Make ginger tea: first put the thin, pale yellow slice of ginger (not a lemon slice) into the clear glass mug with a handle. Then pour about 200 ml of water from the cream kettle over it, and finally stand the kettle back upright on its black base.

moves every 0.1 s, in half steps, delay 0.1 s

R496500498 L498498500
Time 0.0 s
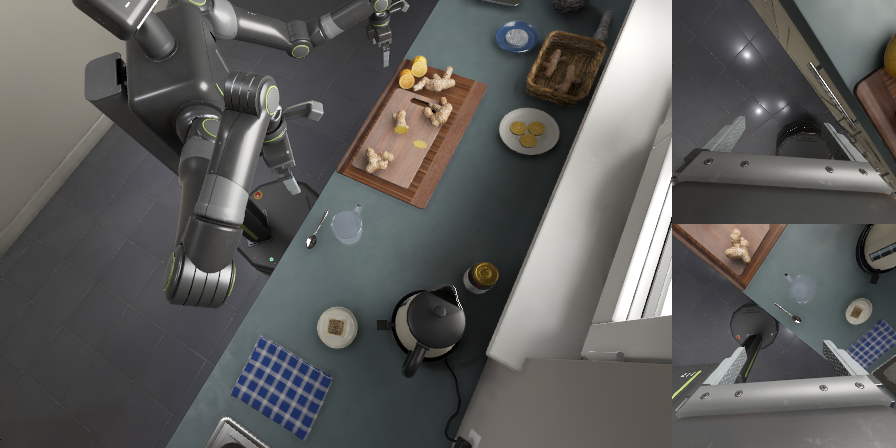C569 R456658337500600500526500403110e430627274 L510748503500600500526500404110e440712492

R496496498 L498496502
R496486500e502490500 L498486502e502484500
R494474500e504476500 L496474502e502470500
R494464500e504466500 L496462500e502460500
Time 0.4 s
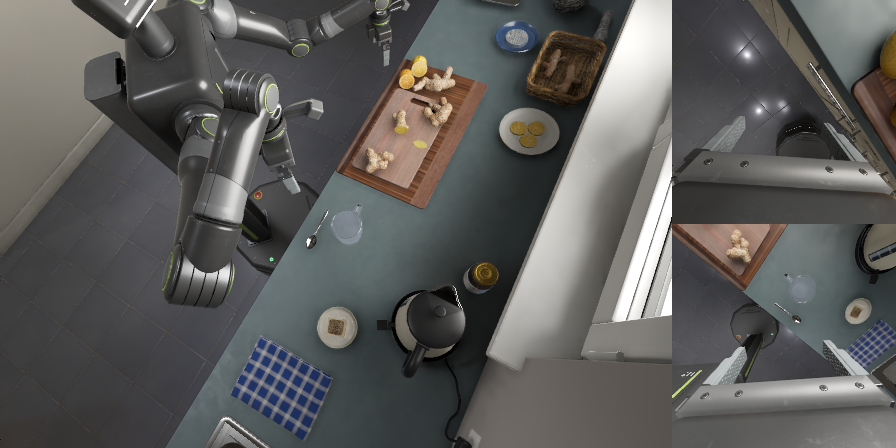C569 R456654337500600500526500403110e430624274 L511745503500600500526500403110e440709492

R496454500e498458500 L496454500e504456500
R496444500e484442501 L498444500e506450502
R496448500e488446500 L498446502e506450502
R496452500e496452500 L496450502e504452502
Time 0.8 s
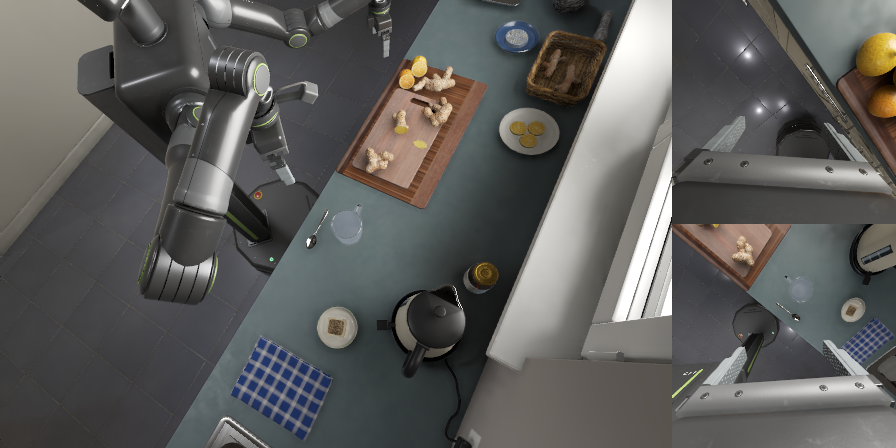C569 R456643337500600501526501403110e427612274 L510734502500600500526500404110e441699492

R496456500e504460500 L496456502e504454500
R496454500e500458500 L498456500e504452500
R496456500e504460500 L498456500e504454500
R496454500e502458500 L496454500e504452500
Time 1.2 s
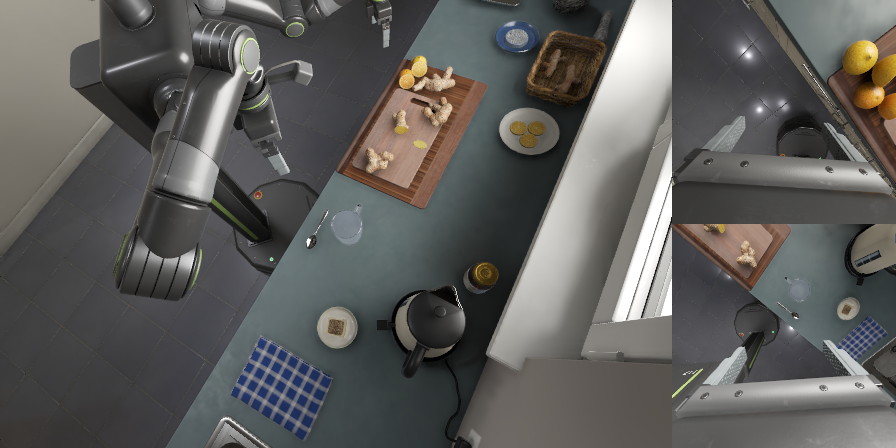C569 R456633337500600501526501403110e427602274 L511724502500600500526500404110e441689492

R496454500e500456500 L496454502e504454500
R496456500e504460500 L496454502e504452500
R496456500e506462500 L498456502e504452500
R496456500e506462500 L498456500e504454500
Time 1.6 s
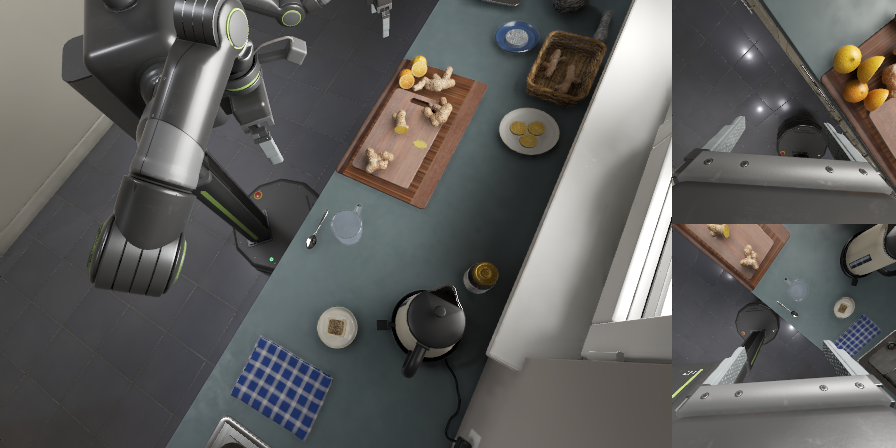C569 R456625337500600501526501403110e427595274 L510715503500600500526500404110e441682492

R496460500e510466500 L498458500e504454500
R494466500e520474499 L496466500e502456498
R494478500e516484499 L496478502e502468498
R496490500e508494500 L496490502e502484500
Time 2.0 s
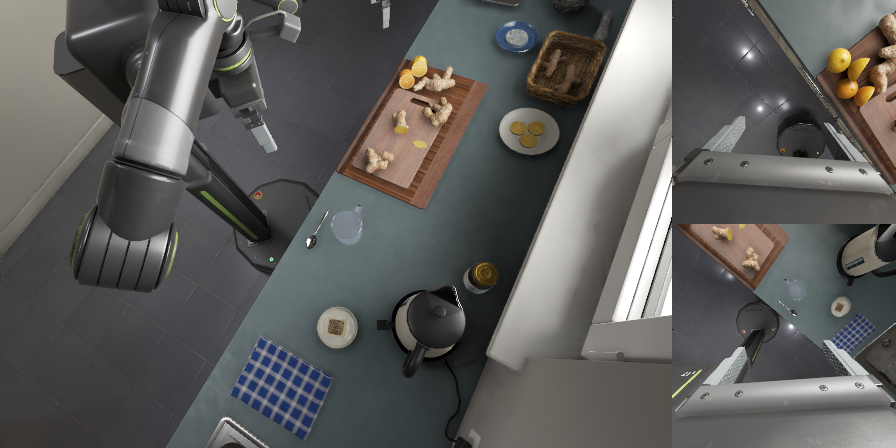C569 R456616337500600500526500403110e430586274 L510707502500600500526500403110e440671492

hold
hold
hold
R494500500502500500500
R496504508506502502500
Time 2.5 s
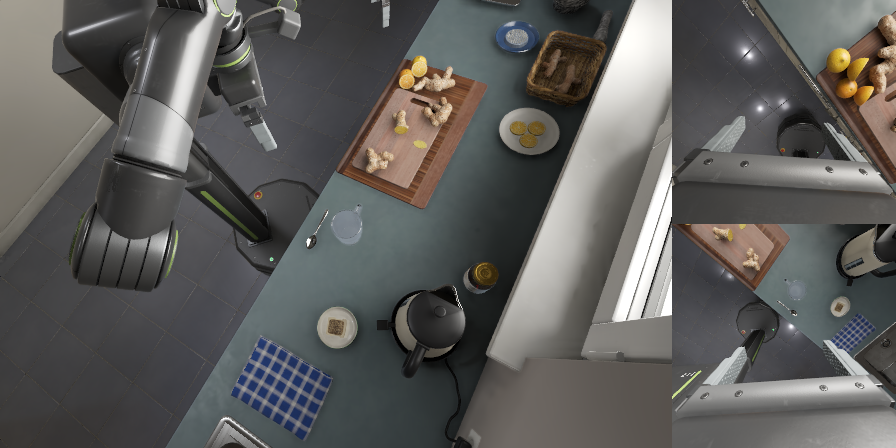C569 R456616338500600501526501403110e430586274 L510707502500600500526500404110e440671492

R499512522512506505500
R499518534518510511500
R498520546525514515500
R498522558531520521500
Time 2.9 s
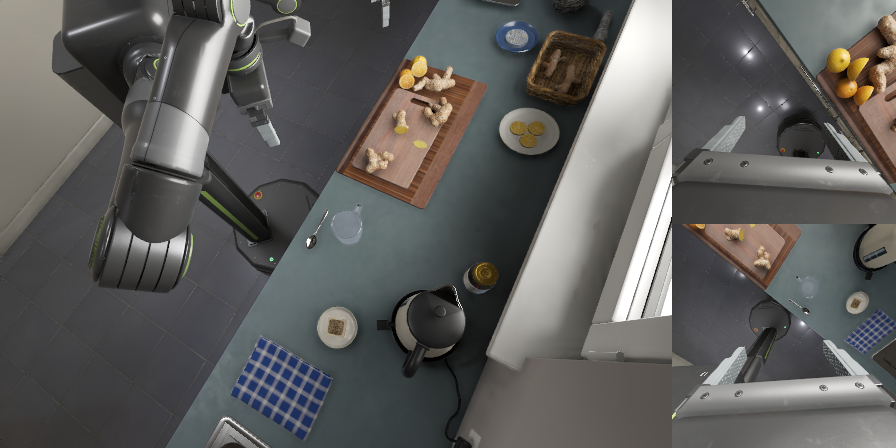C569 R457620345492599514518515403110e435590274 L510707503500600500526500404110e440671492

R495522570537524526500
R493520580541528534500
R492514586544534542500
R492504590546538554500
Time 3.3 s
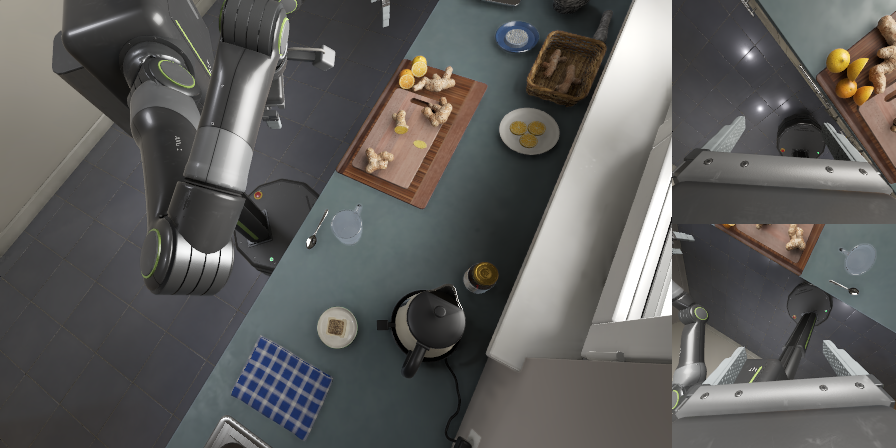C569 R457624362475585547489545412110e443604274 L510707503500600500526500404110e440671492

R496494590547542564500
R502482588547546574500
R511472582548548586500
R523464569548546596500
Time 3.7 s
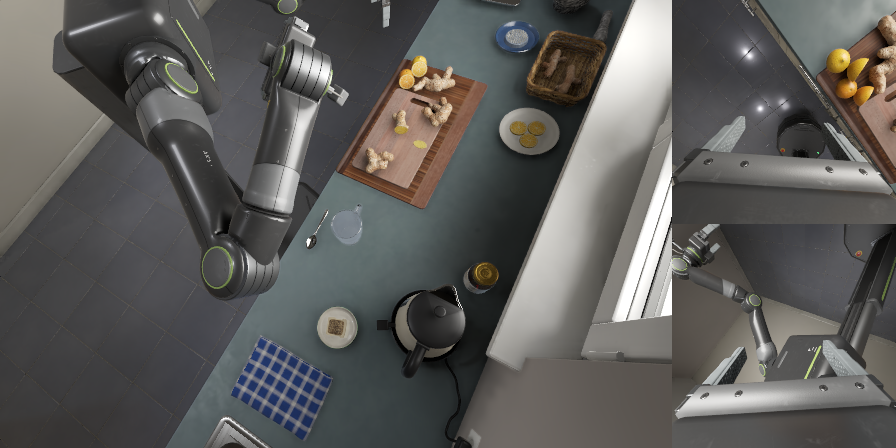C569 R459621381461541582435550443110e449628277 L510707503500600500526500404110e440671492

R540462554546544606500
R562466537547542614500
R579476517547538622500
R594494496549532626500
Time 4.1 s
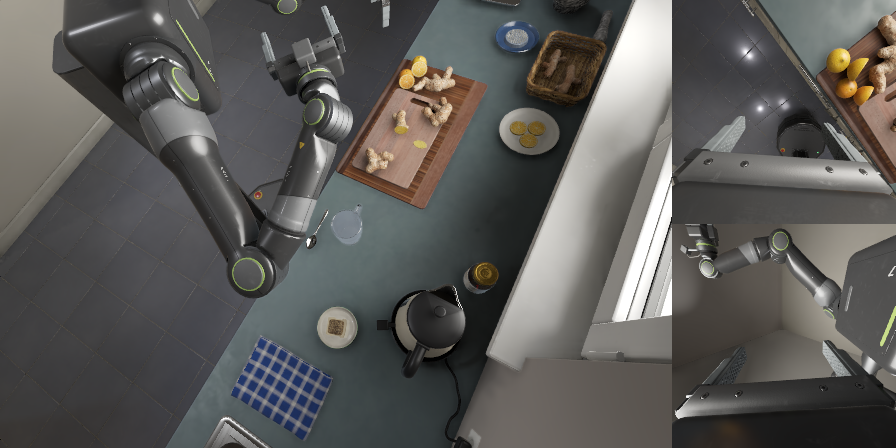C569 R472615390481480596403488479110e442657284 L510707503500600500526500404110e440671492

R603516478551528626500
R605542462555524626500
R600572448559522624500
R590598438563522617500
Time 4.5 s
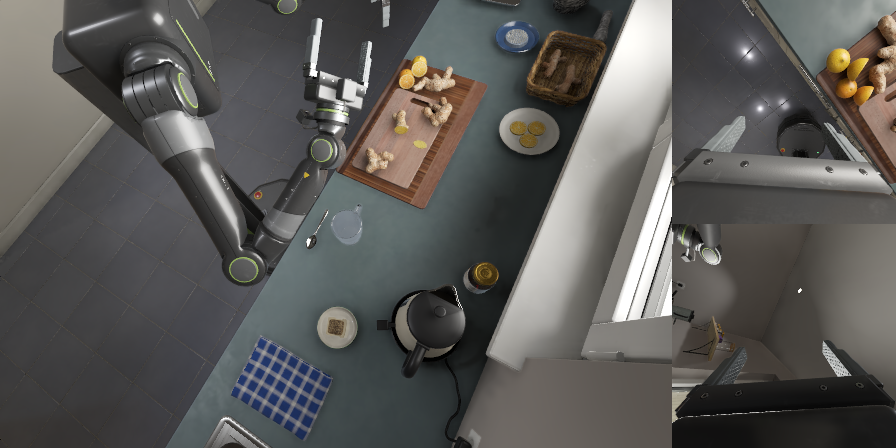C569 R496624381537449577448420472110e423681296 L510707503500600500526500404110e440671492

R575620433567522611500
R555638432568522603500
R531648435566522595500
R510650442564522585500
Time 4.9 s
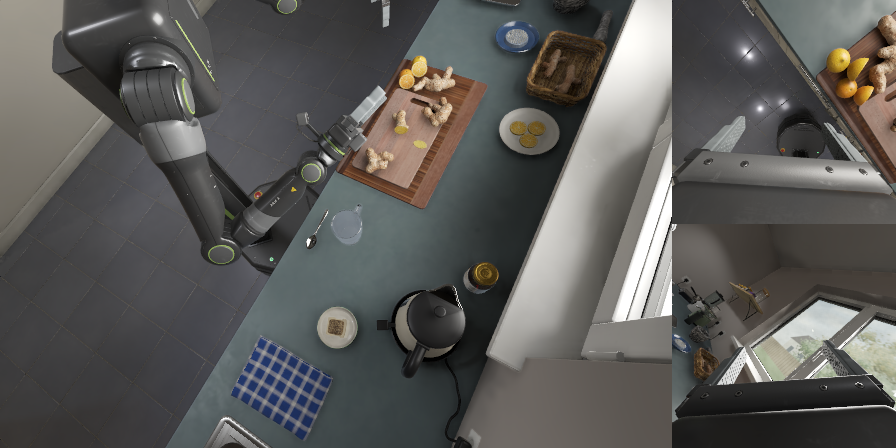C569 R509654367584467543506427432110e399693312 L510707503500600500526500404110e440671492

R490644448561524578500 L498498500
R476636457557524570500
R467624465551524560500
R463606476542522548500
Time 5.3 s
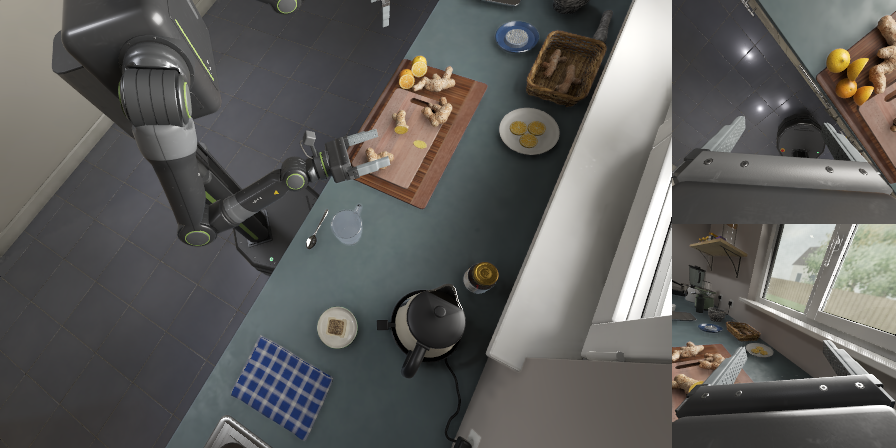C569 R505681358598498521519467408110e385696323 L510707503500600500526500404110e440671492

R463588484536520541500
R466568489527516533500
R472548493519512521500
R482528497513508513500
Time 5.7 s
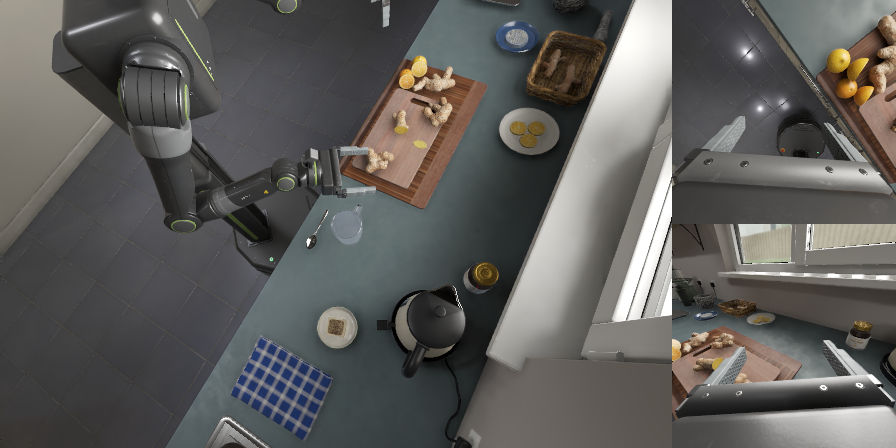C569 R497701355597523509510497401110e373695333 L510707503500600500526500404110e440671492

R492512498
hold
R498498498
hold
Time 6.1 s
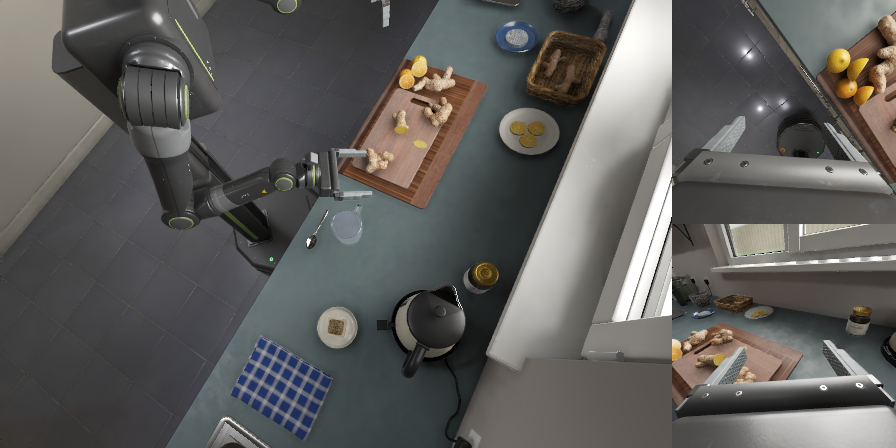C569 R497702355596526508509500400110e372695334 L510707503500600500526500404110e440671492

hold
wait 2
R496496500
hold
hold
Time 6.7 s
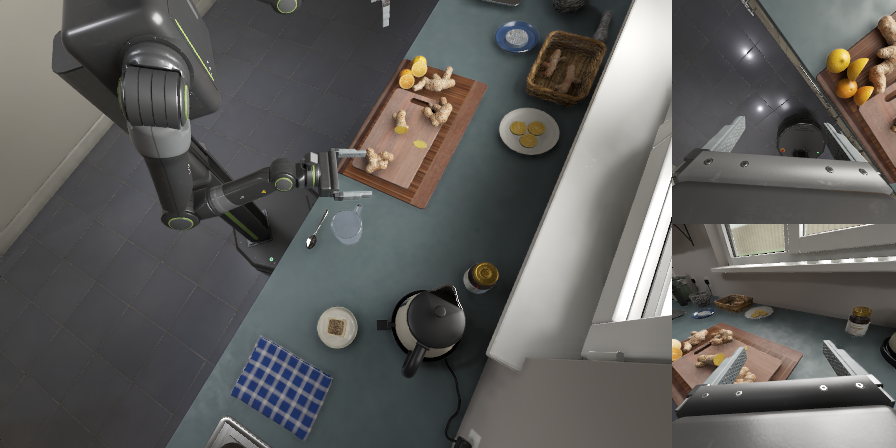C569 R496702355596526508509500400110e372695334 L510707503500600500526500404110e440671492

R508506510502504506460 L489498512502500492500
R521514521503508514460 L477498529503500486500
R531522533503510522460 L466500545505500478500
R540526540505514528500 L460500556507500472500
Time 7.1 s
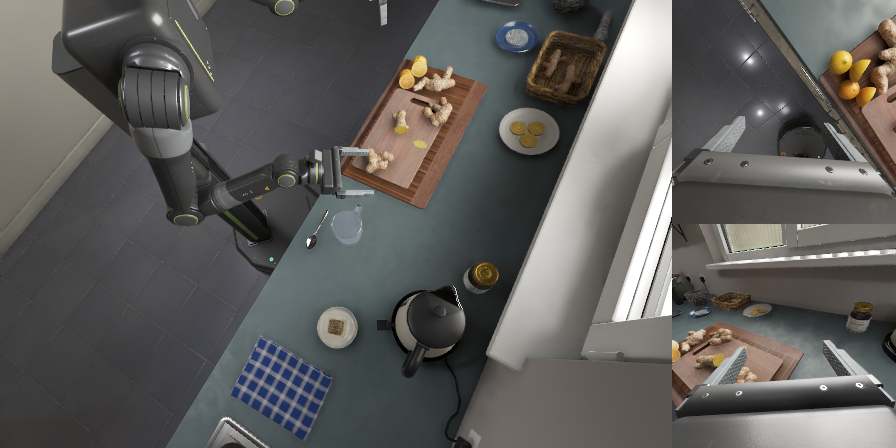C569 R500704357594533505505502400110e378699342 L508706507507600502526500403110e433676496

R542528544507516530460 L455498562509500468500
R542528544507516532460 L455496564511500468500
R540528542505516532461 L455496562511500468500
R540528540505514532500 L454496560509500468500
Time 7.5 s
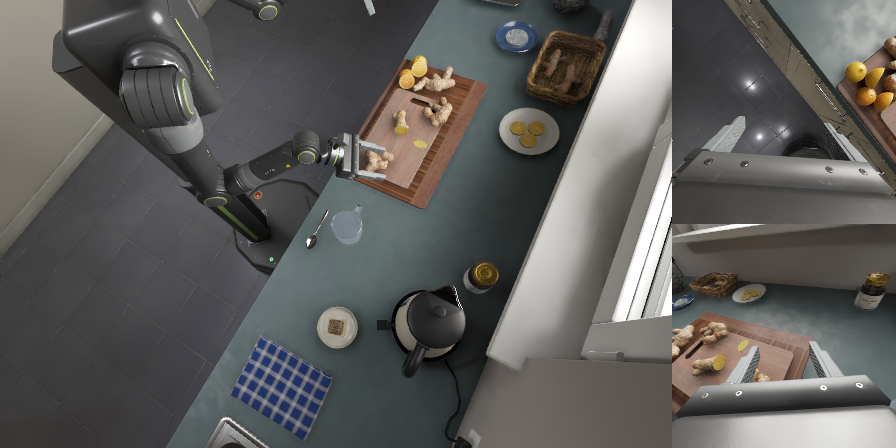C569 R508710366586551498494506400063e392702354 L499706519528596508526500404110e418683504

R540530540507514532500 L456496556509500470500
R540528540507516530500 L460494552509500472500
R538528540505516530500 L470494537505500478500
R538526540505516532500 L479496523503500486500
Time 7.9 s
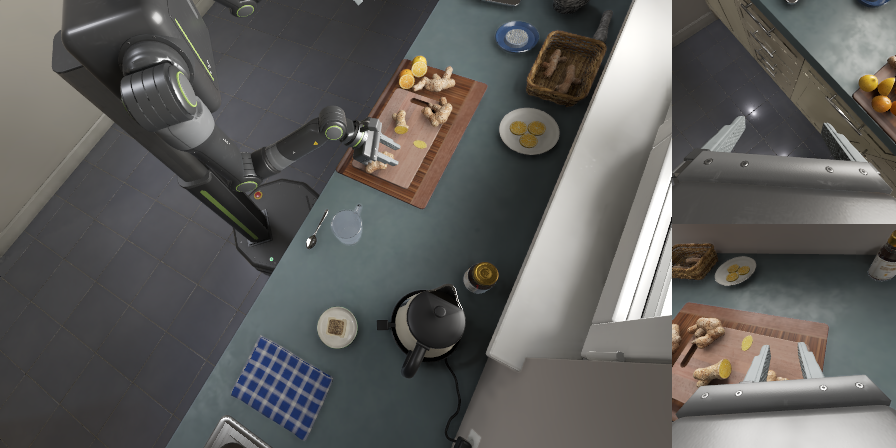C569 R519717377569572491479508403038e416702365 L489705533551585514526500404110e392685517

R538526540507516532500 L490498510
R540526538507514532500
R540526540507514530500
R538526540505516530500 L498498496500500498500
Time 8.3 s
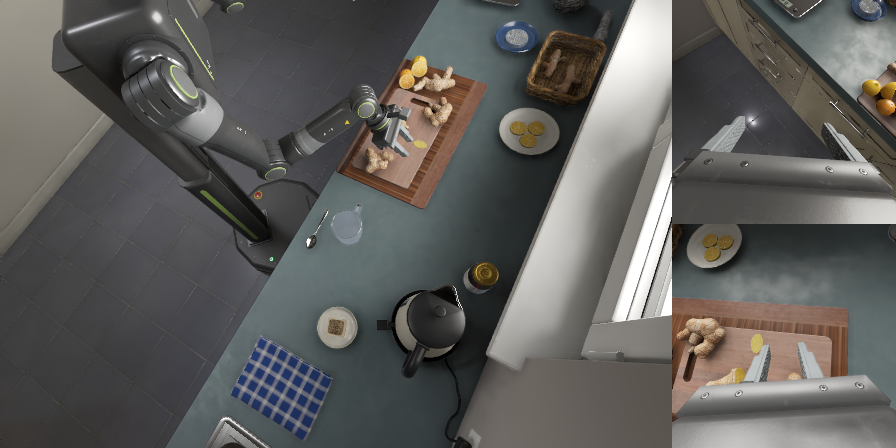C569 R528724386548587488466506406038e438696369 L488705536555582515526500404110e389685518

R536524543505514530500 L496496498
R534520541507514528500
R525514529507510522500
R515510519505506514500
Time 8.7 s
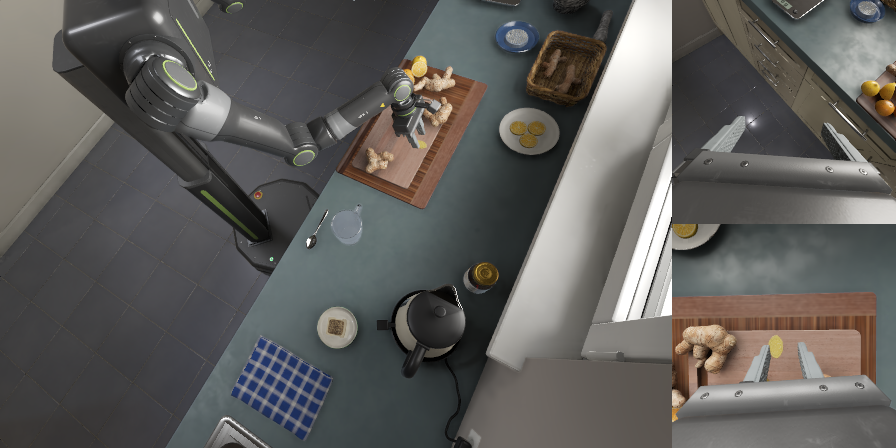C569 R536729396527595487454501411038e456686373 L488705536556582515526499404110e388685519

R506504508502504506500
hold
hold
hold
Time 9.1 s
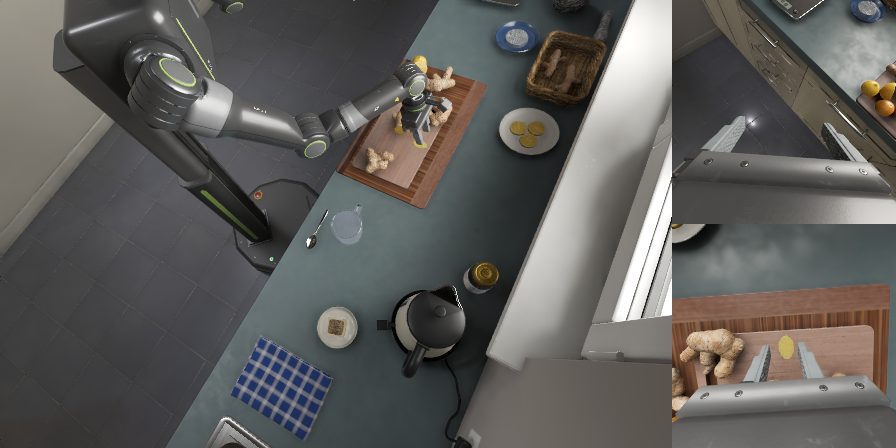C569 R538730398523597488452500412038e459684374 L488705536556582515526500403110e388685519

hold
hold
R500500496 L498498496
hold
R498500496 L498496496
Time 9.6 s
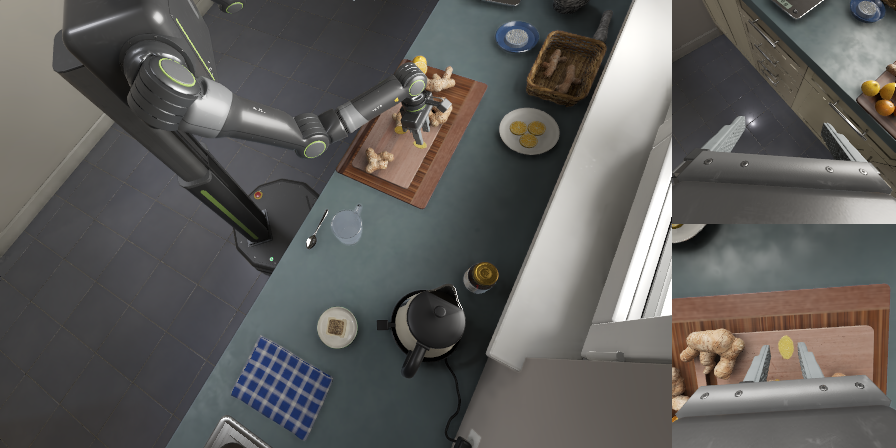C569 R538730398523597488452500412038e459684374 L488705536556582515526500403110e388685519

hold
hold
hold
R500512496
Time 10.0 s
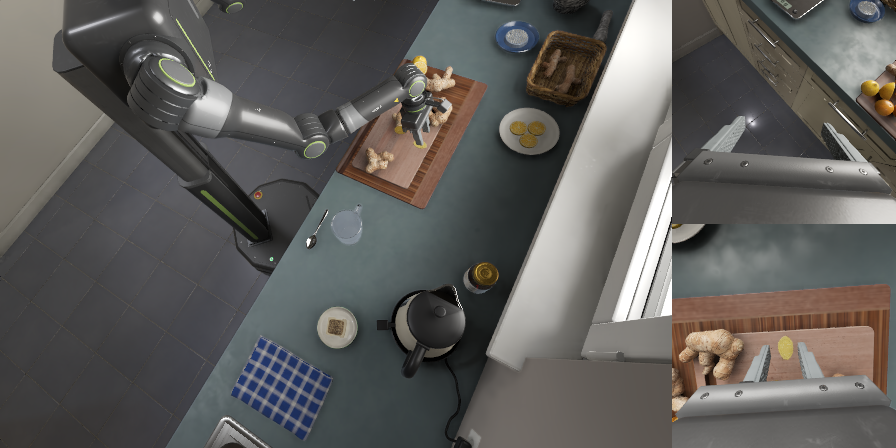C569 R538730397523597488452500412038e459684374 L488705535556582515526500404110e388685519

R500526496
R498528494
R498524494
R498520496
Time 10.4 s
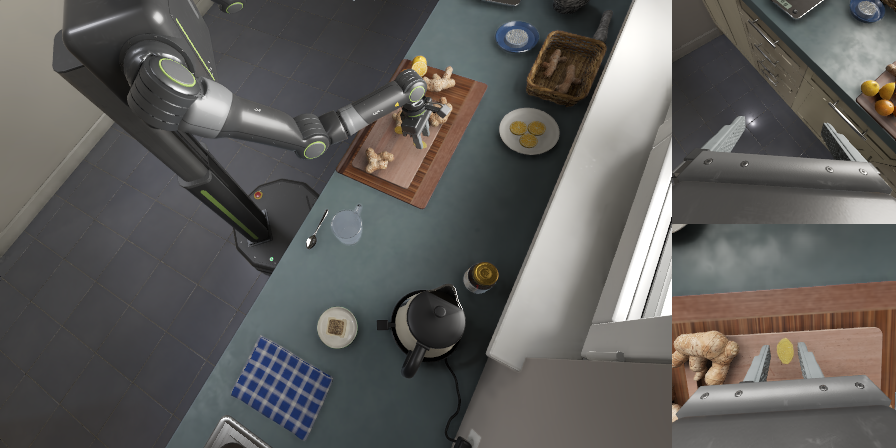C569 R538736397523597488452500412038e458684373 L488705535556582515526500404110e388685519

R498516498
R498512498
R498510498
R498506498
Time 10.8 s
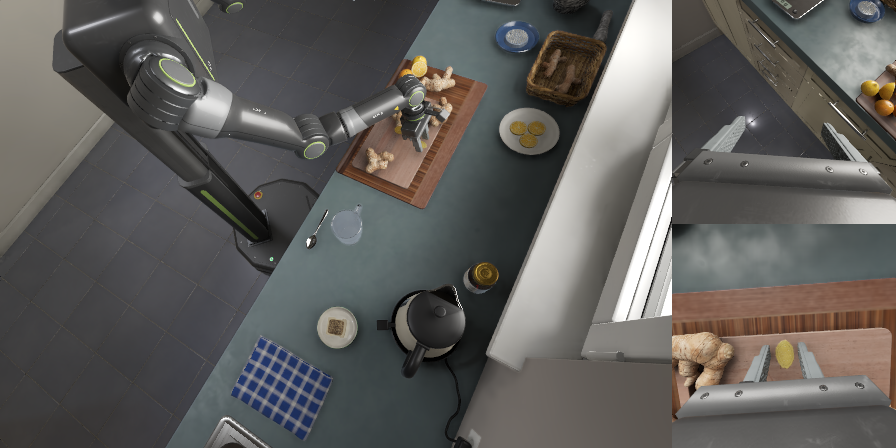C569 R538739397523597488452500412038e458684374 L488705535556582515526500403110e388685519

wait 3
R498502496500500500496
R498500496
hold
hold
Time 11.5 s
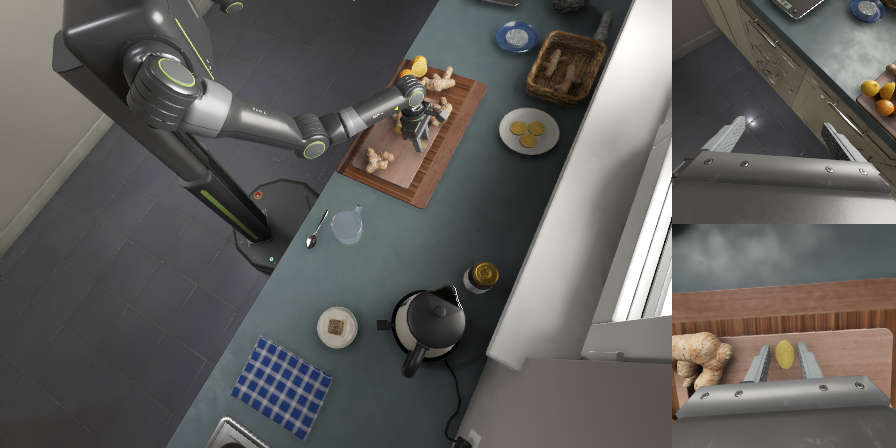C569 R538739397523597488452500412038e458684374 L488705536556582515526500404110e389685519

hold
R498500498500500500496
hold
R498500498500500500496
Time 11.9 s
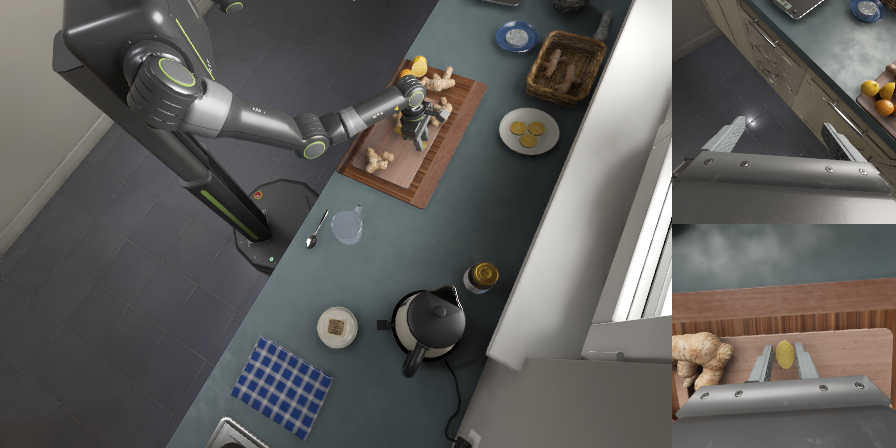C569 R538739397523597487452500412030e458684374 L488705535556582515526500404110e389685519

hold
R498500496500500500496
hold
R498500496500500500496
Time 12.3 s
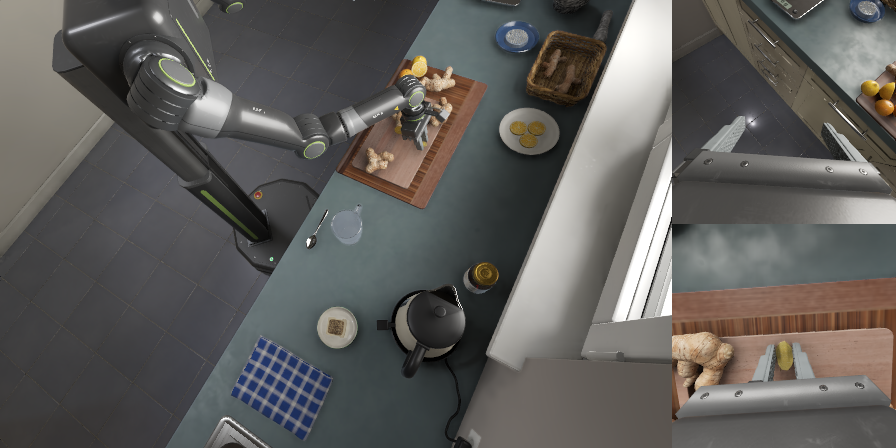C569 R538739397523597488452500412024e458684374 L488705535556582515526500404110e389685519

hold
R498500496500500500496
hold
R498500496500500500496
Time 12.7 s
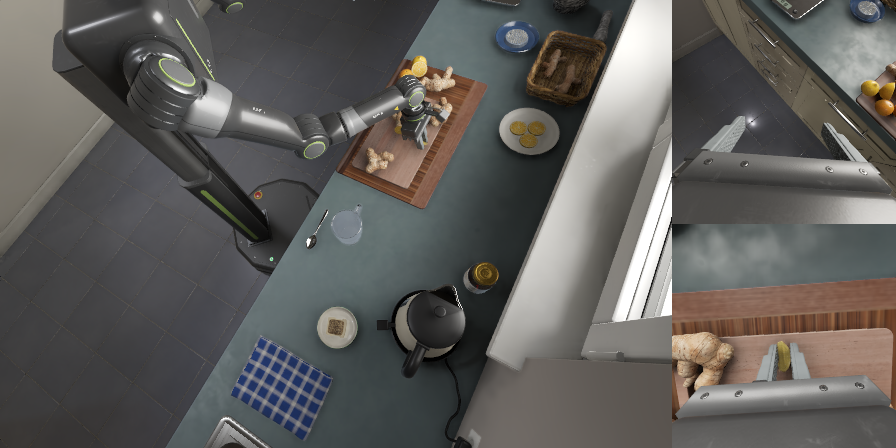C569 R538739397523597488452500412017e458684374 L488705535556582515526500404110e389685519

hold
R498500498500500500497
hold
R498500498500500500497
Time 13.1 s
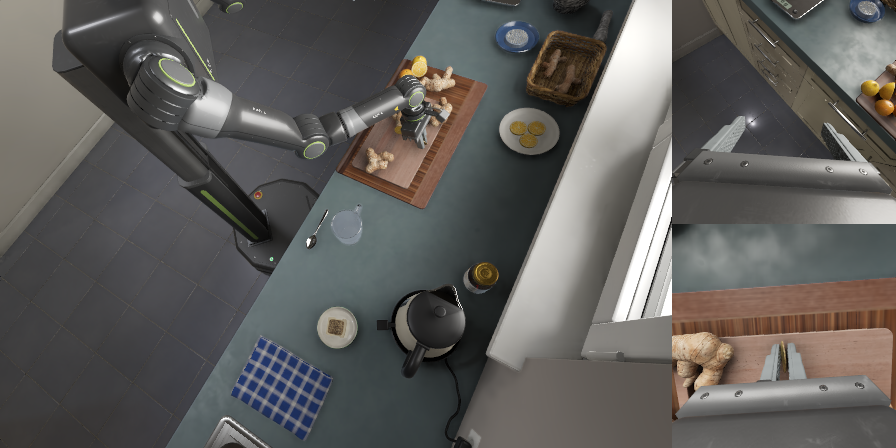C569 R538739397523597487452500412010e458684374 L488705535556582515526500404110e389685519

hold
R498500496500500500497
hold
R498490496
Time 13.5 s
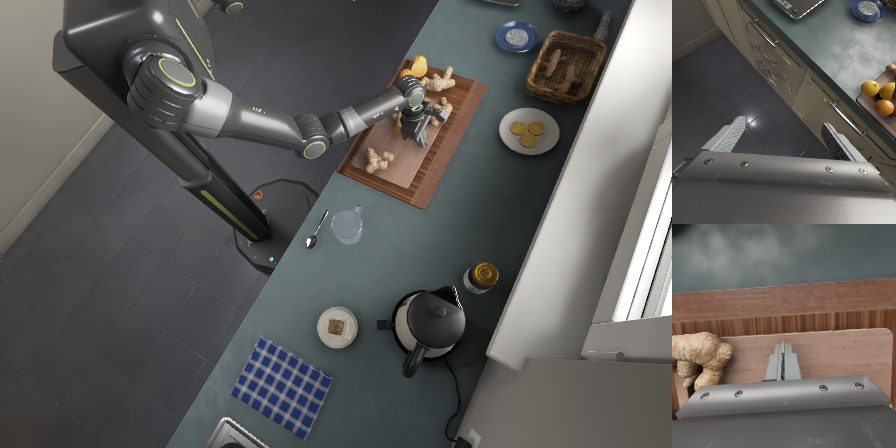C569 R538739397523597487452500412002e458684374 L488705535556582515526500404110e389685519

R498478498
R500462498
R498454498500500500506
R498458498
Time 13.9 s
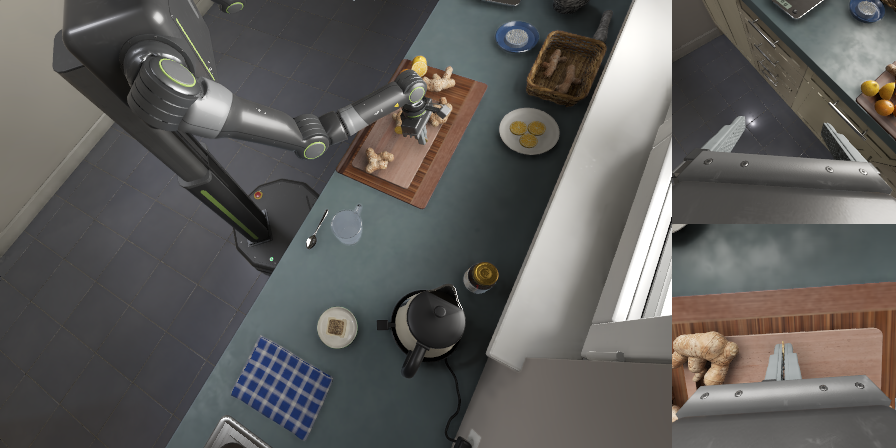C569 R538733397523597487452500412002e458684373 L488705535556582515526500403110e388685519

R498468498
R498482498
hold
hold
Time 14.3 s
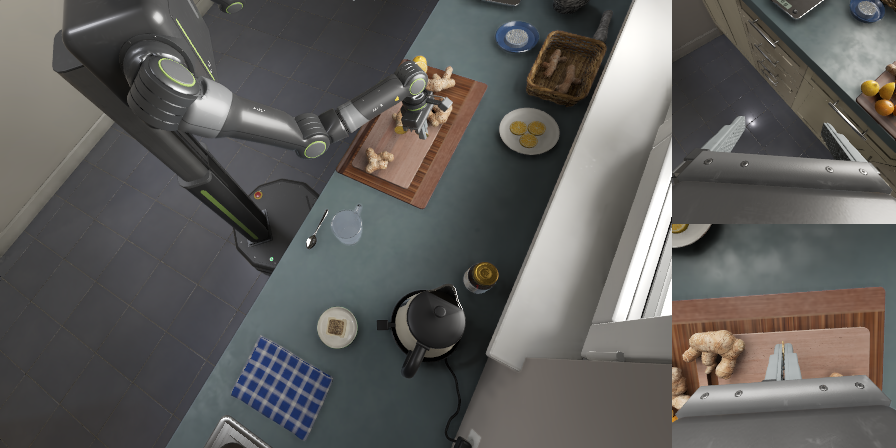C569 R538728397523597487452500412002e459684374 L488705536556582515526500404110e388685519

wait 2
R495494476502504500500
R490488450504508498500
R485484425506510498500
R482482407508512498500
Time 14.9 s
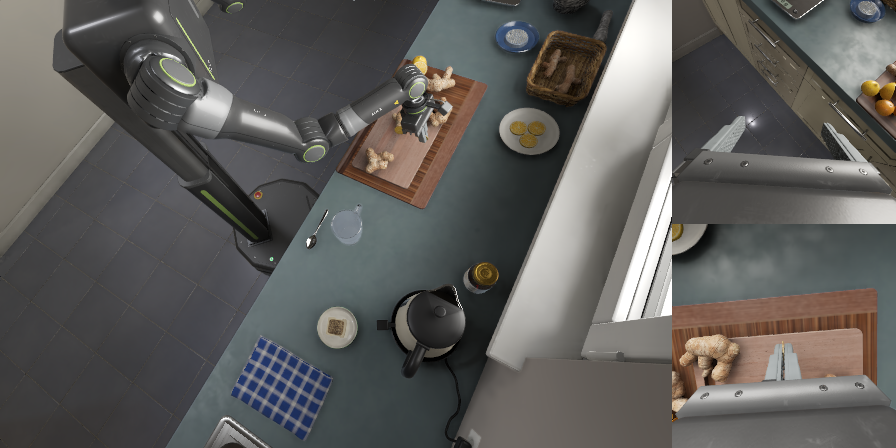C569 R537727390523597488449502414002e457687366 L488705536556582515526499403110e388685519

R478480399508514498500
R474476397506514498500
R466474399506512498500
R460472402504510498500
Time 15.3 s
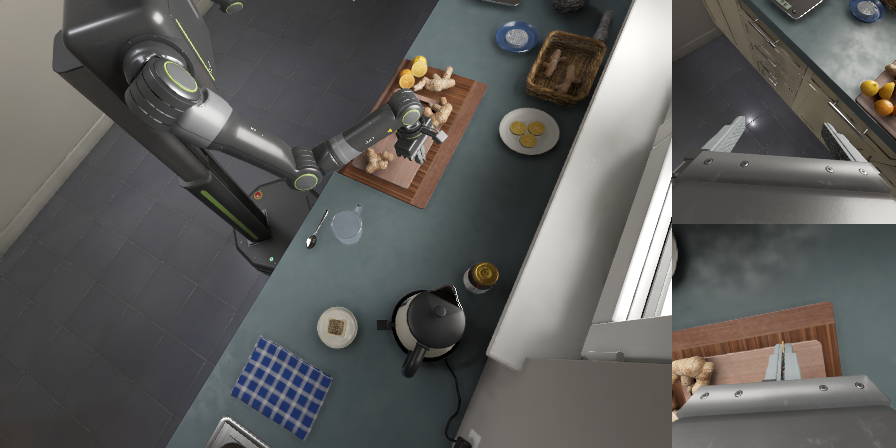C569 R532722368524597491441507420002e452691346 L488705535556582515526500403110e388685519

R452472406504506498500
R446472410502504498500
R436474417
R429474423500498502500
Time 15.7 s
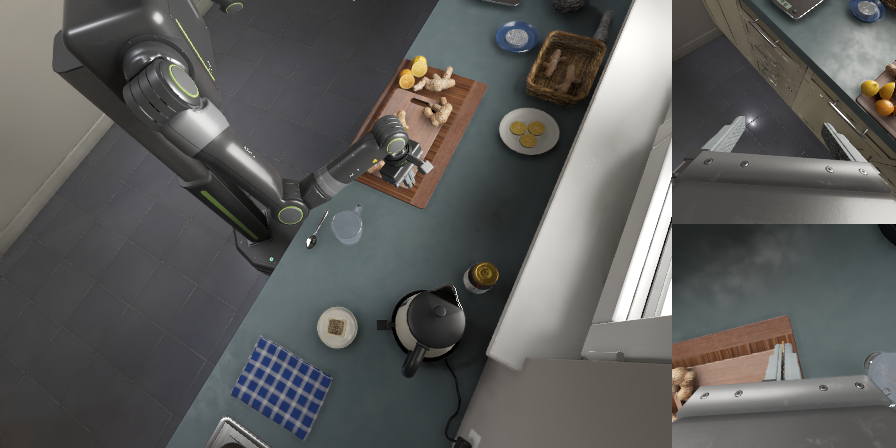C569 R521716348526596492437510423002e442690323 L488705535556582515526500403110e389685519

R419478431500494504500
R409482440498490506500
R402486450496488508500
R398490460496486510500
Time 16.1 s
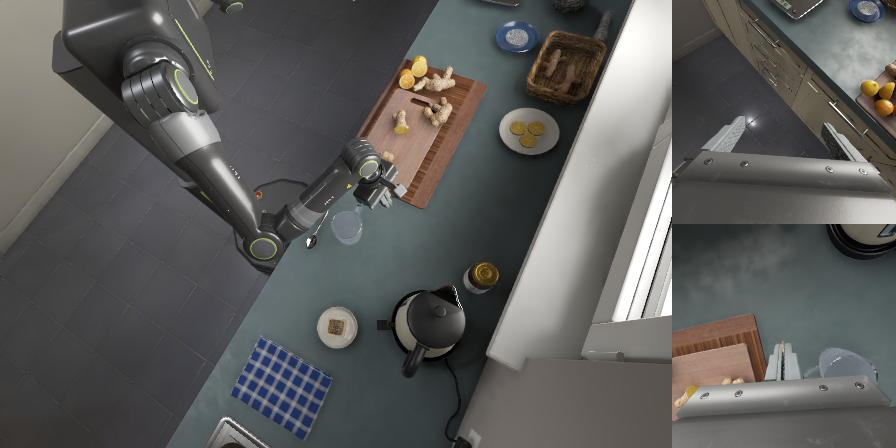C569 R502711334523597492442508419002e428683301 L488705535556582515526500403110e389685519

R401494470496484512500
R407498478496484512500
R433510485496488508500
R464518491498494504500
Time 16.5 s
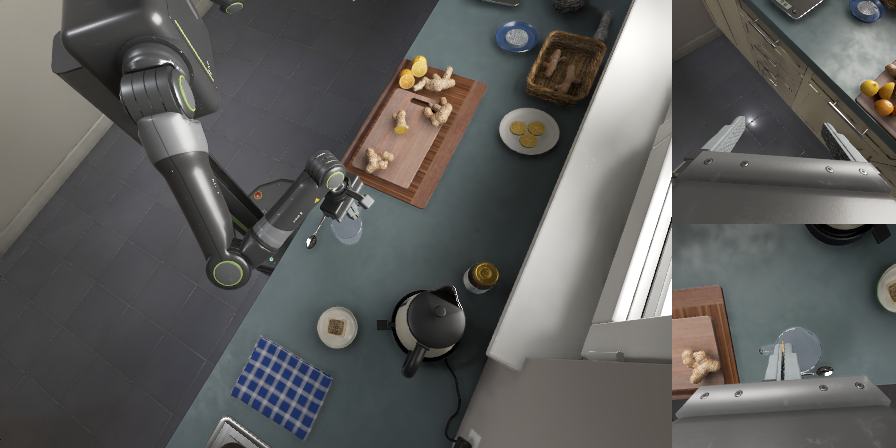C569 R483710328517598492450502413002e418676290 L488705535556582515526500404110e389685519

R486514497500498502500
hold
R498500500
hold
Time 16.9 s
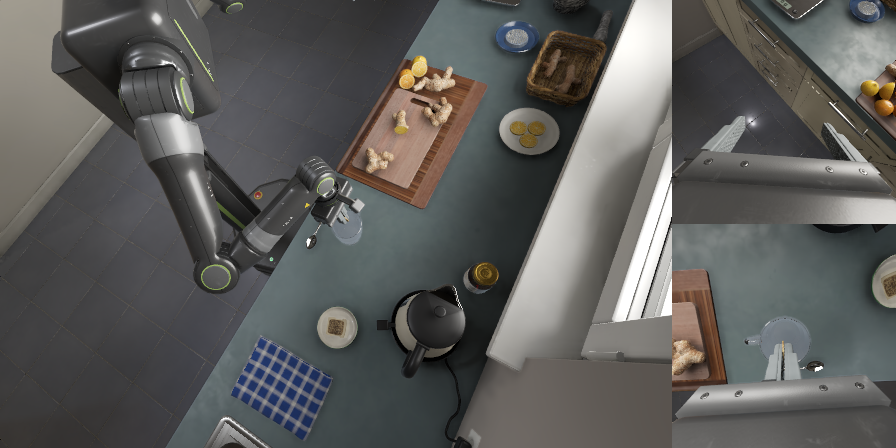C569 R479713327515598492453500412002e413675289 L488705535556582515526500404110e389685519

hold
hold
R498498500
R498498502
hold
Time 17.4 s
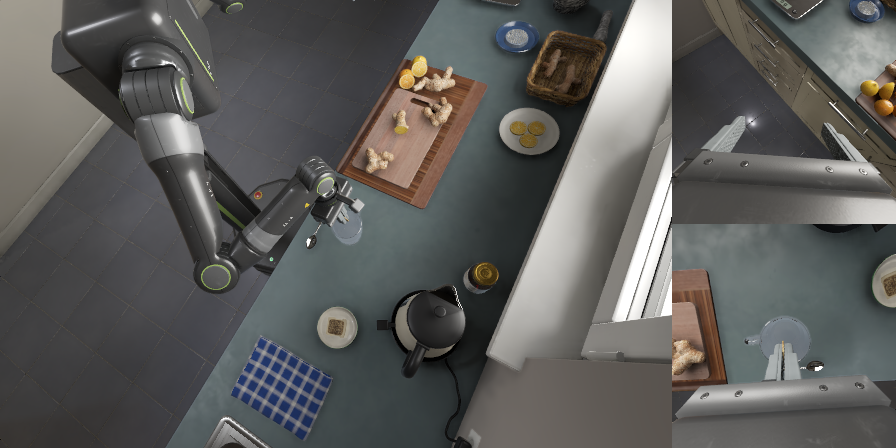C569 R479713327515598492452500412002e413675289 L488705535556582515526500404110e389685519

R496498500
hold
hold
R500516496
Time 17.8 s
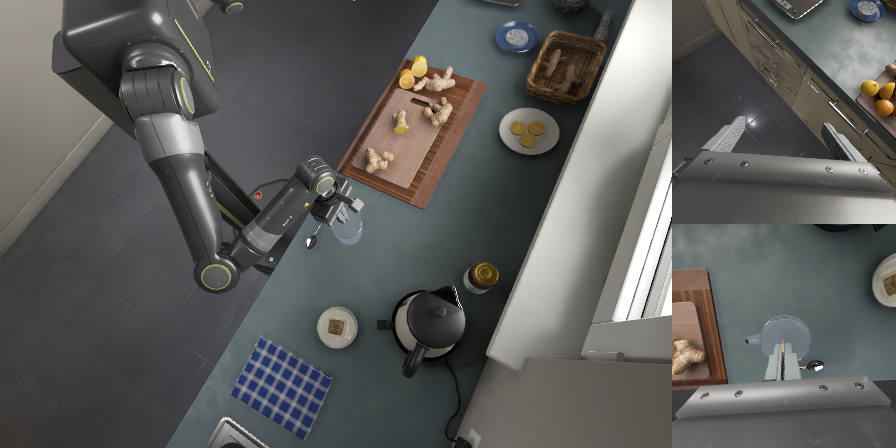C569 R479713328515598492452500412002e413675289 L488705535556582515526500404110e389685519

R502532494
R502538494
R502540496
R504540496
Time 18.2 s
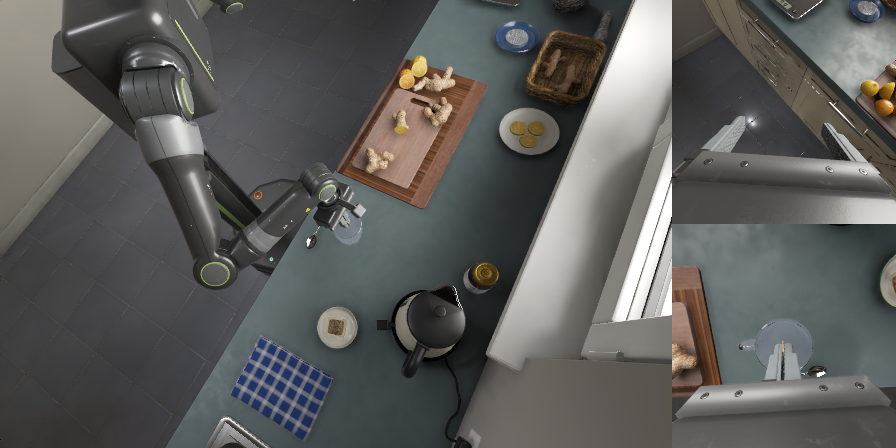C569 R479721326515599492452500412002e410680293 L488705535556582515526500404110e389685519

R504540496
R504540496
R504540496
R504534496
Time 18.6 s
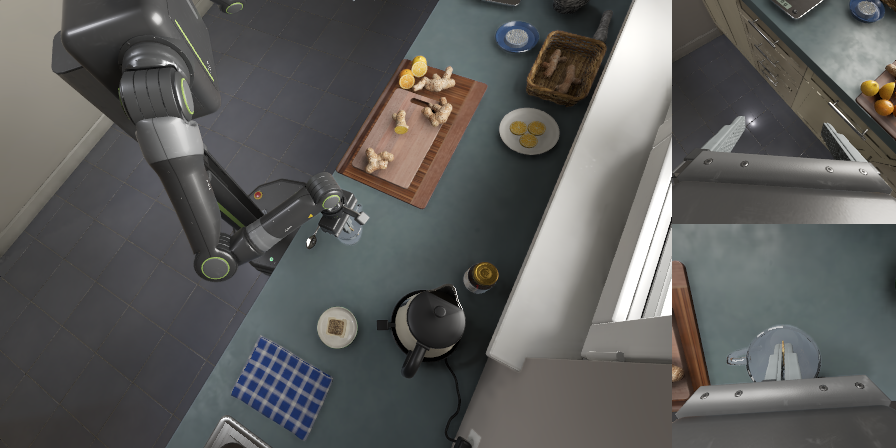C569 R481729326515599492452500412002e407683297 L488705535556582515526500404110e389685519

R502528498
R500516498
hold
hold
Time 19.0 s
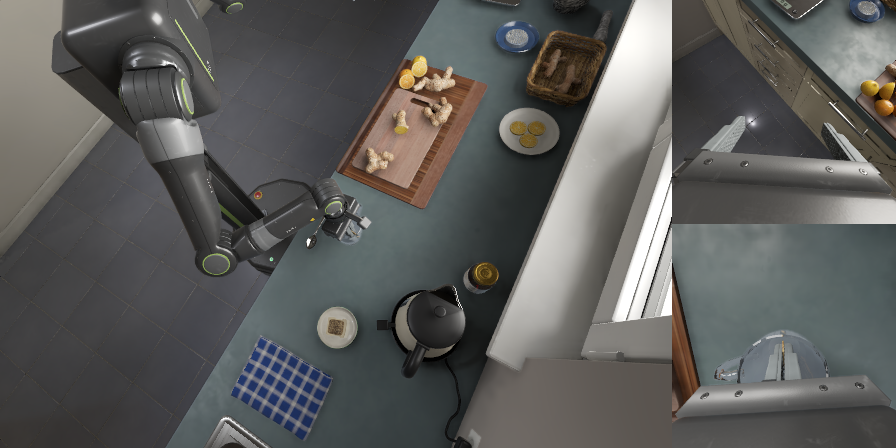C569 R481735325515598492452500412002e406686300 L488705535556582515526500404110e389685519

hold
R498498500500500500514
hold
hold
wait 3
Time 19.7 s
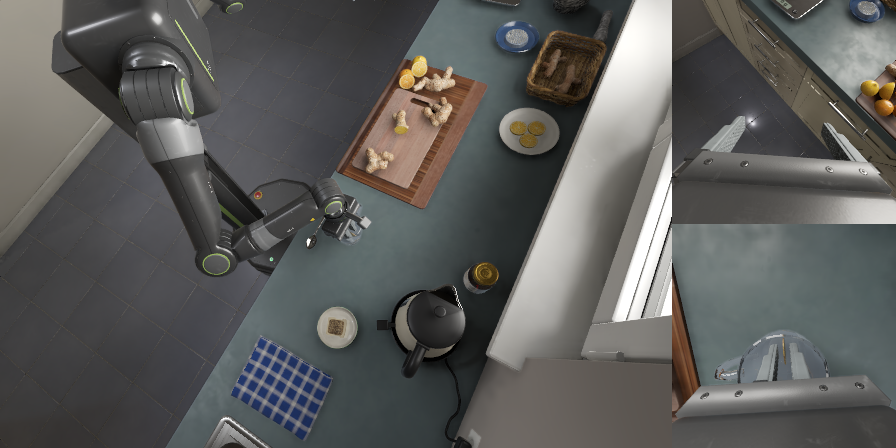C569 R481735325515598492452500412016e406686300 L488705535556582515526500404110e389685519

hold
hold
hold
hold
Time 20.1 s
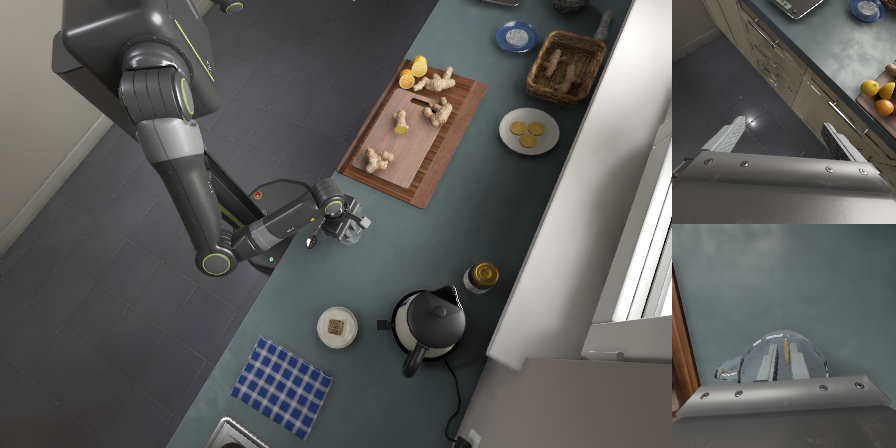C569 R481734325515598492452500412016e406686300 L488705535556582515526500404110e389685519

R496488500
R494466502
R490444504
R486424505
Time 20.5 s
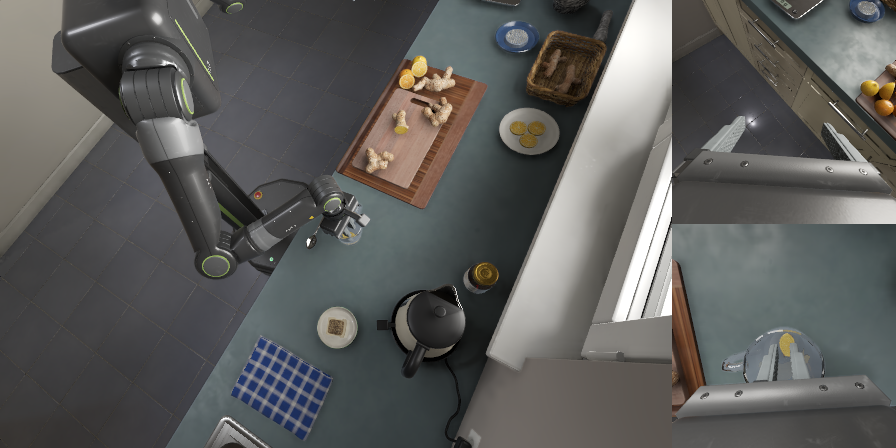C569 R481728326515598492453500412016e408683297 L488705535556582515526500404110e389685519

R486414501500500498500
R492414494498500496500
R497432478494500490506
R502466456487500479500
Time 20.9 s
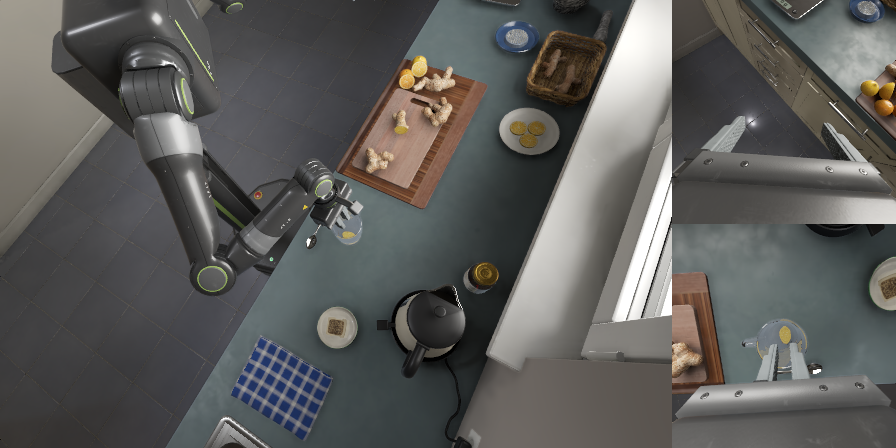C569 R479710324519597489452500412016e413670284 L488705535556582515526500404110e389685519

R504490440483498471511
R501498436481498469500
R503496438481500467512
R505496438481500467500
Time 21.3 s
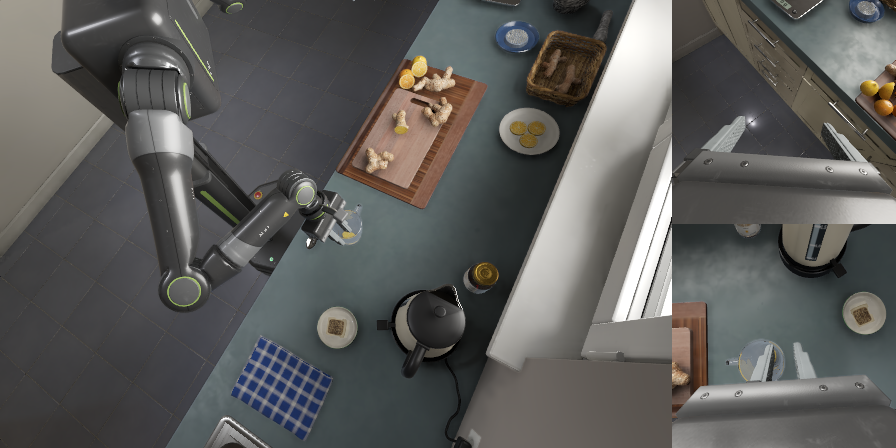C569 R480709311541588476453498412031e402659276 L488705535556582515526500403110e389685519

R505496438481500469505
R505496438481500469500
R505494436481498469504
R507494434481500467500
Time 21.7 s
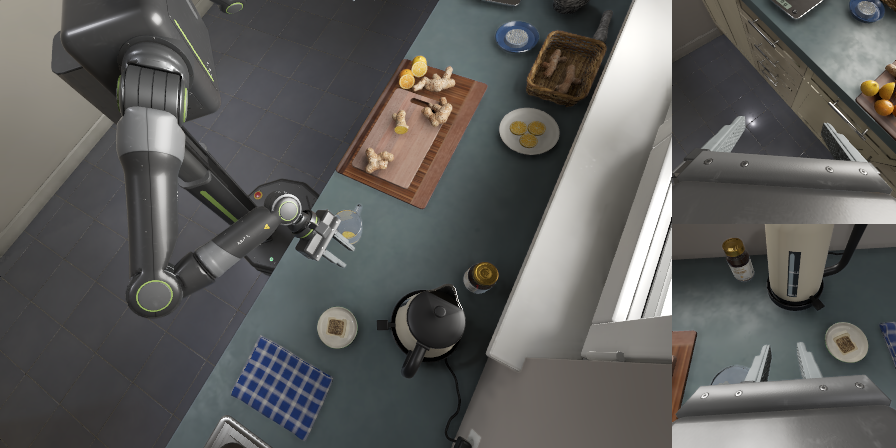C569 R482709299558574466453497412041e394654274 L488705535556582515526500404110e389685519

R511494431483500467504
R513494429483500469500
R519492425481500469500
R523492421481500467500
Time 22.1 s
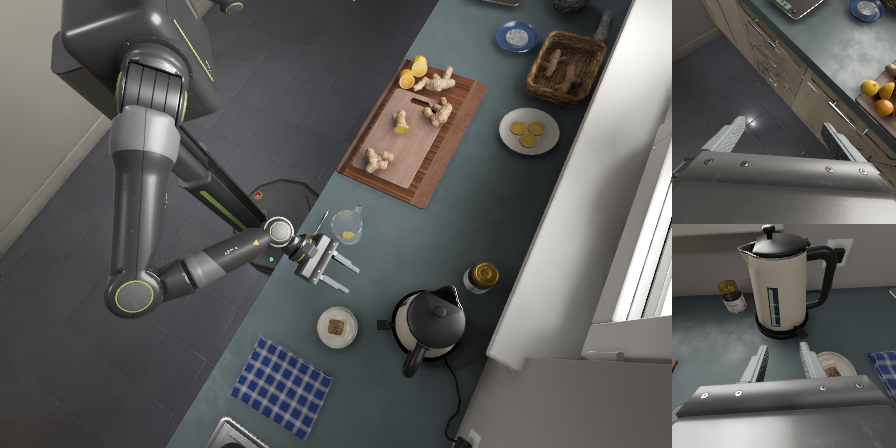C569 R485708283573553457452496412044e386650274 L488705535556582515526500404110e389685519

R528492415481500467503
R534492411481500469500
R542490406481500469500
R546490406483500469500
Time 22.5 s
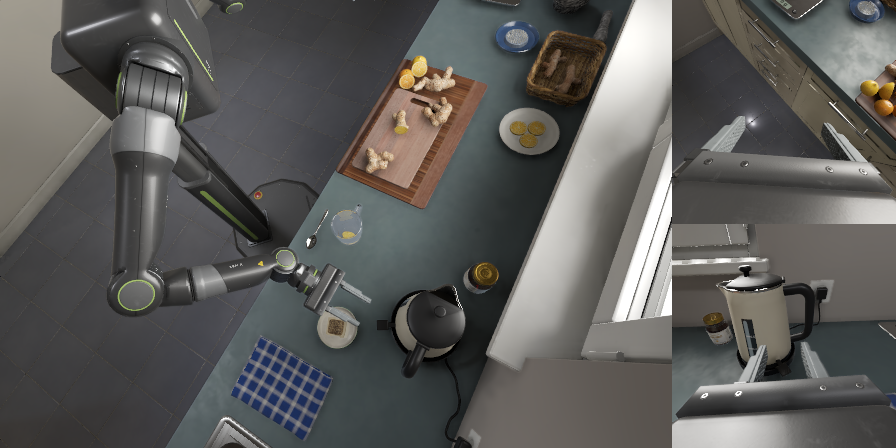C569 R493706261584524452451494413047e386653275 L488705535556582515526500403110e389685518

R546492410483500471500
R545492416485500475500
R539492432489500480500
R532492457494502488500
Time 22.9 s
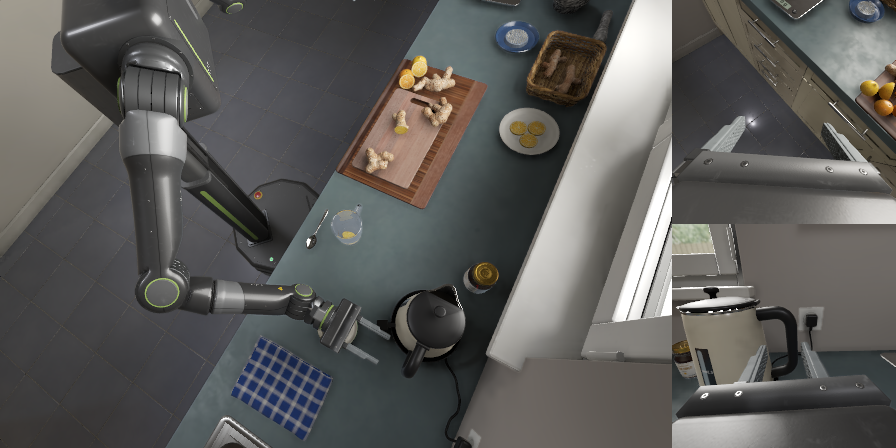C569 R503705243587503451451494413047e396661278 L488705535556582515526500403110e389685519

R521494479498502494500
R508496494
R500496500
hold
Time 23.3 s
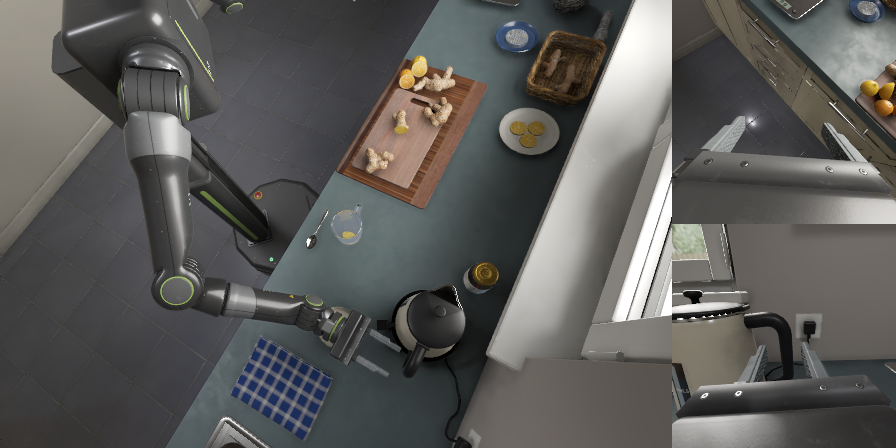C569 R506705240587500450450494413047e399663279 L488705535556582515526500404110e389685519

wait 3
R498496502
hold
hold
R498498502
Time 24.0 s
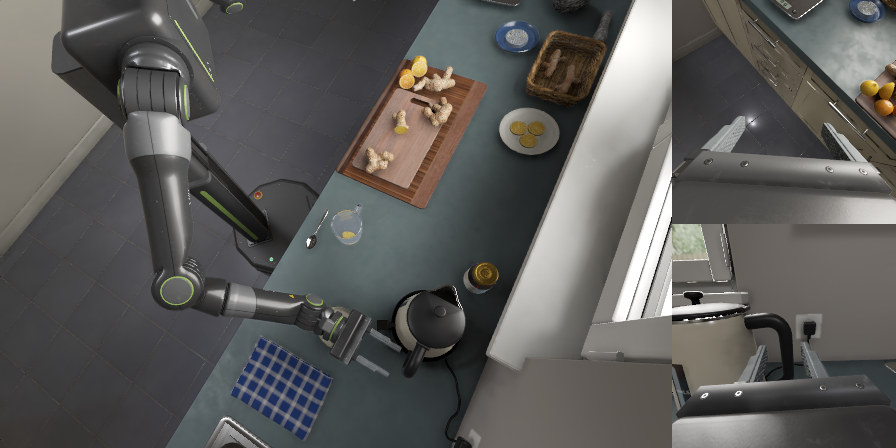C569 R506705240587500450450494413047e399663279 L488705535556582515526500404110e389685519

hold
R500498500
R514494489
R529492479500500500497
R539494474
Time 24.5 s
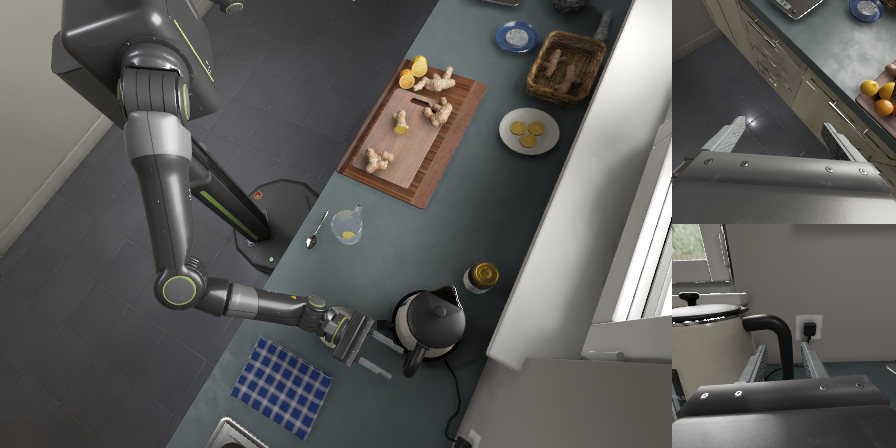C569 R509704238587500450450494413047e401664279 L488705535556582515526500404110e389685519

R543498474
R539498476
R529498483
R514496491
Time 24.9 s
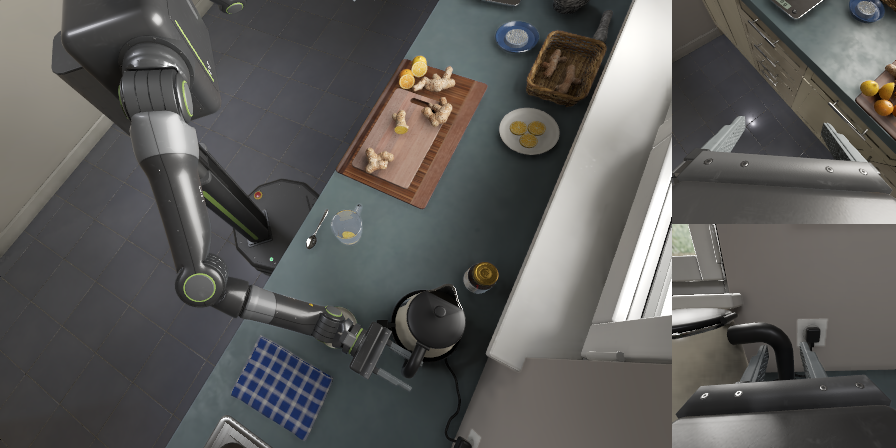C569 R519704232587500450450494413044e412666281 L488705535556582515526500403110e389685519

hold
hold
R496498502500500500460
R498498502500500500460
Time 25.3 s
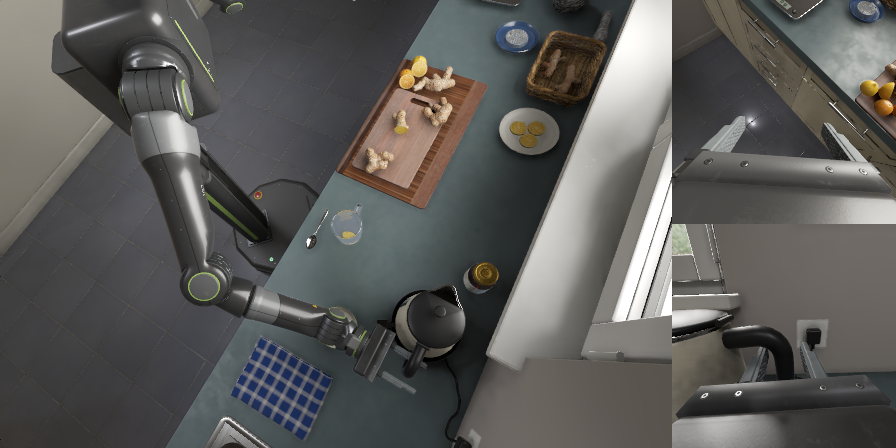C569 R519704232587501450450494413044e413666281 L488705535556582515526500403110e389685519

R498498502500500500460
hold
R496496502498500498463
hold
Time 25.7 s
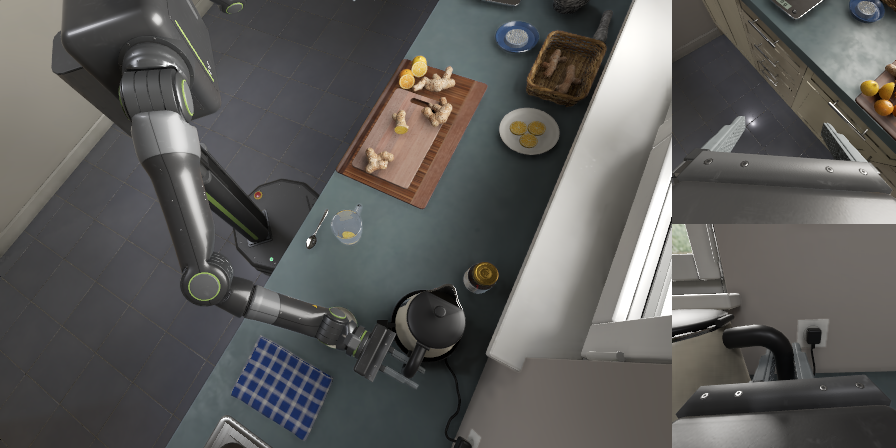C569 R520704232587501450450494413023e413666281 L488705535556582515526500404110e389685519

R496496500500500500500
hold
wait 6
R496480502
R496462502
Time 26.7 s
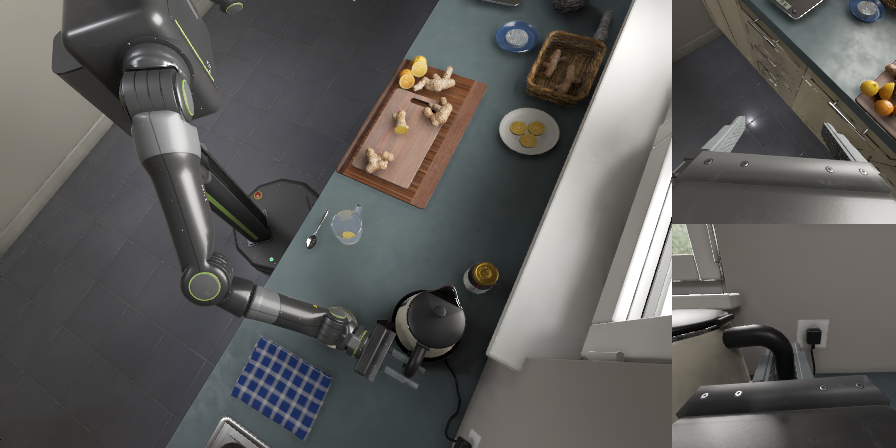C569 R519704232587501450450494413023e412666281 L488705535556582515526500404110e389685519

R498452502 L494498502500500500500
R498454504 L494500504
R498466506
R498480506 L496500504
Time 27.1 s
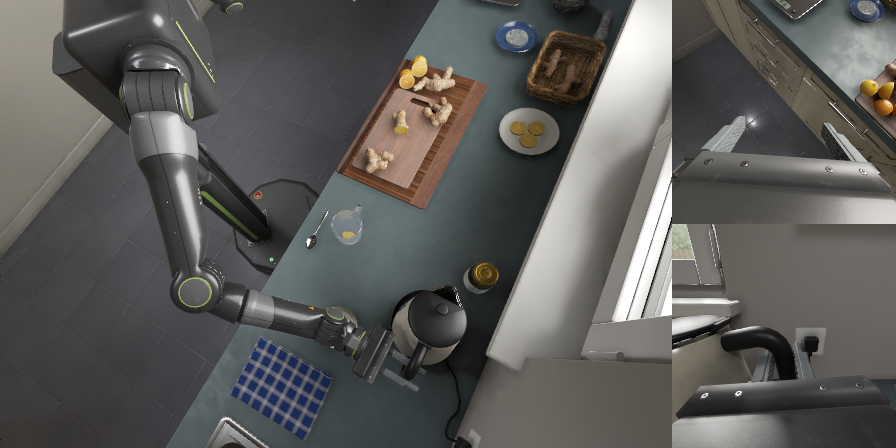C569 R519697231587501450450491414026e410660277 L488705535555582515526500404110e389685519

R498488504508500494500
hold
R496492504510500494500
hold
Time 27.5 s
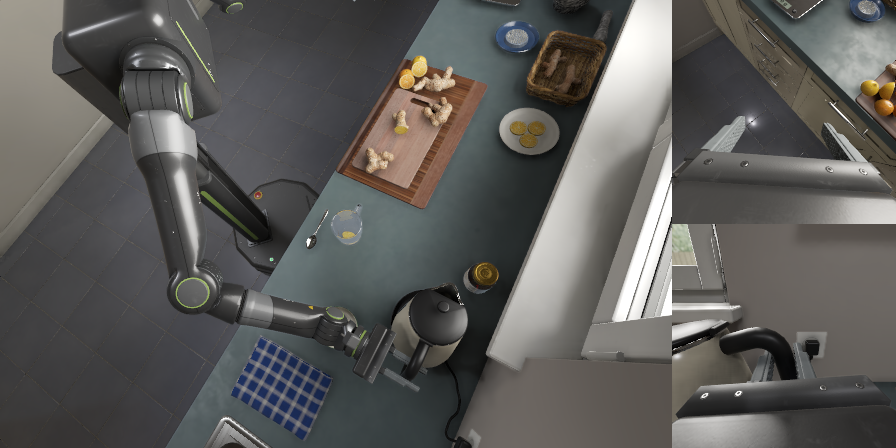C569 R520696231587500450450492414026e410660277 L488705535555582515526500404110e389685519

hold
R496490504
hold
R496488504508500494500
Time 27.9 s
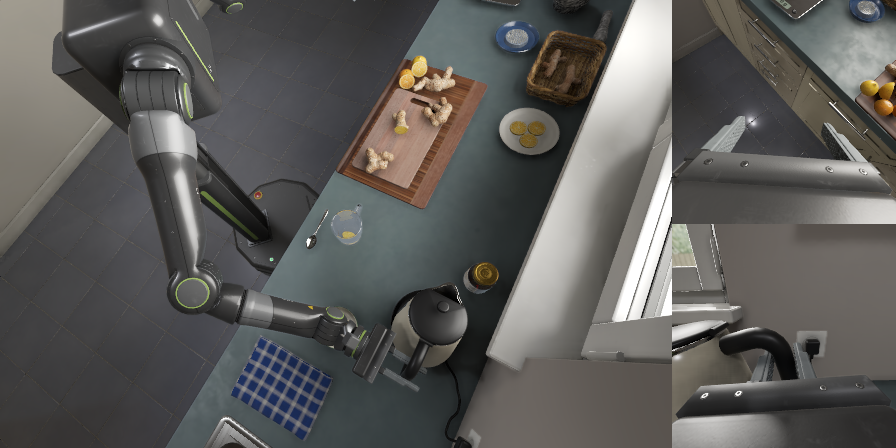C569 R520696231587501450450493414026e410660277 L488705535555582515526500404110e389685519

R494486504
R494488504
hold
hold
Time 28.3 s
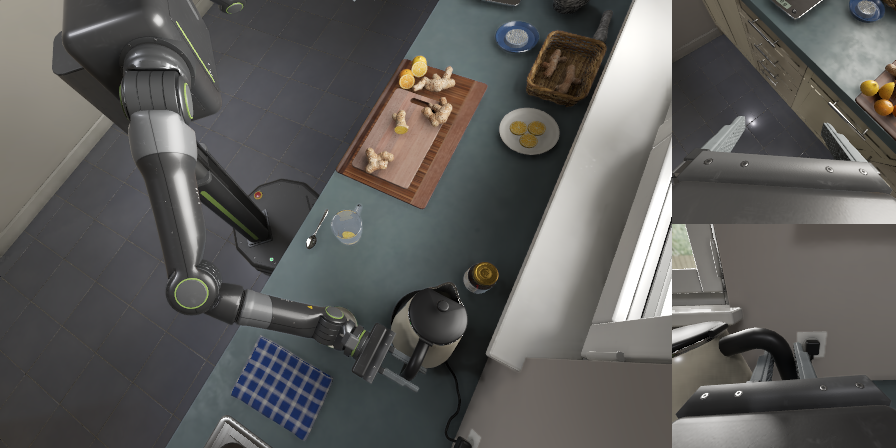C569 R519696232587500450450494413027e409659277 L488705535555582515526500404110e389685519

R500482512502500498500
R507474522496500502500
R511466530492500504500
R511460534488500504500
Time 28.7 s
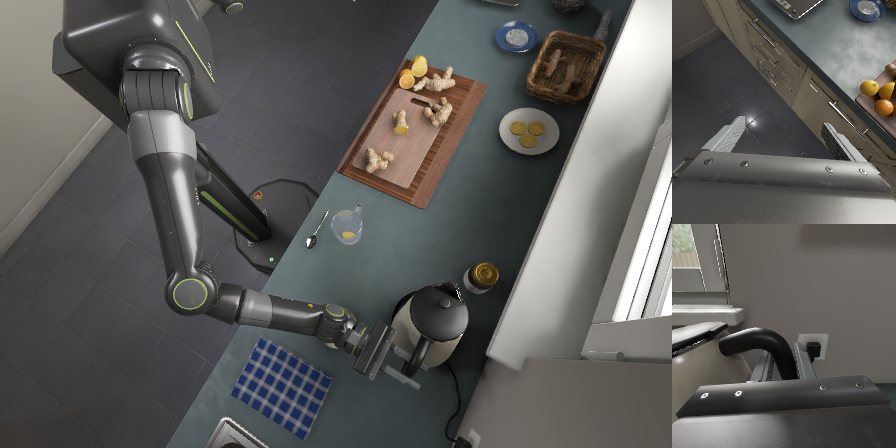C569 R521693234587501450450488414027e409658276 L488705535555582515526500404110e389685519

R511452532490498504500
R509448526492498502500
R507448524496500500500
R505450522498500500500
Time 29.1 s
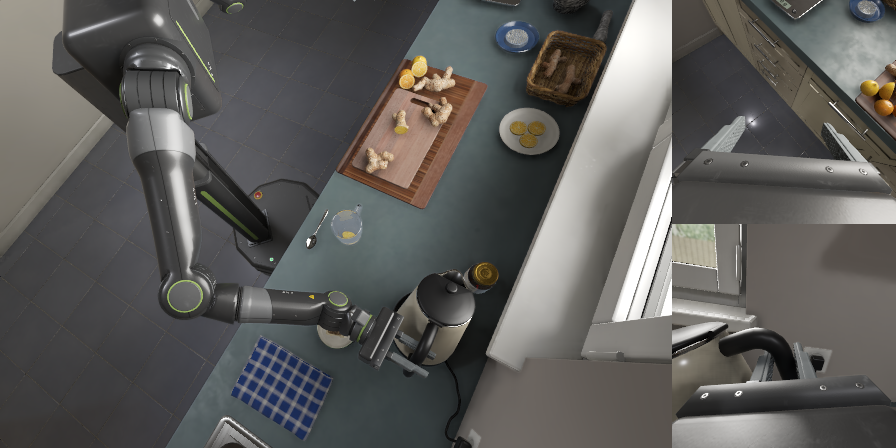C569 R524685240587500450452475416027e410652273 L488705535555582515526500404110e389685519

R503456516498500500500
R500466512
R498478508502498498500
hold
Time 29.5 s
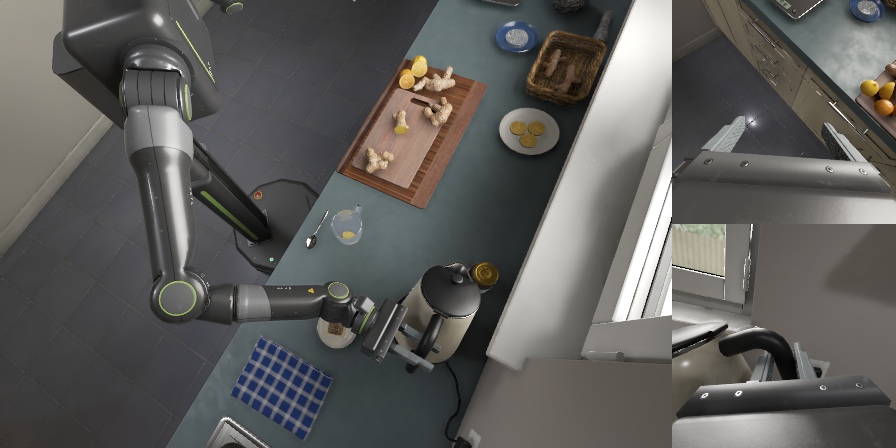C569 R525678243587500450452471417027e410646271 L488705535555582515526500404110e389685519

R496492502504500496500
hold
R494490504
R487490513502494498500
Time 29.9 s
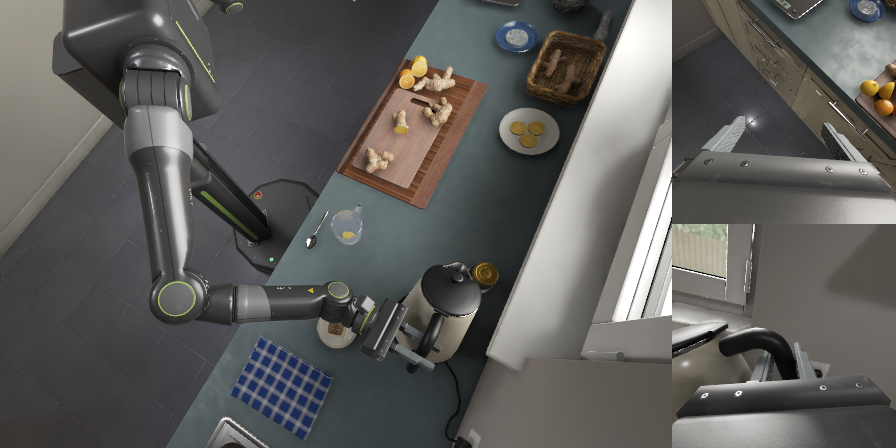C569 R525678242587500450453470417027e410647271 L488705535555582515526500404110e389685519

R475488519498488498500
R461488526496484498500
R453486530496478498500
R451486536494476498500
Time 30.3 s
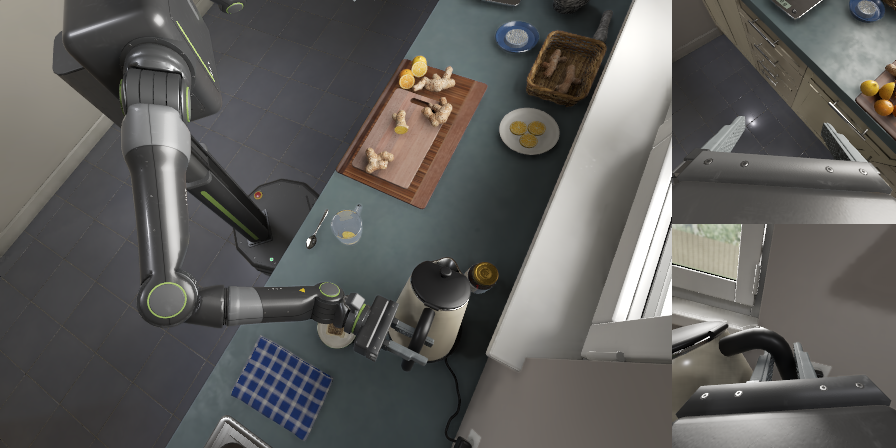C569 R520677246591499460462466414027e405639268 L488705535555582515526500403110e389685519

R450488538494474500500
R449488536494474500500
R449488534494474500500
R447488536494476498500
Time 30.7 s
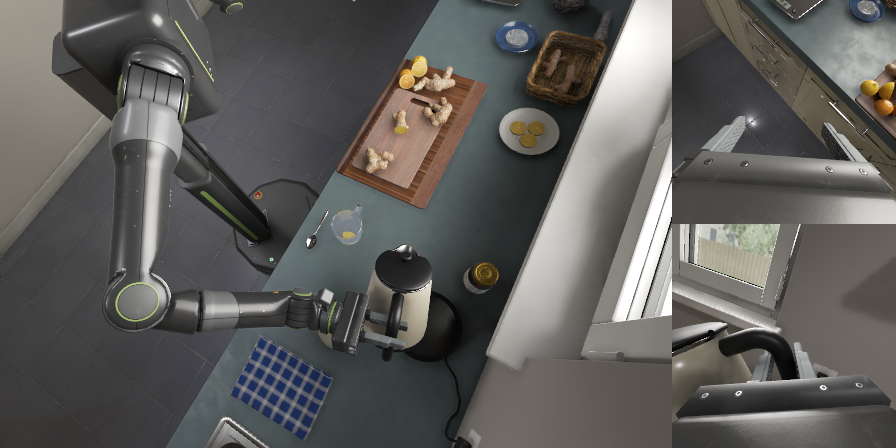C569 R510676254598498479480459411027e400627266 L488705535555582515526500404110e389685519

R447488536492476498500
R447486536492474500500
R448486538492476500500
R454488542490480500500
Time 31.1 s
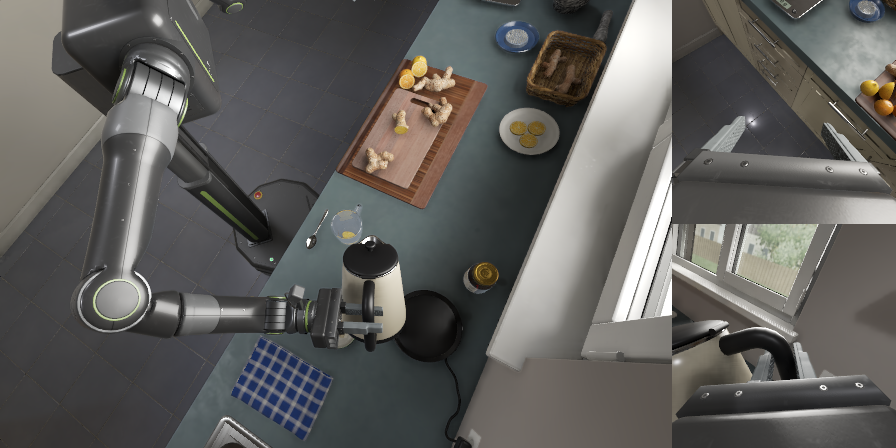C569 R499675262600498499499451413026e399617265 L488705535555582515526500404110e389685519

R464490548486486499500
R476490551482492497500
R486490553482496497500
R490490548482500499500
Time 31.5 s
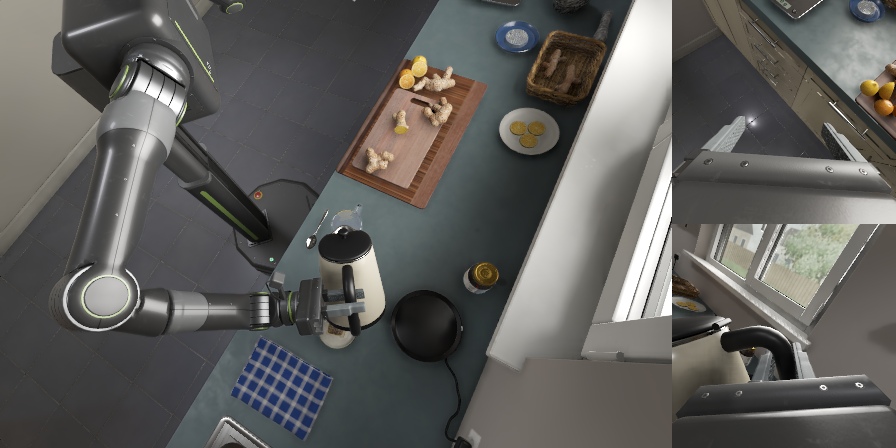C569 R492675272600498509506439421024e398614265 L488705535555582515526500404110e389685519

R492492542482500499500
R494494538484500497500
R493494532486500497500
R491494528490500500500
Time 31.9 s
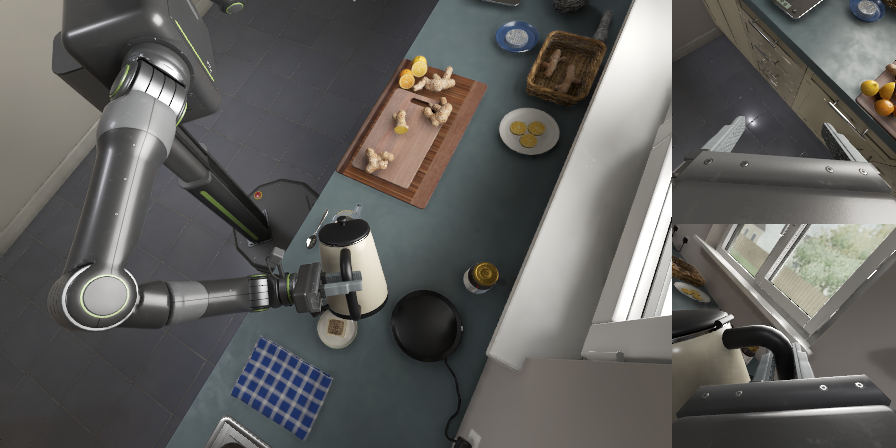C569 R492675281600498509505427432023e396616265 L488705535555582515526500404110e389685519

R493494524492498502500
R497494514496498500500
hold
R496494502500500500500
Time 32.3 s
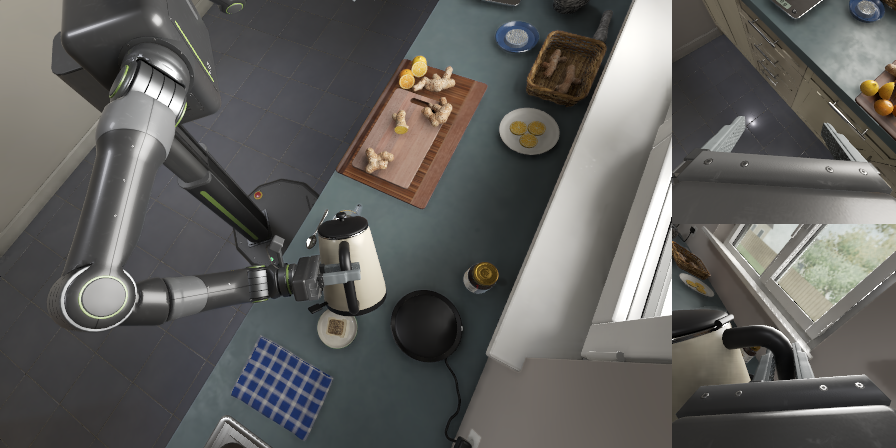C569 R491675285600499509506423436023e396616265 L488705535555582515526500404110e389685519

hold
hold
R496492504
hold
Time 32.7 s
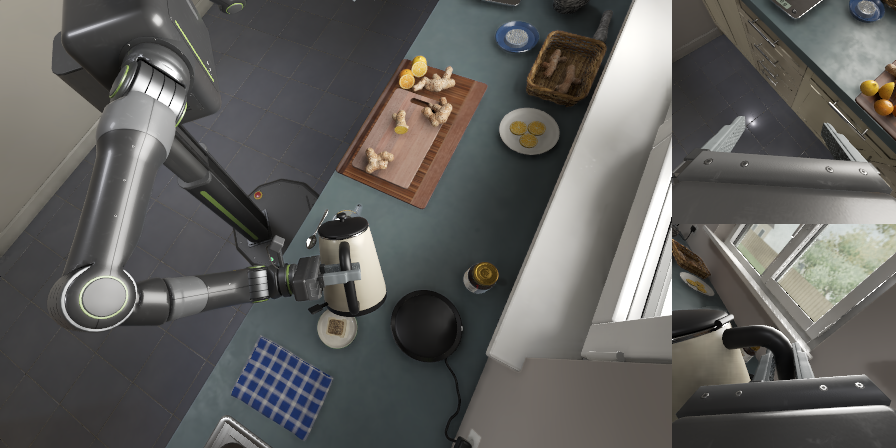C569 R491675284600500510506423437023e396615265 L488705535555582515526500403110e389685519

R496494504
R496496502500500500500
R496496502
hold
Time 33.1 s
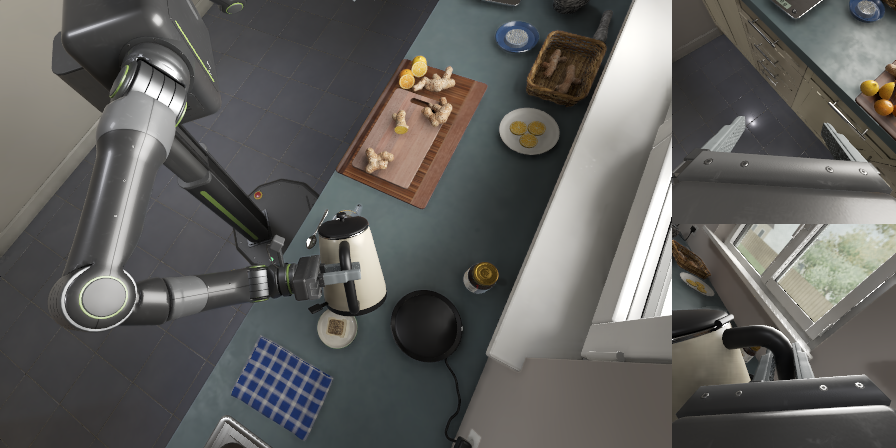C569 R491675285600500509506422437023e396616265 L488705535555582515526500404110e389685519

hold
R496490508492500498500
R495490512482500499500
R495490512480500497500
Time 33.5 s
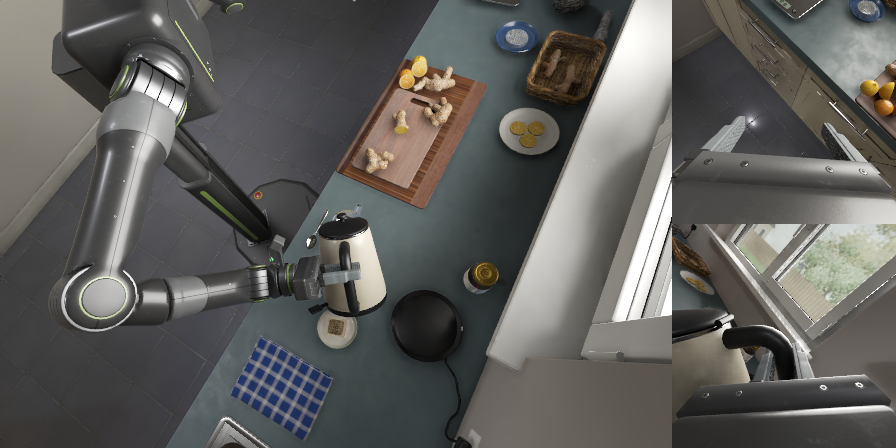C569 R491675285600500509506419441023e396615265 L488705535555582515526500404110e389685519

R495490512480500497500
R495488514480500497500
R495488518480500497500
R495486522482500497500
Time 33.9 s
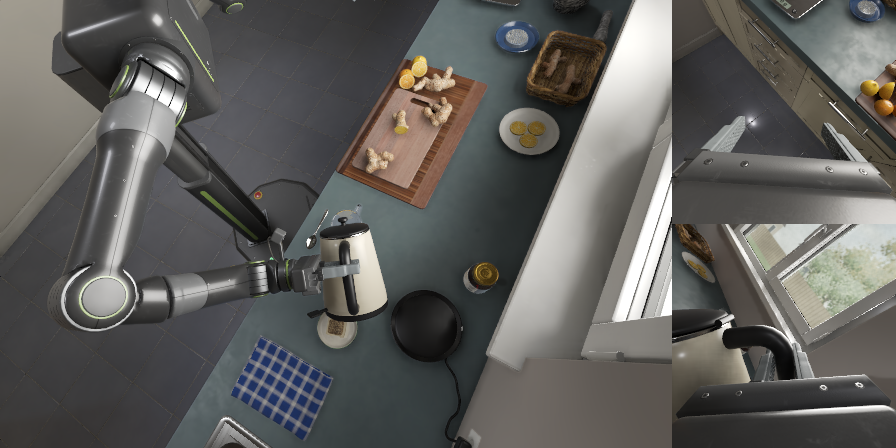C569 R491674288600500509504411455023e396615265 L488705535555582515526500404110e389685519

R493482524484500499500
R493482524484498499500
R495482526484498497500
R495482522486500497500
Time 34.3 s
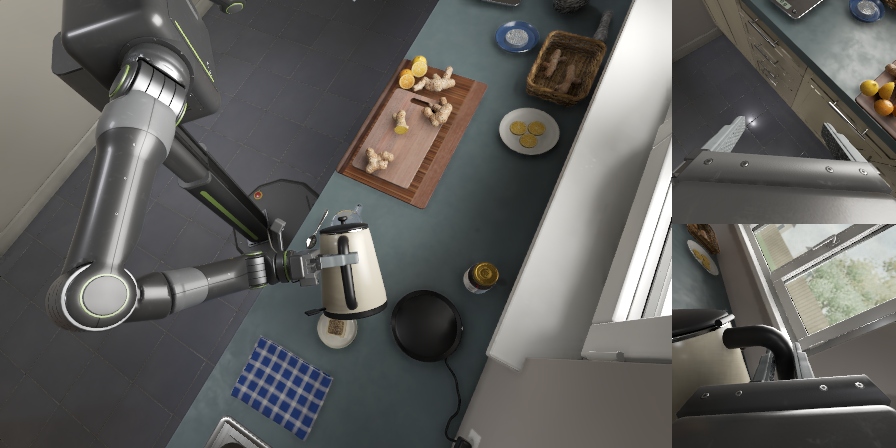C569 R490672292600501509504406467023e399613265 L488705535555582515526500404110e389685519

R495484520488500496500
R495488518488500498500
R495488516488498498500
R495488514490498498500
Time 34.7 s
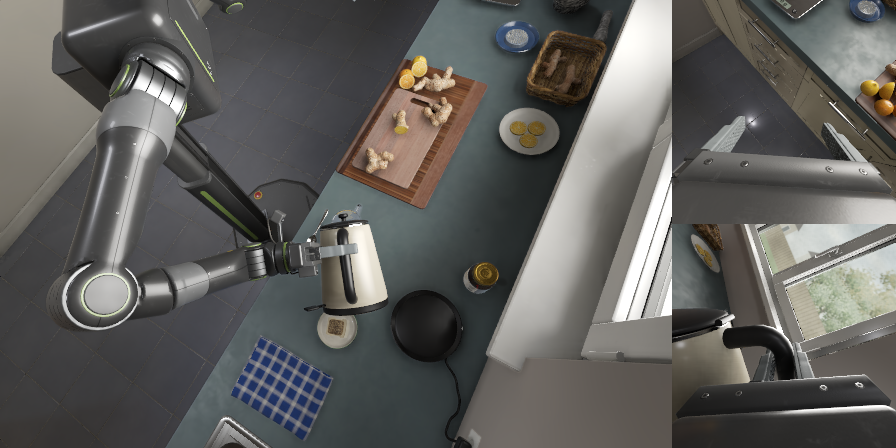C569 R490670296600501509503403474023e400611265 L488705535555582515526500404110e389685519

R496488512490500498500
R496488512490500498500
R495488512492500496500
R495488512492500496500
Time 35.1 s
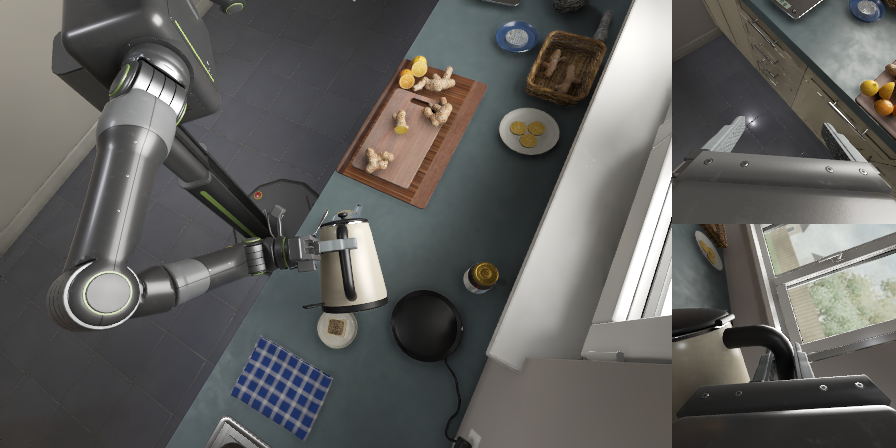C569 R490669298600500509502402479023e400611265 L488705535555582515526500404110e389685519

R494488510490500498500
hold
hold
hold
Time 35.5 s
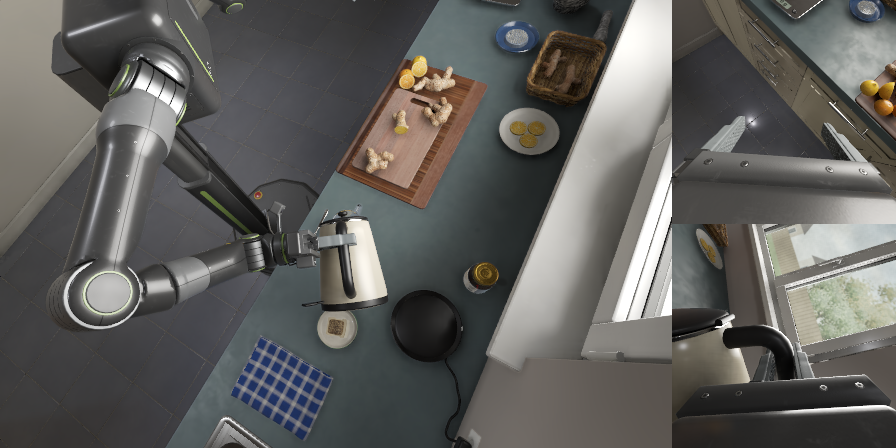C569 R490668299600500509502402482023e401611265 L488705535555582515526500404110e389685519

hold
hold
hold
hold
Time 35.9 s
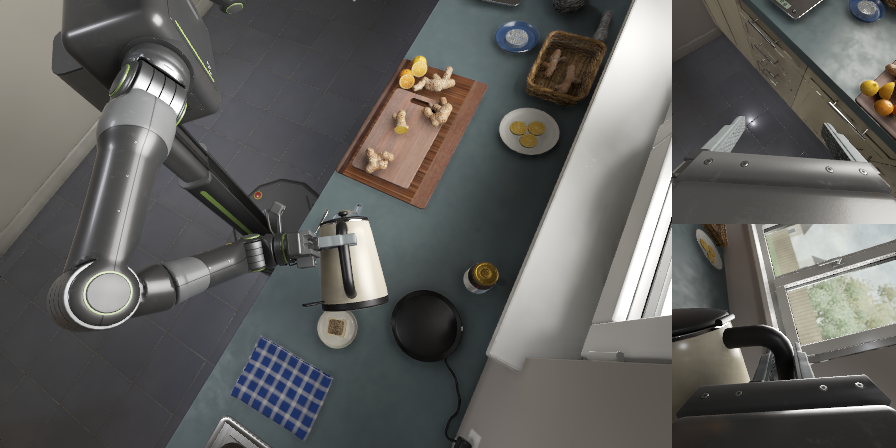C569 R490668299600500509502402482023e401611265 L488705535555582515526500404110e389685519

hold
hold
hold
R494494502
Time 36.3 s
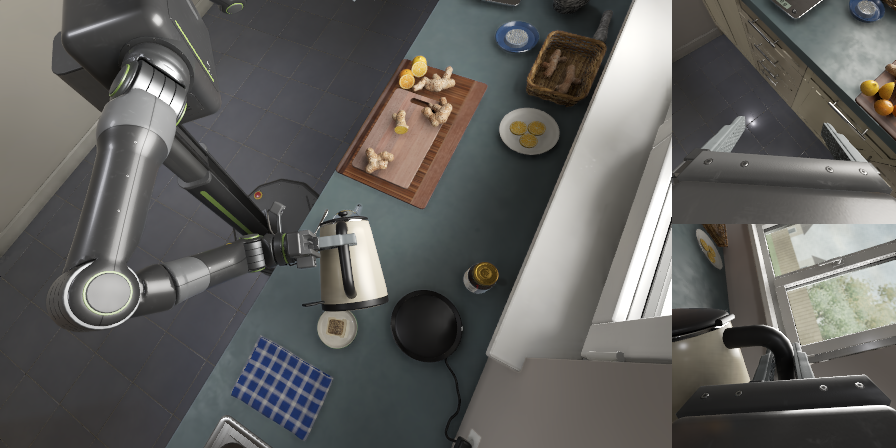C569 R490668299600500509502402482023e401611265 L488705535555582515526500404110e389685519

hold
hold
hold
R496492506494500498500
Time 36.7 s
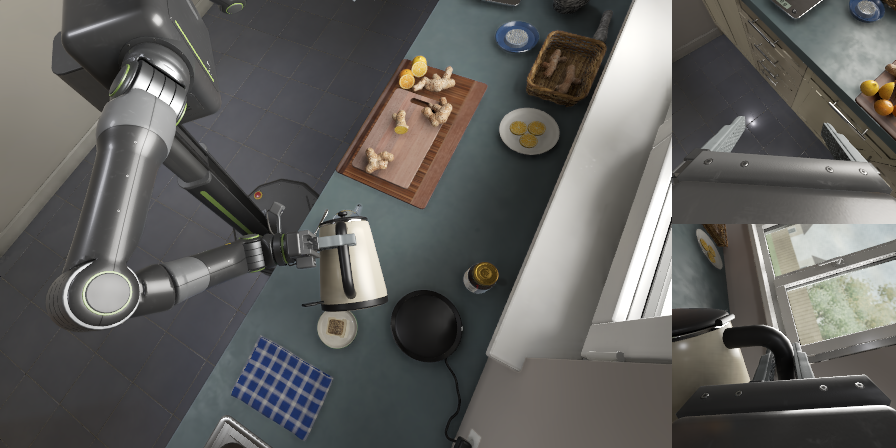C569 R490668299600500509502402482023e401611265 L488705535555582515526500404110e389685519

R496492508492500498500
R496490510490500500500
R495488512490500498500
R495488514490500498500
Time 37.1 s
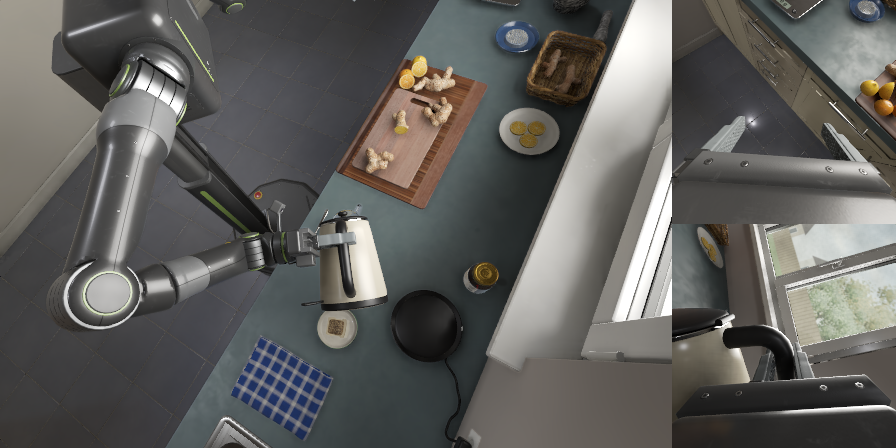C569 R490668300600501509502401486023e402610265 L488705535555582515526500404110e389685519

R495488514490500498500
R495488514490498498500
R497488514490498496500
R496490512490500498500
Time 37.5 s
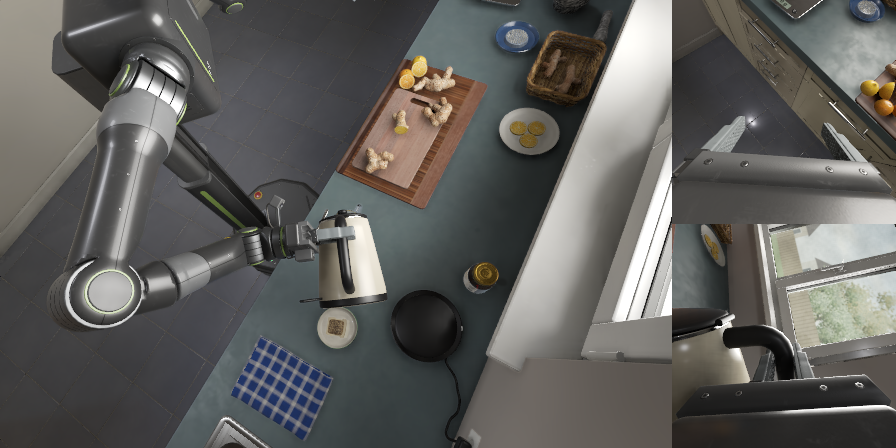C569 R489667303600500509501401490023e402610265 L488705535555582515526500404110e389685519

R494492508492500498500
R494492506
hold
hold
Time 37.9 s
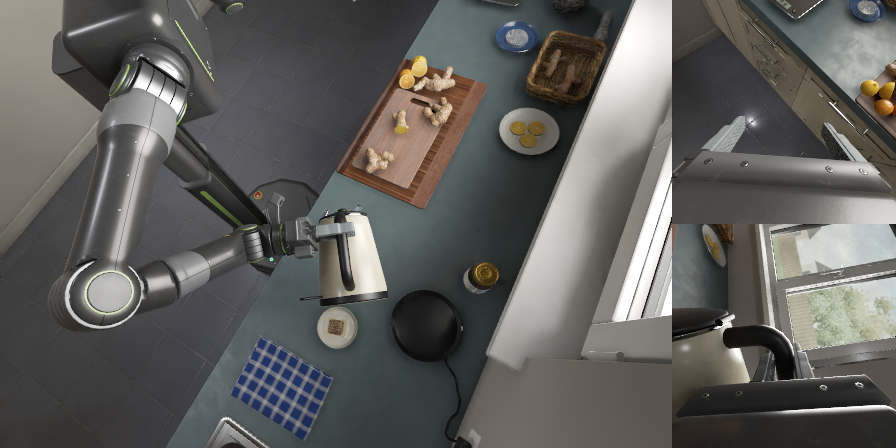C569 R489666304600500509501400493023e402610265 L488705535555582515526500404110e389685519

hold
hold
hold
hold
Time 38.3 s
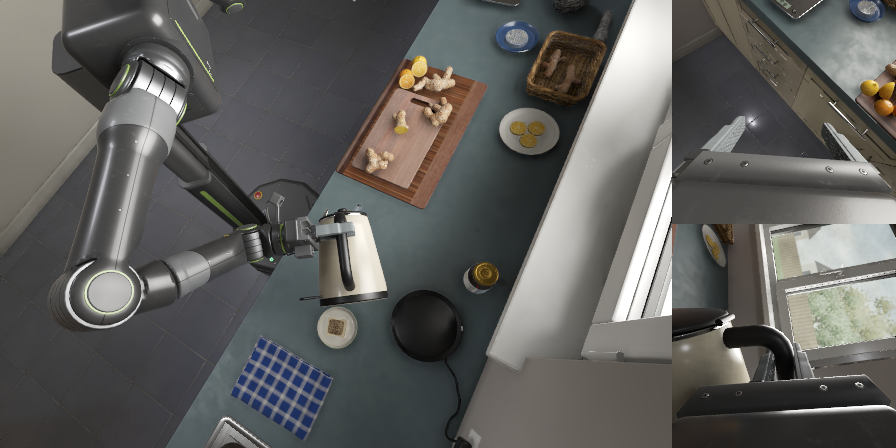C569 R489666304600500509501400493023e402610265 L488705535555582515526500404110e389685519

hold
hold
hold
hold
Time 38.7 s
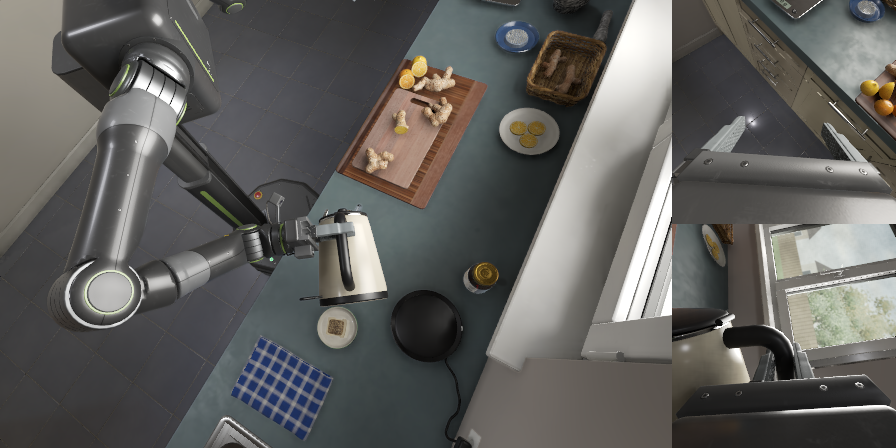C569 R489666304600500509501400493023e402610265 L488705535555582515526500404110e389685519

hold
hold
hold
hold
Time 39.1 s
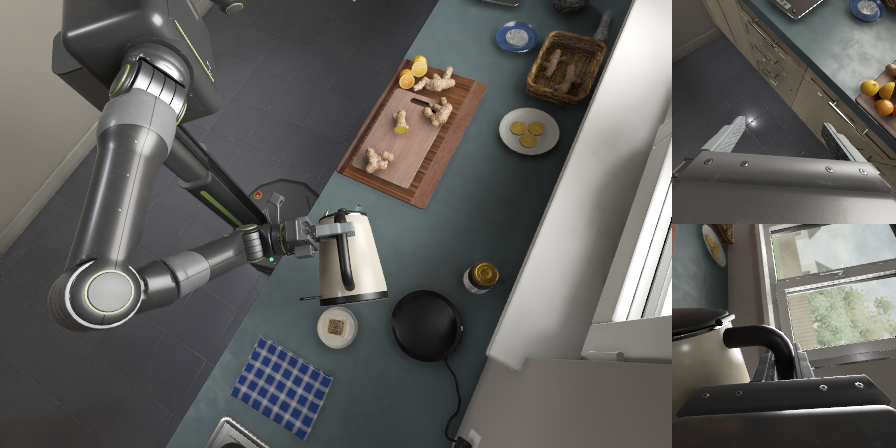C569 R489666304600500509501400493023e402610265 L488705535555582515526500404110e389685519

hold
hold
hold
hold
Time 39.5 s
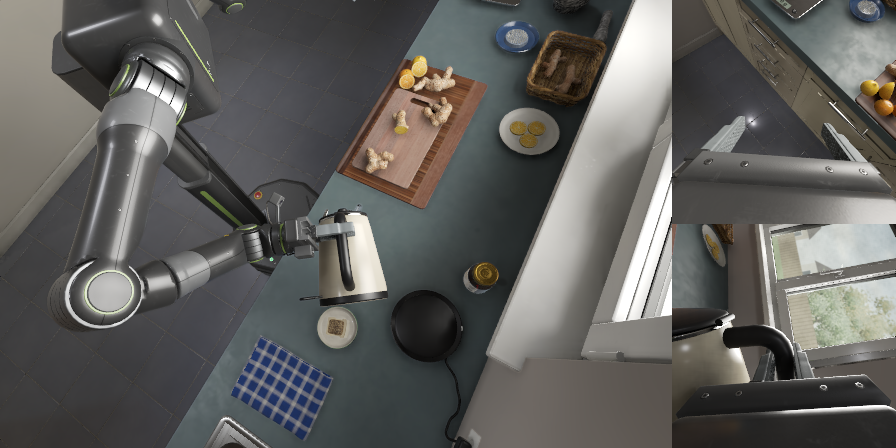C569 R489666304600500509501400493023e402610265 L488705535555582515526500404110e389685519

hold
R498500490502500500500
R499508476510500502500
R500516462518502501500
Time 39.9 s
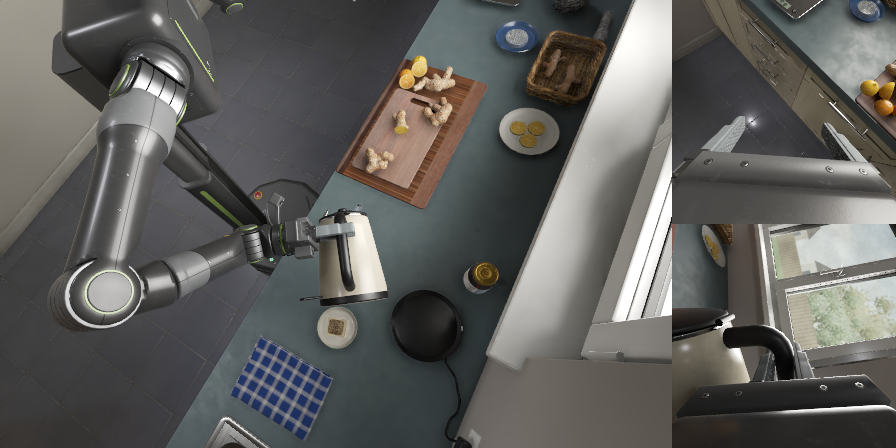C569 R490667302600500510501401489023e401610265 L488705535555582515526500404110e389685519

R500520452526502503500
R500520446528502503500
R502520446528502505500
R502512446528502503500
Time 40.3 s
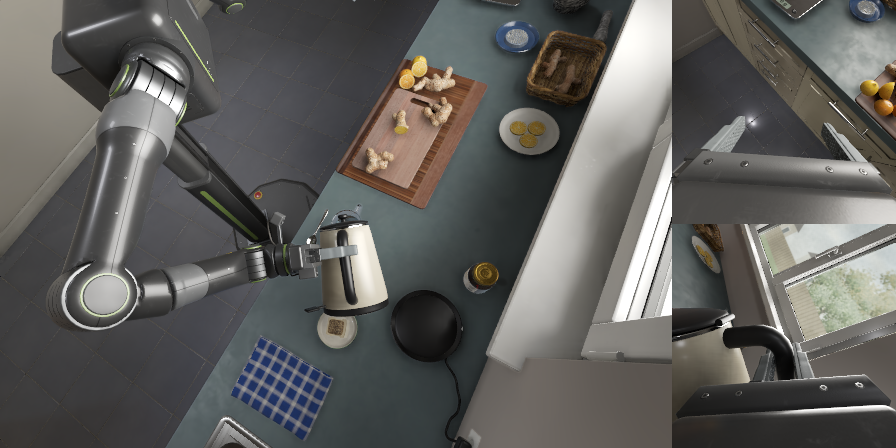C569 R491672291600500509503406466023e397614265 L488705535555582515526500403110e389685519

R502504448528500503500 L496500504
R504496448528502503500
R508490446528504503500
R522488447526510501500
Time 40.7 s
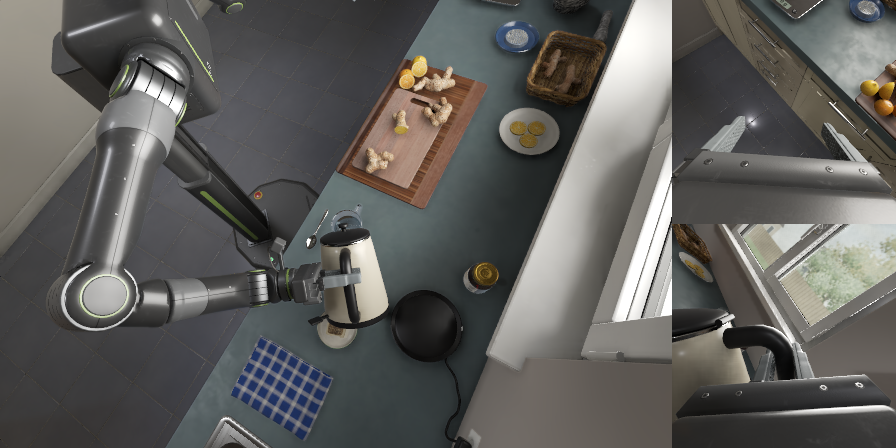C569 R492674281600500509505415447023e399613265 L488705535555582515526500403110e389685519

R538488452522518499500
R550490460518524497500
R559492466514528497500
R561492469512530498500
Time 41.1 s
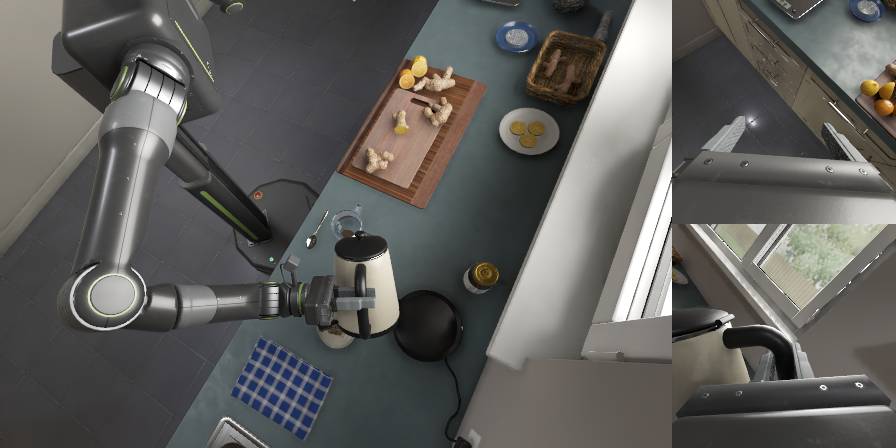C569 R502673268600499494495426433023e401619265 L488705535555582515526500404110e389685519

R561492471514528497500
R559492474514528495500
R559492474514528495500
R561492473514528497500
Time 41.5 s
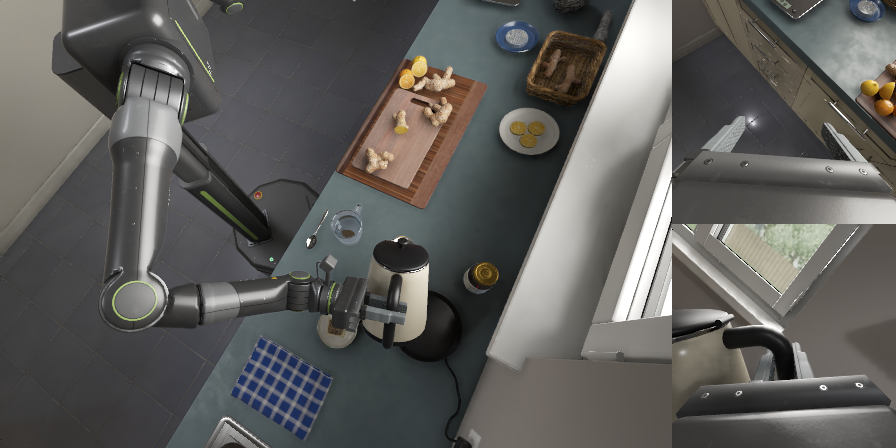C569 R516673261596497472478432431023e404635267 L488705535555582515526500404110e389685519

R559494476514526497500
R551500478514522495500
R539508480514518493500
R521514487514512495500
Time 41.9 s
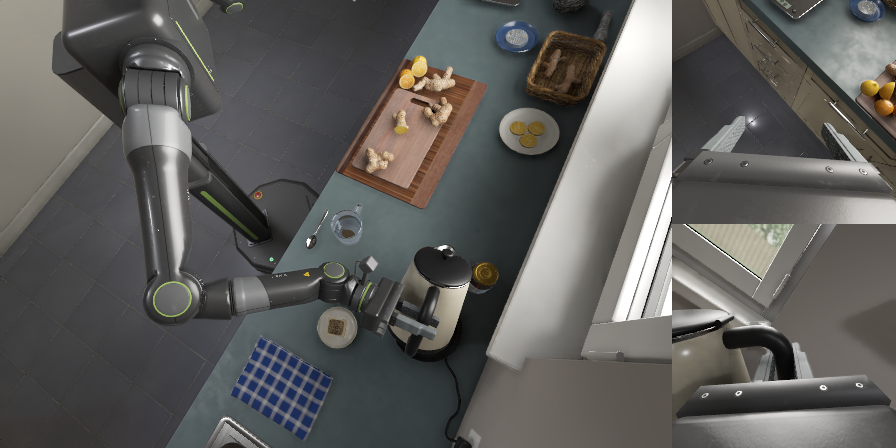C569 R528674254589498455464437431023e411647271 L488705535555582515526500404110e389685519

R506516494512506496500
R496506500508500496500
hold
R496492504
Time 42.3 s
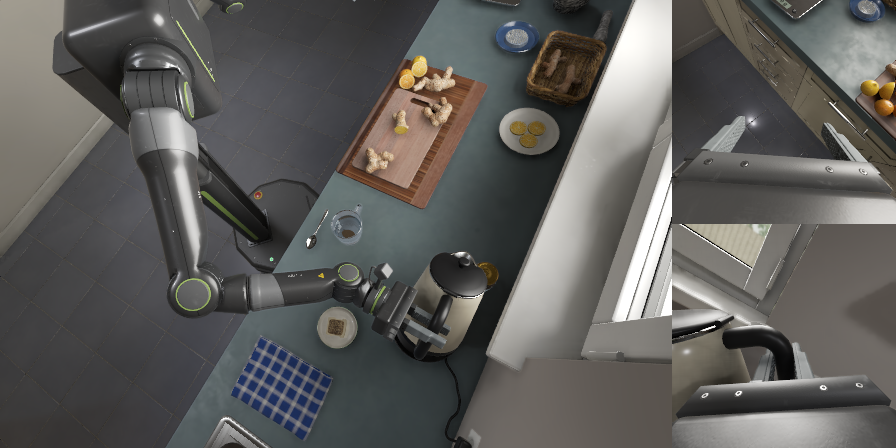C569 R531679251586499450458442430023e413654274 L488705535555582515526500404110e388685519

R498492504504500498500
R498492504506500496500
hold
R496492504506500498500
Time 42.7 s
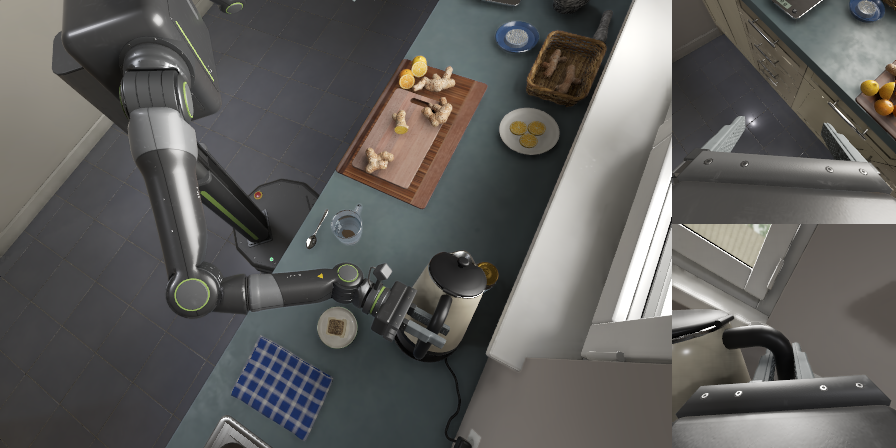C569 R531679252587500450458444429023e414654274 L488705535555582515526500404110e389685519

hold
hold
R494492502504500496500
hold
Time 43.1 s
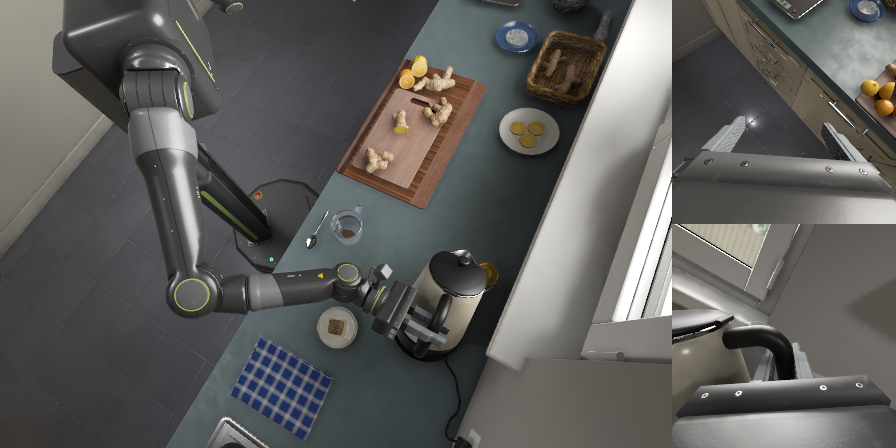C569 R531679252587500450459444428023e414654274 L488705535555582515526500404110e389685519

R494498498506500496500
R490508490510500494500
R483518483516500491500
R481526477518500491500
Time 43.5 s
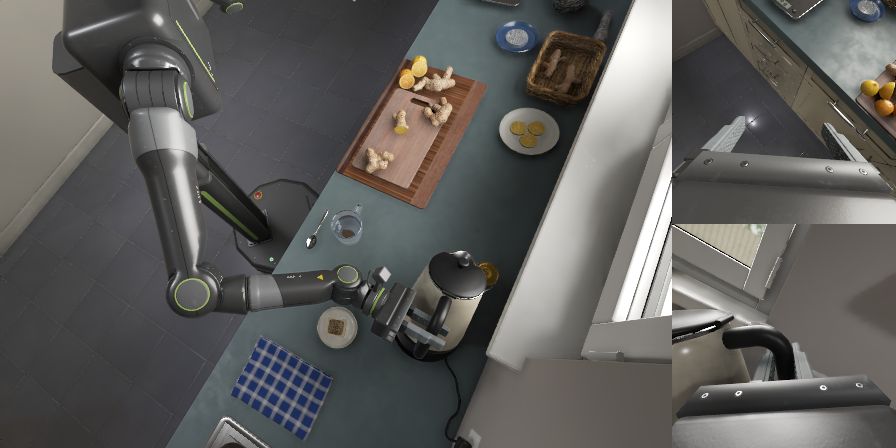C569 R530681250587500450457448426023e413655275 L488705535555582515526500404110e389685519

R481528477518500489500
R479526477520500489500
R481524477522500489500
R481524475522502489500
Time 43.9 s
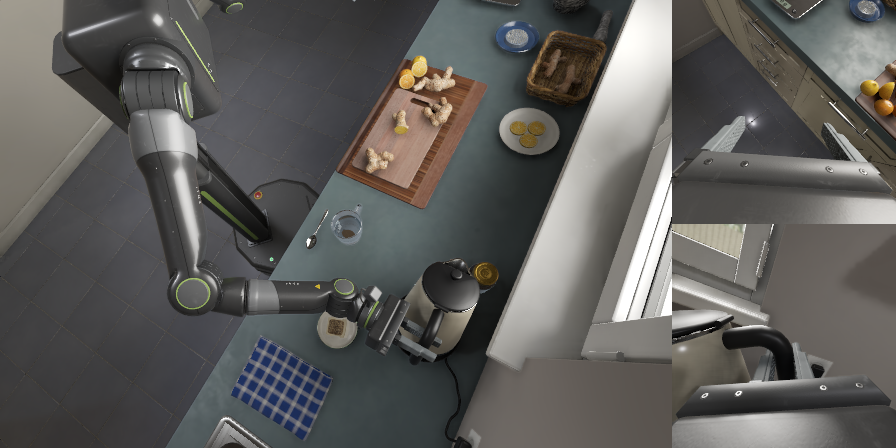C569 R526688244587500451455460420023e411658276 L488705535555582515526500403110e389685519

R481524477521502487500
R481522479521500487500
R483522479520500489500
R483522479518502489500
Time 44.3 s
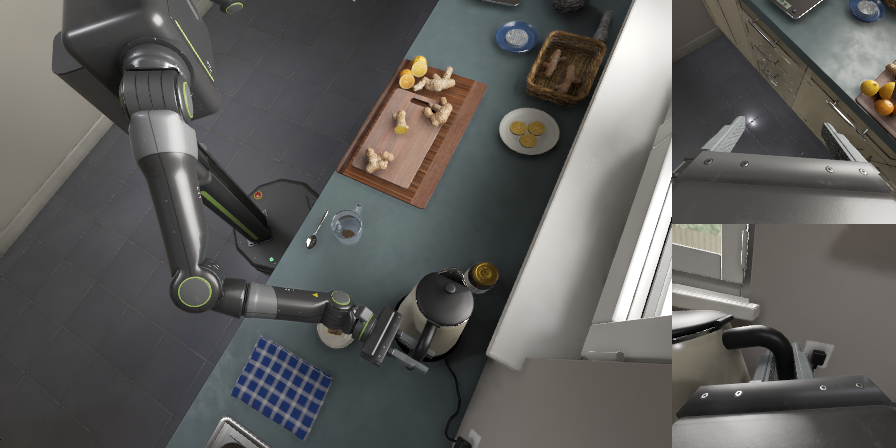C569 R523694239587500450452474416023e411661278 L488705535555582515526500404110e389685519

R485520481516502491500
R487518485514500491500
R488514489514500493500
R490512490512500494500
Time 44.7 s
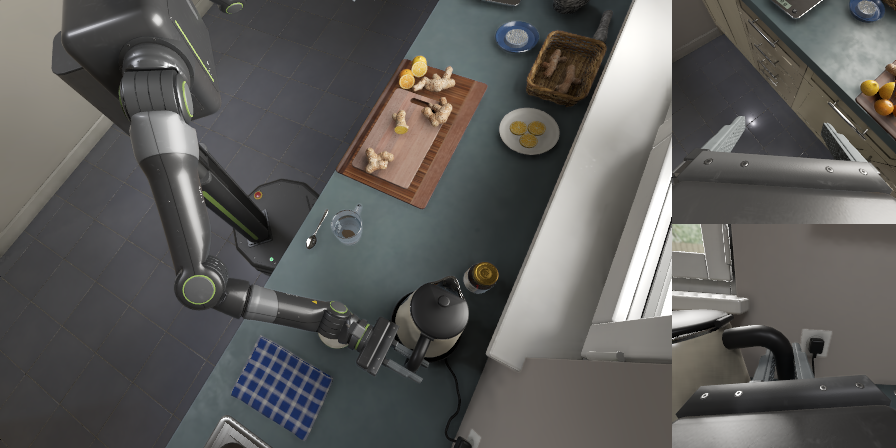C569 R521700234587500450451487414023e411664280 L488705535555582515526500404110e389685519

R492510492510500494500
R492508494508500496500
R492504496506500496500
hold
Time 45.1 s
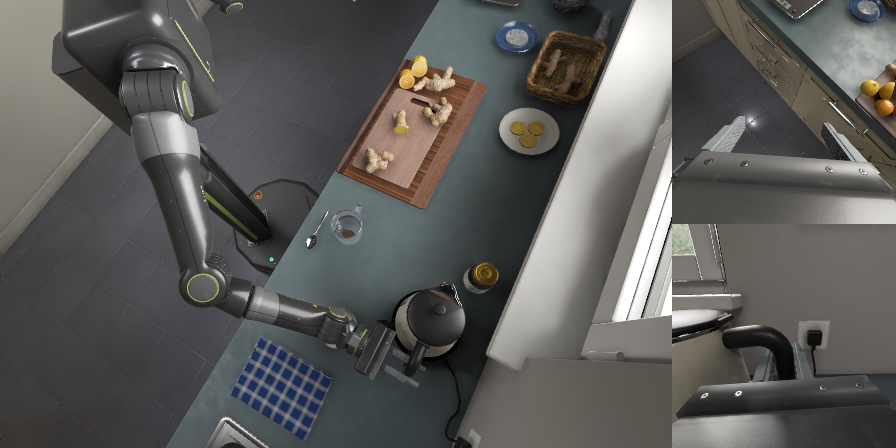C569 R520704232587501450450494413023e412666281 L488705535555582515526500404110e389685519

hold
hold
R496498502498500500523
hold
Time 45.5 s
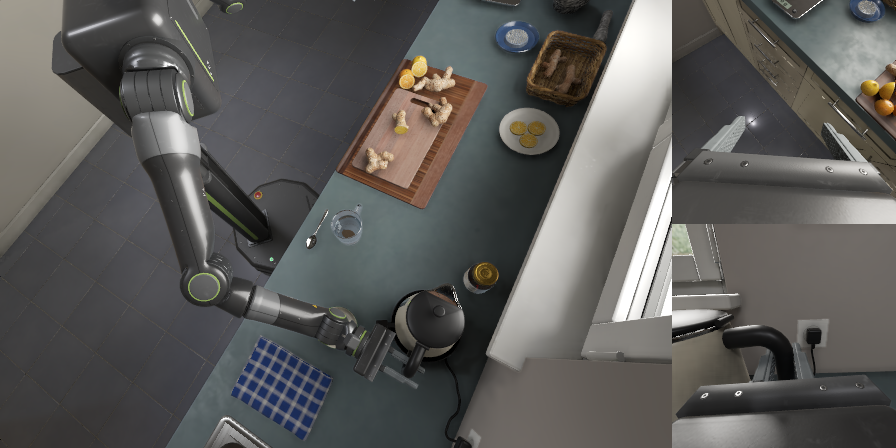C569 R519704232587500450450494413023e412666281 L488705535555582515526500404110e389685519

hold
hold
hold
hold
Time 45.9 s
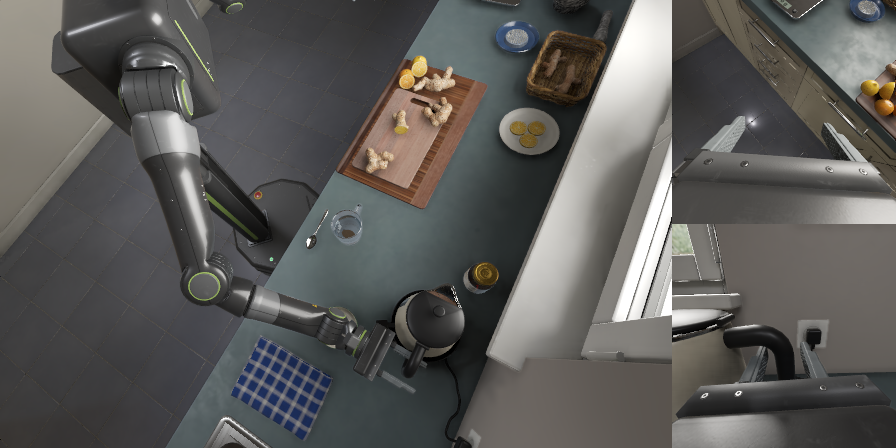C569 R519704232587500450450494413046e413666282 L488705535555582515526500404110e389685519

hold
hold
hold
hold
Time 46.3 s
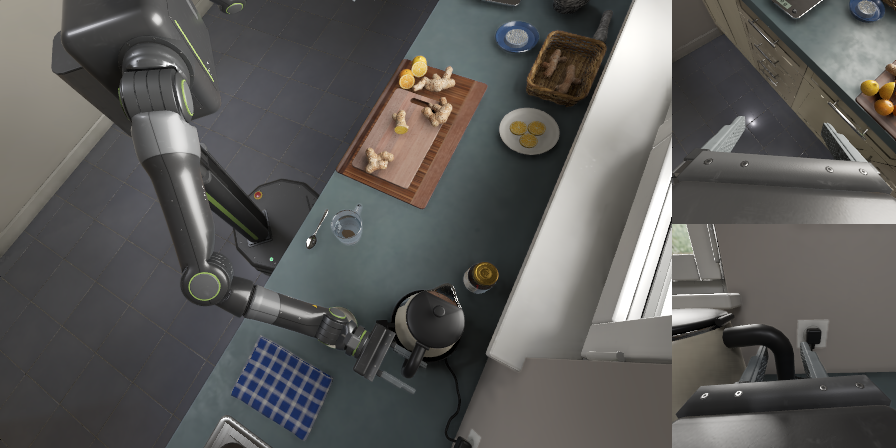C569 R519704232587500450450494413046e413666282 L488705535555582515526500403110e389685519

R488496506
R473496515
R459496524
R447496530
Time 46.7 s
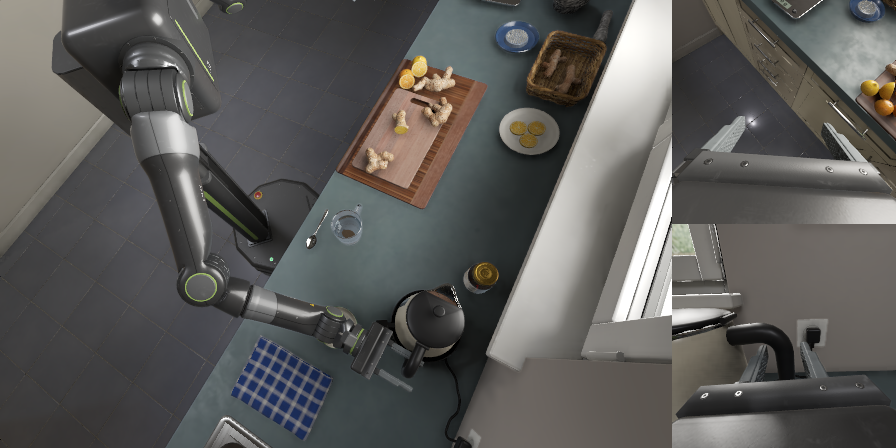C569 R516704234587500450450494413046e407665280 L488705535555582515526500403110e389685519

R441490532
R443480530
R453476526
R467476519
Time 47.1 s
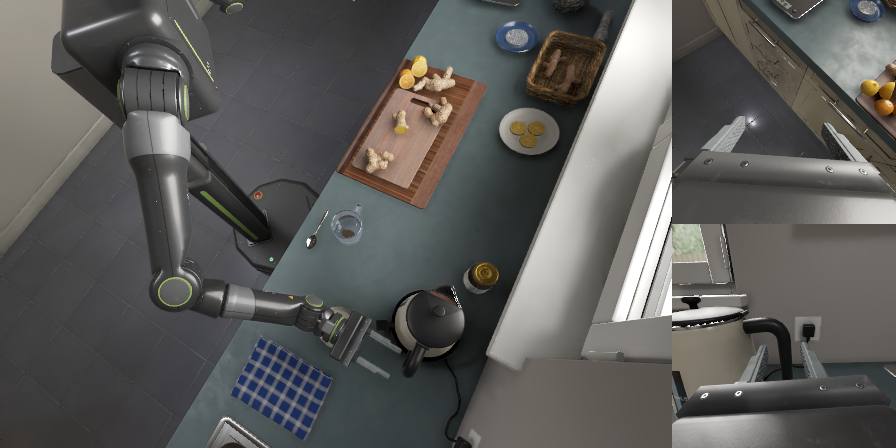C569 R505702240587500450450494414046e398661278 L488705535555582515526500404110e389685519

R481482513
hold
hold
hold
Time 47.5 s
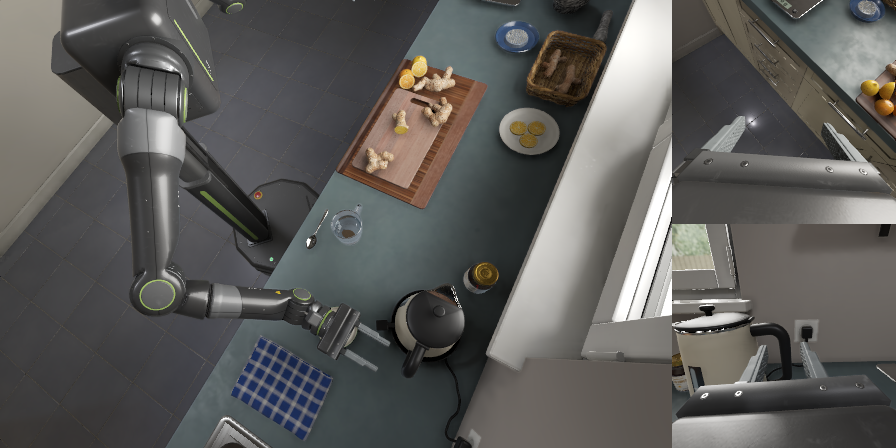C569 R501699243587500450450494413046e394656276 L488705535555582515526500404110e389685518

hold
hold
hold
R498496500
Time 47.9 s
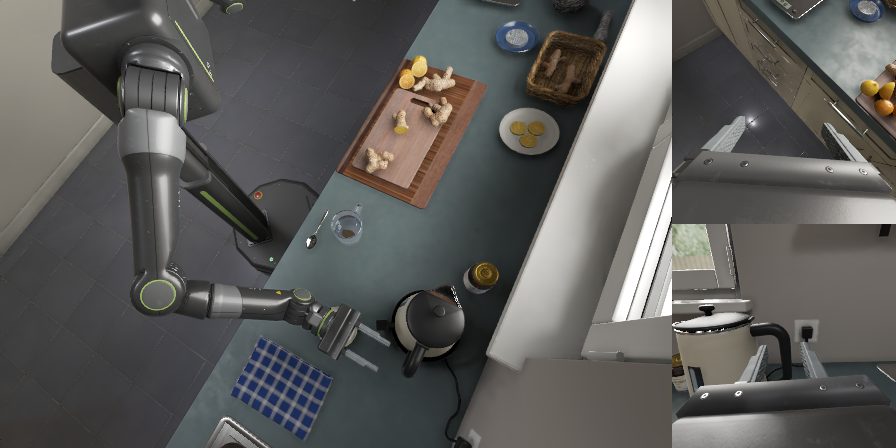C569 R501699243587500450450494413046e394656276 L488705535555582515526500404110e389685518

hold
R498498500
hold
hold
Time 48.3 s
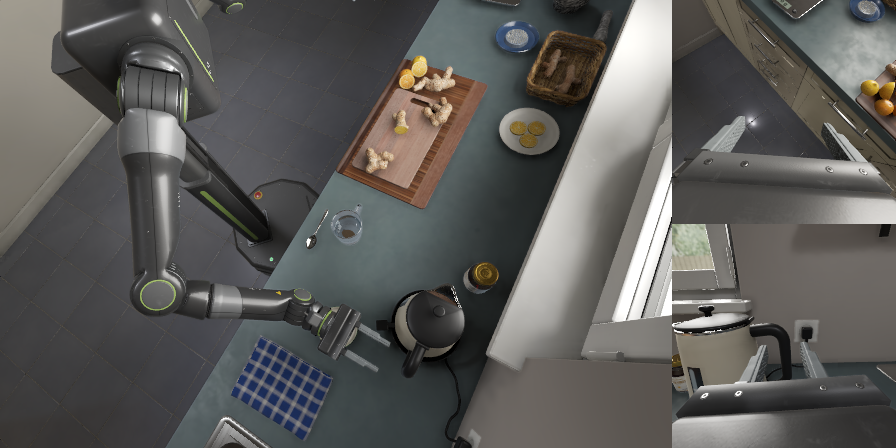C569 R501699242587500450450494413046e394656275 L488705535555582515526500404110e389685518

hold
hold
hold
hold
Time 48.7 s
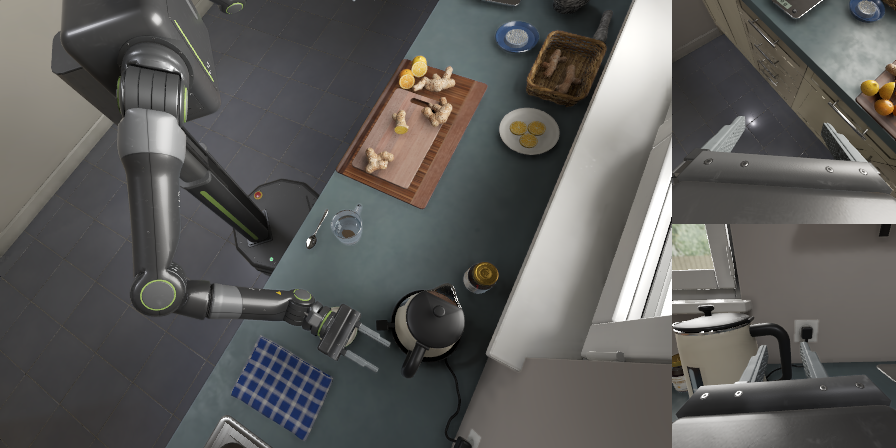C569 R501699242587500450450494413046e394656275 L488705535555582515526500404110e389685518

hold
hold
hold
hold
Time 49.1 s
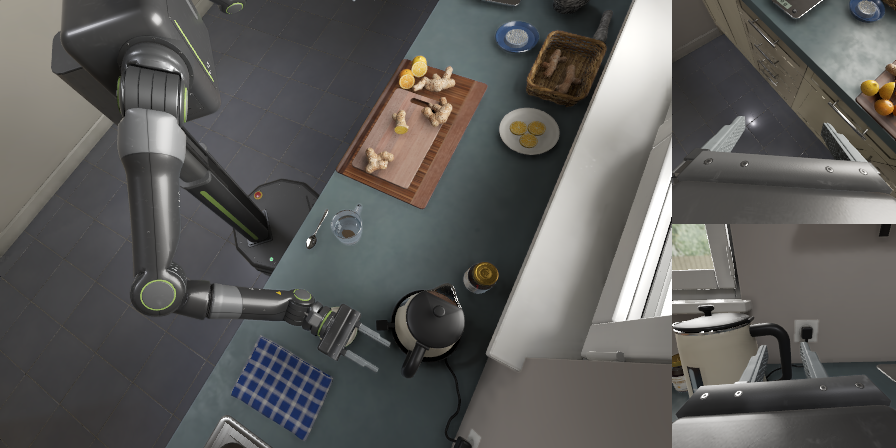C569 R501699242587500450450494413046e394656275 L488705535555582515526500404110e389685518

hold
hold
hold
hold
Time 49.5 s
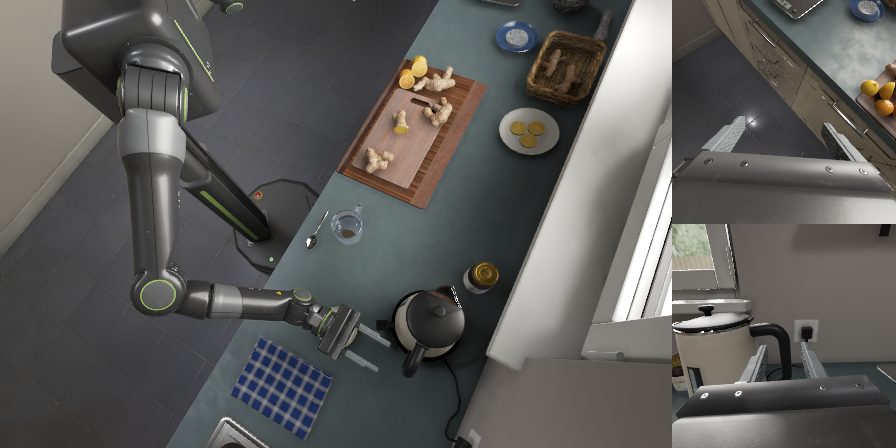C569 R501699242587500450450494413046e394656275 L488705535555582515526500404110e389685518

hold
hold
hold
hold
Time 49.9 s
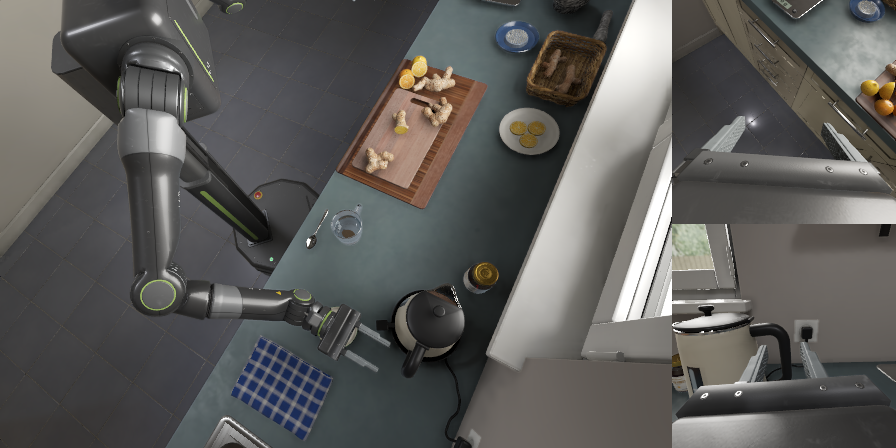C569 R501699242587500450450494413046e394656275 L488705535555582515526500404110e389685518

done
